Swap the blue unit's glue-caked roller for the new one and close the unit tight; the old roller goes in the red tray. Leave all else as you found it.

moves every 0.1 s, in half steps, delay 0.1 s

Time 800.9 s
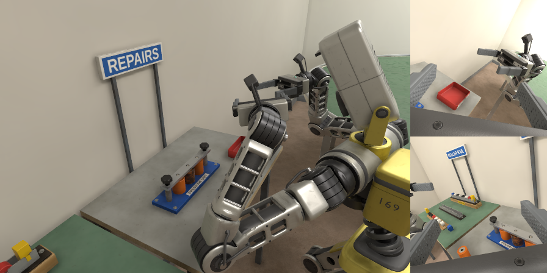C528 R545569462406507466466507594110e620626512 L531561420512507599598486489110e497621348

hold
R500494500 L500496500
R500482500e500482500 L500482500e500482500
R500466500e500466500 L500466500e500464500
R500454500e498454501 L500454500e502452495
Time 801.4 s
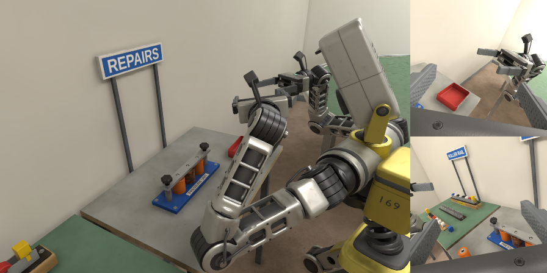C528 R545566462406507466466507594110e619624512 L531558420512507599598486489110e497619348

R500454500e498454501 L500452500e501450493
R500458500e500458500 L500458500e501458497
R500460500e500460500 L500460500e500460500
R500462500e500462500 L500460500e498462501
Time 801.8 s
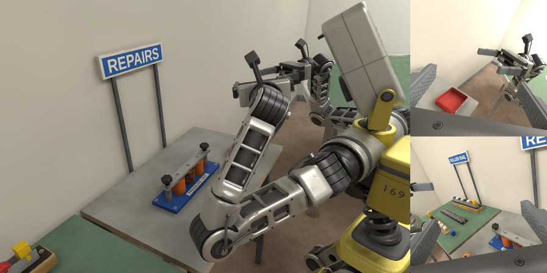C528 R545556462406507466466507594110e619614512 L531548420512507599598486489110e497609347

R500470500e502470499 L500470500e499472507
R500486500e505484497 L500486500e499488512
hold
hold
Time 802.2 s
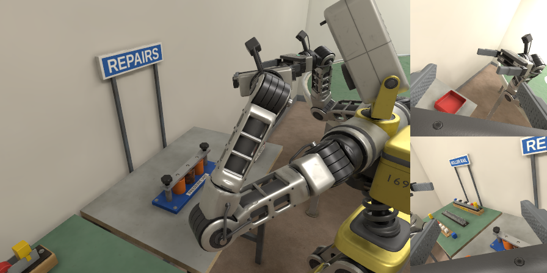C528 R545551462406507466466507594110e620608512 L531542420512507599598486489110e497603348

hold
hold
hold
B503500507
B508500520
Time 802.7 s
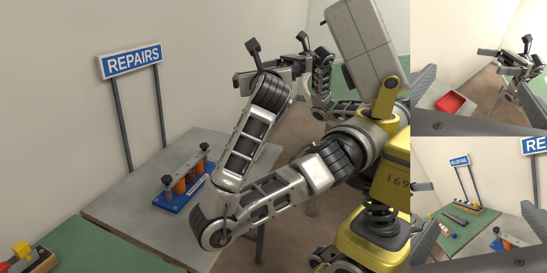C528 R545551462406507466466507594110e620608512 L531542420512507599598486489110e497603348

B513500536
R497500499 B518501549
L499500498 B522501559
R497500499 B525502565
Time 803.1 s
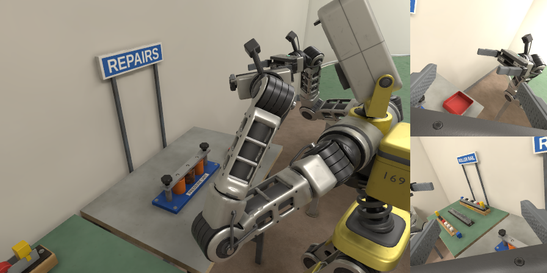C528 R536551459410507457457507590110e605608515 L527542415502507600599486499110e499603341

B526502569
B525502569
B524501564
B521501556
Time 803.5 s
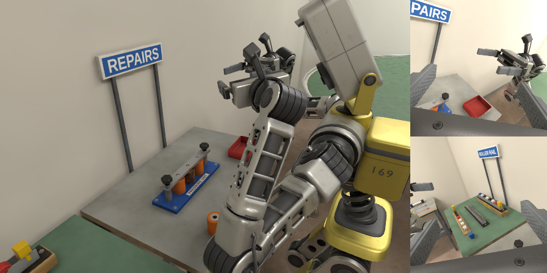C528 R517551449421507439439507579110e574608519 L517542404481507598597486520110e506603326

B517501546
B512501534
B507500519
R502500502 L502500502
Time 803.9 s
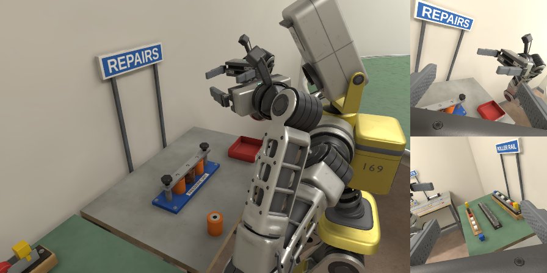C528 R506551440431507428428507569110e551608517 L513542395467507594593486534110e513603316

R502500504
hold
hold
hold
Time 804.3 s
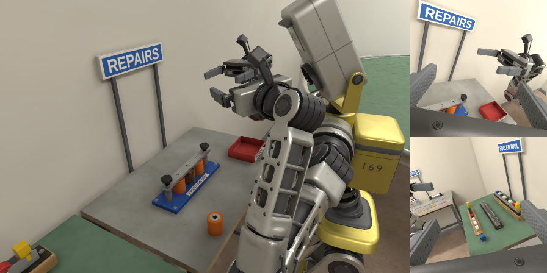C528 R505551440432507427428507569110e550608517 L513542395466507594593486535110e514603316

hold
E499501
E484508
E455520
E424535
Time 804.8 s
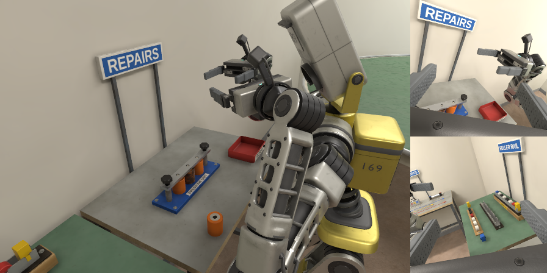C528 R505551440432507427428507569110e550608517 L513542395466507594593486535110e514603316

E403544
E403545
E423535
hold
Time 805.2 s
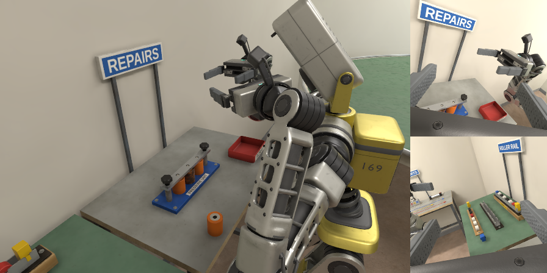C528 R505551440432507427428507569110e550608517 L513542395466507594593486535110e514603316

hold
hold
hold
hold
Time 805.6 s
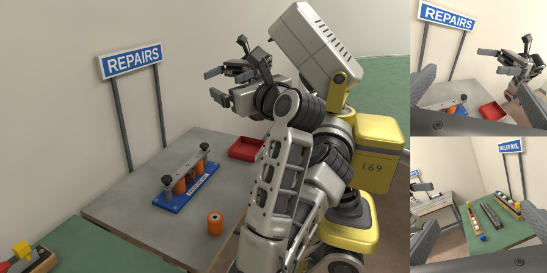C528 R505551440432507427428507569110e550608517 L513542395466507594593486535110e514603316

hold
hold
R498502501499500498460 L500500500500500500460
R496506500500500496460 L497500499498500501460
R490514499500502488473 L491502501498502504473
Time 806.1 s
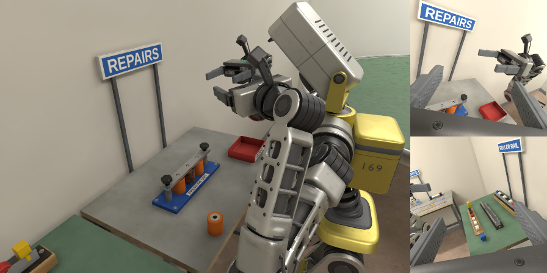C528 R505551440432507427428508569077e550608517 L513542395466507594593486535078e514603316

R485524498499504479500 L485502502496502505500
R474538500496506467500 L474504504492504510500
R466554503493510455500 L464506506488506515500
R459570507492516443500 L451512512484508520500
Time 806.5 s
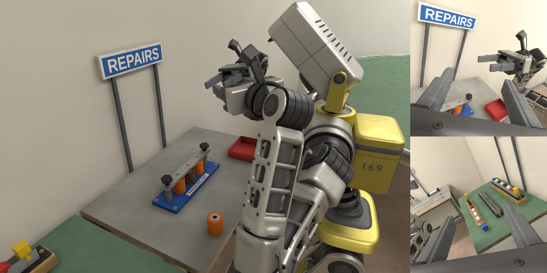C528 R500558440432520430433523571066e549608516 L508543396468510594594493533066e513603316

R457580511494522438500 L441518516482510523500
R460584516494526435500 L437526524477512527500
R465586523493532433500 L435534532473516529500
R470586531494536435500 L435542539471520533500e479488516
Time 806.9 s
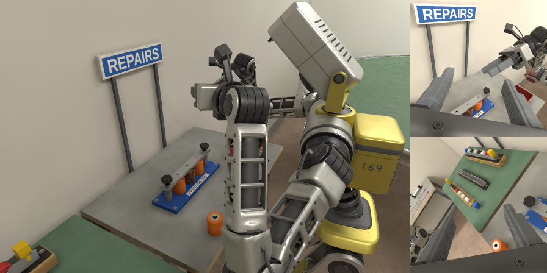C528 R491576442437548439466553578066e548607515 L495548401474520594596516524066e513603317

R474586538496540438500 L436550545468522535500
R480582543497544443500 L440556550468524535500
R487578546498548444500 L446562553466528536500
R491576553501550445500e500490504 L453568556464532537500
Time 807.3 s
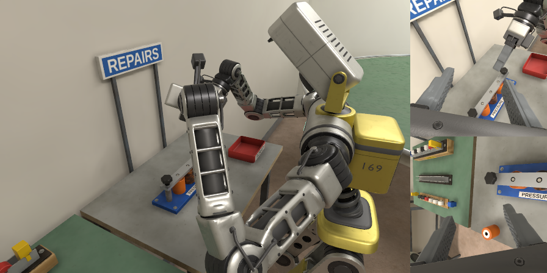C528 R486595451449574456519560578066e547606514 L481559411484537592590543499066e506600323

R493572556502552447500e506470520 L458572557464534537500
R499566562504556450500e511454533 L464576556464536537500
R507560567506560454500e514452534 L468580554464540537500
R511554569508562457500e512452526 L472582549463544535500
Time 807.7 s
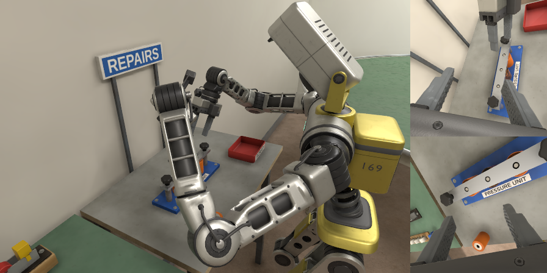C528 R485610464468591475569540560066e548600518 L472576423494558581570560462066e496601337

R512548571509562459500e509458518 L476584544461546536500
R514540567511558465500e511456517 L480586539460548535500
R517532560511552469500e509454514 L483586532461552532500
R515522550511544476500e505468508 L483584522460554530500
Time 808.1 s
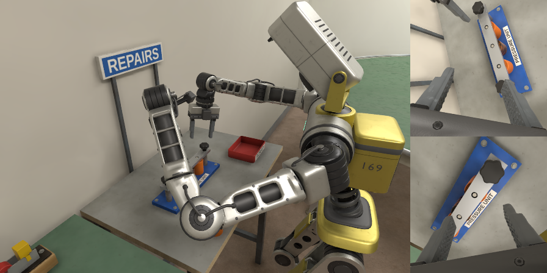C528 R488621479489599493597512523066e550590522 L467595433503579561533557424066e491600351

R512516537508534483500e502480503 L483582513459556528500e488474536
R508510523505520490500e502484503 L482574505459556526500e489456524
R506504513504510495500e502486503 L481568496460554523500e490456525
L481558488462550519500e492462529
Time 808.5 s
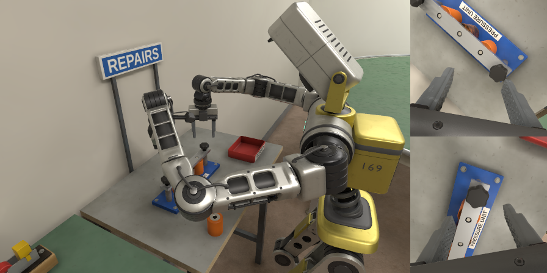C528 R491624486500600499600500501066e551585523 L463613435505595531486532406066e488595359

R499500503500502500500 L480546484466544514500e494464525
L483534485473536510500e497476521
L486524485478526507500e496482517
L491514489483518504500e499482513
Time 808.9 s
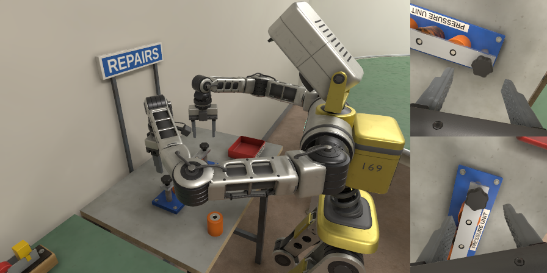C528 R491624487500600500600500499066e551584524 L459622432501600506455506411066e487588365

Re499496498 L494506494492510503500e499484506
L498504497497504502500
L499502498498502501500
hold
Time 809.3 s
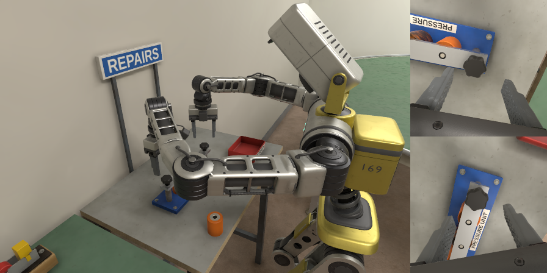C528 R491624487500600500600500499066e552583524 L458624431500600500449500414066e487585366

hold
hold
R500506500 L501506502
R500514504 L502514503500498500500
R498526508 L502526506499496498500
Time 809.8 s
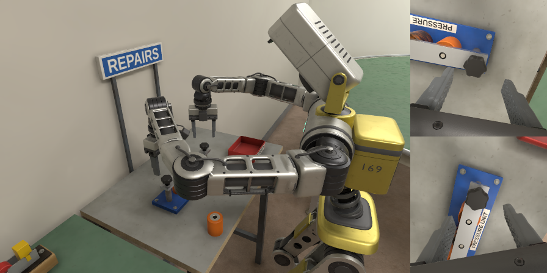C528 R491624487500600500600500500066e552583524 L458624431500600500448500414066e487585367

R498534508500498500500 L502534506
R500538507 L500540504
R500540504 L502540503
R499538503 L501538502500498500500
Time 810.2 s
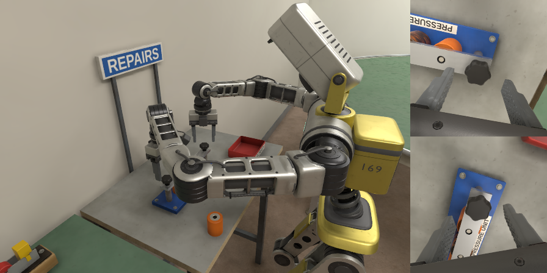C528 R491631489500600500600500500066e552587525 L458631432500600500450500414066e487588367

R498532501 L500534500
R500522500 L500524500
R500512500 L500510500
L500504500
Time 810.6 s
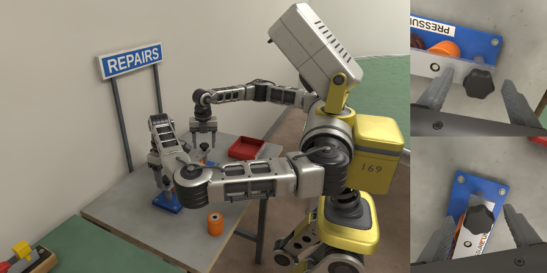C528 R491638489500600500600500500066e553590525 L458638432500600499450500413066e487591367

hold
hold
R500500500500500500460 L500498500500500500460
R500500500500500500460 L500498500500500500460
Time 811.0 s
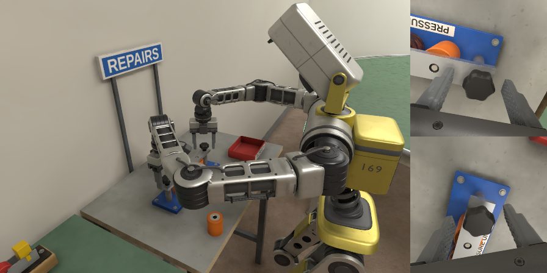C528 R491639489500600500600500500066e553590525 L458639432500600500450500413066e487592367

R500500500500500500460 L500500500500500500460
R500500500500500500467
hold
hold
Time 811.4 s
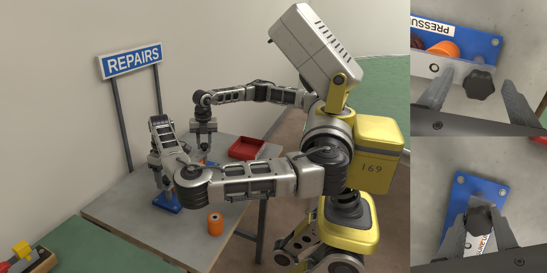C528 R491639489500600500600500500033e553590525 L458639432500600499450500413066e487592367

L500500500500500500460
L500500500502500499467
R500500500500494500500 L500500500502496499500
R500500500500468500500 L500500500500468500500
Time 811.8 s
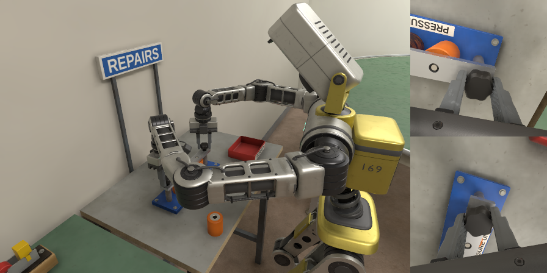C528 R491639489500600500600500500032e553590525 L458639432500600499451500413033e487592367

R500500500500440500500 L500500500500436500500
R502500499500418500500 L500500500500414500500
R502500499500408500500 L500500500500402500500
R502500499500404500500 L500500500500398500500
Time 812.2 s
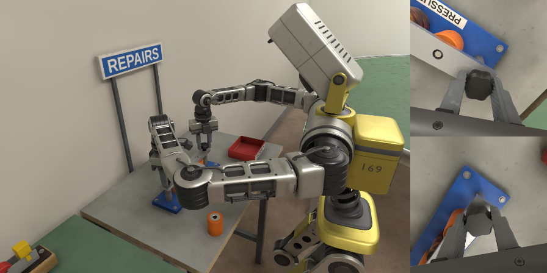C528 R491639489500600500592500540032e553590525 L458639432501600500491500400033e487592367

R502500499500402500500 L500500500500398500500
R502500499500402500500 L500500500500398500500
R502500499500402500500 L500500500500396500500
R502500499500402500500 L500500500498396501500
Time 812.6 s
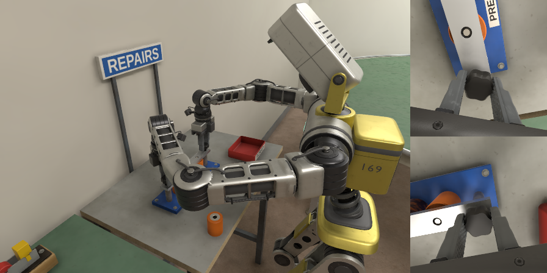C528 R491639489500600500541500591032e553590525 L458639432501600500563500423033e487593367

R502500499500402500500 L500500500498398501500
R502500499500402500500 L500500500498398501500
R502500499500402500500 L502500499497398499500
R501500502500402500500 L502500499497398499500
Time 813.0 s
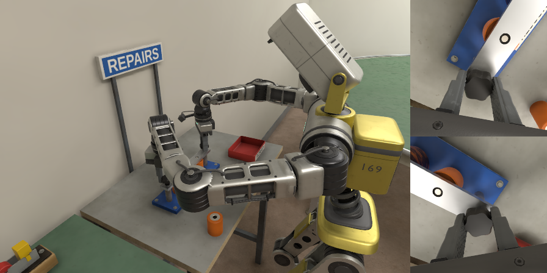C528 R491639489500600500468500595032e553589525 L458639433500600500600500490033e487594367

R501500502500402500500 L502500499497396499500
R501500502500402500500 L502500499499396498500
R501500502500402500500 L502500499499398498500
R501500502500402500500 L502500499499398498500
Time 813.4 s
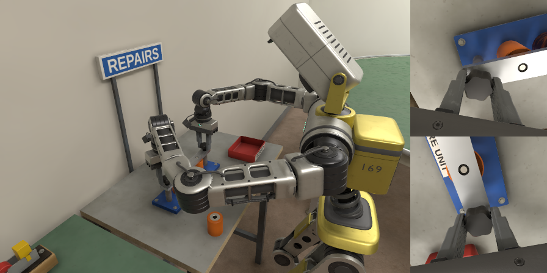C528 R491639489500600500412500547032e553589525 L458639432500600501577500564033e487595367

R501500502500402500500 L502500499499396498500
R501500502500404500500 L502500499499396498500
R501500502500404500500 L502500499499398498500
R500500500500402500500 L503500501499398498500
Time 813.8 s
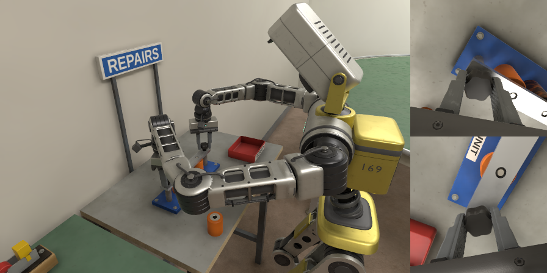C528 R491639489500600500403500475032e553589525 L458639432500600500510500600033e487596367

R500500500500402500500 L503500501499398498500
R500500500500402500500 L503502501501398497500
R500500500500402500500 L503502501501396497500
R500500500500402500500 L503502501501396497500
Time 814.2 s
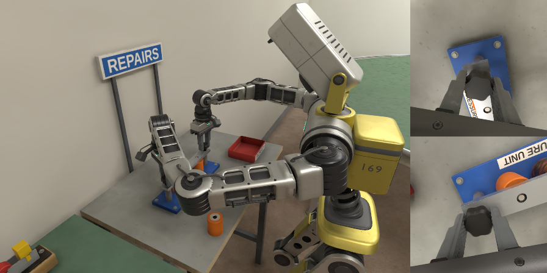C528 R491639489500600500446500416032e553589525 L458639432499600500437500578033e487597368

R500502500500404500500 L503502501501400497500
R500502500500412500500 L501502502501408497500
R500502500500426500500 L501502502501422497500
R500502500500458500500 L501502502502454499500
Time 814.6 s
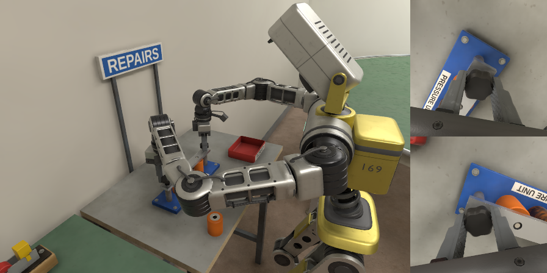C528 R491639489500600500514500401032e553588525 L458639432500600499401500513033e487599368

R500502500500486500500
hold
hold
R500502500500502500516 L501502502502502499516
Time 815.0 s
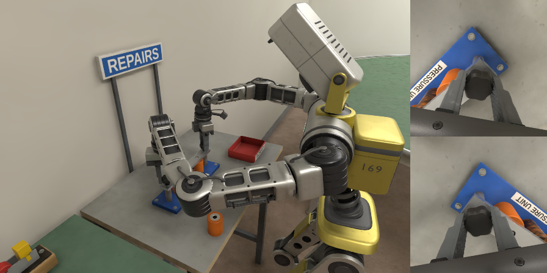C528 R491639489500600500533500406032e553588525 L458639432500600499400500493033e487599368

R500502500500506500500 L501502502502506499500
R500502500500526500500 L501502502502526499500
R500500500500550500500 L500500500502550499500
R500498500500576500500 L499498498500576500500
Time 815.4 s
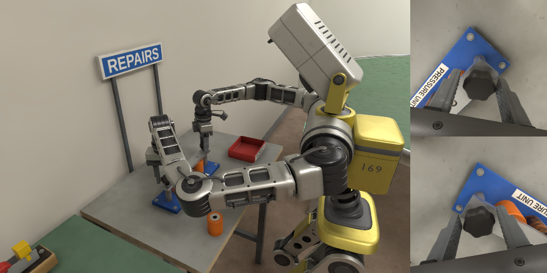C528 R491639489500600500519500402048e553589525 L459639433500600500400500507049e487599368

R499498498500598500500 L499498498500598500500
R499500498500608500500 L500500500500608500500
R500500500500608500500e500496500 L500500500500610500500
R499500503500608500500 L500500500500608500500
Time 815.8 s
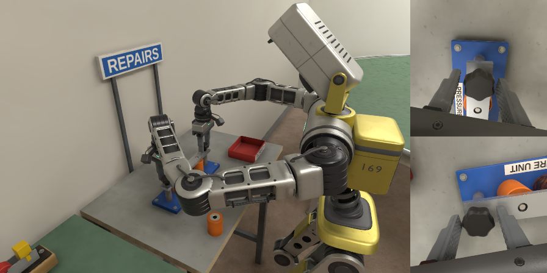C528 R491639489500600500448500415049e553589525 L459639432501600500431501573049e487598368

R498500501500610500500 L500500500502608499500
R500502500500610500500 L499500498502610499500
R500500500500610500500 L499500498501610502500
R500498500501610502500 L500500500501610502500
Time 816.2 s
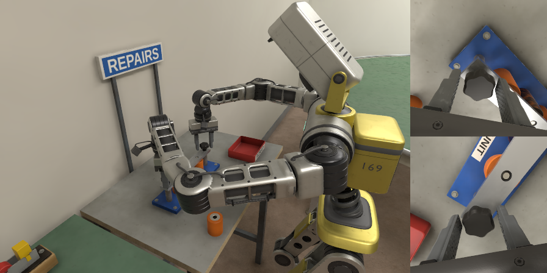C528 R491639489501600500402501481049e553589525 L458639432501600500508500600049e487596367

R500498500501608502500 L499500503500608500500
R500500500500608500500 L498500501500608500500
R500500500500610500500 L500500500500610500500
R500500500500610500500 L502500499500610500500
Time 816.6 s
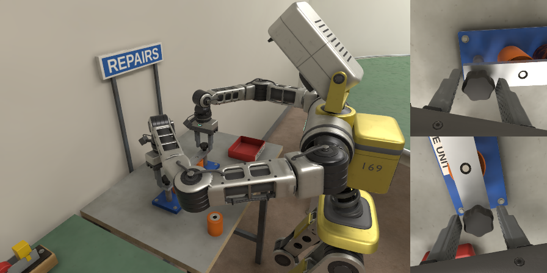C528 R491639489500600500420500560049e553589525 L458639432500600500579500561049e487594367

R502500499500608500500 L500500500502610499500
R500502500500610500500 L500500500502610499500
R500502500500610500500 L500500500500608500500
R500500500500608500500 L500500500500608500500
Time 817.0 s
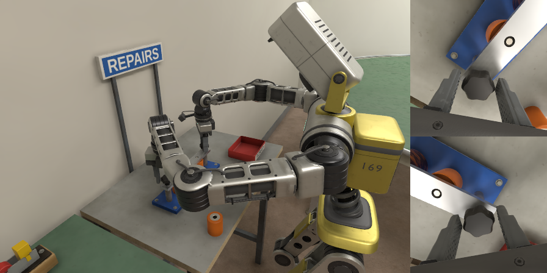C528 R491639489500600500492500600049e553590525 L458639432501600500598499482049e487593367

R500498500500608500500 L500500500500610500500
R500500500500610500500 L500500500500610500500
R500500500501610502500e501496502 L500500500500610500500
R500500500501610502500 L500498500502608499500
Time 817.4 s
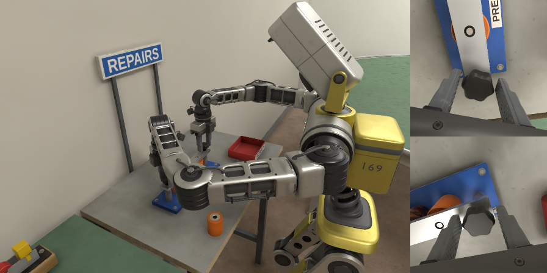C528 R491639489500600500568500573049e553591525 L458639432500600500553500415049e487592367

R500498500500610500500 L500498500502608499500
R500500500499608498500 L500500500500610500500
R500500500500600500500 L500502500500602500500
R500500500500564500500 L500500500500562500500
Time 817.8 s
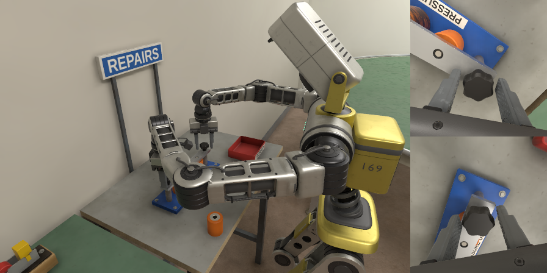C528 R491639489500600500600500500049e553591525 L458639432501600500473500404049e487591367

L500500500500522500500
hold
R500502500500500500460 L500500500500500500460
R500500500500500500460 L500500500500498500460
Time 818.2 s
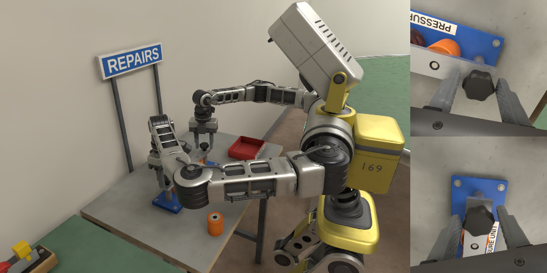C528 R491639489500600500598500481048e553591525 L458639432501600500456500410049e487591367

R500500500500500500460 L500500500500498500460
R500500500500500500490 L500500500500500500490
R500500500500494500490 L500500500500494500490
R500500500500466500490 L500500500500468500490
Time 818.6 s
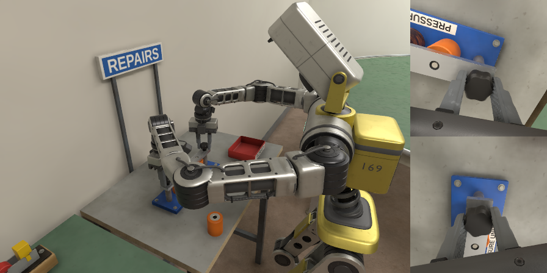C528 R491639489500600500598500481033e553591525 L458639432501600500456500410033e487591367

R500500500500436500500 L500500500500438500500
R500500500500416500500 L500500500500416500500
R500500500500404500500 L500500500500404500500
R500500500500400500500 L500500500500400500500
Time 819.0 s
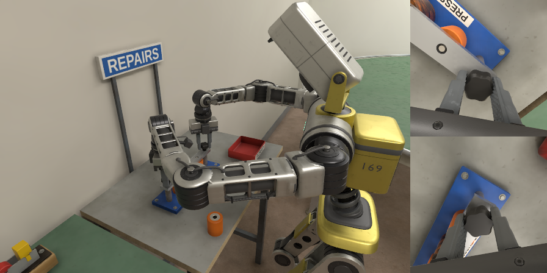C528 R491639489500600500595500532033e553591525 L458639432501600500506500400033e487592367

R500500500500400500500 L500500500500398500500
R500500500500398500500 L500500500498398501500
R500500500500398500500 L500500500497398499500
R500500500500398500500 L500500500499398498500
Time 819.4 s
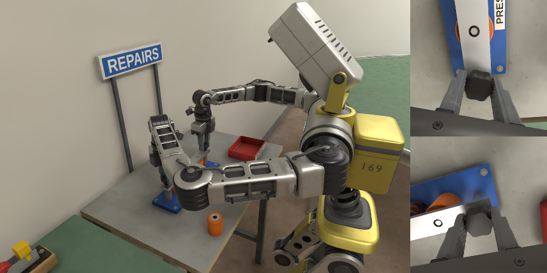C528 R491639489500600500545500589033e553590525 L458639433500600500574500433033e487592367

R500500500500398500500 L500500500499398498500
R500500500500398500500 L502500499499398498500
R500500500500400500500 L502500499499400498500
R500500500500400500500 L502500499499400498500
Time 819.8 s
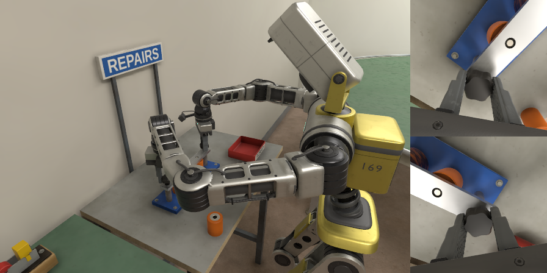C528 R491639489500600500470500595033e553590525 L458639433500600500600500504033e487593367

R500500500500398500500 L502500499499398498500
R500500500500398500500 L502502499499398498500
R500500500500398500500 L502502499499398498500
R500500500500398500500 L502502499499398498500
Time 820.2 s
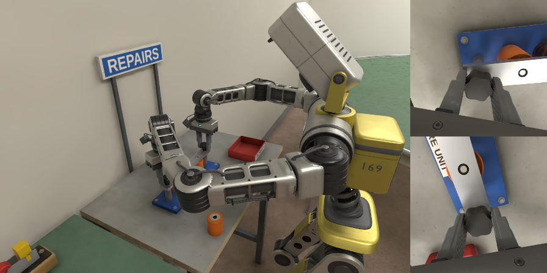C528 R491639489500600500412500547033e553589525 L458639432500600500569500573033e487594367

R500500500500398500500 L502502499499398498500
R500500500500398500500 L502502499499398498500
R500500500500398500500 L502502499501398497500
R500500500500398500500 L503502501501400497500
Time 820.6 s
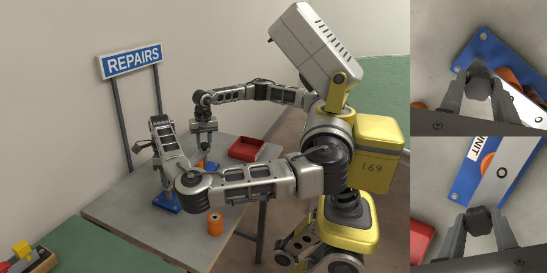C528 R491639489500600500402500481033e553589525 L458639432499600500507500600033e487595367

R500500500500400500500 L503502501501400497500
R500502500500400500500 L503502501501398497500
R500502500500398500500 L503502501501398497500
R500502500500398500500 L503502501502398499500
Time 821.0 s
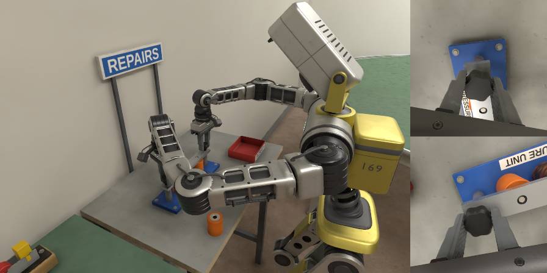C528 R491639489500600500451500413033e553589525 L458639432500600500429500570033e487597368

R500502500500400500500 L503502501502400499500
R500502500500408500500 L501502502502410499500
R500502500500424500500 L501502502502424499500e502514503
R500502500500456500500 L501502502502456499500
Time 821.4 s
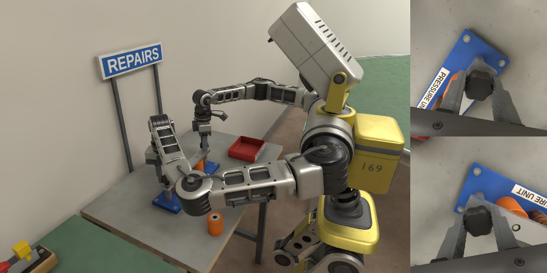C528 R491638489500600500520500402033e553588525 L458639432500600499400500506033e487598368

L501502502502486499500
R500502500500498500500
hold
R500502500500500500516 L501502502502500499516
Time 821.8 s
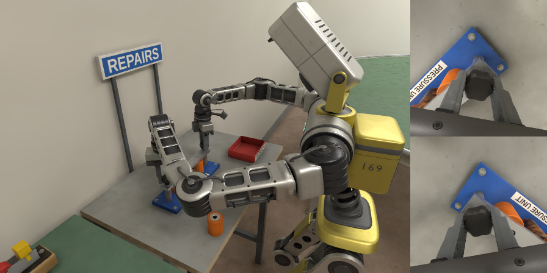C528 R491638489500600500533500405033e553588525 L458639432500600500400500493033e488600369

R500502500500502500500 L501502502502502499500
R500502500500506500500 L500500500500508500500
R500500500500526500500 L500500500500526500500
R500498500500550500500 L500500500500548500500
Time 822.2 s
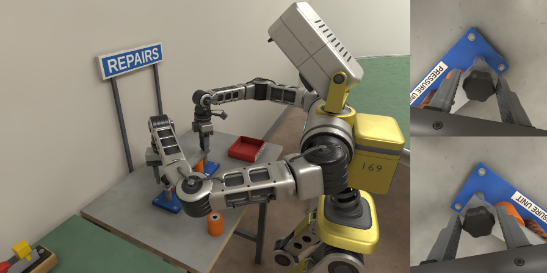C528 R491639489500600500528500404049e553588525 L459639432500600499400500498049e488600369

R500498500500576500500 L498498501502576499500
R500500500500598500500 L498498501502598499500
R500500500500608500500 L500500500501608502500
R500500500500608500500 L500502500501610502500
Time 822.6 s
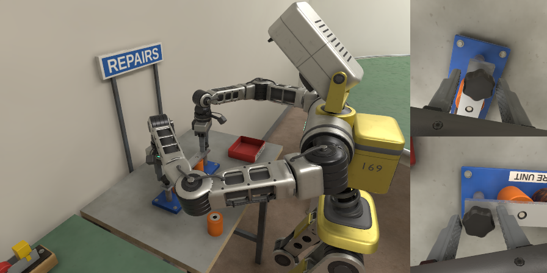C528 R491639489500600500466500406049e553589525 L458639432501600500418501557049e487598368

R500500500500608500500 L500500500500608500500
R500500500500610500500 L500500500500608500500
R500500500500610500500 L500500500500610500500
R500500500500610500500e501492502 L499500498500610500500
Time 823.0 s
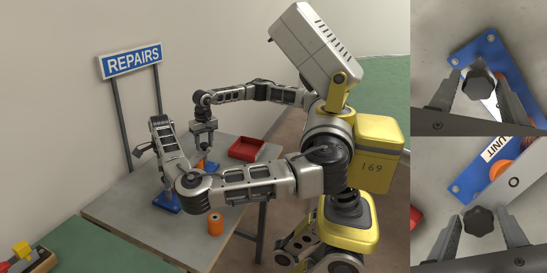C528 R491639489500600500408500462049e553589525 L458639433500600500487500599049e487597368

R500500500500610500500 L499500498500608500500
R500498500500608500500 L500498500502608499500
R500500500500608500500 L501498502502610499500
R500502500500610500500 L500502500500610500500
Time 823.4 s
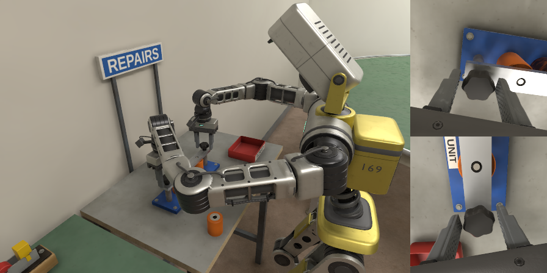C528 R491638489500600500409500542049e553588525 L458639432501600500564500576049e487595367

R500500500500610500500 L500502500500610500500
R500500500500610500500 L500500500500610500500
R500500500500610500500 L500498500500608500500
R500500500500608500500 L500500500502608499500
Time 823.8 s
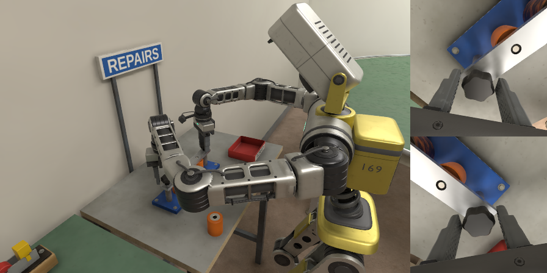C528 R491639489500600500471500596049e553589525 L458639432500600500600500503049e487594367

R500500500500608500500 L500500500502610499500
R500500500500610500500 L500500500500610500500
R500500500500610500500 L500500500500610500500
R500500500502608499500 L500500500500610500500
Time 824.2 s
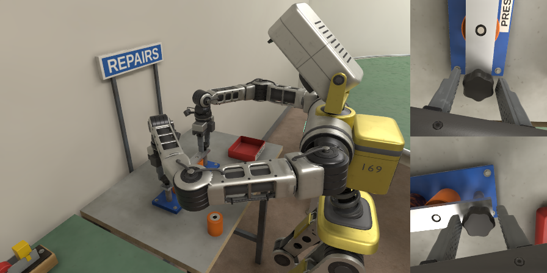C528 R491639489500600500542500591049e553589525 L458639432500600500577499436049e487593367

R500500500502608499500 L500500500502608499500
R500500500500610500500 L500500500502608499500
R500500500500610500500 L500500500500610500500
R500500500500602500500 L500500500500602500500
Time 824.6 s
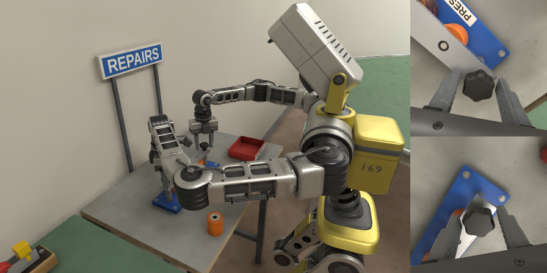C528 R491639489500600500598500519049e553590525 L458639432501600500493500400049e487592367

R500500500500562500500 L500500500500562500500
R500500500500522500500 L500500500500522500500
hold
R500500500500500500460 L500500500500500500460
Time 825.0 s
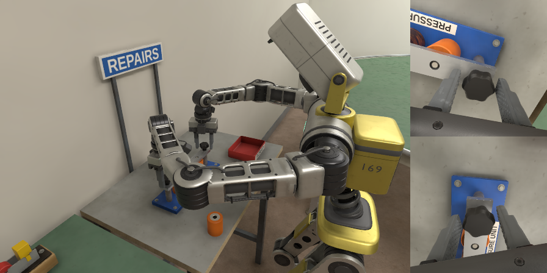C528 R491639489500600500598500480049e553590525 L458639432501600500456500410049e487592367

R500500500500498500460 L500500500500498500460
R500500500500498500460 L500500500500498500467
L500500500500500500500
hold
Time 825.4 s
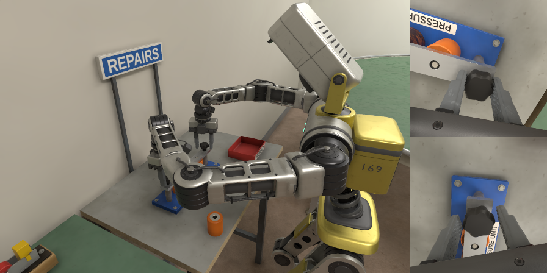C528 R491639489500600500598500481049e553590525 L458639432500600500456500410033e487592367

R500500500500500500460
R500500500500500500490
R500500500500500500490
R500500500500496500490 L500500500500494500500
R500500500500468500500 L500500500500468500500
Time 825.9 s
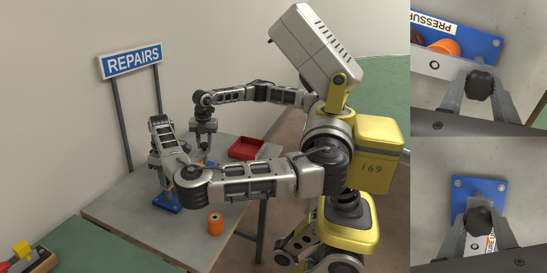C528 R491639489500600500598500481033e553590525 L458639432500600500456500410033e487592367

R500500500500436500500 L500500500500438500500
R500500500500416500500 L500500500500416500500
R500500500500404500500 L500500500500404500500
R500500500500400500500 L500500500500400500500
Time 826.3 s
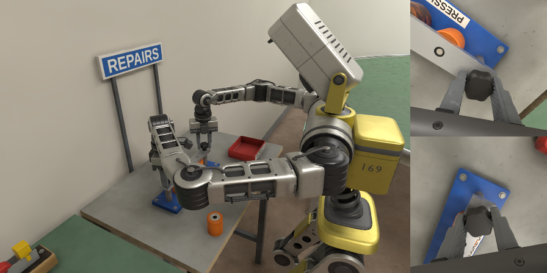C528 R491639489500600500597500523032e553590525 L458639432501600500496500400033e487592367

R500502500500400500500 L500500500500398500500
R500502500500398500500 L500502500500398500500
R500502500500398500500 L500502500500398500500
R500502500500398500500 L500502500497398499500
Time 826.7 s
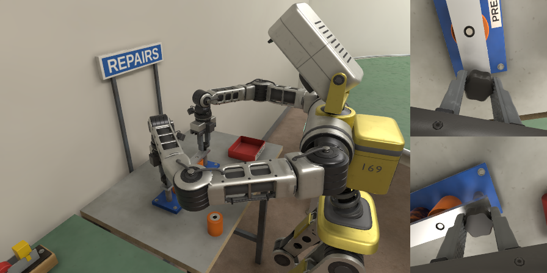C528 R491639489500600500554500584032e553590525 L458639432500600500567500426033e487593367

R500502500500398500500 L500502500499398498500
R500502500500398500500 L502502499500398500500
R500502500500398500500 L502502499497398499500
R500502500500398500500 L502502499499400498500
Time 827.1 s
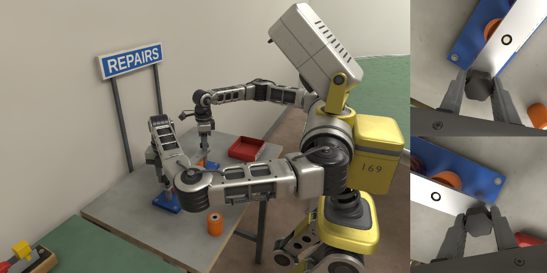C528 R491638489500600500479500598032e553589525 L458639432500600501600500494033e487594367

R500502500500400500500 L502502499499400498500
R500502500500400500500 L502502499499398498500
R500502500500398500500 L502502499499398498500
R500502500500398500500 L502502499499398498500
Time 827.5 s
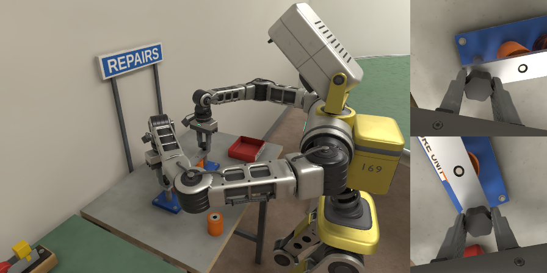C528 R491638489500600500423500564032e553589525 L458639432500600500581500558033e487595367

R500502500500398500500 L502502499499398498500
R500502500500398500500 L502502499499398498500
R500502500500398500500 L502502499499398498500
R500502500500398500500 L502502499499398498500
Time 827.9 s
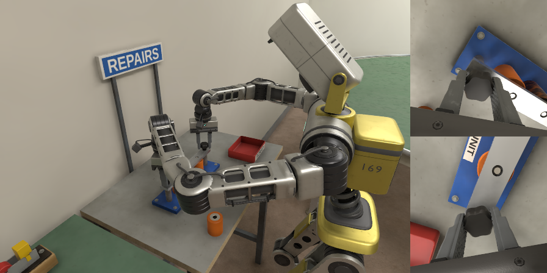C528 R491638489500600500402500481032e553589525 L458639432500600500508500600033e487596367

R500502500500398500500 L502502499499398498500
R500502500500398500500 L503502501499400498500
R500502500500400500500 L503502501501400497500
R500502500500400500500 L503502501501398497500
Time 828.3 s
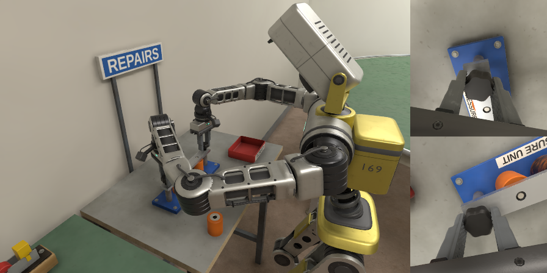C528 R491638489500600500443500418032e553589525 L458639432500600500436500577033e487597368

R500502500500400500500 L503502501499400498500
R500502500500408500500 L501502502500410500500
R500502500500424500500 L501502502502424499500
R500502500500456500500 L500502500502454499500
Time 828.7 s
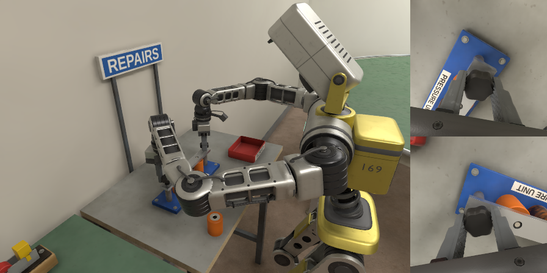C528 R491638489500600500513500401032e553588525 L458639432500600500401500513033e487599368

R500502500500484500500
hold
hold
R500502500500502500516 L501502502502502499516
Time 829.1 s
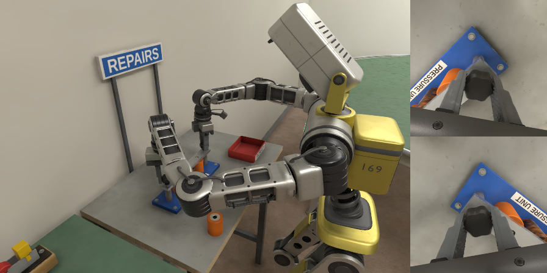C528 R491638489500600500533500406032e553588525 L458639432500600500400500493033e487599368

R500502500500508500500 L501502502500506500500
R500502500500526500500 L500502500500526500500
R500500500500548500500 L500500500502550499500
R500500500500576500500 L500500500502576499500
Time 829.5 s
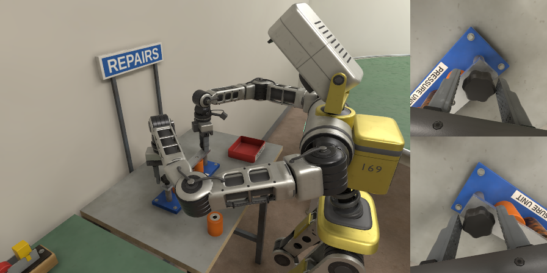C528 R491639489500600500524500403048e553589525 L458639432500600499400500502049e487599368

R500500500500598500500 L500500500500598500500
R500500500500608500500 L500500500500608500500
R500500500500610500500e500496500 L500498500500608500500
R500500500500610500500 L499500498500608500500
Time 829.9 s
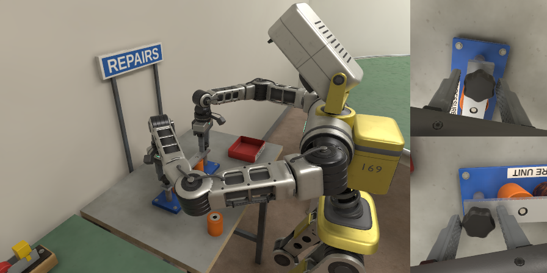C528 R491639489500600500457500410049e553589525 L459639432501600500424501565049e487598368

R500500500501610502500 L500500500502610499500
R500500500501610502500 L500502500502610499500
R498498501500608500500 L500500500501610502500
R500500500500608500500 L500498500501610502500
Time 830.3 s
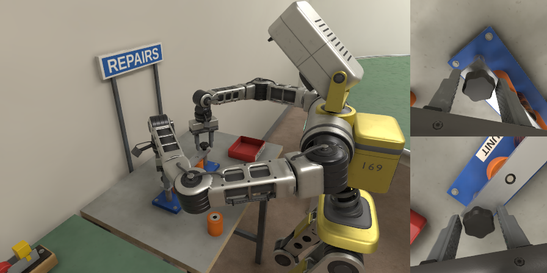C528 R491639489500600500404500472049e553589525 L458639432501600500497500600049e487596367

R500500500500610500500 L498498501500608500500
R500500500500610500500 L500500500500608500500
R500500500500608500500 L500502500502610499500
R500500500500608500500 L500500500500610500500
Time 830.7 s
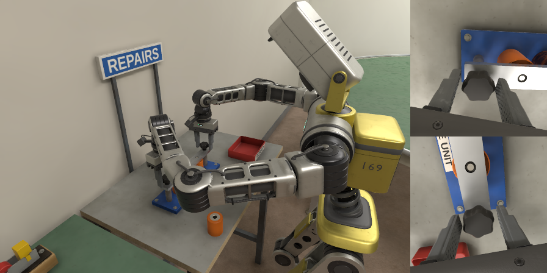C528 R491639489500600500415500552049e553589525 L458639432500600500572500569049e487594367

R500500500500610500500 L500500500500610500500
R500502500500610500500 L501500502500610500500
R500500500500610500500 L500500500500608500500
R500500500500610500500e501494502 L500500500502608499500
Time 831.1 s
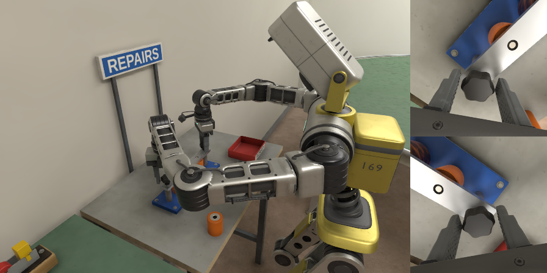C528 R491639489500600500481500598049e553590525 L458639432500600500600500492049e487593367

R500500500501608502500 L500500500502610499500
R500500500500608500500 L500500500500610500500
R500498500500610500500 L500500500500608500500
R500500500500610500500 L500500500500608500500
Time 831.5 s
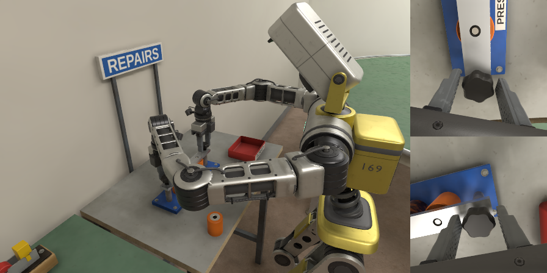C528 R491639489500600500560500580049e553590525 L458639432500600500561500421049e487592367

R500500500500608500500 L499500498500610500500
R502500499500610500500 L500500500500610500500
R500500500500602500500 L500500500500602500500
R500500500500562500500 L500500500500562500500
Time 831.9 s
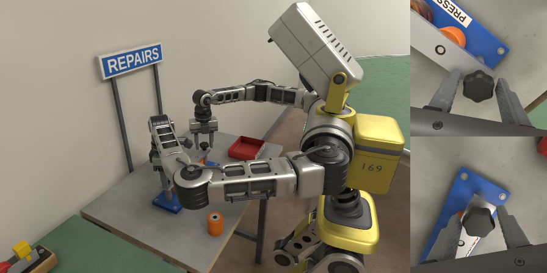C528 R491639489500600500600500509049e553590525 L458639432500600500483500402049e487592367

R500500500500522500500 L500500500500522500500
hold
R500500500500500500460 L500500500500500500460
R500500500500498500460 L500500500500498500460
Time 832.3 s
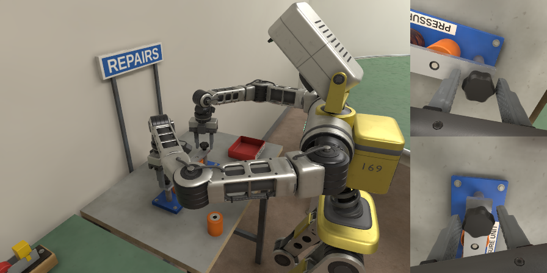C528 R491639489500600500598500480048e553591525 L458639432500600500455500410049e487591367

R500500500500498500460 L500500500500498500460
R500500500500500500490 L500500500500500500490
R500500500500494500490 L500500500500494500490
R500500500500468500490 L500500500500468500490
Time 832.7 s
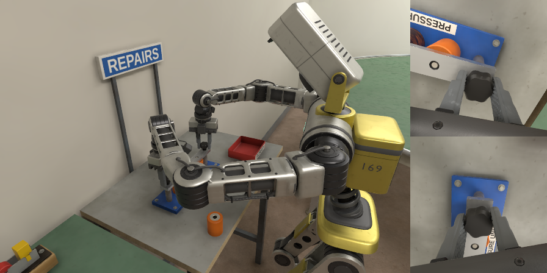C528 R491639489500600500598500481033e553591525 L458639432500600500456500410033e487591367

R500500500500438500500 L500500500500438500500
R500500500500416500500 L500500500500416500500
R500500500500404500500 L500500500500404500500
R500500500500400500500 L500500500500398500500
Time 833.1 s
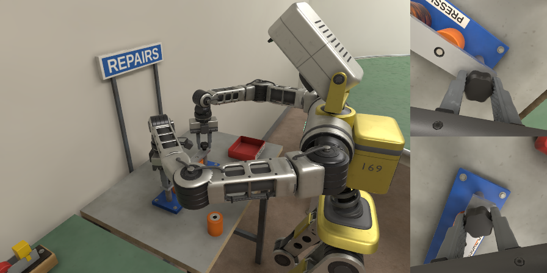C528 R491639489500600500597500523033e553590525 L458639432500600500496500400033e487592367

R500500500500398500500 L500500500500398500500
R500502500500398500500 L500500500500400500500
R500502500500398500500 L500500500500398500500
R500502500500398500500 L500500500500398500500
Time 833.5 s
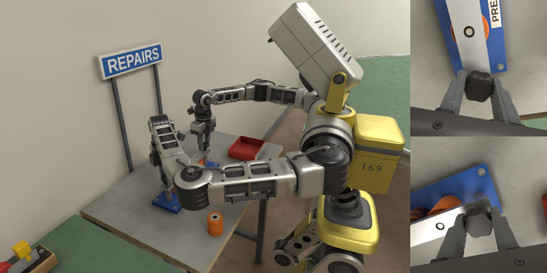C528 R491639489500600500554500584033e553590525 L458639432500600500567500426033e487593367

R500502500500398500500 L500500500500398500500
R500502500500398500500 L502500499499398498500
R500502500500400500500 L502500499499398498500
R500502500500400500500 L502500499499400498500
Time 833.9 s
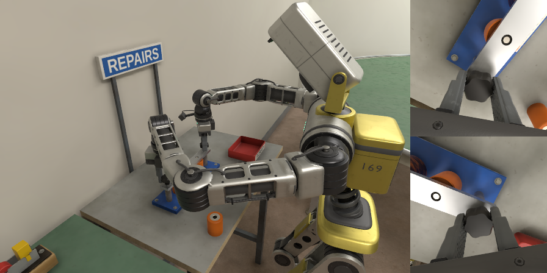C528 R491638489500600500479500598033e553589525 L458639433500600500600500494033e487594367

R500502500500398500500 L502500499499400498500
R500502500500398500500 L502500499499398498500
R500502500500398500500 L502500499499398498500
R500502500500398500500 L502502499499398498500
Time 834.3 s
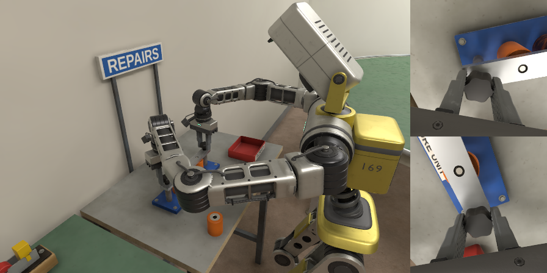C528 R491638489500600500417500556033e553589525 L458639432500600500575500566033e487595367

R500502500500398500500 L502502499499398498500
R500502500500398500500 L502502499499398498500
R500502500500398500500 L502502499499400498500
R500502500500398500500 L503502501499400498500
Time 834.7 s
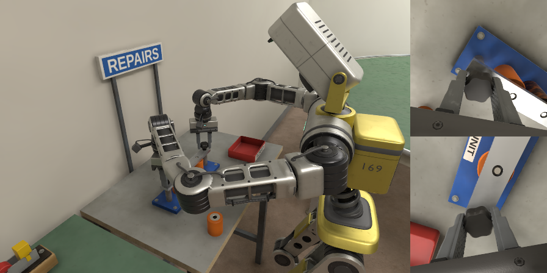C528 R491638489500600500402500481033e553589525 L458639432500600500507500600033e487596367

R500502500500400500500 L503502501499398498500
R500502500500400500500 L503502501499398498500
R500502500500398500500 L503502501499398498500
R500502500500398500500 L503502501499398498500
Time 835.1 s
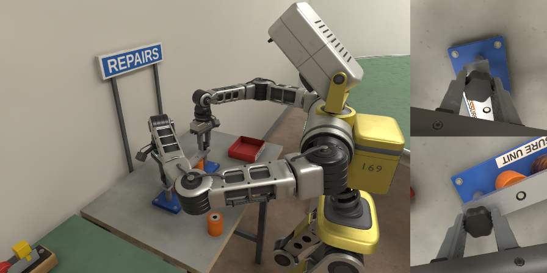C528 R491638489500600500442500418033e553588525 L458639432500600500436500577033e487597368

R500502500500400500500 L503502501500400500500
R500502500500408500500 L501502502502410499500
R500502500500424500500 L501502502501426497500
R500502500500456500500 L501502502500456500500
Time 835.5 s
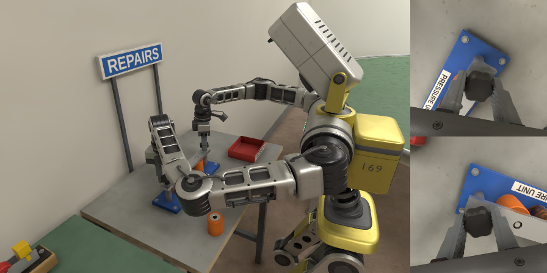C528 R491638489500600500505500400033e553588525 L458639432500600500402500521033e487598368

R500502500500484500500 L501502502500484500500
hold
hold
R500502500500502500516 L501502502502502499516
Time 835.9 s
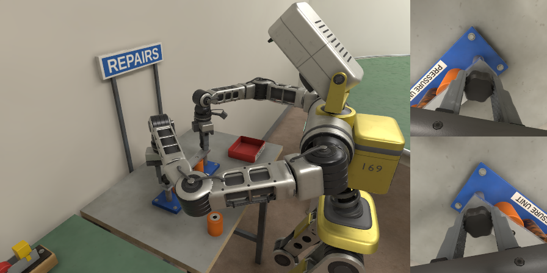C528 R491638489500600500533500406033e553588525 L458639432500600500400500493033e487599368

R500502500500508500500 L501502502502508499500
R500502500500526500500 L500500500500526500500
R500500500500548500500 L499500498500548500500
R500500500500576500500 L499500498500576500500
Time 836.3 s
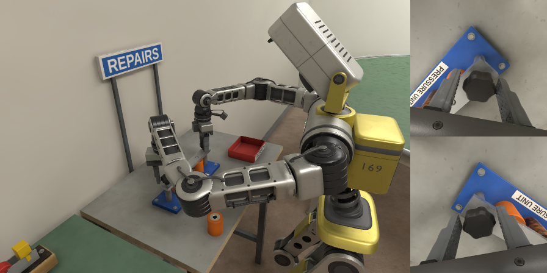C528 R491639489500600500524500403049e553588525 L459639433500600500400500502049e487599368

R500500500500600500500 L499500498500598500500
R500500500500608500500 L500498500500608500500
R500500500500608500500 L500498500500610500500
R500500500500610500500 L500500500500608500500
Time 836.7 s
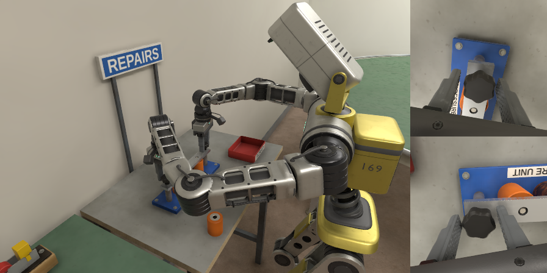C528 R491639489500600500457500410049e553589525 L459639432501600500424501565049e487597368

R500500500501610502500 L498502501500608500500
R500500500501608502500e501492502 L500500500502610499500
R500500500500608500500 L500500500502610499500
R498498501500610500500 L500500500501610502500
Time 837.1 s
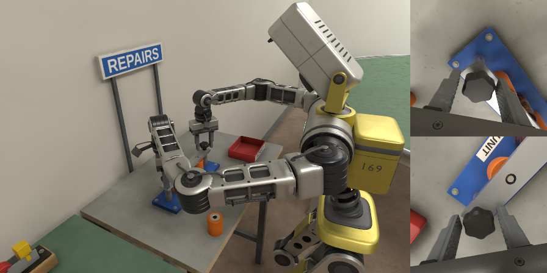C528 R491639489500600500404500471049e553588525 L458639432501600500497500600049e487596368

R500500500500610500500 L500500500501610502500
R500500500500610500500 L500500500500608500500
R500500500500610500500 L500500500500608500500
R500500500500608500500 L501500502500610500500
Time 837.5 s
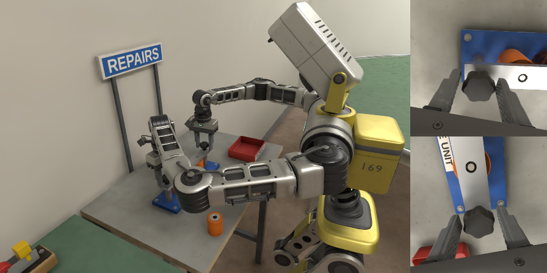C528 R491639489500600500415500552049e553588525 L458639432500600500572500569049e487594367

R500500500500608500500 L500500500500610500500
R500500500501610502500 L500500500502610499500
R500500500501610502500 L500500500502608499500
R500500500500610500500 L500500500500608500500
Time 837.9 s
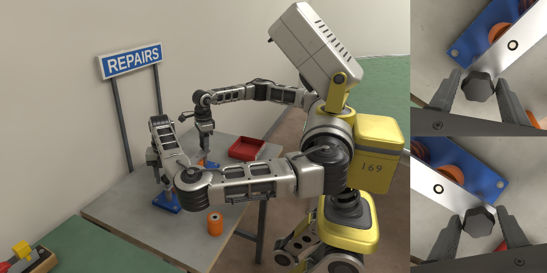C528 R491639489500600500481500598049e553589525 L458639432500600500600500492049e487593367

R500500500500610500500 L500500500500610500500
R500500500500608500500 L500500500500610500500
R500500500500608500500 L500500500500610500500
R500502500500610500500 L500500500500610500500
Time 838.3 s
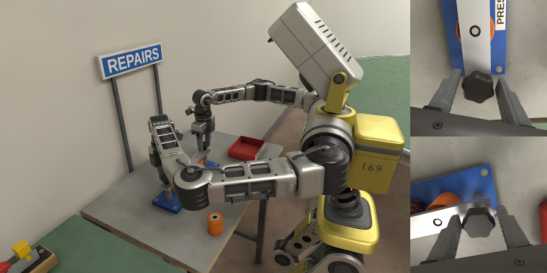C528 R491639489500600500560500580049e553590525 L458639432500600500561500421049e487592367

R500502500500610500500 L500500500500608500500
R500500500500608500500 L500500500500608500500
R500498500500602500500 L500500500500602500500
R500500500500564500500 L500500500500564500500
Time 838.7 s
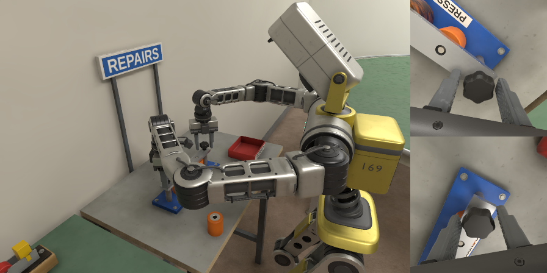C528 R491639489500600500600500509049e553591525 L458639432500600500483500401049e487591367

hold
R500500500500502500500
R500500500500500500460 L500500500500500500460
R500500500500500500460 L500500500500500500460
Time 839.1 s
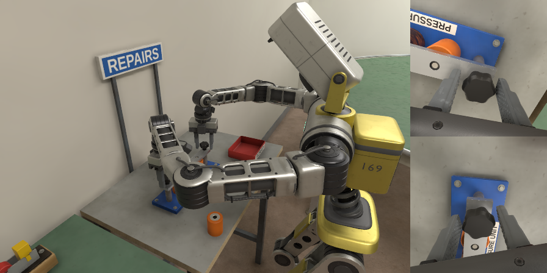C528 R491639489500600500598500481049e553591525 L458639432500600500456500410049e487591367

R500500500500500500466 L500500500500500500460
L500500500502500499490
R500498500500496500500 L500498500502496499490
R500494500500484500500 L500494500500484500490
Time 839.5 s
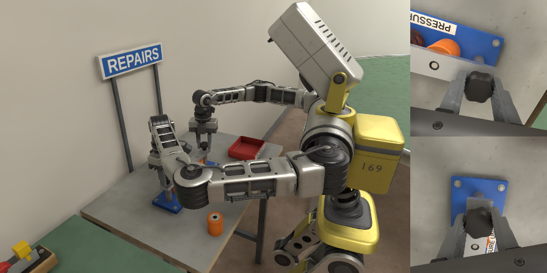C528 R491639489500600500598500480033e553591525 L458639432500600500456500410033e487591366

R500490500500466500500 L500490500500466500500
R500490500500436500500 L500490500500438500500
R500490500500408500500 L500490500500412500500
R500490500500398500500 L500490500500402500500
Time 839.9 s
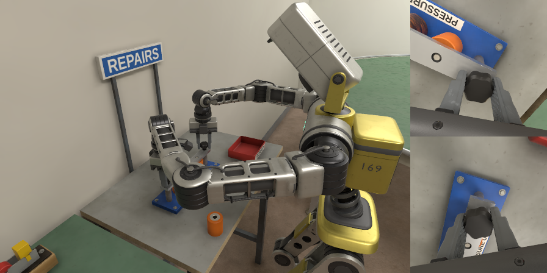C528 R491639489500600500600500509033e553591525 L458639432500600500482500402033e487591366

R502490499500396500500 L500490500500400500500
R502490499500394500500 L500490500500400500500
R502490499500394500500 L500490500500400500500
R502490499500396500500 L500490500500400500500
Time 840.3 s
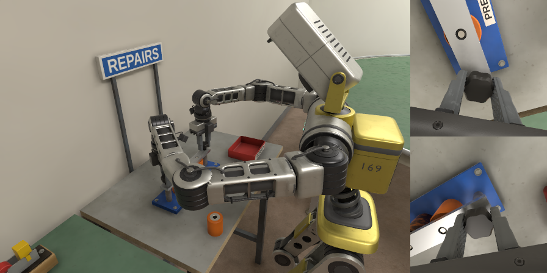C528 R491639489500600500564500577033e553590525 L458639432500600500554500416033e487592367

R502490499500396500500 L500490500500400500500
R502490499500394500500 L500490500500400500500
R502490499500394500500 L502490499500400500500
R502490499500394500500 L502490499500402500500
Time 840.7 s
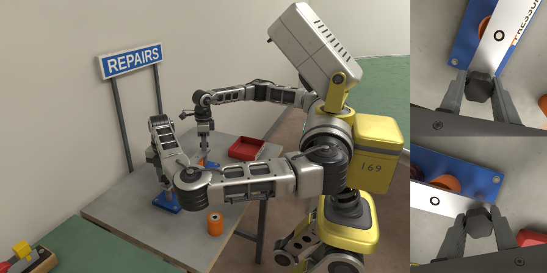C528 R491639489500600500499500600033e553590525 L458639433500600500595500467033e487593367

R500490500500396500500 L502490499499402498500
R501490502500396500500 L502490499499400498500
R501490502500394500500 L502490499499400498500
R501490502500394500500 L502490499499400498500
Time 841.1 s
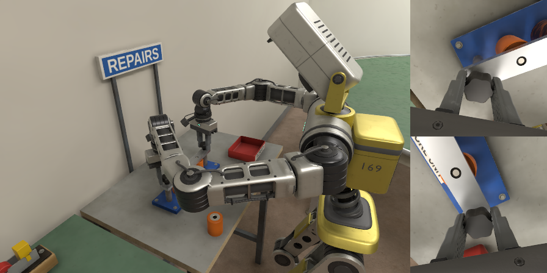C528 R491639489500600500421500561033e553589525 L458639433500600500587500550033e487594367

R500490500500396500500 L502490499499400498500
R500490500500396500500 L502492499499400498500
R500490500500394500500 L502492499499400498500
R500492500500394500500 L502492499499400498500
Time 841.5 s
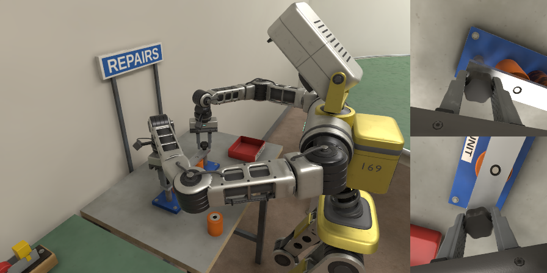C528 R491639489500600500401500485033e553589525 L458639432500600500528500596033e487595367

R500492500500396500500 L503492501499400498500
R500492500500396500500 L503492501499400498500
R500492500500394500500 L503492501499400498500
R500492500500394500500 L503492501499402498500
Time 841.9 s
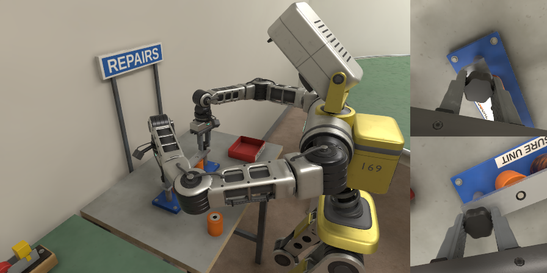C528 R491639489500600500442500419033e553589525 L458639432500600500454500589033e487596367

R500496500502398499500 L502500499499404498500
R500504500502406499500 L500504500500410500500
R501504502500422500500 L502504499500424500500
R501504502500454500500 L502504499500456500500
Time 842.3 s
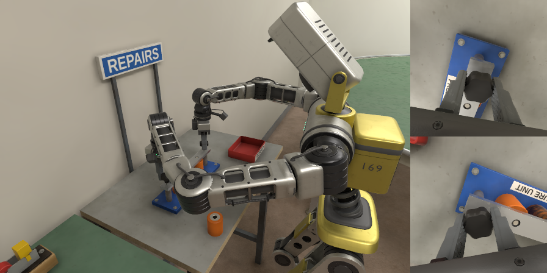C528 R491637489500600500515500401033e553588525 L458637432500600500407500536033e487597368

hold
R500500500500498500500
hold
L500498500
R502494499 L500494500
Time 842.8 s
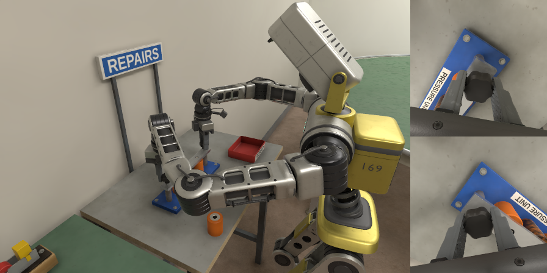C528 R491637489500600500535500406033e553588525 L458638432500600500401500517033e487597368

R502488499 L500488500
R500480500 L500482500
R502478499499502498500 L502478499500502500500
R514482491499518498500 L513482494500516500500
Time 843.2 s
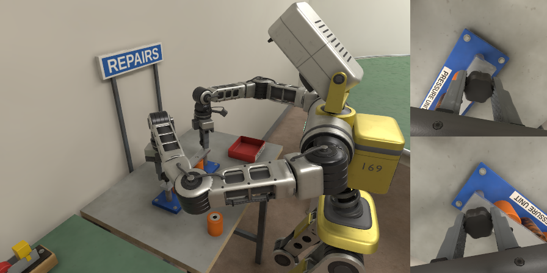C528 R491635489500600500534500406033e553587525 L458635432500600500401500517033e487596368

R527488483500538500500 L528488485500532500500e500486474
R548494472500566500500 L548494472500556500500e502476454
R566500463500588500500 L564498462499576498500e506478442
R571510459500600500500 L571508459499584498500e510496444
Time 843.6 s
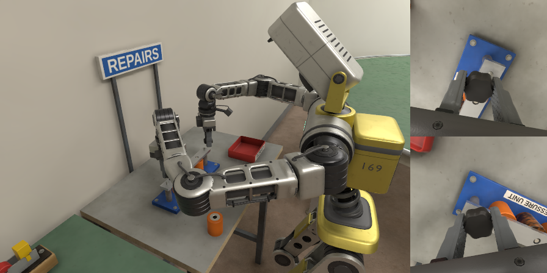C528 R497632485500600500506500400033e555586527 L465633429500600500409500541033e487593362

R570518460499604498500 L570518460499588498500e512506445
R558536468499606498500e514512510 L556538469500590500500
R542558476499610498500 L540558477502592499500
R522570486499610498500 L523570488501592497500
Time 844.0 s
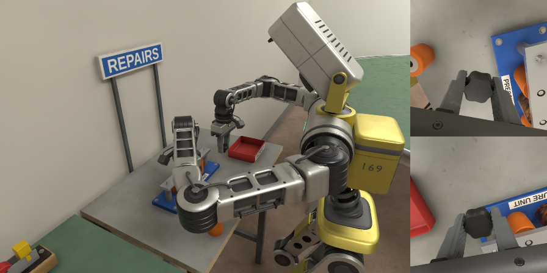C528 R512637477500600500434500425033e559588531 L479637421500600500454500589033e490594350

R507574496500602500500 L508572495499586498500
R502572499500576500500 L502572499500564500500
R500568500500544500500 L500568500501538502500
R500552500500520500500 L500554500501518502500
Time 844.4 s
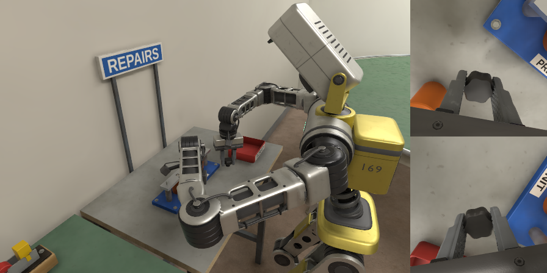C528 R515653475501600500401501488033e560596531 L482653419501600500514500599033e491600348

R500534500 L500534500
R500518500 L500518500
R500508500500500500500 L500508500
hold
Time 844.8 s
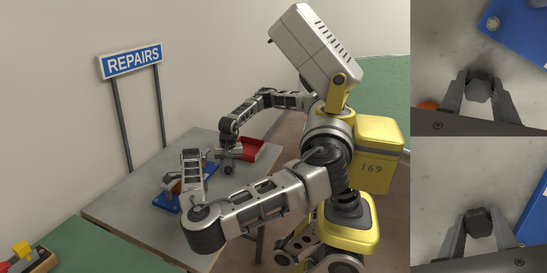C528 R515662475501600500400501497033e560600530 L482662419500600500522500598033e492604347

L500500500
R500500500
hold
R500500500500500500529 L500500500500500500528
hold
R500498500 L500500500
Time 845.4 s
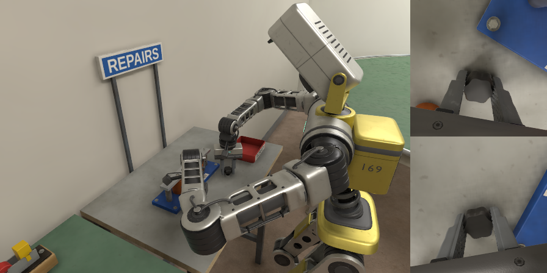C528 R515662475501600500400501497034e560601530 L482662419500600500522500598037e492604347

hold
L500498500
R500490500 L500488500
R500476500 L500474500
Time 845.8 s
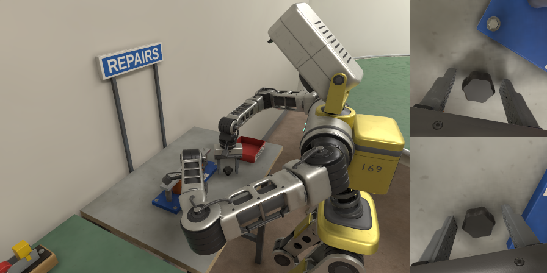C528 R515662475501600500400501497062e560601530 L482662419500600500522500598061e492604348

R500452500 L498452501
R500426500500500500511 L500430500e494466502
R498412501 L499416503500504500500e492458503
R500410500500502500500 L496414509503510501500
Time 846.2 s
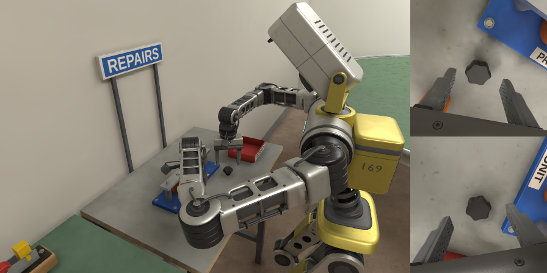C528 R514649475500600500400500497073e560595531 L482649419500600500522500597061e492600347

R498416501497508502500 L494424520507524503500
R494424502495512503500 L490438533512542504500
R491450501490520504500 L488462545517556508500
R487478499487526506500 L487486554521566508500
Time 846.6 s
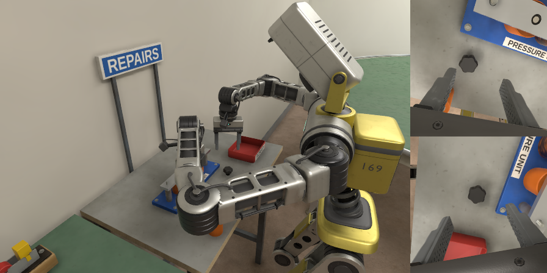C528 R514631475498600497400498504073e560587532 L480634425498600507545494589061e490593350

R486494500486530509500 L487498558523572509500
R484500501485534510500 L487500558523574509500
R484500501484536508500 L487500558523574509500
R484500501484536508500 L489500557524574511500
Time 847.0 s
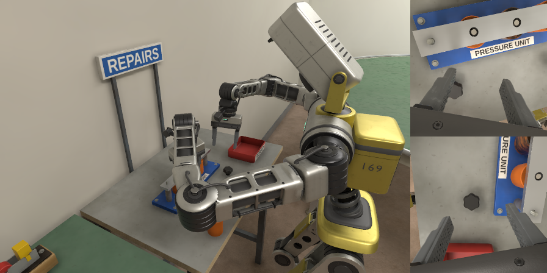C528 R510630475490599487404494529073e564588534 L478633437501597525585487550061e489594353

R484500501483534511500 L489498557524574511500
R482500502483534511500 L490498556525574510500
R482498502484536508500 L491498553523572509500
R482498502484536508500 L492500550521570510500
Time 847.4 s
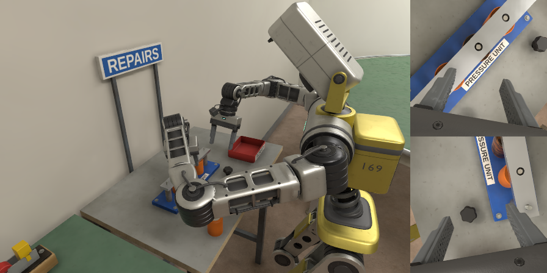C528 R507629476478595479416493554073e568590537 L475633450512591539599489494061e488598360

R483500504485534510500 L493502545520560509500
R483498504485534510500 L496508535516548506500
R485498502484532508500 L499516524510530505500
R485498502485530507500 L502528515504514502500
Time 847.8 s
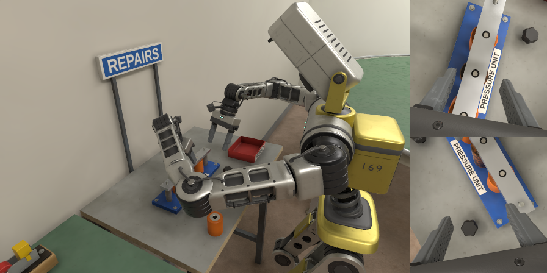C528 R503629476466591475434496575073e572593539 L474634459524587543589498454061e488600369

R488498503488524508500e513500506 L505536511501506502500
R492500503492518505500 L504536510
R496500500495512503500 L503528505
R497500499 L504518502
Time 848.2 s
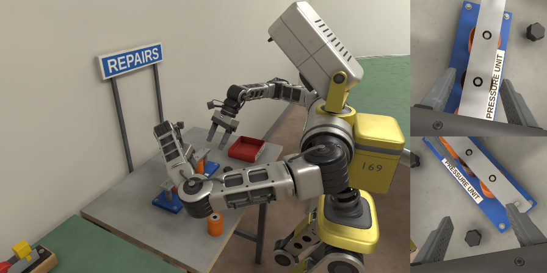C528 R501629477458587474448500586073e575594540 L475641461525587543586499450061e488604372

L501508502
L500502500500500500460
L500500500500500500460
L500500500500498500460
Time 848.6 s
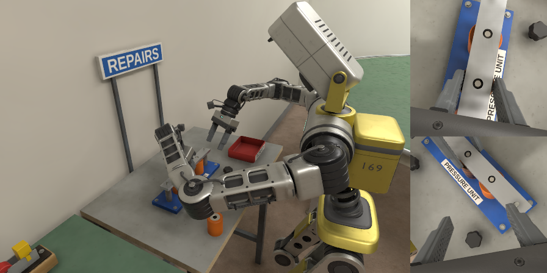C528 R500629477457587474449500586073e575594540 L475643462525587543587500450035e489605372

hold
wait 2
L500494500500500500500
L500488500
L500474500
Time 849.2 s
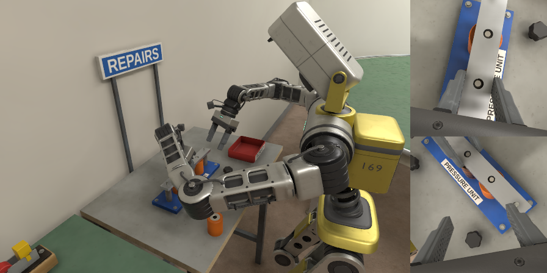C528 R500629477457587474449500586073e575594540 L475642461525587543587499450036e489605372

L500466500
L500464500
L499464498
L492470488
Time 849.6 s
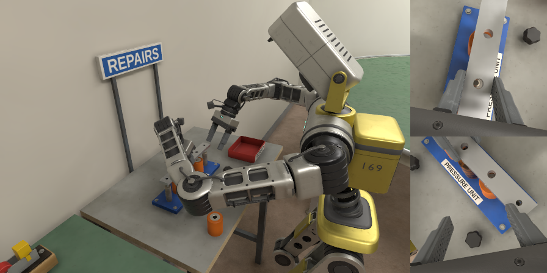C528 R500629477457587474449500586073e575594540 L475636461525587543587500450036e488602372

L484482475
L470492448
L457496425
R499500498 L450498411
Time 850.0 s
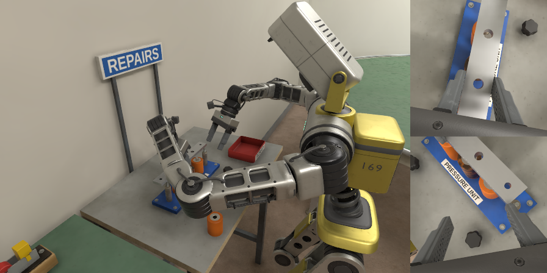C528 R500629477457587474449500586073e575594540 L470632453525587543587500450036e488600368

R492502495 L446500404
R474506486 L445500402
R456510471 L443500403
R440512462 L443498403
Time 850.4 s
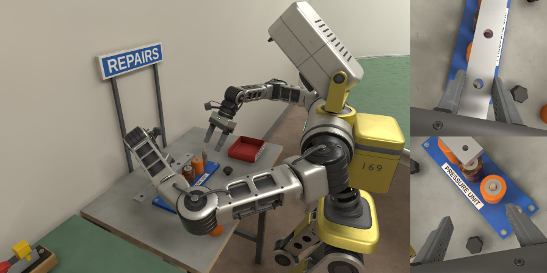C528 R496630474457587474449500586073e572594539 L458632432525587543587500450036e489599355

R434514459 L446498404
R433514457 L449498409
R434514456 L454498420
R443522463 L467498445
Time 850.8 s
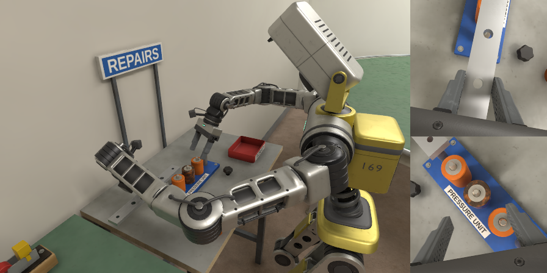C528 R482633465458587474449500586073e559596530 L446632411525587543587500450036e491597348

R454530472 L483498470
R474538486 L494498487
R491544494 L498498497
R500548500
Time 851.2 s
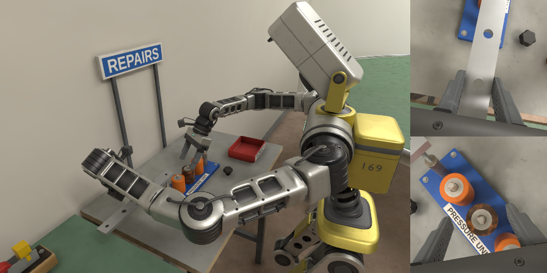C528 R473640460457587474449500586073e551599521 L443632405525587543587500450036e491596347

R501544502
R501534502
R500520500
R500510500
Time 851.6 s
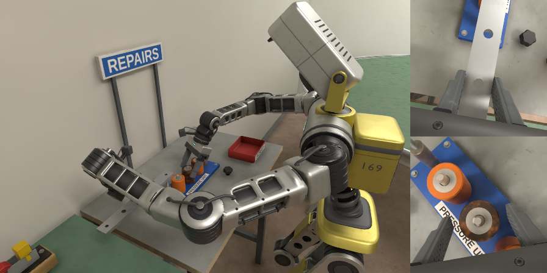C528 R473649460457587474449500586073e552603521 L443632405525587543587500450036e491596347

R500502500500500500460
R500500500500500500460
R500498500500500500460
R502498499500500500490
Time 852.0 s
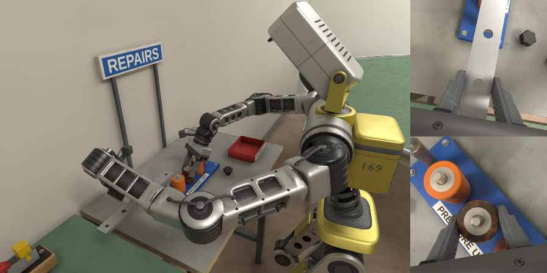C528 R473650460457587475449500586049e552604521 L443632405525587543587500450036e491596347

R502498499500500500490
R502498499500500500490
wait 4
R502490499
R502478499
R502452499
R502430499
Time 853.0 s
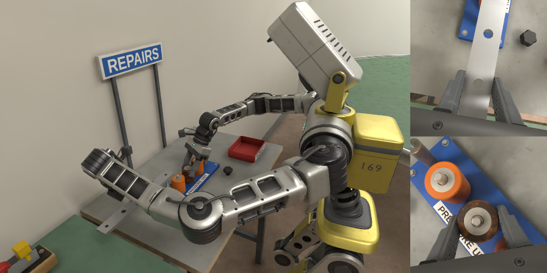C528 R473648460458587475449500586049e552603521 L443633405525587543587499450036e491596347

R502422499
R503414501
R503418501
R508430505
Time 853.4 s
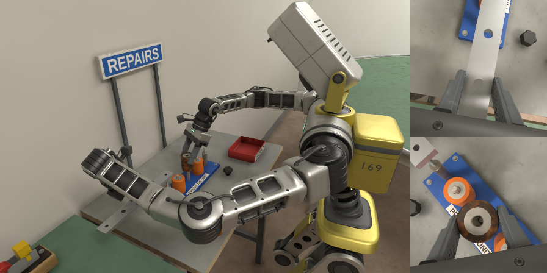C528 R473632460458587475449500586049e550597521 L443632405525587543587499450036e491596347

R521458518
R536486534
R559498555
R580500570e582504569
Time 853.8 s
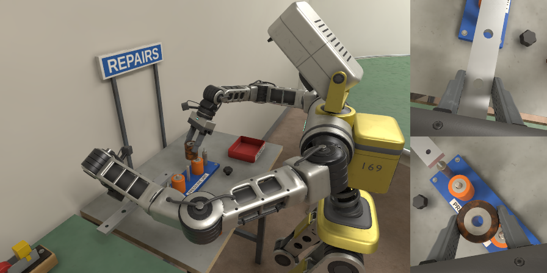C528 R479624465457587475449500586049e553592525 L443632405525587543587499450036e491596347

R592500581e599504570
R597502585e613500566
R600502586e620498554
R600500586e629496543
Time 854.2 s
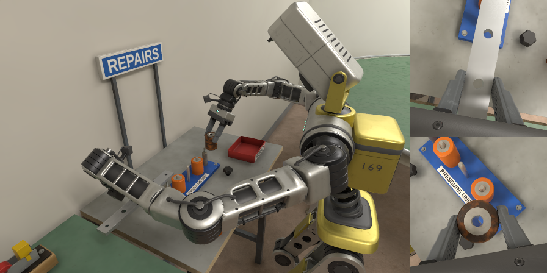C528 R499624483457586475449500586049e574592540 L443632405525587543587499450036e491596347

R598502587e639492532
R598504587e641488517
R598506587e643484501
R596512584e639478488
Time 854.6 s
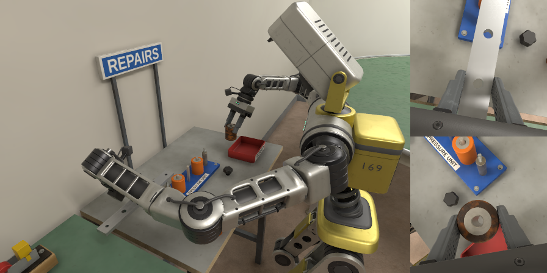C528 R521624502457587475449500586049e605591547 L443632405525587543587499450036e491596347

R583532571e618478477
R564552556
R540564536
R521568518
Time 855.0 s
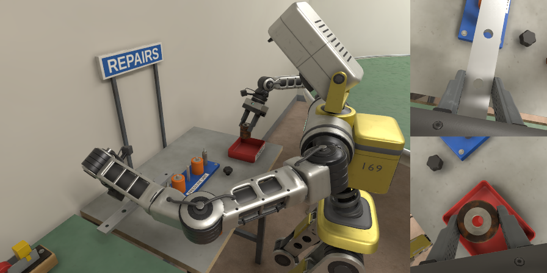C528 R538633516457587474449500586049e631586543 L443632405525587543587500450036e491596347

R507570507
R502566503
R502552499
R502536499
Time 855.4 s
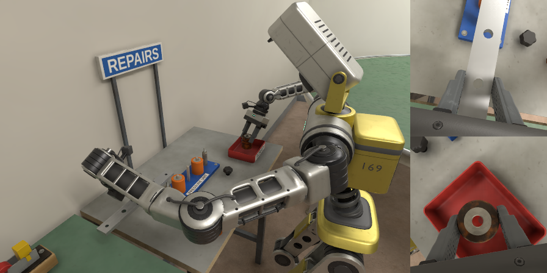C528 R539648518457587474449500586049e633587542 L443632405525587543587500450036e491596347

R500520500
R500508500
R500502500
hold
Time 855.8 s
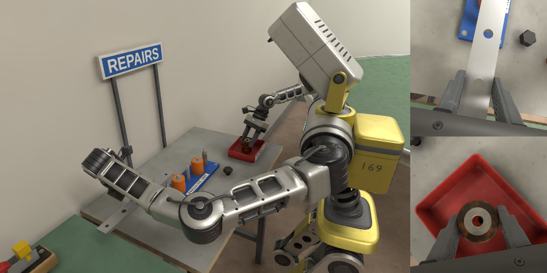C528 R539652518457587475449500586049e632588543 L443632405525587543587500450036e491596347

hold
R499506498500500500523
R499504498
hold
hold
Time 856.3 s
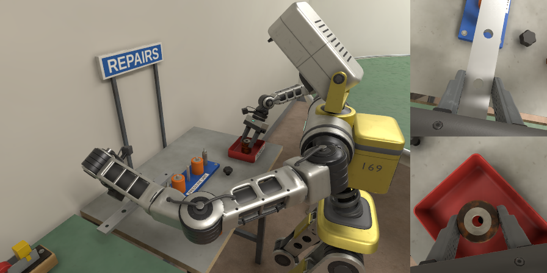C528 R539653518457587475449500586049e632588543 L443632405525587543587500450036e491596347

hold
hold
R500498500
R500486500
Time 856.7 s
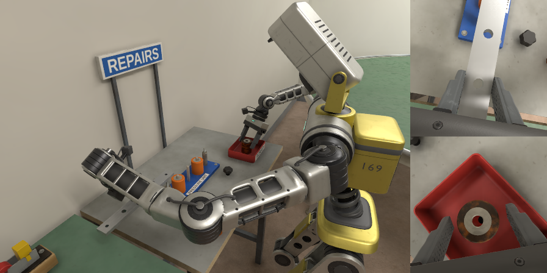C528 R539653518457587475449500586072e632588543 L443632405525587543587500450036e491596347

R500470500
R500454500
R500442500
R498444494
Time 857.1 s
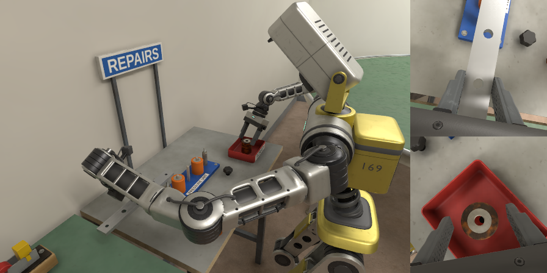C528 R539646518457587475449500586072e633587542 L443632405525587543587500450036e491596347

R495454482
R487472461500498500500
R479490440500496500500
R471500417500494500500
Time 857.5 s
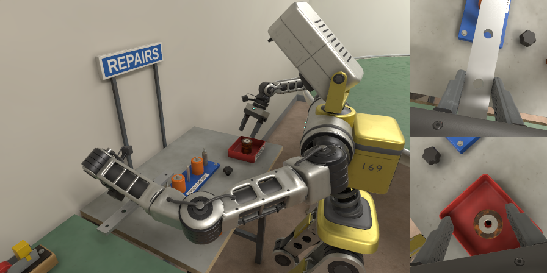C528 R537637513457587475449500586072e631587543 L443632405525587543587500450036e491596347

R464500399498494501500e415526519
R461500387498494501500e390530513
R459500379500492500500e368534505
R459500376500492500500e354530491
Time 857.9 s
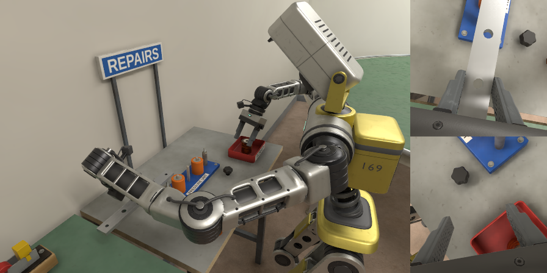C528 R530636492458587472445500583072e613593547 L443632405525587543587500450036e491596347

R458500375500492500500
R458500375498492501500
R458498375498494501500
R459498376500494500500
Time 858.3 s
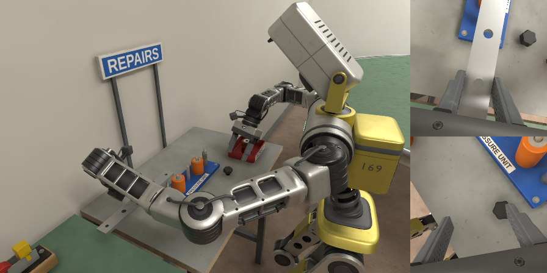C528 R520637464460587470440500580072e580599541 L443632405525587543587500450036e491596347

R458498375500492500500
R458500375498492501500e393500402
R458500375498492501500
R459500376498492501500
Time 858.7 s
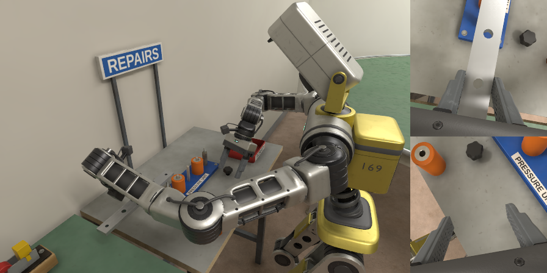C528 R511636437462587468436500577072e552601522 L443632405525587543587500450036e491596347

R462498380498492501500
R465498392500492500500
R469498406500494500500
R476500428498496501500
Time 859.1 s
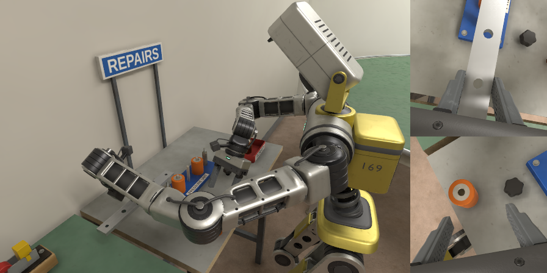C528 R502636411464587466432500573072e538601499 L443632405525587543587500450036e491596347

R482500450498496501500
R489498471
R497498488498498501500
R498500497
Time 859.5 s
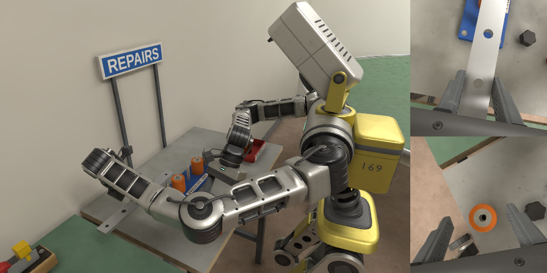C528 R498636398465587465430500571072e534600487 L443632405525587543587500450036e491596347

R500500500
hold
hold
hold
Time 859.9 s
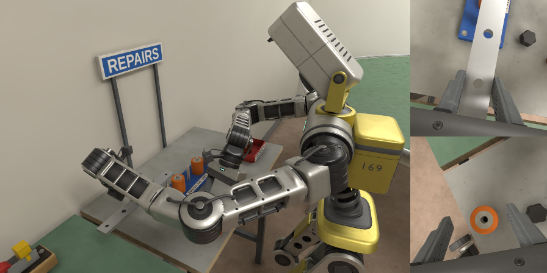C528 R498636398465587465430500571072e534600487 L443632405525587543587500450036e491596347

R498510501
R499522503
R499536503
R501548502
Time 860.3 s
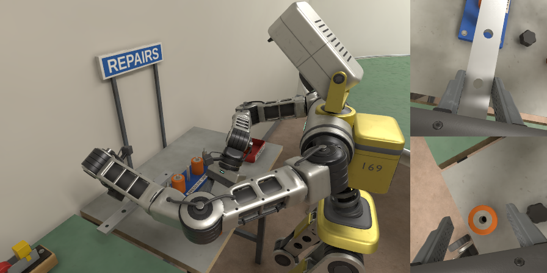C528 R498640398465587465430500571072e534601487 L443632405525587543587500450036e491596347

R499554503
R500552500
R500540500
R500526500
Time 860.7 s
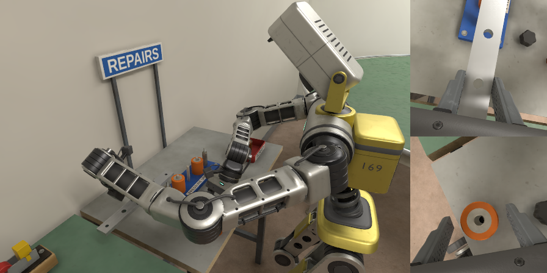C528 R498651398465587465430500571072e536607488 L443632405525587543587500450036e491596347

R500512500
hold
hold
R500500500500500500460
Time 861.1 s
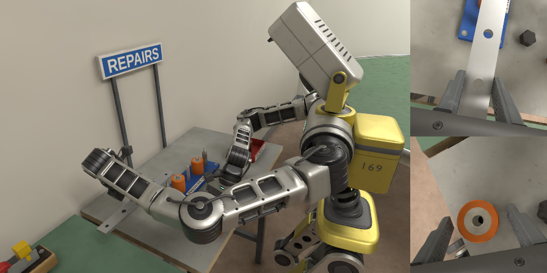C528 R498654399465587464430500571072e536609488 L443632405525587543587500450036e491596347

R500500500500500500460
R500500500500500500460
R500500500500500500490
R500500500500498500490
R500500500500500500490
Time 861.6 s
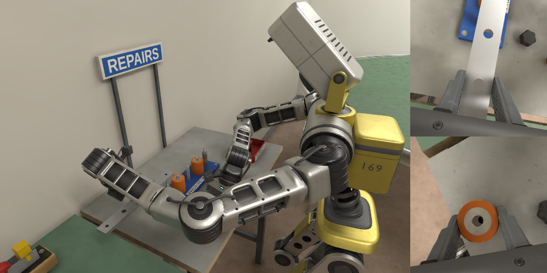C528 R498654399465587464430500571048e536609488 L443632405525587543587500450036e491596347

hold
hold
hold
hold
R502488499
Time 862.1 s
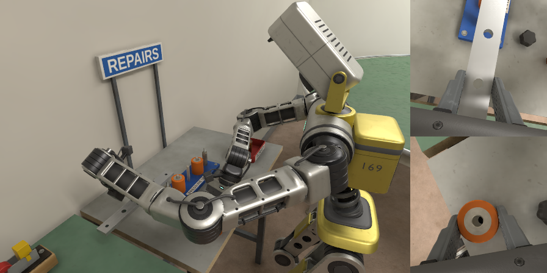C528 R498654399465587464430500571048e536609488 L443632405525587543587500450036e491596347

R502472499
R500446500
R501426502
R499420503
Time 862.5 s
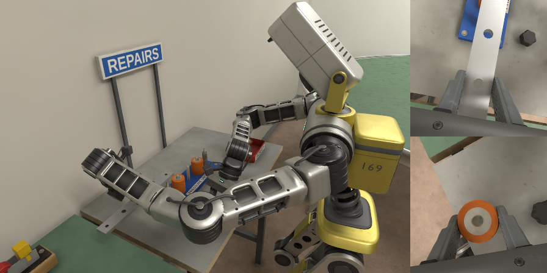C528 R498645399465587464430500571048e536606488 L443632405525587543587500450036e491596347

R496420509
R489426531500502500500
R478438554500506500500
R468462580500510500500
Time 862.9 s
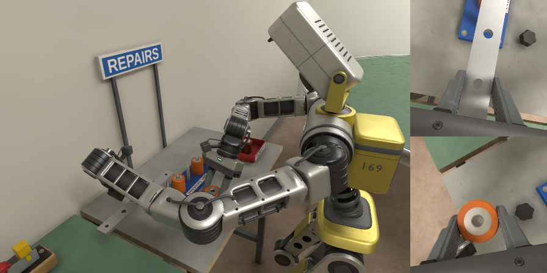C528 R496629403464587465430500572048e534597490 L443632405525587543587500450036e491596347

R461484596500512500500
R458496605500512500500
R458500605500514500500
R458500605501514502500
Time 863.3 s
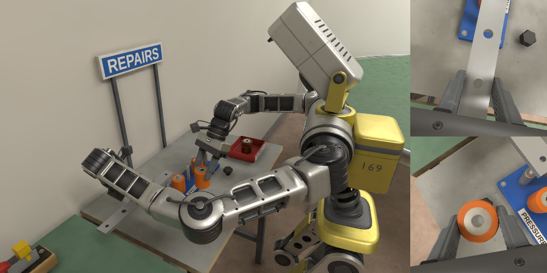C528 R487625425461587468437501578048e538595503 L443632405525587543587500450036e491596347

R459498604501512502500
R459498604500512500500
R460502601500512500500
R466508585500510500500
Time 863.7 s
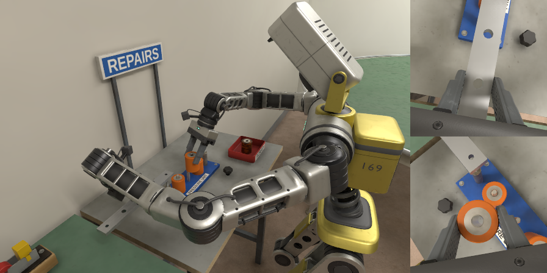C528 R478625448458587472445500583048e545596515 L443632405525587543587500450036e491596347

R474514564500508500500
R488518536500506500500
R495516515
R499508503
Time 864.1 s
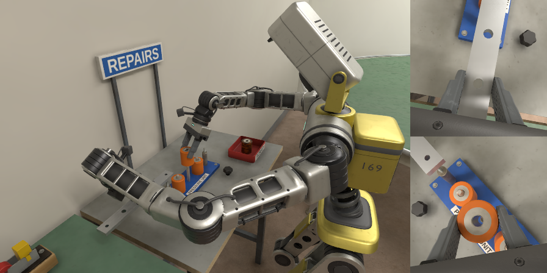C528 R473629460457587474449501586048e550597520 L443632405525587543587500450036e491596347

R500502500
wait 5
R502498499
hold
hold
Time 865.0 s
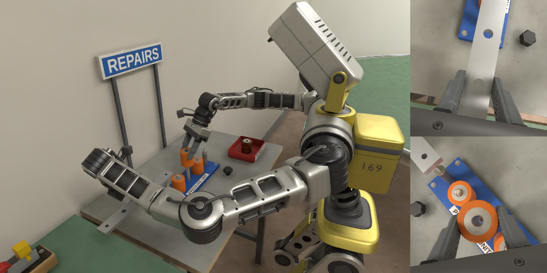C528 R473630460457587474449500586048e550598521 L443632405525587543587500450036e491596347

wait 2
R502500499501500502500
R502504499
R500510500
R500516500
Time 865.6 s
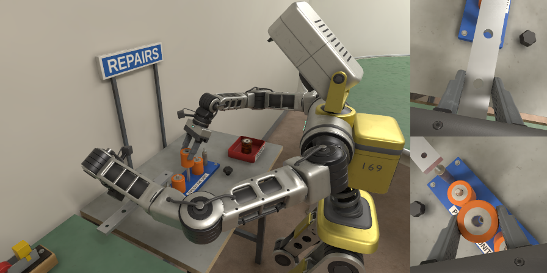C528 R473630460456586475449500586048e550598521 L443632405525587543587500450036e491596347

R500520500
R501530502
R501540502
R502546499
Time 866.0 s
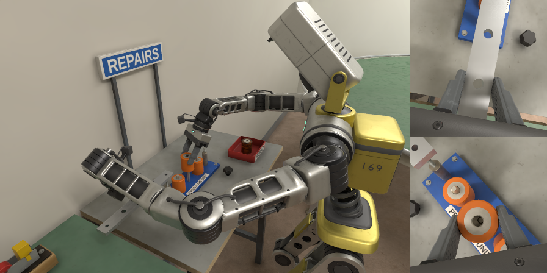C528 R473636460457586475449500586048e551600521 L443632405525587543587500450036e491596347

R500546500
R501546502
R501542502
R500528500
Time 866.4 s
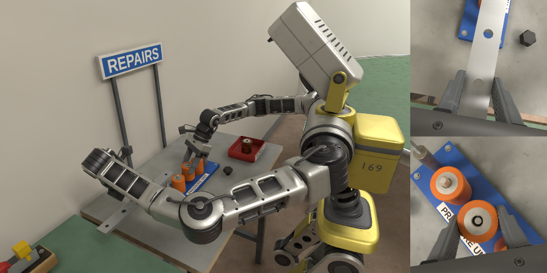C528 R473647460457587475449500586048e552606520 L443632405525587543587500450036e491596347

R500512500
hold
hold
R500502500502500499520
hold
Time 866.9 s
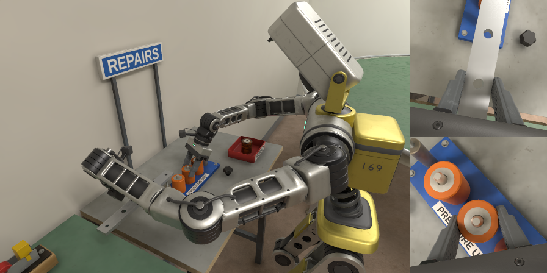C528 R473650460456586475449500586048e552608520 L443632405525587543587500450036e491596347

R500500500500500500500
hold
R502492499
R502478499
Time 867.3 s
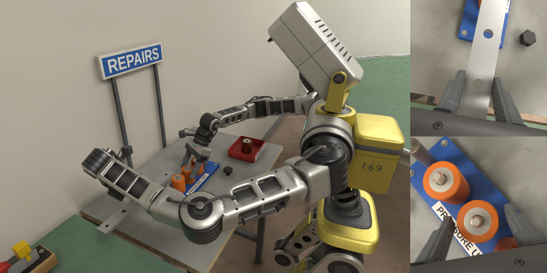C528 R473650460457587475450500586068e552608520 L443632405525587543587500450036e491596347

R501458502
R501442502
R508438502502494499493
R522444505507484496500
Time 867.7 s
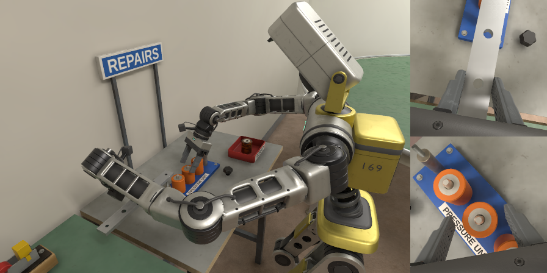C528 R473641460457587475450500586068e551604521 L443632405525587543587500450036e491596347

R542460514515470493500
R566484522523452488500
R581500527528440485500 L501498502
R586504531530436483500 L502498503
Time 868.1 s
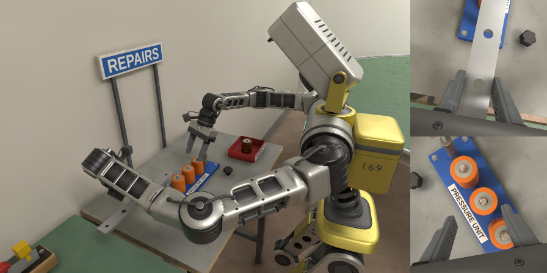C528 R483633463467591476431494572061e553597524 L443632405525587543587500450036e491596347

R588504534530436483500 L511498517
R588508534529436482500 L523498540
R582518533529438482500 L536498565
R576532530528444485500 L548500583
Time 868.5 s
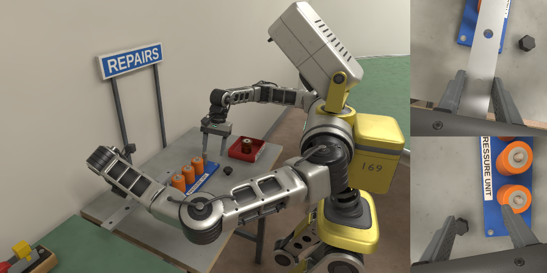C528 R502634470488598487405493529061e557593529 L445632410525587543587500450036e491597347

R558540525521458489500 L555500593
R533542515512476492500 L556498595
R513538506504490495500 L557498597
R503526501 L555498598e491502546
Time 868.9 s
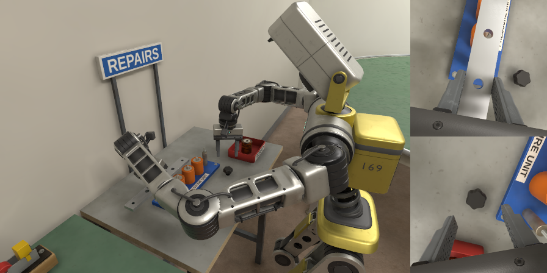C528 R514641475499600500400499497061e560594531 L457632429525587543587500450036e490599353

R500514500500500500500 L554498596e489496554
L555496593
L551502584
L540506567
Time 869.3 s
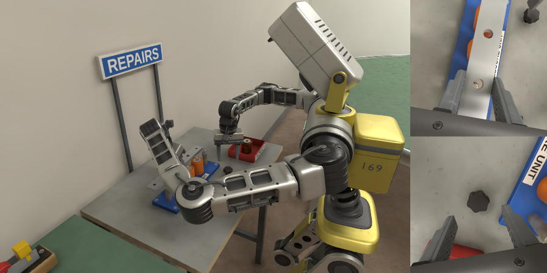C528 R515645475500600501400500495061e560595531 L467632448525587543587499450036e488599365

L523510544
L511512521
L503510505
L500506500
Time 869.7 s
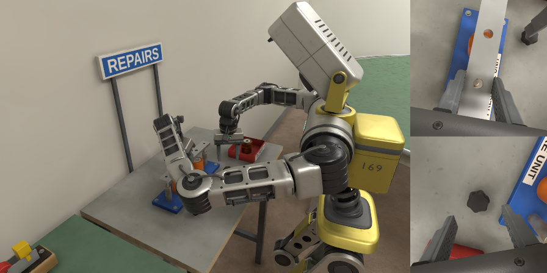C528 R515645475500600501400500496061e560595531 L475635462525587543587499450036e488601372

hold
hold
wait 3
L500502500
L500508500
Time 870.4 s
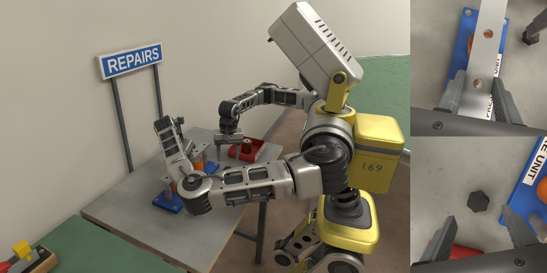C528 R515645475500600501400500496061e560595531 L475636462525587543587500450036e488601372

L500516500
L500518500
L500518500
L500518500
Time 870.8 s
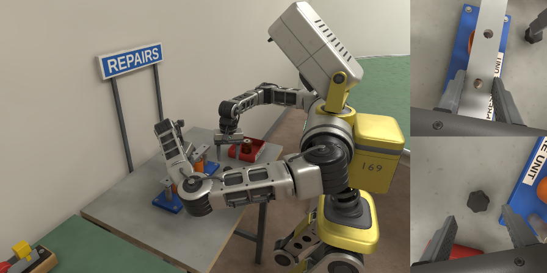C528 R514645475500600501400500496061e560595531 L475639462525587543587499450036e488603372

L500516500
L500512500
hold
hold
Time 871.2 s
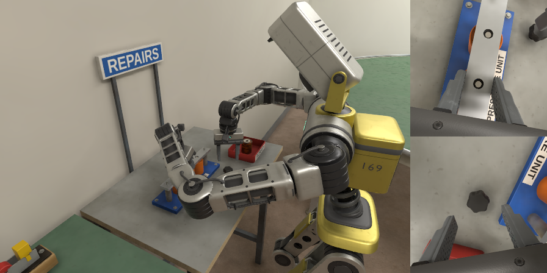C528 R514645475500600501400500496061e560595531 L475643462525587543587500450036e489604372

hold
L500502500500500500525
hold
L502500499
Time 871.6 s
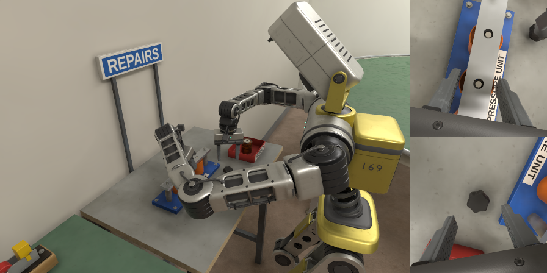C528 R515645475500600501400500496061e560595531 L475643462525587543587500450061e489604372

hold
L500492500
L498482501
L500468500
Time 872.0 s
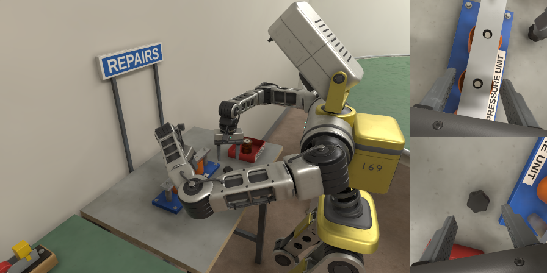C528 R515645475500600501400500496061e560595531 L475642462525587543587500450061e489604372

L501458497
L501460494499494498500
L501472487495482496500
L503486475490466495500
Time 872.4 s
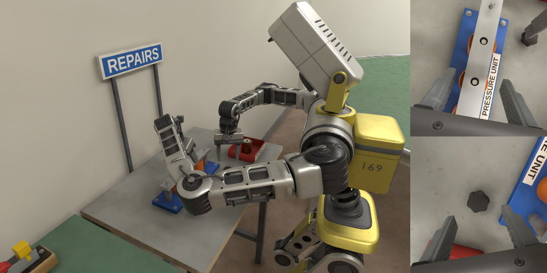C528 R515645475500600501400500496061e560595531 L475634461524587543589498454061e488601372

L504496462484452494500
L505500452481438493500
L508502445477430491500
L508502442476428489500
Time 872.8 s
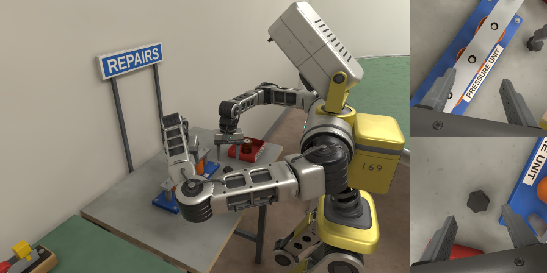C528 R515645475500600501400500496061e560595531 L476633453513590541599492486061e488598363

L507502441477426491500
L509502440477426491500
L511504439478426488500
L511502439478426488500
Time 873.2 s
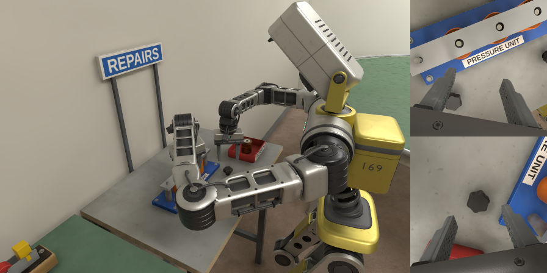C528 R515645475500600501400500496061e560595531 L478633438500596526586487549061e489595355

L511500439476426489500
L512504440477428491500
L512512445480432491500
L512524455483444492500
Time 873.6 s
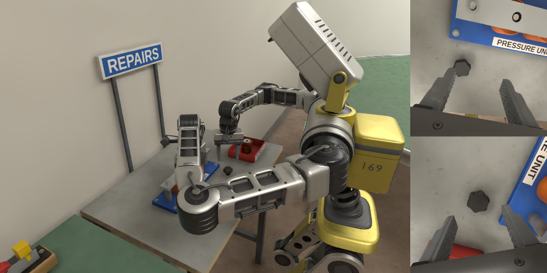C528 R515645475500600501400500496061e560595531 L481634425497600509546493588061e490593350

L508536469487462494500
L505542482492478495500
L502542492496490498500
L499534498
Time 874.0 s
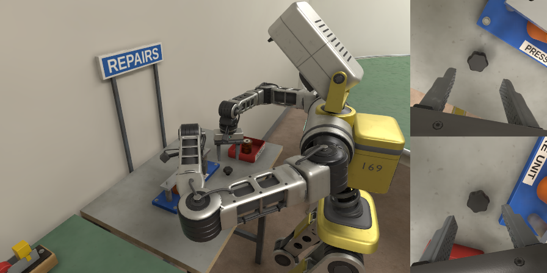C528 R515645475500600501400500496061e560595531 L483642419500600500521500598061e491595348

L500520500
hold
hold
hold
R500508500 L500508500
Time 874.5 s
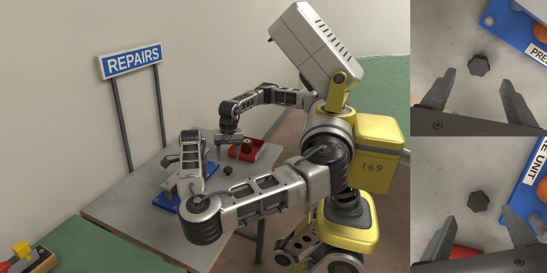C528 R515645475500600501400500496061e560595531 L483646419500600500521500598061e491597347

R500520500 L500520500
R502536499 L500536500500498500500
R501546497497500499500 L498546501501498502500
R500550500 L500552500
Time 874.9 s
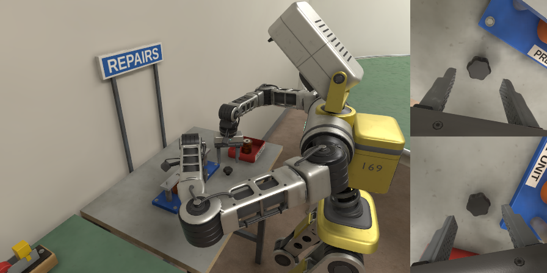C528 R515650475500600501400500496061e560598531 L482650419500600500521500598061e492599347

R500550500500500500500 L500550500
R500538500 L498538501e501508502
R500524500 L500524500
R500512500 L500510500
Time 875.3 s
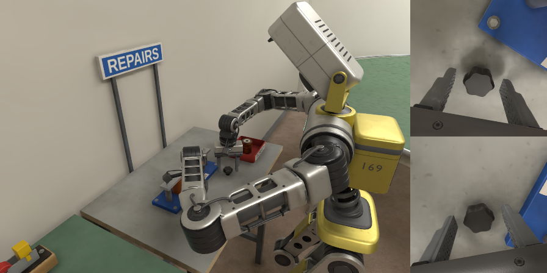C528 R515660475500600500400500496061e561603530 L482660419500600500520500598061e492603347

hold
hold
R500500500500500500460 L500500500500500500460
R500500500500500500460 L500500500500500500460
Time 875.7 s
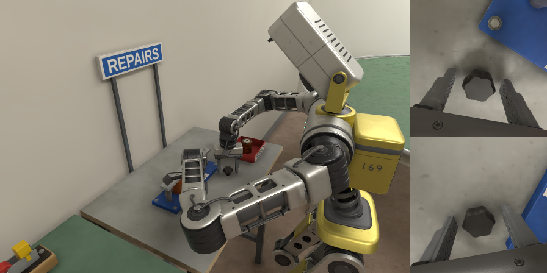C528 R515662475500600500400500496061e561603530 L482662419500600500520500598061e492603347

R500500500500500500460 L500500500500500500460
R500500500500500500490
R500500500500500500490
R500500500500500500490
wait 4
R500488500 L500490500
R500474500500498500500 L500476500
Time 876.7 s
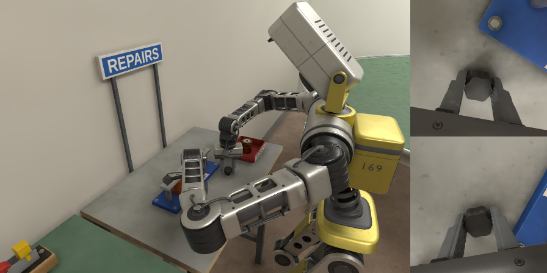C528 R515662475500600500400500496033e561603530 L482662419500600500520500598033e492603347

R500452500500492500500 L500452500500492500500
R500434500500480500500 L500432500500478500500
R497424502500454500500 L497422502500454500500
R492422505500428500500 L492424505499428498500
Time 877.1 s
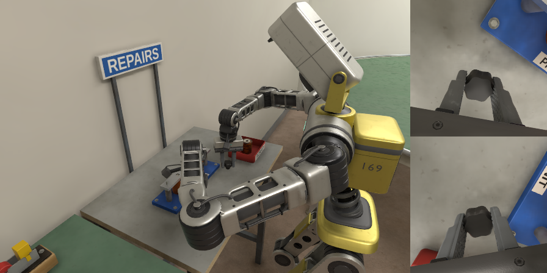C528 R515652475500600500401500488033e561599531 L482652419499600501513499599033e492599347

R469424518500414500500 L470426517499412498500
R446432530500406500500 L446434530500406500500
R430456540500404500500 L431456541500404500500
R425480543500404500500 L426480544500404500500
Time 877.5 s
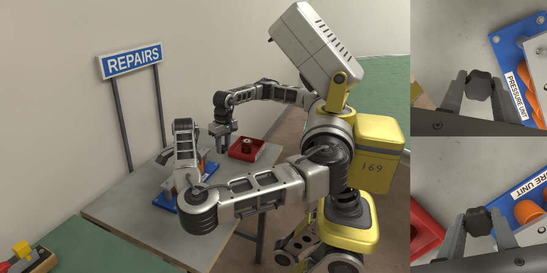C528 R508635479500600499427500432033e558590530 L476636422500600500452500588033e489593353

R427496542501404502500 L427496542500406500500
R438506537501410502500 L437506535501412502500
R462512522501432502500 L462510522501432502500
R484512508501456502500 L484512508501456502500
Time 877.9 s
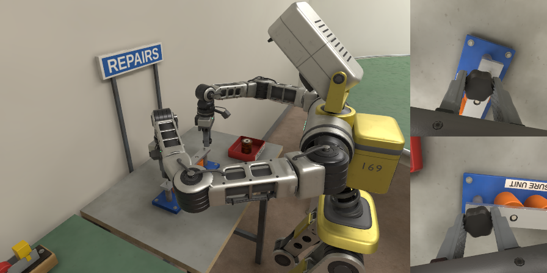C528 R493633488501600499489499401033e553588526 L461633431501600500406501535033e487592366

R497508502501476502500 L497508502501478502500
L498504501
R501502502 L500502500
hold
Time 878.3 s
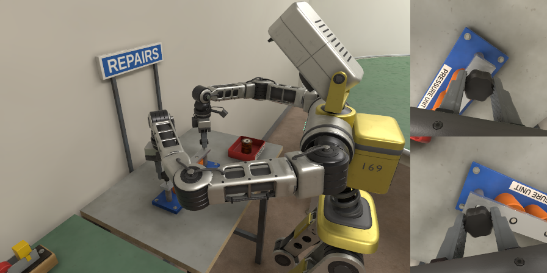C528 R491635489500600500510500401033e553588525 L458635433500600501401500514033e487593367

hold
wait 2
L500500500497500499500
R500502500 L499502498
R500506500 L500506500
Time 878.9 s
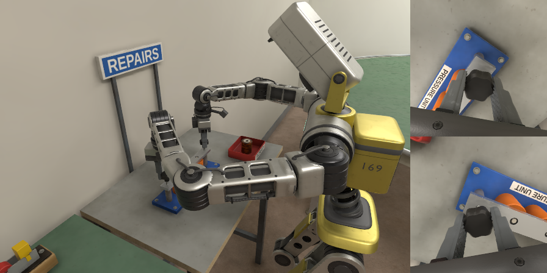C528 R491635489500600500510500400033e553588525 L458635432500600500401500515033e487593367

R502510499502500499500 L500510500
R500512500 L500512500
R499514498 L500512500
R500514500 L500510500
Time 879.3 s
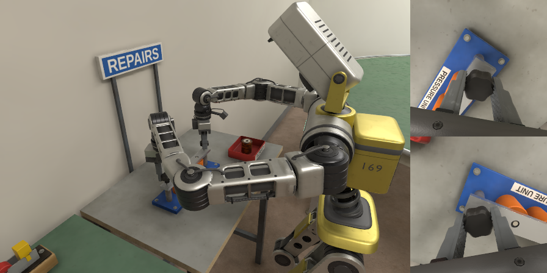C528 R491637489500600501510500400033e553589525 L458637432500600499401500515033e487593367

R500508500 L500508500
R500506500
hold
R500506500500506500500 L500506500500506500500
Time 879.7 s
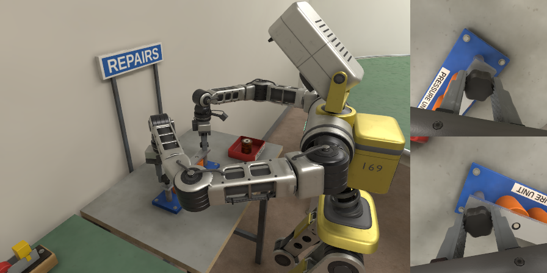C528 R491638489500600500510500400033e553590525 L458638432500600500401500515033e487594367

R500506500500532500500 L500506500500532500500
R500506500500562500500 L500506500500562500500
R500506500500586500500 L500506500499586498500
R500506500500598500500 L500506500499598498500
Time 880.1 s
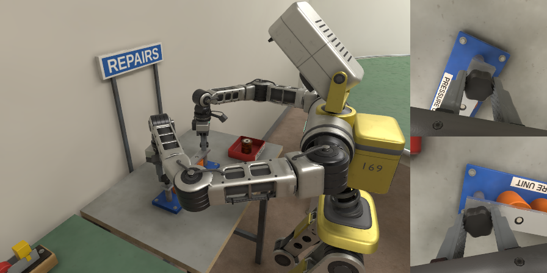C528 R491638489500600500486500401033e553590525 L458638432500600500407500538033e487594367

R500506500500602500500 L500506500500602500500
R500506500500602500500 L500506500499602498500
R500506500500602500500 L500506500499602498500
R500506500500602500500 L500506500499604498500
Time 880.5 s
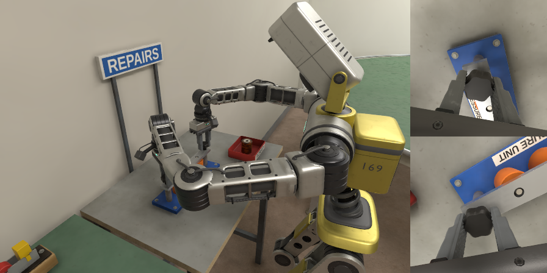C528 R491638489500600500422500438033e553591525 L458638432500600500458500591033e487593367

R500506500501604502500 L500506500499604498500
R500506500500604500500 L500506500499602498500
R500506500500602500500 L500506500499602498500
R500506500500602500500 L500506500499604498500
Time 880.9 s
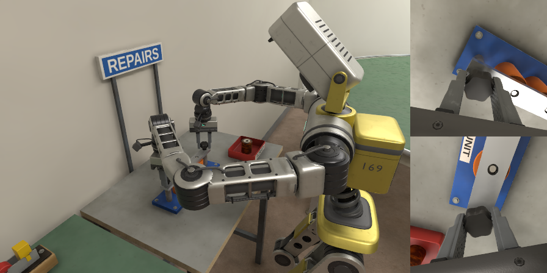C528 R491638489500600500401500510033e553592525 L458638432500600500534500594033e487592367

R500506500500602500500 L500504500499604498500
R500504500500602500500 L500504500499602498500
R500504500500604500500 L500504500499602498500
R500504500500604500500 L500504500500604500500
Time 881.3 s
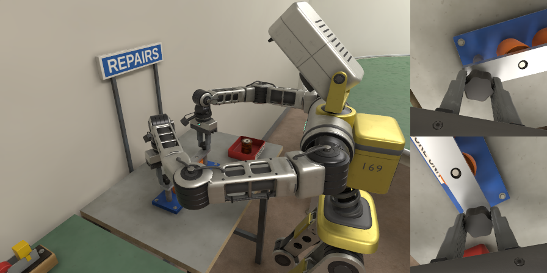C528 R491638489500600500436500577033e553592525 L458638432500600500590500544033e487591366

R500504500502602499500 L500504500498604501500
R500504500502602499500 L500504500497602499500
R500504500500604500500 L500504500500602500500
R500504500500604500500 L500504500500604500500
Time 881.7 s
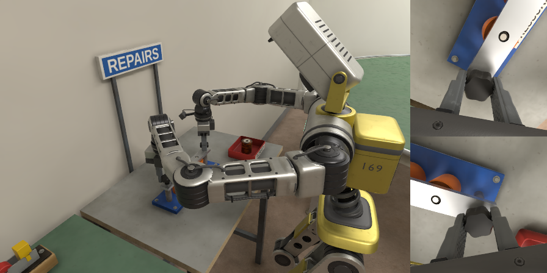C528 R491638489500600500508500600033e553593524 L458638432500600500595500468033e487591366

R500504500500602500500 L500504500498604501500
R500504500500602500500e500500500 L500504500498602501500
R500504500500602500500 L500504500500602500500
R500504500500602500500 L500504500500604500500
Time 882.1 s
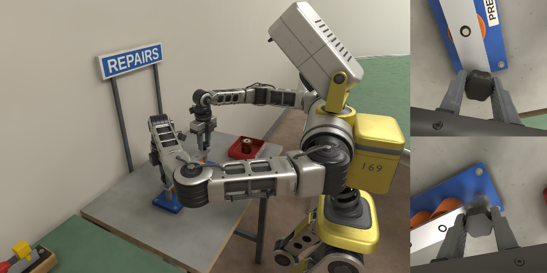C528 R491638489500600500576500565033e553594524 L458638432500600500545500411033e487590366

R500504500500604500500 L500504500500604500500
R500504500500602500500 L500504500500600500500
R500504500500592500500 L502504499500592500500
R500504500500576500500 L502504499500578500500
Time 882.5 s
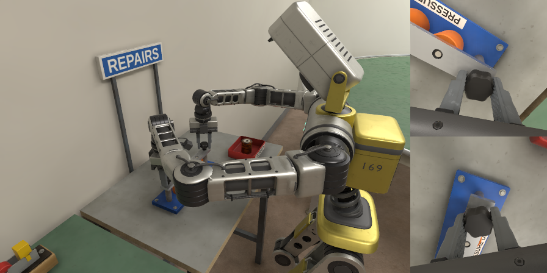C528 R491638489500600500600500494033e552595524 L458639432500600500471500404033e487590367

R500504500500546500500 L502504499500546500500
L502504499500516500500
hold
hold
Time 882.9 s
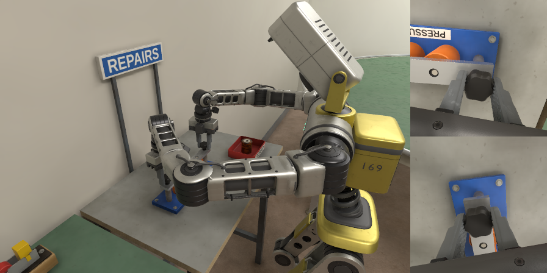C528 R491638489500600500591500459033e552596524 L458639432500600500438500421033e487589367

R500504500500500500516 L502504499500500500516
R500504500500494500500 L502504499500494500500
R500502500500474500500 L502504499500474500500
R500500500500452500500 L500500500500452500500
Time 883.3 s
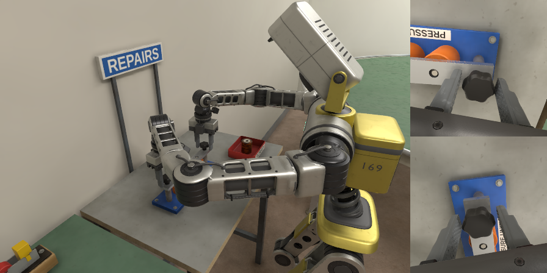C528 R491639489500600500592500460049e552596524 L458639432500600500439500420049e487590366

R500500500500424500500 L498500501500424500500
R500500500500402500500 L498500501500402500500
R500500500500392500500 L500500500500394500500
R500500500500390500500 L500500500498392501500
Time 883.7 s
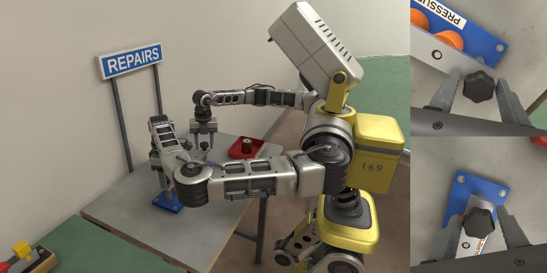C528 R491639489500600500599500514049e553595524 L458639432501600500490500401049e487590367

R500498500500392500500 L500500500498390501500e500494500
R500500500500392500500 L500500500501390502500
R500500500500390500500 L500498500501390502500
R500500500500390500500 L500500500500390500500
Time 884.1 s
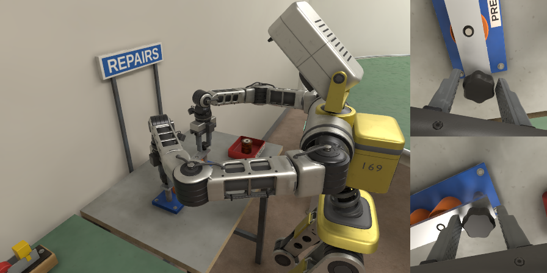C528 R491639489500600500556500583049e553593524 L458639432500600500567500425049e487590366

R500500500500390500500 L500500500500392500500
R500500500500390500500 L500500500500392500500
R500500500500392500500 L500500500500390500500
R500500500500392500500 L500502500500390500500
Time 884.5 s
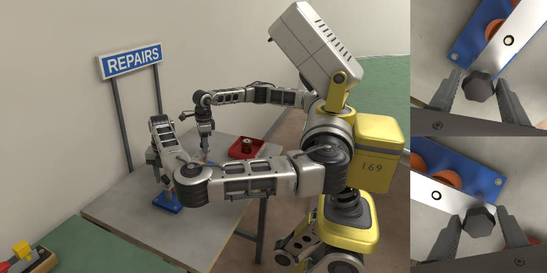C528 R491639489500600500476500597049e553592525 L458639432500600500600500499049e487590367

R500500500500390500500 L500502500500390500500
R500500500500390500500 L500500500500390500500
R500500500500392500500 L500500500500392500500
R500500500500392500500 L500500500498392501500
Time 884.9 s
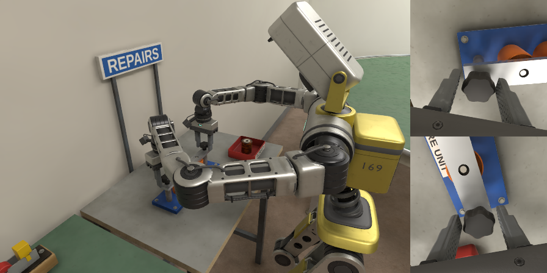C528 R491639489500600500412500547049e553591525 L458639432500600500567500574049e487591367

R500500500500390500500 L500500500498390501500
R500500500500390500500 L500500500500390500500
R500500500502390499500 L500500500500392500500
R500500500502390499500 L500500500500392500500
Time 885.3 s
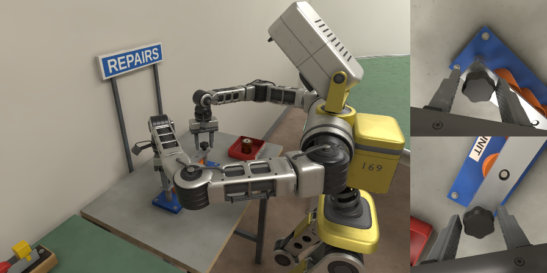C528 R491639489500600500406500466049e553591525 L458639432500600500490500600049e487592367

R500500500500392500500 L500500500500390500500
R498500501500392500500 L500500500498390501500
R500500500500390500500 L500500500498390501500
R500502500499398498500 L500500500500398500500
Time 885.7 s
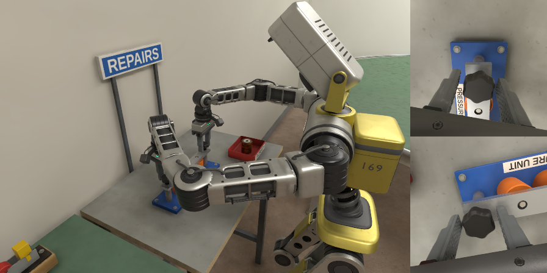C528 R491639489500600500461500408049e553590525 L458639432500600499420500560049e487593367

R501502502500438500500 L500500500500438500500
R500500500500478500500 L500500500500478500500
hold
R500500500500500500460 L500500500500502500460
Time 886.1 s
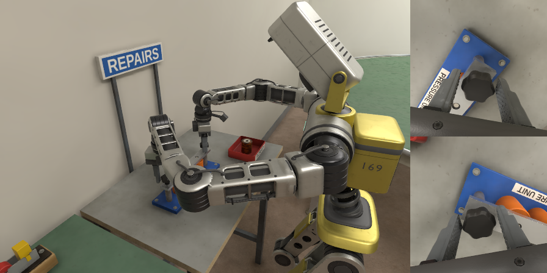C528 R491639489500600500510500400049e553589525 L458639432500600499401500514049e487594367

R500500500500502500460 L500502500500502500460
R500500500500502500460 L500500500500500500460
R500500500500500500490 L500500500500500500490
R500500500500504500490 L500500500500506500490
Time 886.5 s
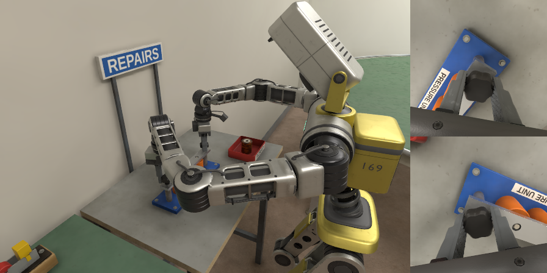C528 R491639489500600500509500400033e553589525 L458639432500600500401500515033e487594367

R500500500500532500490 L500500500500532500490
R500500500500564500500 L500500500500562500500
R500500500500584500500 L500500500500584500500
R500500500500596500500 L500500500500596500500
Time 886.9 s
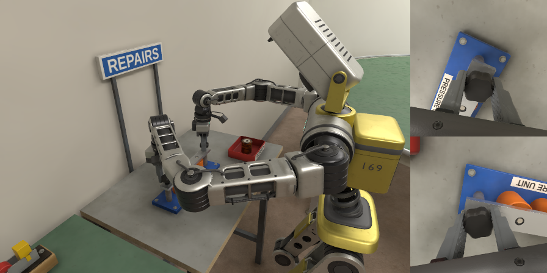C528 R491639489500600500485500401033e553590525 L458639432500600500408500538033e487594367

R500500500500600500500 L500500500500600500500
R500500500500602500500 L500500500500602500500
R500500500500602500500 L500500500500602500500
R500500500500602500500 L500500500499602498500
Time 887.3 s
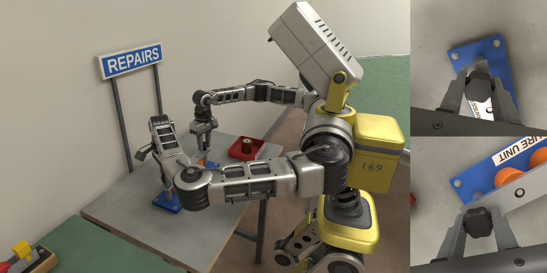C528 R491639489500600500422500438033e553590525 L458639432500600500459500591033e487593367

R500500500500602500500 L500500500499602498500
R500500500500602500500 L502500499499602498500
R500500500500600500500 L502500499499602498500
R500500500500600500500 L502500499499602498500
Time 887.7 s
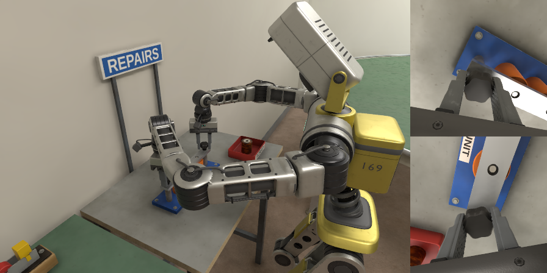C528 R491639489500600500401500511033e553591525 L458639432500600500535500594033e487592367

R500500500500602500500 L502500499499600498500
R500500500500602500500 L502500499499600498500
R500498500500602500500 L502500499499602498500
R500498500500602500500 L500500500499602498500
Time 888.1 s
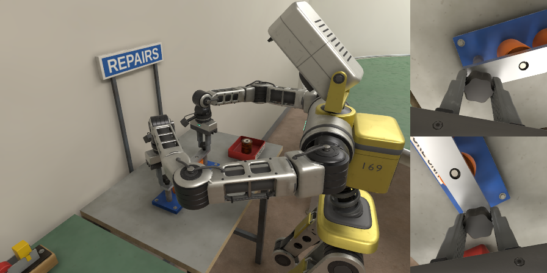C528 R491639489500600500436500577033e553592525 L458639432500600500590500543033e487591366

R500498500500602500500 L500500500499602498500
R500498500500602500500 L500500500499602498500
R500498500500602500500 L502500499499602498500
R500498500500602500500 L500500500498602501500
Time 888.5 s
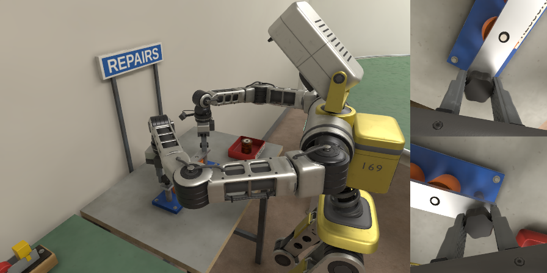C528 R491639489500600500509500600033e553593524 L458639432500600500594500467033e487591366

R500498500501600502500 L500500500498602501500
R500498500501600502500 L500500500499600498500
R500498500500602500500 L500498500500600500500
R500498500500602500500 L500498500500602500500
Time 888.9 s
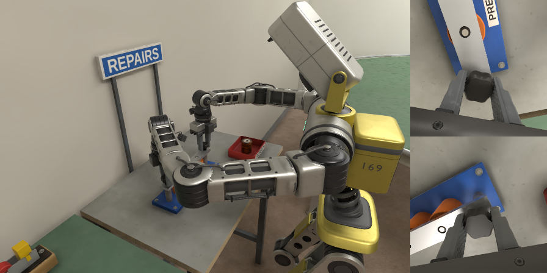C528 R491639489500600500576500565033e553594524 L458639432500600500545500411033e487590366

R500498500501602502500 L500498500500602500500
R500498500500600500500 L500498500500600500500
R500498500500590500500 L500498500500592500500
R500498500500576500500 L500498500500576500500
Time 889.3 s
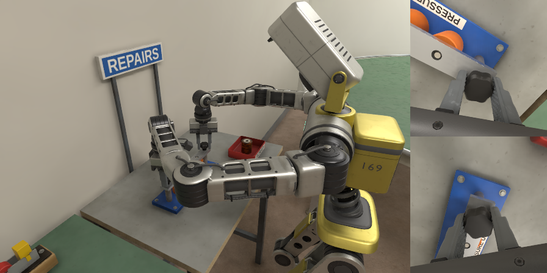C528 R491639489500600500600500494033e553596524 L458639432500600500470500405033e487590366

R500498500500546500500 L500498500500544500500
hold
L500498500500502500500
hold
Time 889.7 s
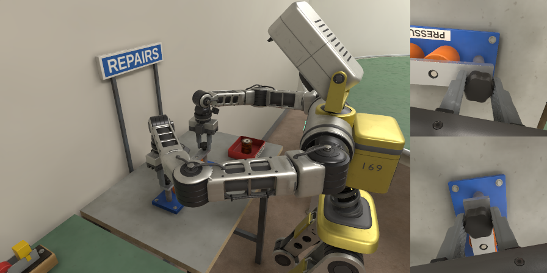C528 R491639489500600500591500458033e553596524 L458639432500600500438500422033e487590366

R500498500500500500516 L500498500500500500516
R500498500500498500500
R500498500500494500500 L500498500500494500500
R500500500502474499500 L500502500500474500500
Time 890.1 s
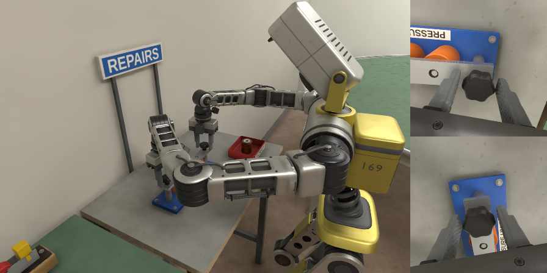C528 R491639489500600500591500460049e553596524 L458639432500600500438500421049e487590366

R500502500502452499500 L500502500500452500500
R500502500500424500500 L500500500498424501500
R501500502500402500500 L500500500498402501500
R501500502500392500500 L500500500500392500500
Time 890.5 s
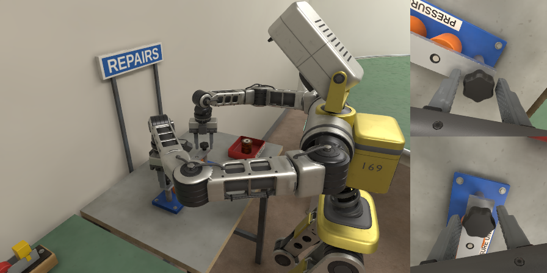C528 R491639489500600500600500504049e552595524 L458639432500600499479499402049e487590367

R500500500500390500500 L502500499500390500500e501496494
R499500498500390500500 L500500500500390500500
R500500500500392500500 L500500500500392500500
R500500500500392500500 L500500500500392500500
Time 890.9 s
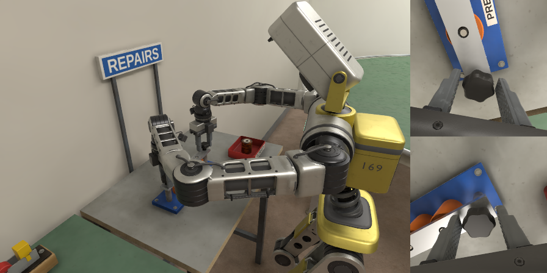C528 R491639489500600500564500577049e553594524 L458639432500600500559499419049e487589367

R500500500500390500500 L500500500501390502500
R500500500500390500500 L500500500500390500500
R500500500500392500500 L500500500500390500500
R500500500500392500500 L500500500498392501500
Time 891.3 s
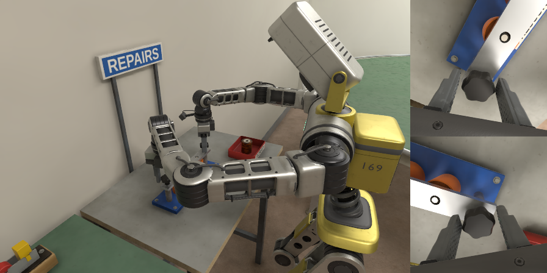C528 R491639489500600500486500599049e553593525 L458639432500600500599500489049e487590366

R500498500500390500500 L500500500498392501500
R500498500500390500500 L500500500500390500500
R500500500502390499500 L500500500500390500500
R500502500502390499500 L500500500500390500500
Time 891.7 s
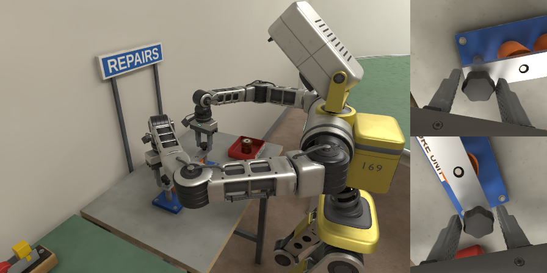C528 R491639489500600500417500556049e553591525 L458639432500600499575500567049e487591367

R500500500499392498500 L500500500501392502500
R500500500499392498500 L500500500500392500500
R500500500500390500500 L500500500500390500500
R500500500500390500500 L500500500498390501500
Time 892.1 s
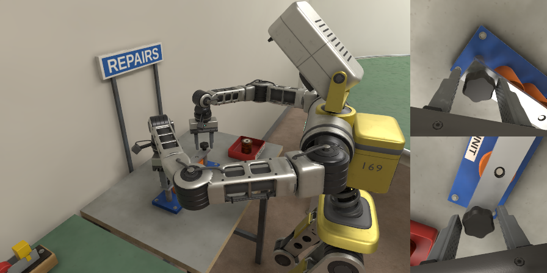C528 R491639489500600500403500477049e553591525 L458639432500600500501500600049e487592367

R500500500500392500500 L500500500500390500500
R500500500500392500500 L500500500500392500500
R500500500500390500500 L500500500500392500500
R501500502500390500500 L501500502500390500500
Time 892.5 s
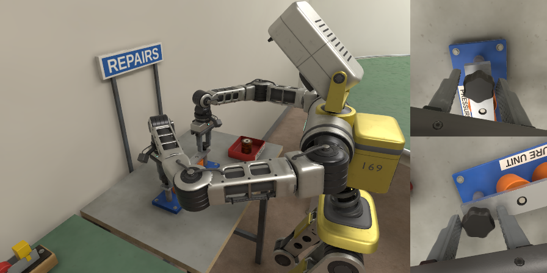C528 R491639489500600500443500418049e553590525 L458639432500600500434500575049e487593367

R501500502500398500500 L500500500500398500500
R500500500500436500500 L500500500500438500500e498494501
L500500500500478500500
hold
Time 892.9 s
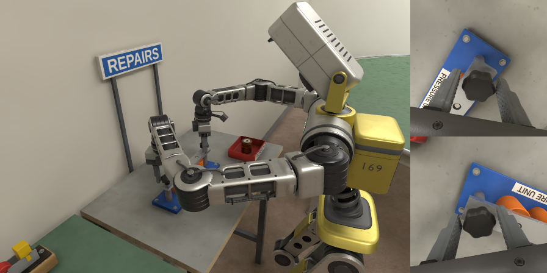C528 R491639489500600500509500400049e553590525 L458639432500600500401500516049e487594367

R500498500500500500460 L500500500500500500460
R500500500500500500460 L500500500500502500460
R500500500500500500460 L500500500500502500460
L500500500500500500500
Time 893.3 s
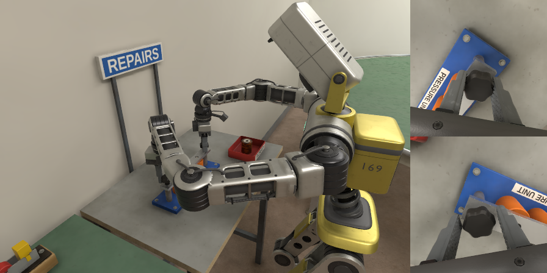C528 R491639489500600500510500401049e553590525 L458639432500600500401500515033e487593367

hold
R500500500500502500460
hold
hold
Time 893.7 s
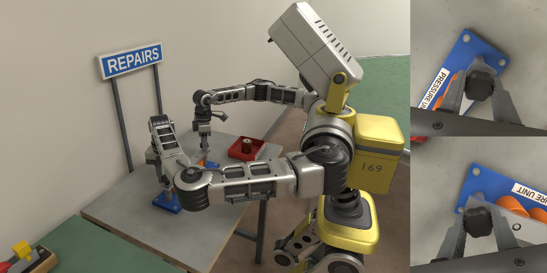C528 R491639489500600500509500400033e553590525 L458639432500600500401500515033e487593367

R500500500500504500500 L500500500500506500500
R500500500500532500500 L500500500500532500500
R500500500500562500500 L500500500500562500500
R500500500500584500500 L500500500500584500500
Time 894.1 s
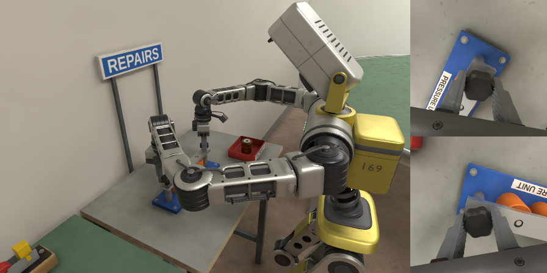C528 R491639489500600500492500400033e553590525 L458639432500600500405500531033e487593367

R500500500500596500500 L500500500500596500500
R500500500500600500500 L500500500500600500500
R500500500500602500500 L500500500500602500500
R500500500500602500500 L500500500500602500500
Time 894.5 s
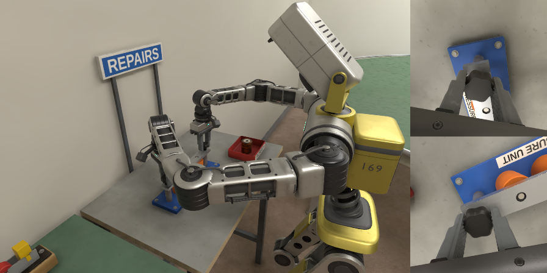C528 R491639489500600500428500430033e553590525 L458639432500600500450500587033e487592367

R500500500500602500500 L500500500500602500500
R500500500500602500500 L500500500500602500500
R500500500500602500500 L500500500500602500500
R500500500500602500500 L500500500500602500500
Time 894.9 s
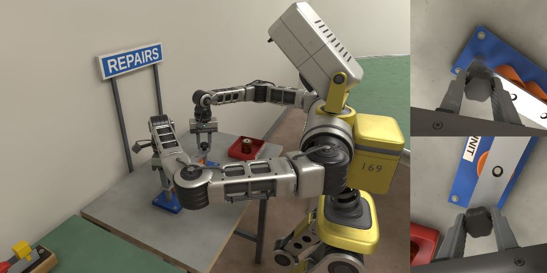C528 R491639489500600500400500501033e553591525 L458639432500600500525500597033e487592367

R500500500500602500500 L500500500500602500500
R500500500500600500500 L500500500500600500500
R500500500500600500500 L500500500500600500500
R500500500501602502500 L500500500500602500500
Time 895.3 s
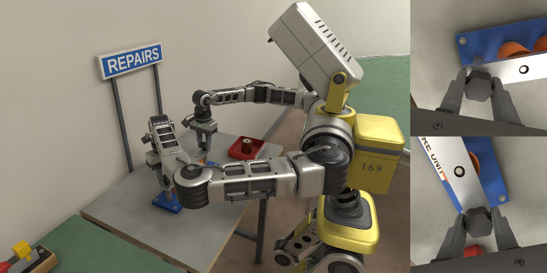C528 R491639489500600500429500570033e553592525 L458639432500600500586500552033e487591366

R500500500501602502500 L500500500500602500500
R500500500500602500500 L500500500500602500500
R500500500501602502500 L500500500500602500500
R500500500501602502500 L500500500500602500500
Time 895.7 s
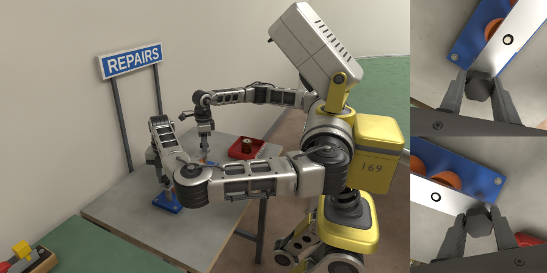C528 R491639489500600500499500600033e552593524 L458639432500600500597500477033e487591366

R500500500501602502500 L500500500500602500500
R500500500501602502500 L500500500500602500500
R500500500501600502500 L500500500500600500500
R500498500500600500500 L500500500500600500500
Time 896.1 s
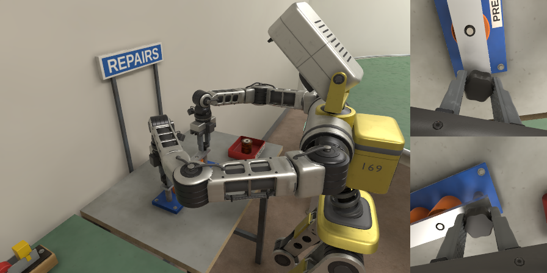C528 R491639489500600500569500572033e553594524 L458639432500600500553500415033e487590366

R500498500500602500500 L500500500500602500500
R500498500502602499500 L500500500500602500500
R500498500502600499500 L500500500500600500500
R500498500502592499500 L500500500500590500500
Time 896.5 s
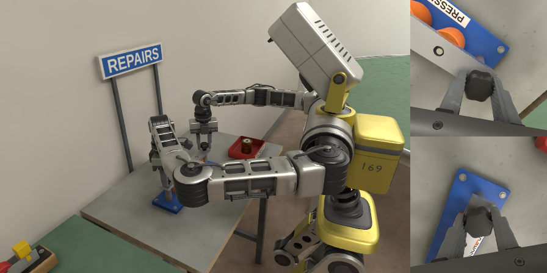C528 R491639489500600500600500503033e553595524 L458639432500600500479500402033e487590366

R500498500502576499500 L500498500500576500500
R500498500502544499500 L500498500500546500500
hold
R500498500502502499500
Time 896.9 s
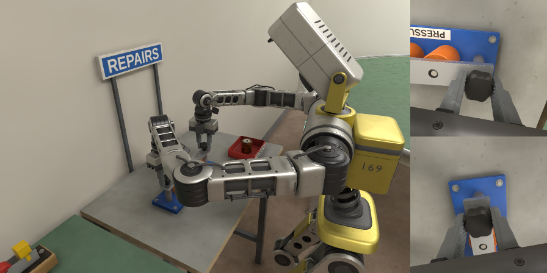C528 R491639489500600500591500459033e553596524 L458639432500600500438500422033e487590366

hold
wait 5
R500498500502498499516 L500496500500498500516
R500498500502494499500 L500496500500494500500
R500498500502476499500 L502500499500476500500
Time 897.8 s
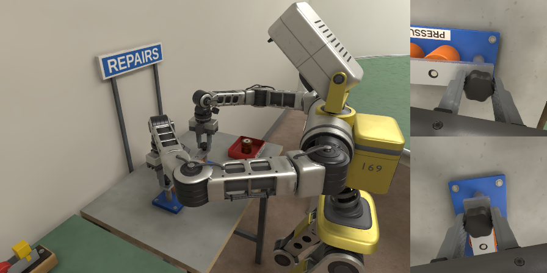C528 R491639489500600500591500459033e553596524 L458639432500600500438500421049e487589366

R500502500500452500500 L502502499500452500500
R500502500500424500500 L500502500500424500500
R501500502500402500500 L500500500499402498500
R500500500500392500500 L500500500499392498500
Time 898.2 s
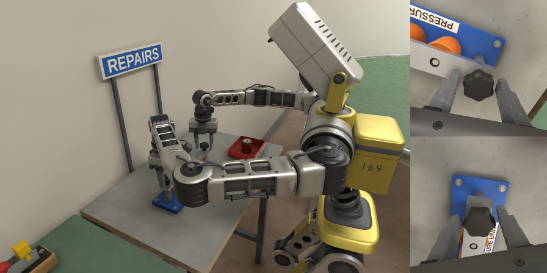C528 R491639489500600500600500494049e552595524 L458639432500600500470500405049e487590366

R500500500500390500500 L500500500500390500500
R500500500500390500500 L500500500498390501500
R500500500500392500500 L500500500498392501500
R501500502502392499500 L500500500501392502500e498496501
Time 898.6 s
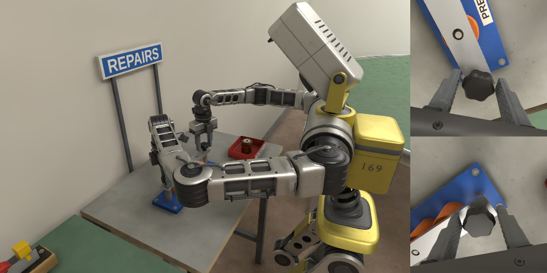C528 R491639489500600500572500570049e553594524 L458639432500600499550499414049e487590367

R500500500500390500500 L500500500501390502500
R500500500500390500500 L500498500500390500500
R500500500500390500500 L500500500500390500500
R500500500500390500500 L500500500500390500500
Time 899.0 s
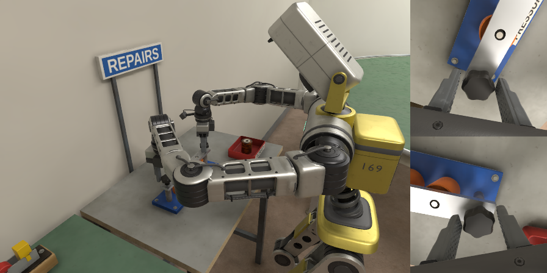C528 R491639489500600500497500600049e553593525 L458639432500600500598500479049e487590367

R500500500500392500500 L500500500500392500500
R500500500500392500500 L500500500500392500500
R500500500500390500500 L500500500500390500500
R500500500500390500500 L500500500498390501500
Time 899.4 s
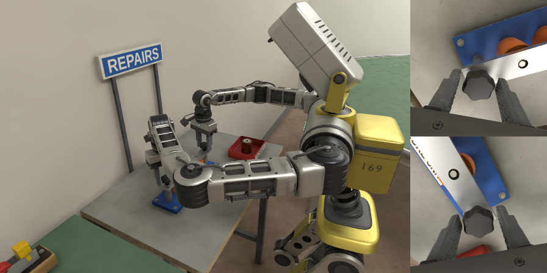C528 R491639489500600500424500565049e553592525 L458639432500600500581500558049e487591367

R500500500500392500500 L500500500498392501500
R500500500500392500500 L500500500500392500500
R500500500500390500500 L500500500500390500500
R500498500502390499500 L500500500500390500500
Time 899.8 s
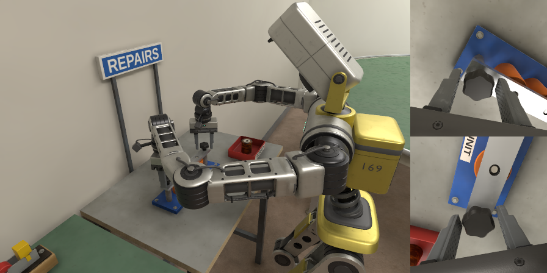C528 R491639489500600500401500487049e553591525 L458639432500600500512500599049e487592367

R500498500502390499500 L500500500500390500500
R500500500499390498500 L500500500498390501500
R500502500499392498500 L500500500498392501500
R500500500500392500500 L501500502500392500500
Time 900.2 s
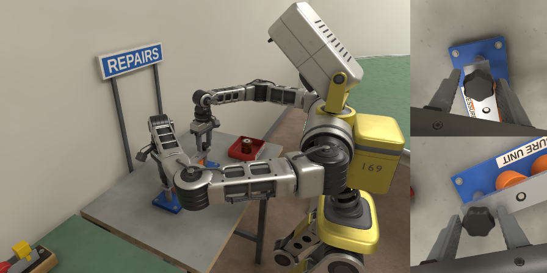C528 R491639489500600500444500417049e553590525 L458639432500600499433501575049e487593367

R500500500500398500500 L500500500500398500500
R500500500500436500500 L500500500500436500500
hold
hold
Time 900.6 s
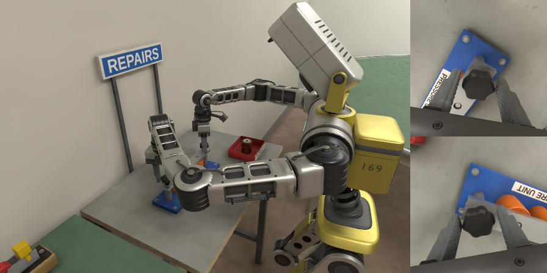C528 R491639489500600500509500400049e553590525 L458639432500600500401500516049e487594367

R500500500500500500460 L500500500500500500460
R500500500500500500460 L500500500500500500460
R500500500500500500460 L500500500500500500460
R500500500500500500490 L500500500500500500490
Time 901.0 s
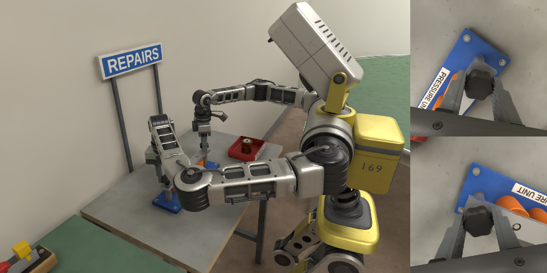C528 R491639489500600500510500401033e553590525 L458639432500600500401500514033e487594367

R500500500500506500490 L500500500500506500490
R500500500500532500490 L500500500500534500490
R500500500500562500500 L500500500500564500500
R500500500500586500500 L500500500500584500500
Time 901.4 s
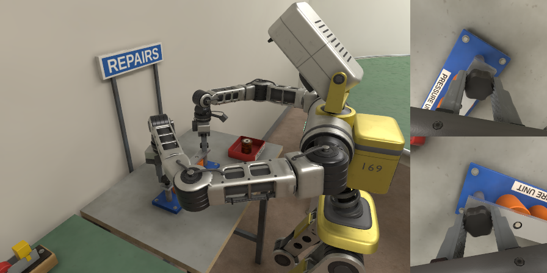C528 R491639489500600500499500400033e553590525 L458639432500600500403500525033e487594367

R500500500500596500500 L500500500500594500500
R500500500500600500500 L500500500500600500500
R500500500500602500500 L500500500500602500500
R500500500500602500500 L500500500500602500500
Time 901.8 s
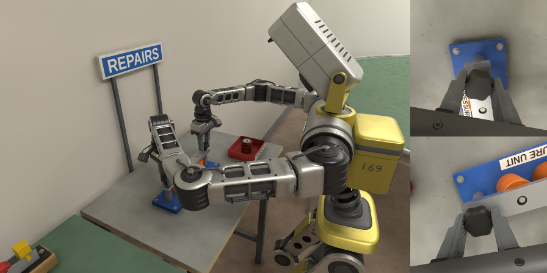C528 R491639489500600500435500424033e553590525 L458639432500600499442500581033e487593367

R500500500500602500500 L500500500500602500500
R500500500500602500500 L500500500500602500500
R500500500500602500500 L500500500500602500500
R500500500500600500500 L500500500499602498500
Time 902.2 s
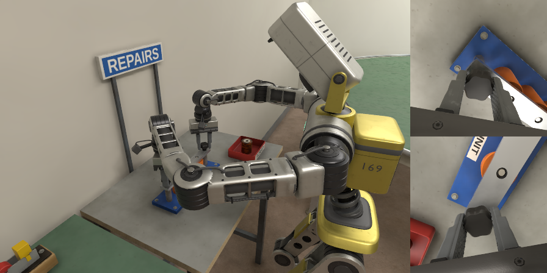C528 R491639489500600500400500491033e553591525 L458639432500600500516500599033e487592367

R500500500500600500500 L500500500499600498500
R500500500500602500500 L500500500499600498500
R500500500500602500500 L500500500499602498500
R500500500500602500500 L500500500499602498500
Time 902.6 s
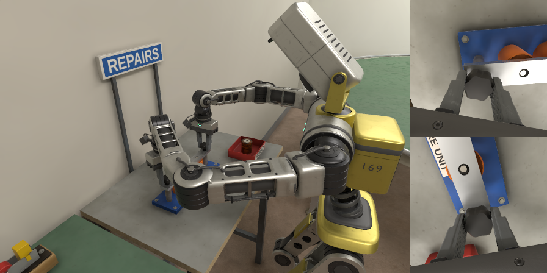C528 R491639489500600500423500563033e553592525 L458639432500600500580500560033e487591366

R500500500500602500500 L500500500499602498500
R500500500500602500500 L501500502499602498500
R500500500500602500500 L501500502499602498500
R500500500500602500500 L501500502499602498500
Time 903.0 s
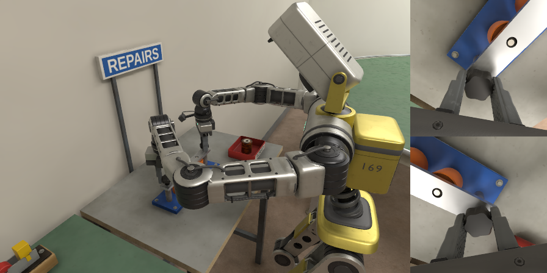C528 R491639489500600500489500599033e553593525 L458639432500600500599500486033e487591366

R500498500500600500500 L501500502499602498500
R500498500500600500500 L501500502499602498500
R500498500500602500500 L503500501497602499500
R500498500500602500500 L503498501497600499500
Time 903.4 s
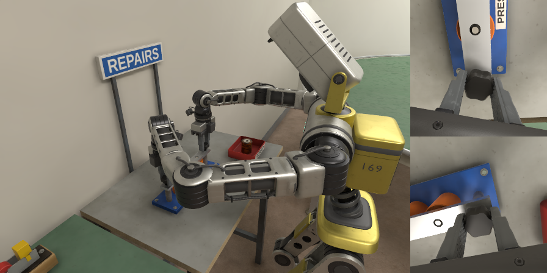C528 R491639489500600500562500579033e553594524 L458639432500600500561500421033e487590366

R500498500500602500500 L503498501497600499500
R500498500500602500500 L502498499498602501500
R501498502500600500500 L502498499498602501500
R501498502500590500500 L502498499498592501500
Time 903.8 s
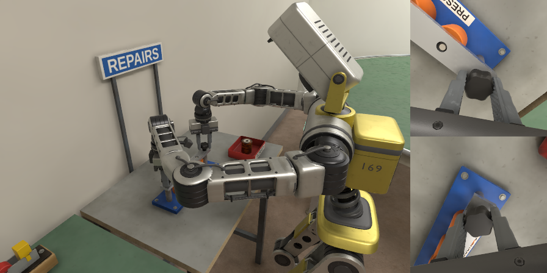C528 R491639489500600500599500513033e553595524 L458639432500600500488500401033e487590366

R501498502500576500500 L502498499498576501500
R501498502500546500500 L502498499498544501500
hold
L502498499498502501500
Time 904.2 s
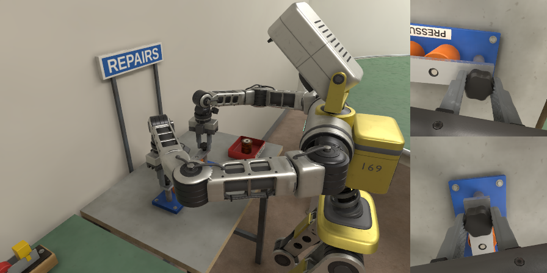C528 R491639489500600500591500460033e553596524 L458639432500600500439500421033e487590366

hold
R501498502500500500516 L502498499498500501516
R501498502500498500500 L502498499498498501500
R500498500500492500500 L502498499498492501500
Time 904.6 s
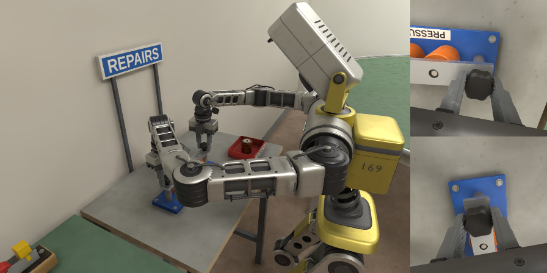C528 R491639489500600500591500458047e553596524 L458639432500600500437500422040e487590366

R499502498500474500500 L500500500500474500500
R499502498500452500500 L500502500500452500500
R500500500500424500500 L500502500500424500500
R500500500500402500500 L500500500500402500500e501494497
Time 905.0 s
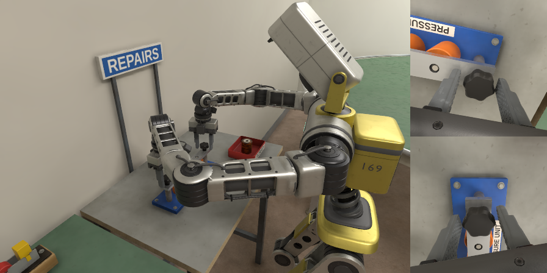C528 R491639489500600500597500477049e553596524 L458639432500600500454500411049e487590366

R500500500500392500500 L500500500500392500500
R500500500500390500500 L499500498500390500500
R500500500502392499500 L500500500500390500500
R500500500500392500500 L500500500500390500500
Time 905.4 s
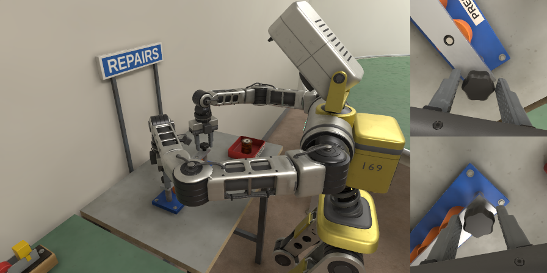C528 R491639489500600500585500553049e553594524 L458639432500600500531500405049e487589366

R502500499500390500500 L500500500500390500500
R501500502500390500500 L500500500500392500500
R500500500500390500500 L500500500498392501500
R500500500500390500500 L500500500498390501500
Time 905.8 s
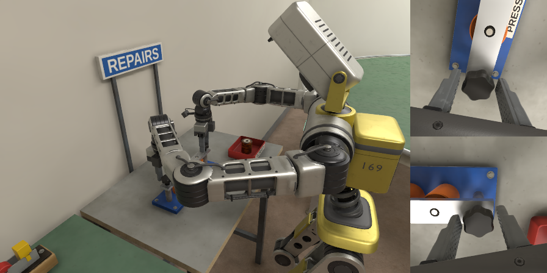C528 R491639489500600500517500598049e553593525 L458639432500600500591500459049e487590366

R500500500500392500500 L498498501500390500500
R500500500500392500500 L500500500500390500500
R500500500500390500500 L500500500500392500500
R500500500500390500500 L500500500501392502500
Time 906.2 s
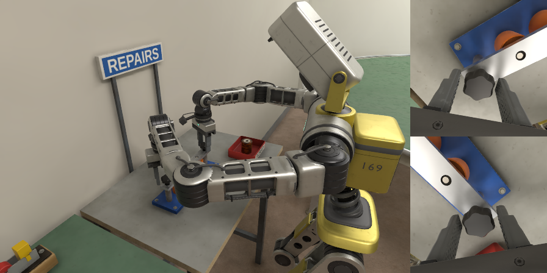C528 R491639489500600500439500579049e553592525 L458639432500600499591500541049e487591367

R500500500500392500500 L500500500500390500500
R500500500500392500500 L500500500500390500500
R500500500500390500500 L500500500498390501500
R500500500500390500500 L500500500498392501500
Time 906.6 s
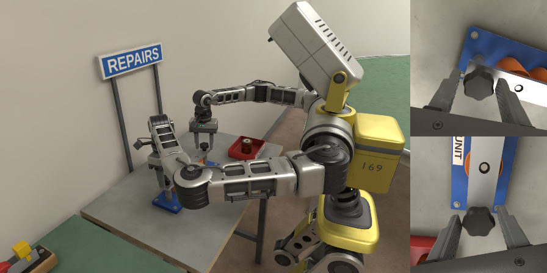C528 R491639489500600500400500508049e553591525 L458639432500600500531500595049e487592367

R500498500502390499500 L500500500500392500500
R500498500502390499500 L500500500500390500500
R500500500499392498500 L500500500500390500500
R500502500499392498500 L501500502500390500500
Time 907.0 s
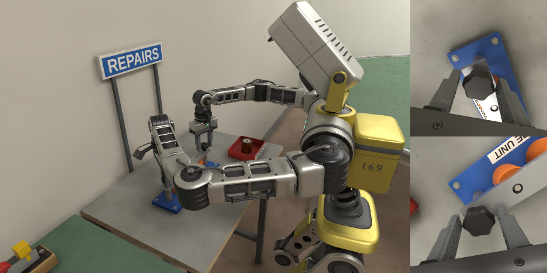C528 R491639489500600501428500431049e553590525 L458639432500600500451500587049e487593367

R500500500500390500500 L500500500500392500500
R500500500500398500500 L500500500500400500500
R500500500500438500500 L500500500500436500500
R500500500500478500500
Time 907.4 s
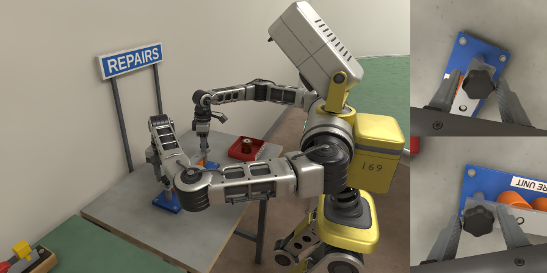C528 R491639489500600500500500400049e553589525 L458639432500600500403500524049e487594367

hold
R500500500500500500460 L500500500500500500460
R500500500500502500460 L500500500500500500460
R500500500500502500460 L500500500500500500467
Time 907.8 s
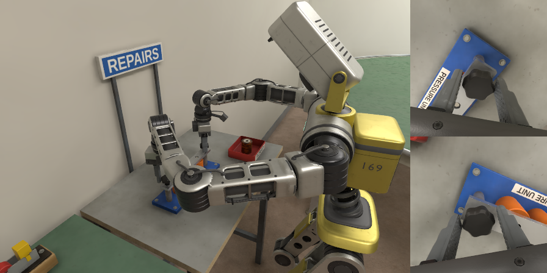C528 R491639489500600500510500401044e553589525 L458639432500600500401500514033e487594367

R500500500500500500490
R500500500500504500490 L500500500500506500500
R500500500500532500490 L500500500500534500500
R500500500500564500500 L500500500500564500500
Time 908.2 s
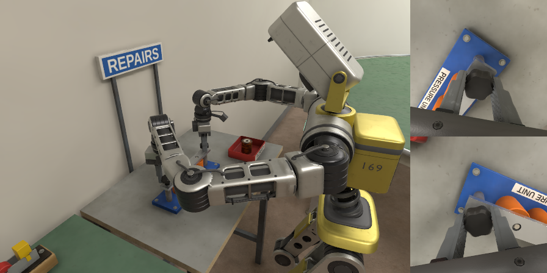C528 R491639489500600500508500400033e553589525 L458639432500600500401500516033e487594367

R500500500500586500500 L500500500500584500500
R500500500500596500500 L500500500500596500500
R500500500500602500500 L500500500500602500500
R500500500500602500500 L500500500500602500500
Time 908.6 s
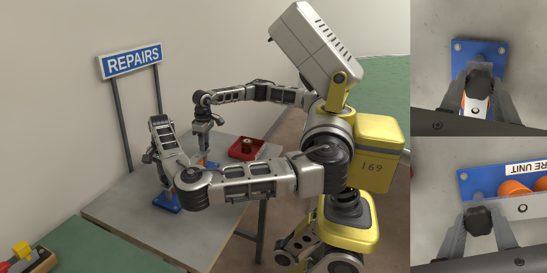C528 R491639489500600500451500413033e553590525 L458639432500600500428500569033e487593367

R500500500500602500500 L500500500500602500500
R500500500500602500500 L500500500500602500500
R500500500500602500500 L500500500500602500500
R500500500500602500500 L500500500500602500500
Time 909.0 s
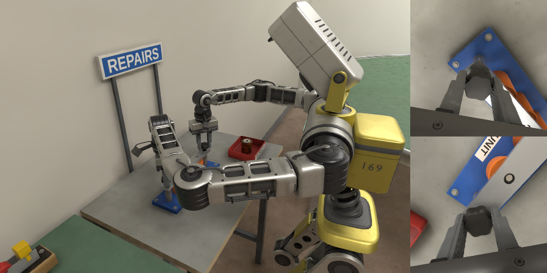C528 R491639489500600500404500473033e553591525 L458639432500600500497500600033e487592367

R500500500500604500500 L500500500500604500500
R500500500500604500500 L500500500500604500500
R500500500500602500500 L500500500500602500500
R500500500500602500500 L500500500500602500500
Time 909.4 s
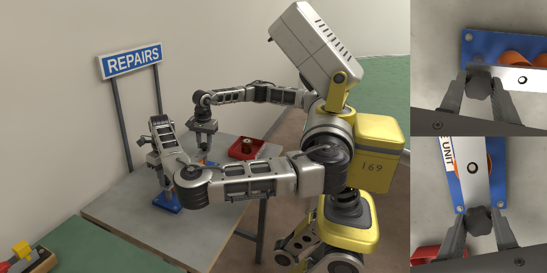C528 R491639489500600500413500549033e553591525 L458639432500600500569500573033e487592367

R500500500500602500500 L500500500500602500500
R500498500500602500500 L500498500499602498500
R500498500500602500500 L500498500499602498500
R500498500500602500500 L500498500500602500500
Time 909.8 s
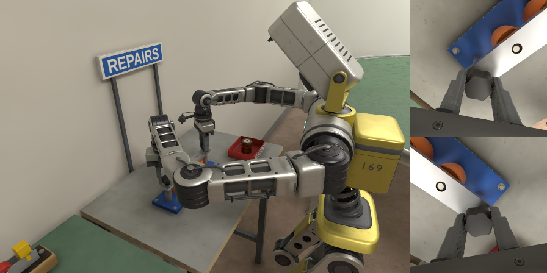C528 R491639489500600500473500596033e553592525 L458639432500600500600500503033e487591366

R500498500500602500500 L500498500499602498500
R500498500500602500500 L500498500499602498500
R500498500500604500500 L500498500499602498500
R500498500500604500500 L500498500499604498500
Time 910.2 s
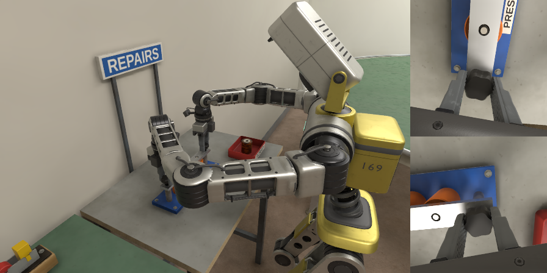C528 R491639489500600500548500588033e553593525 L458639432500600500573500432033e487590366

R500498500500602500500 L502498499499604498500
R500498500500600500500 L502498499499600498500
R500498500500592500500 L500498500499592498500
R500498500500580500500 L500498500500580500500
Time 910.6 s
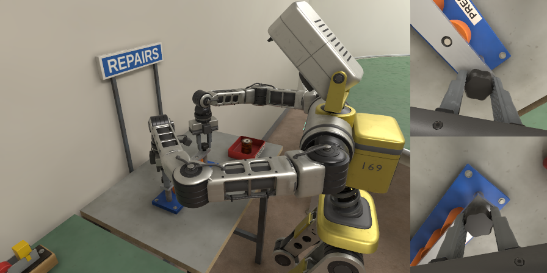C528 R491639489500600500595500530033e553595524 L458639432500600500506500400033e487590366

R500498500500550500500 L500498500500550500500
R500498500500522500500
hold
hold
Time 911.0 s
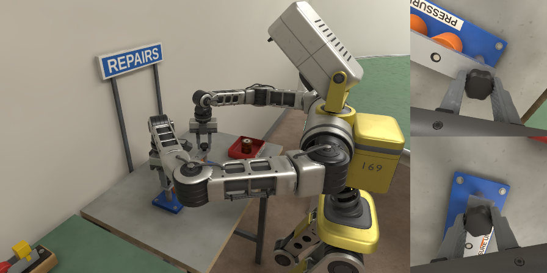C528 R491639489500600500600500496033e553595524 L458639432500600500472500404033e487590366

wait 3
R499498503
hold
hold
R499498503500516500500
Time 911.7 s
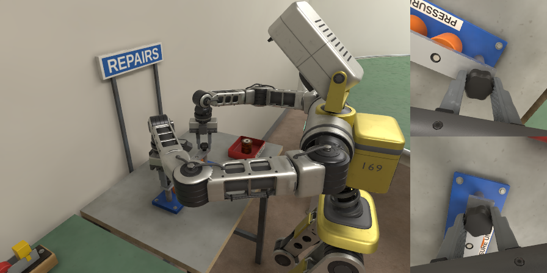C528 R491639489500600500600500495033e553595524 L458639432500600500471500404033e487590366

R499498503500524500500
R499498503500532500500
R499498503500536500500
R499498503500536500500
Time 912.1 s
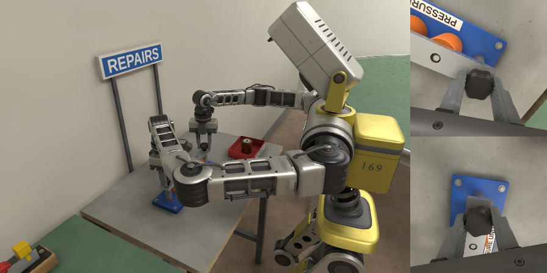C528 R491639489500600500598500483033e553595524 L458639432500600500471500404033e487590366

R498498501500532500500
R500498500500522500500
hold
hold
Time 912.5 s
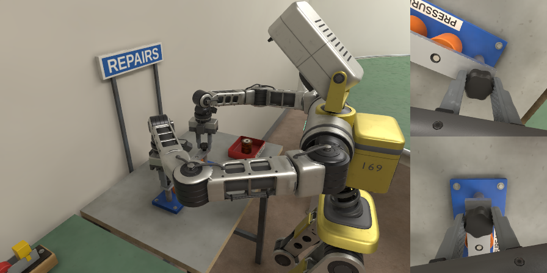C528 R491639489500600500595500470034e553596524 L458639432500600500470500405033e487590366

L502498499500518500500
L502498499500532500500
L502498499500544500500
L502498499500550500500
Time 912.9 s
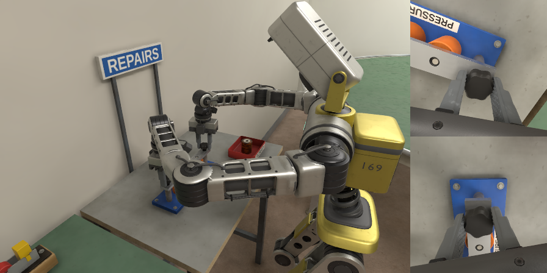C528 R491639489500600500595500469034e553596524 L458639432500600500459500409033e487590366

L502498499500548500500
L500498500500544500500
L500498500500530500500
hold
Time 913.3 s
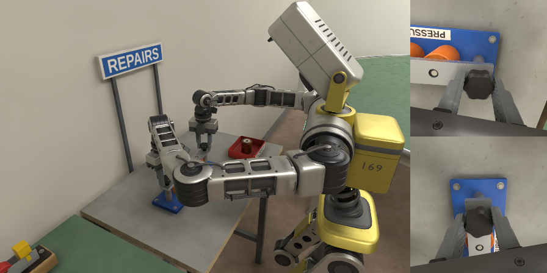C528 R491639489500600500595500469034e553596524 L458639432500600500437500422036e487590366

hold
R499498498500506500532 L502498499500510500530
R499496498
hold
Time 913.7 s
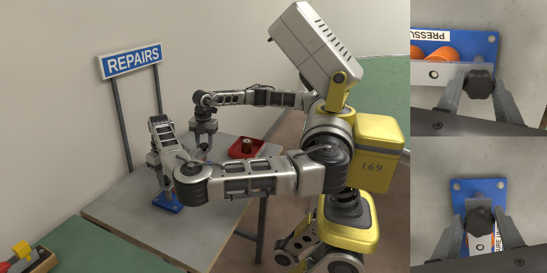C528 R491639489500600500595500467058e553596524 L458639432500600500435500424053e487589366

hold
R500500500 L500498500
R500488500 L500488500
R500472500 L500474500
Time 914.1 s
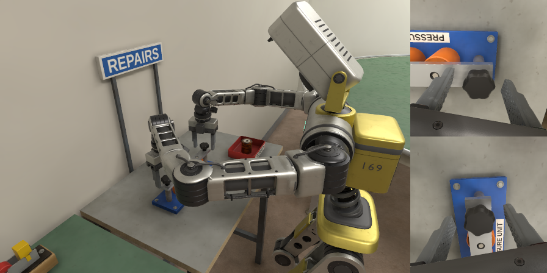C528 R491638489500600500594500466066e552595524 L458638432500600500433500426066e487589366

R500452500e496464500 L500452500
R503436501e498442504 L501434497
R519426504e511432514 L506426484e500484500
R535426506e526434522 L513426468e505462471
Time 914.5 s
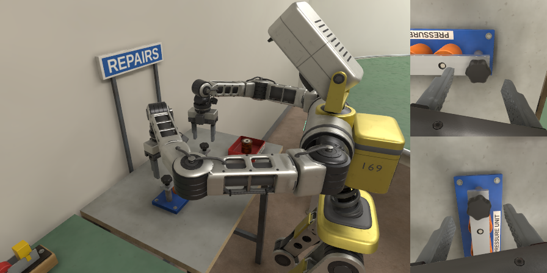C528 R491626489500600500594500466066e552588524 L459626432500600500433500426066e487585367

R549440509e536438527 L518442453
R559458510e545448530 L520456445e509470447
R560476509e546470532 L520476442e515474441
R556488510 L521488447
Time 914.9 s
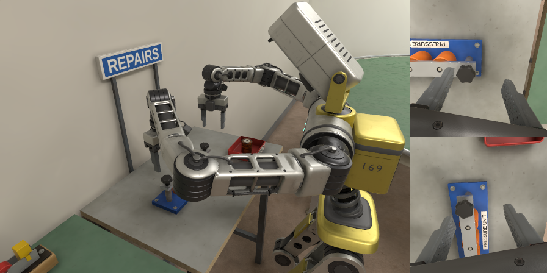C528 R502615491500600500594500466066e560574530 L462615421500600500433500426066e488578358

R539494506 L515494464
R519498504 L505498482
R507500503 L500500493
hold
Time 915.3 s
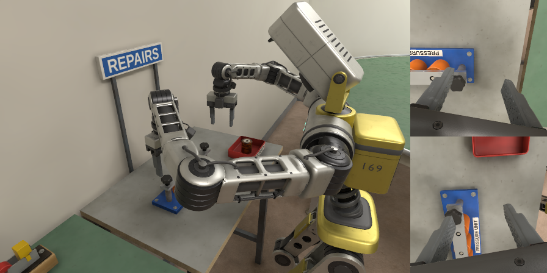C528 R510614492500600500594500466066e566573535 L465613414500600500433500426066e490576349

hold
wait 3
L500502500
R499502498
L500502500
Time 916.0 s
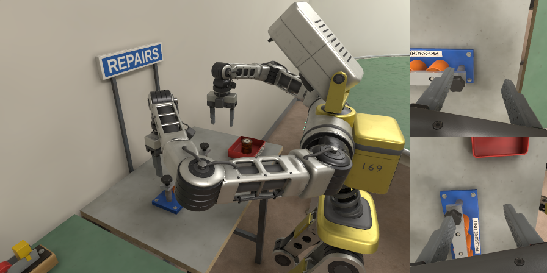C528 R510614492500600500594500466066e566573535 L465614414500600500433500426066e490576349

hold
hold
hold
hold
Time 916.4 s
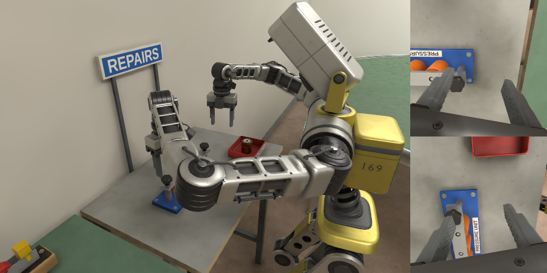C528 R510614492500600500594500466066e566573535 L465614414500600500433500426066e490576349

hold
hold
hold
hold
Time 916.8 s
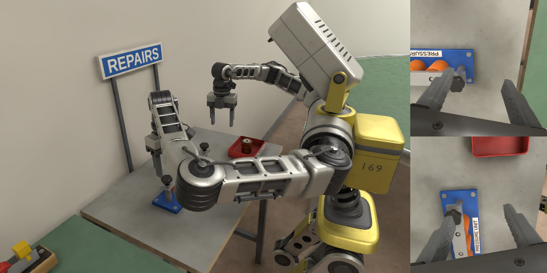C528 R510614492500600500594500466066e566573535 L465614414500600500433500426066e490576349

done
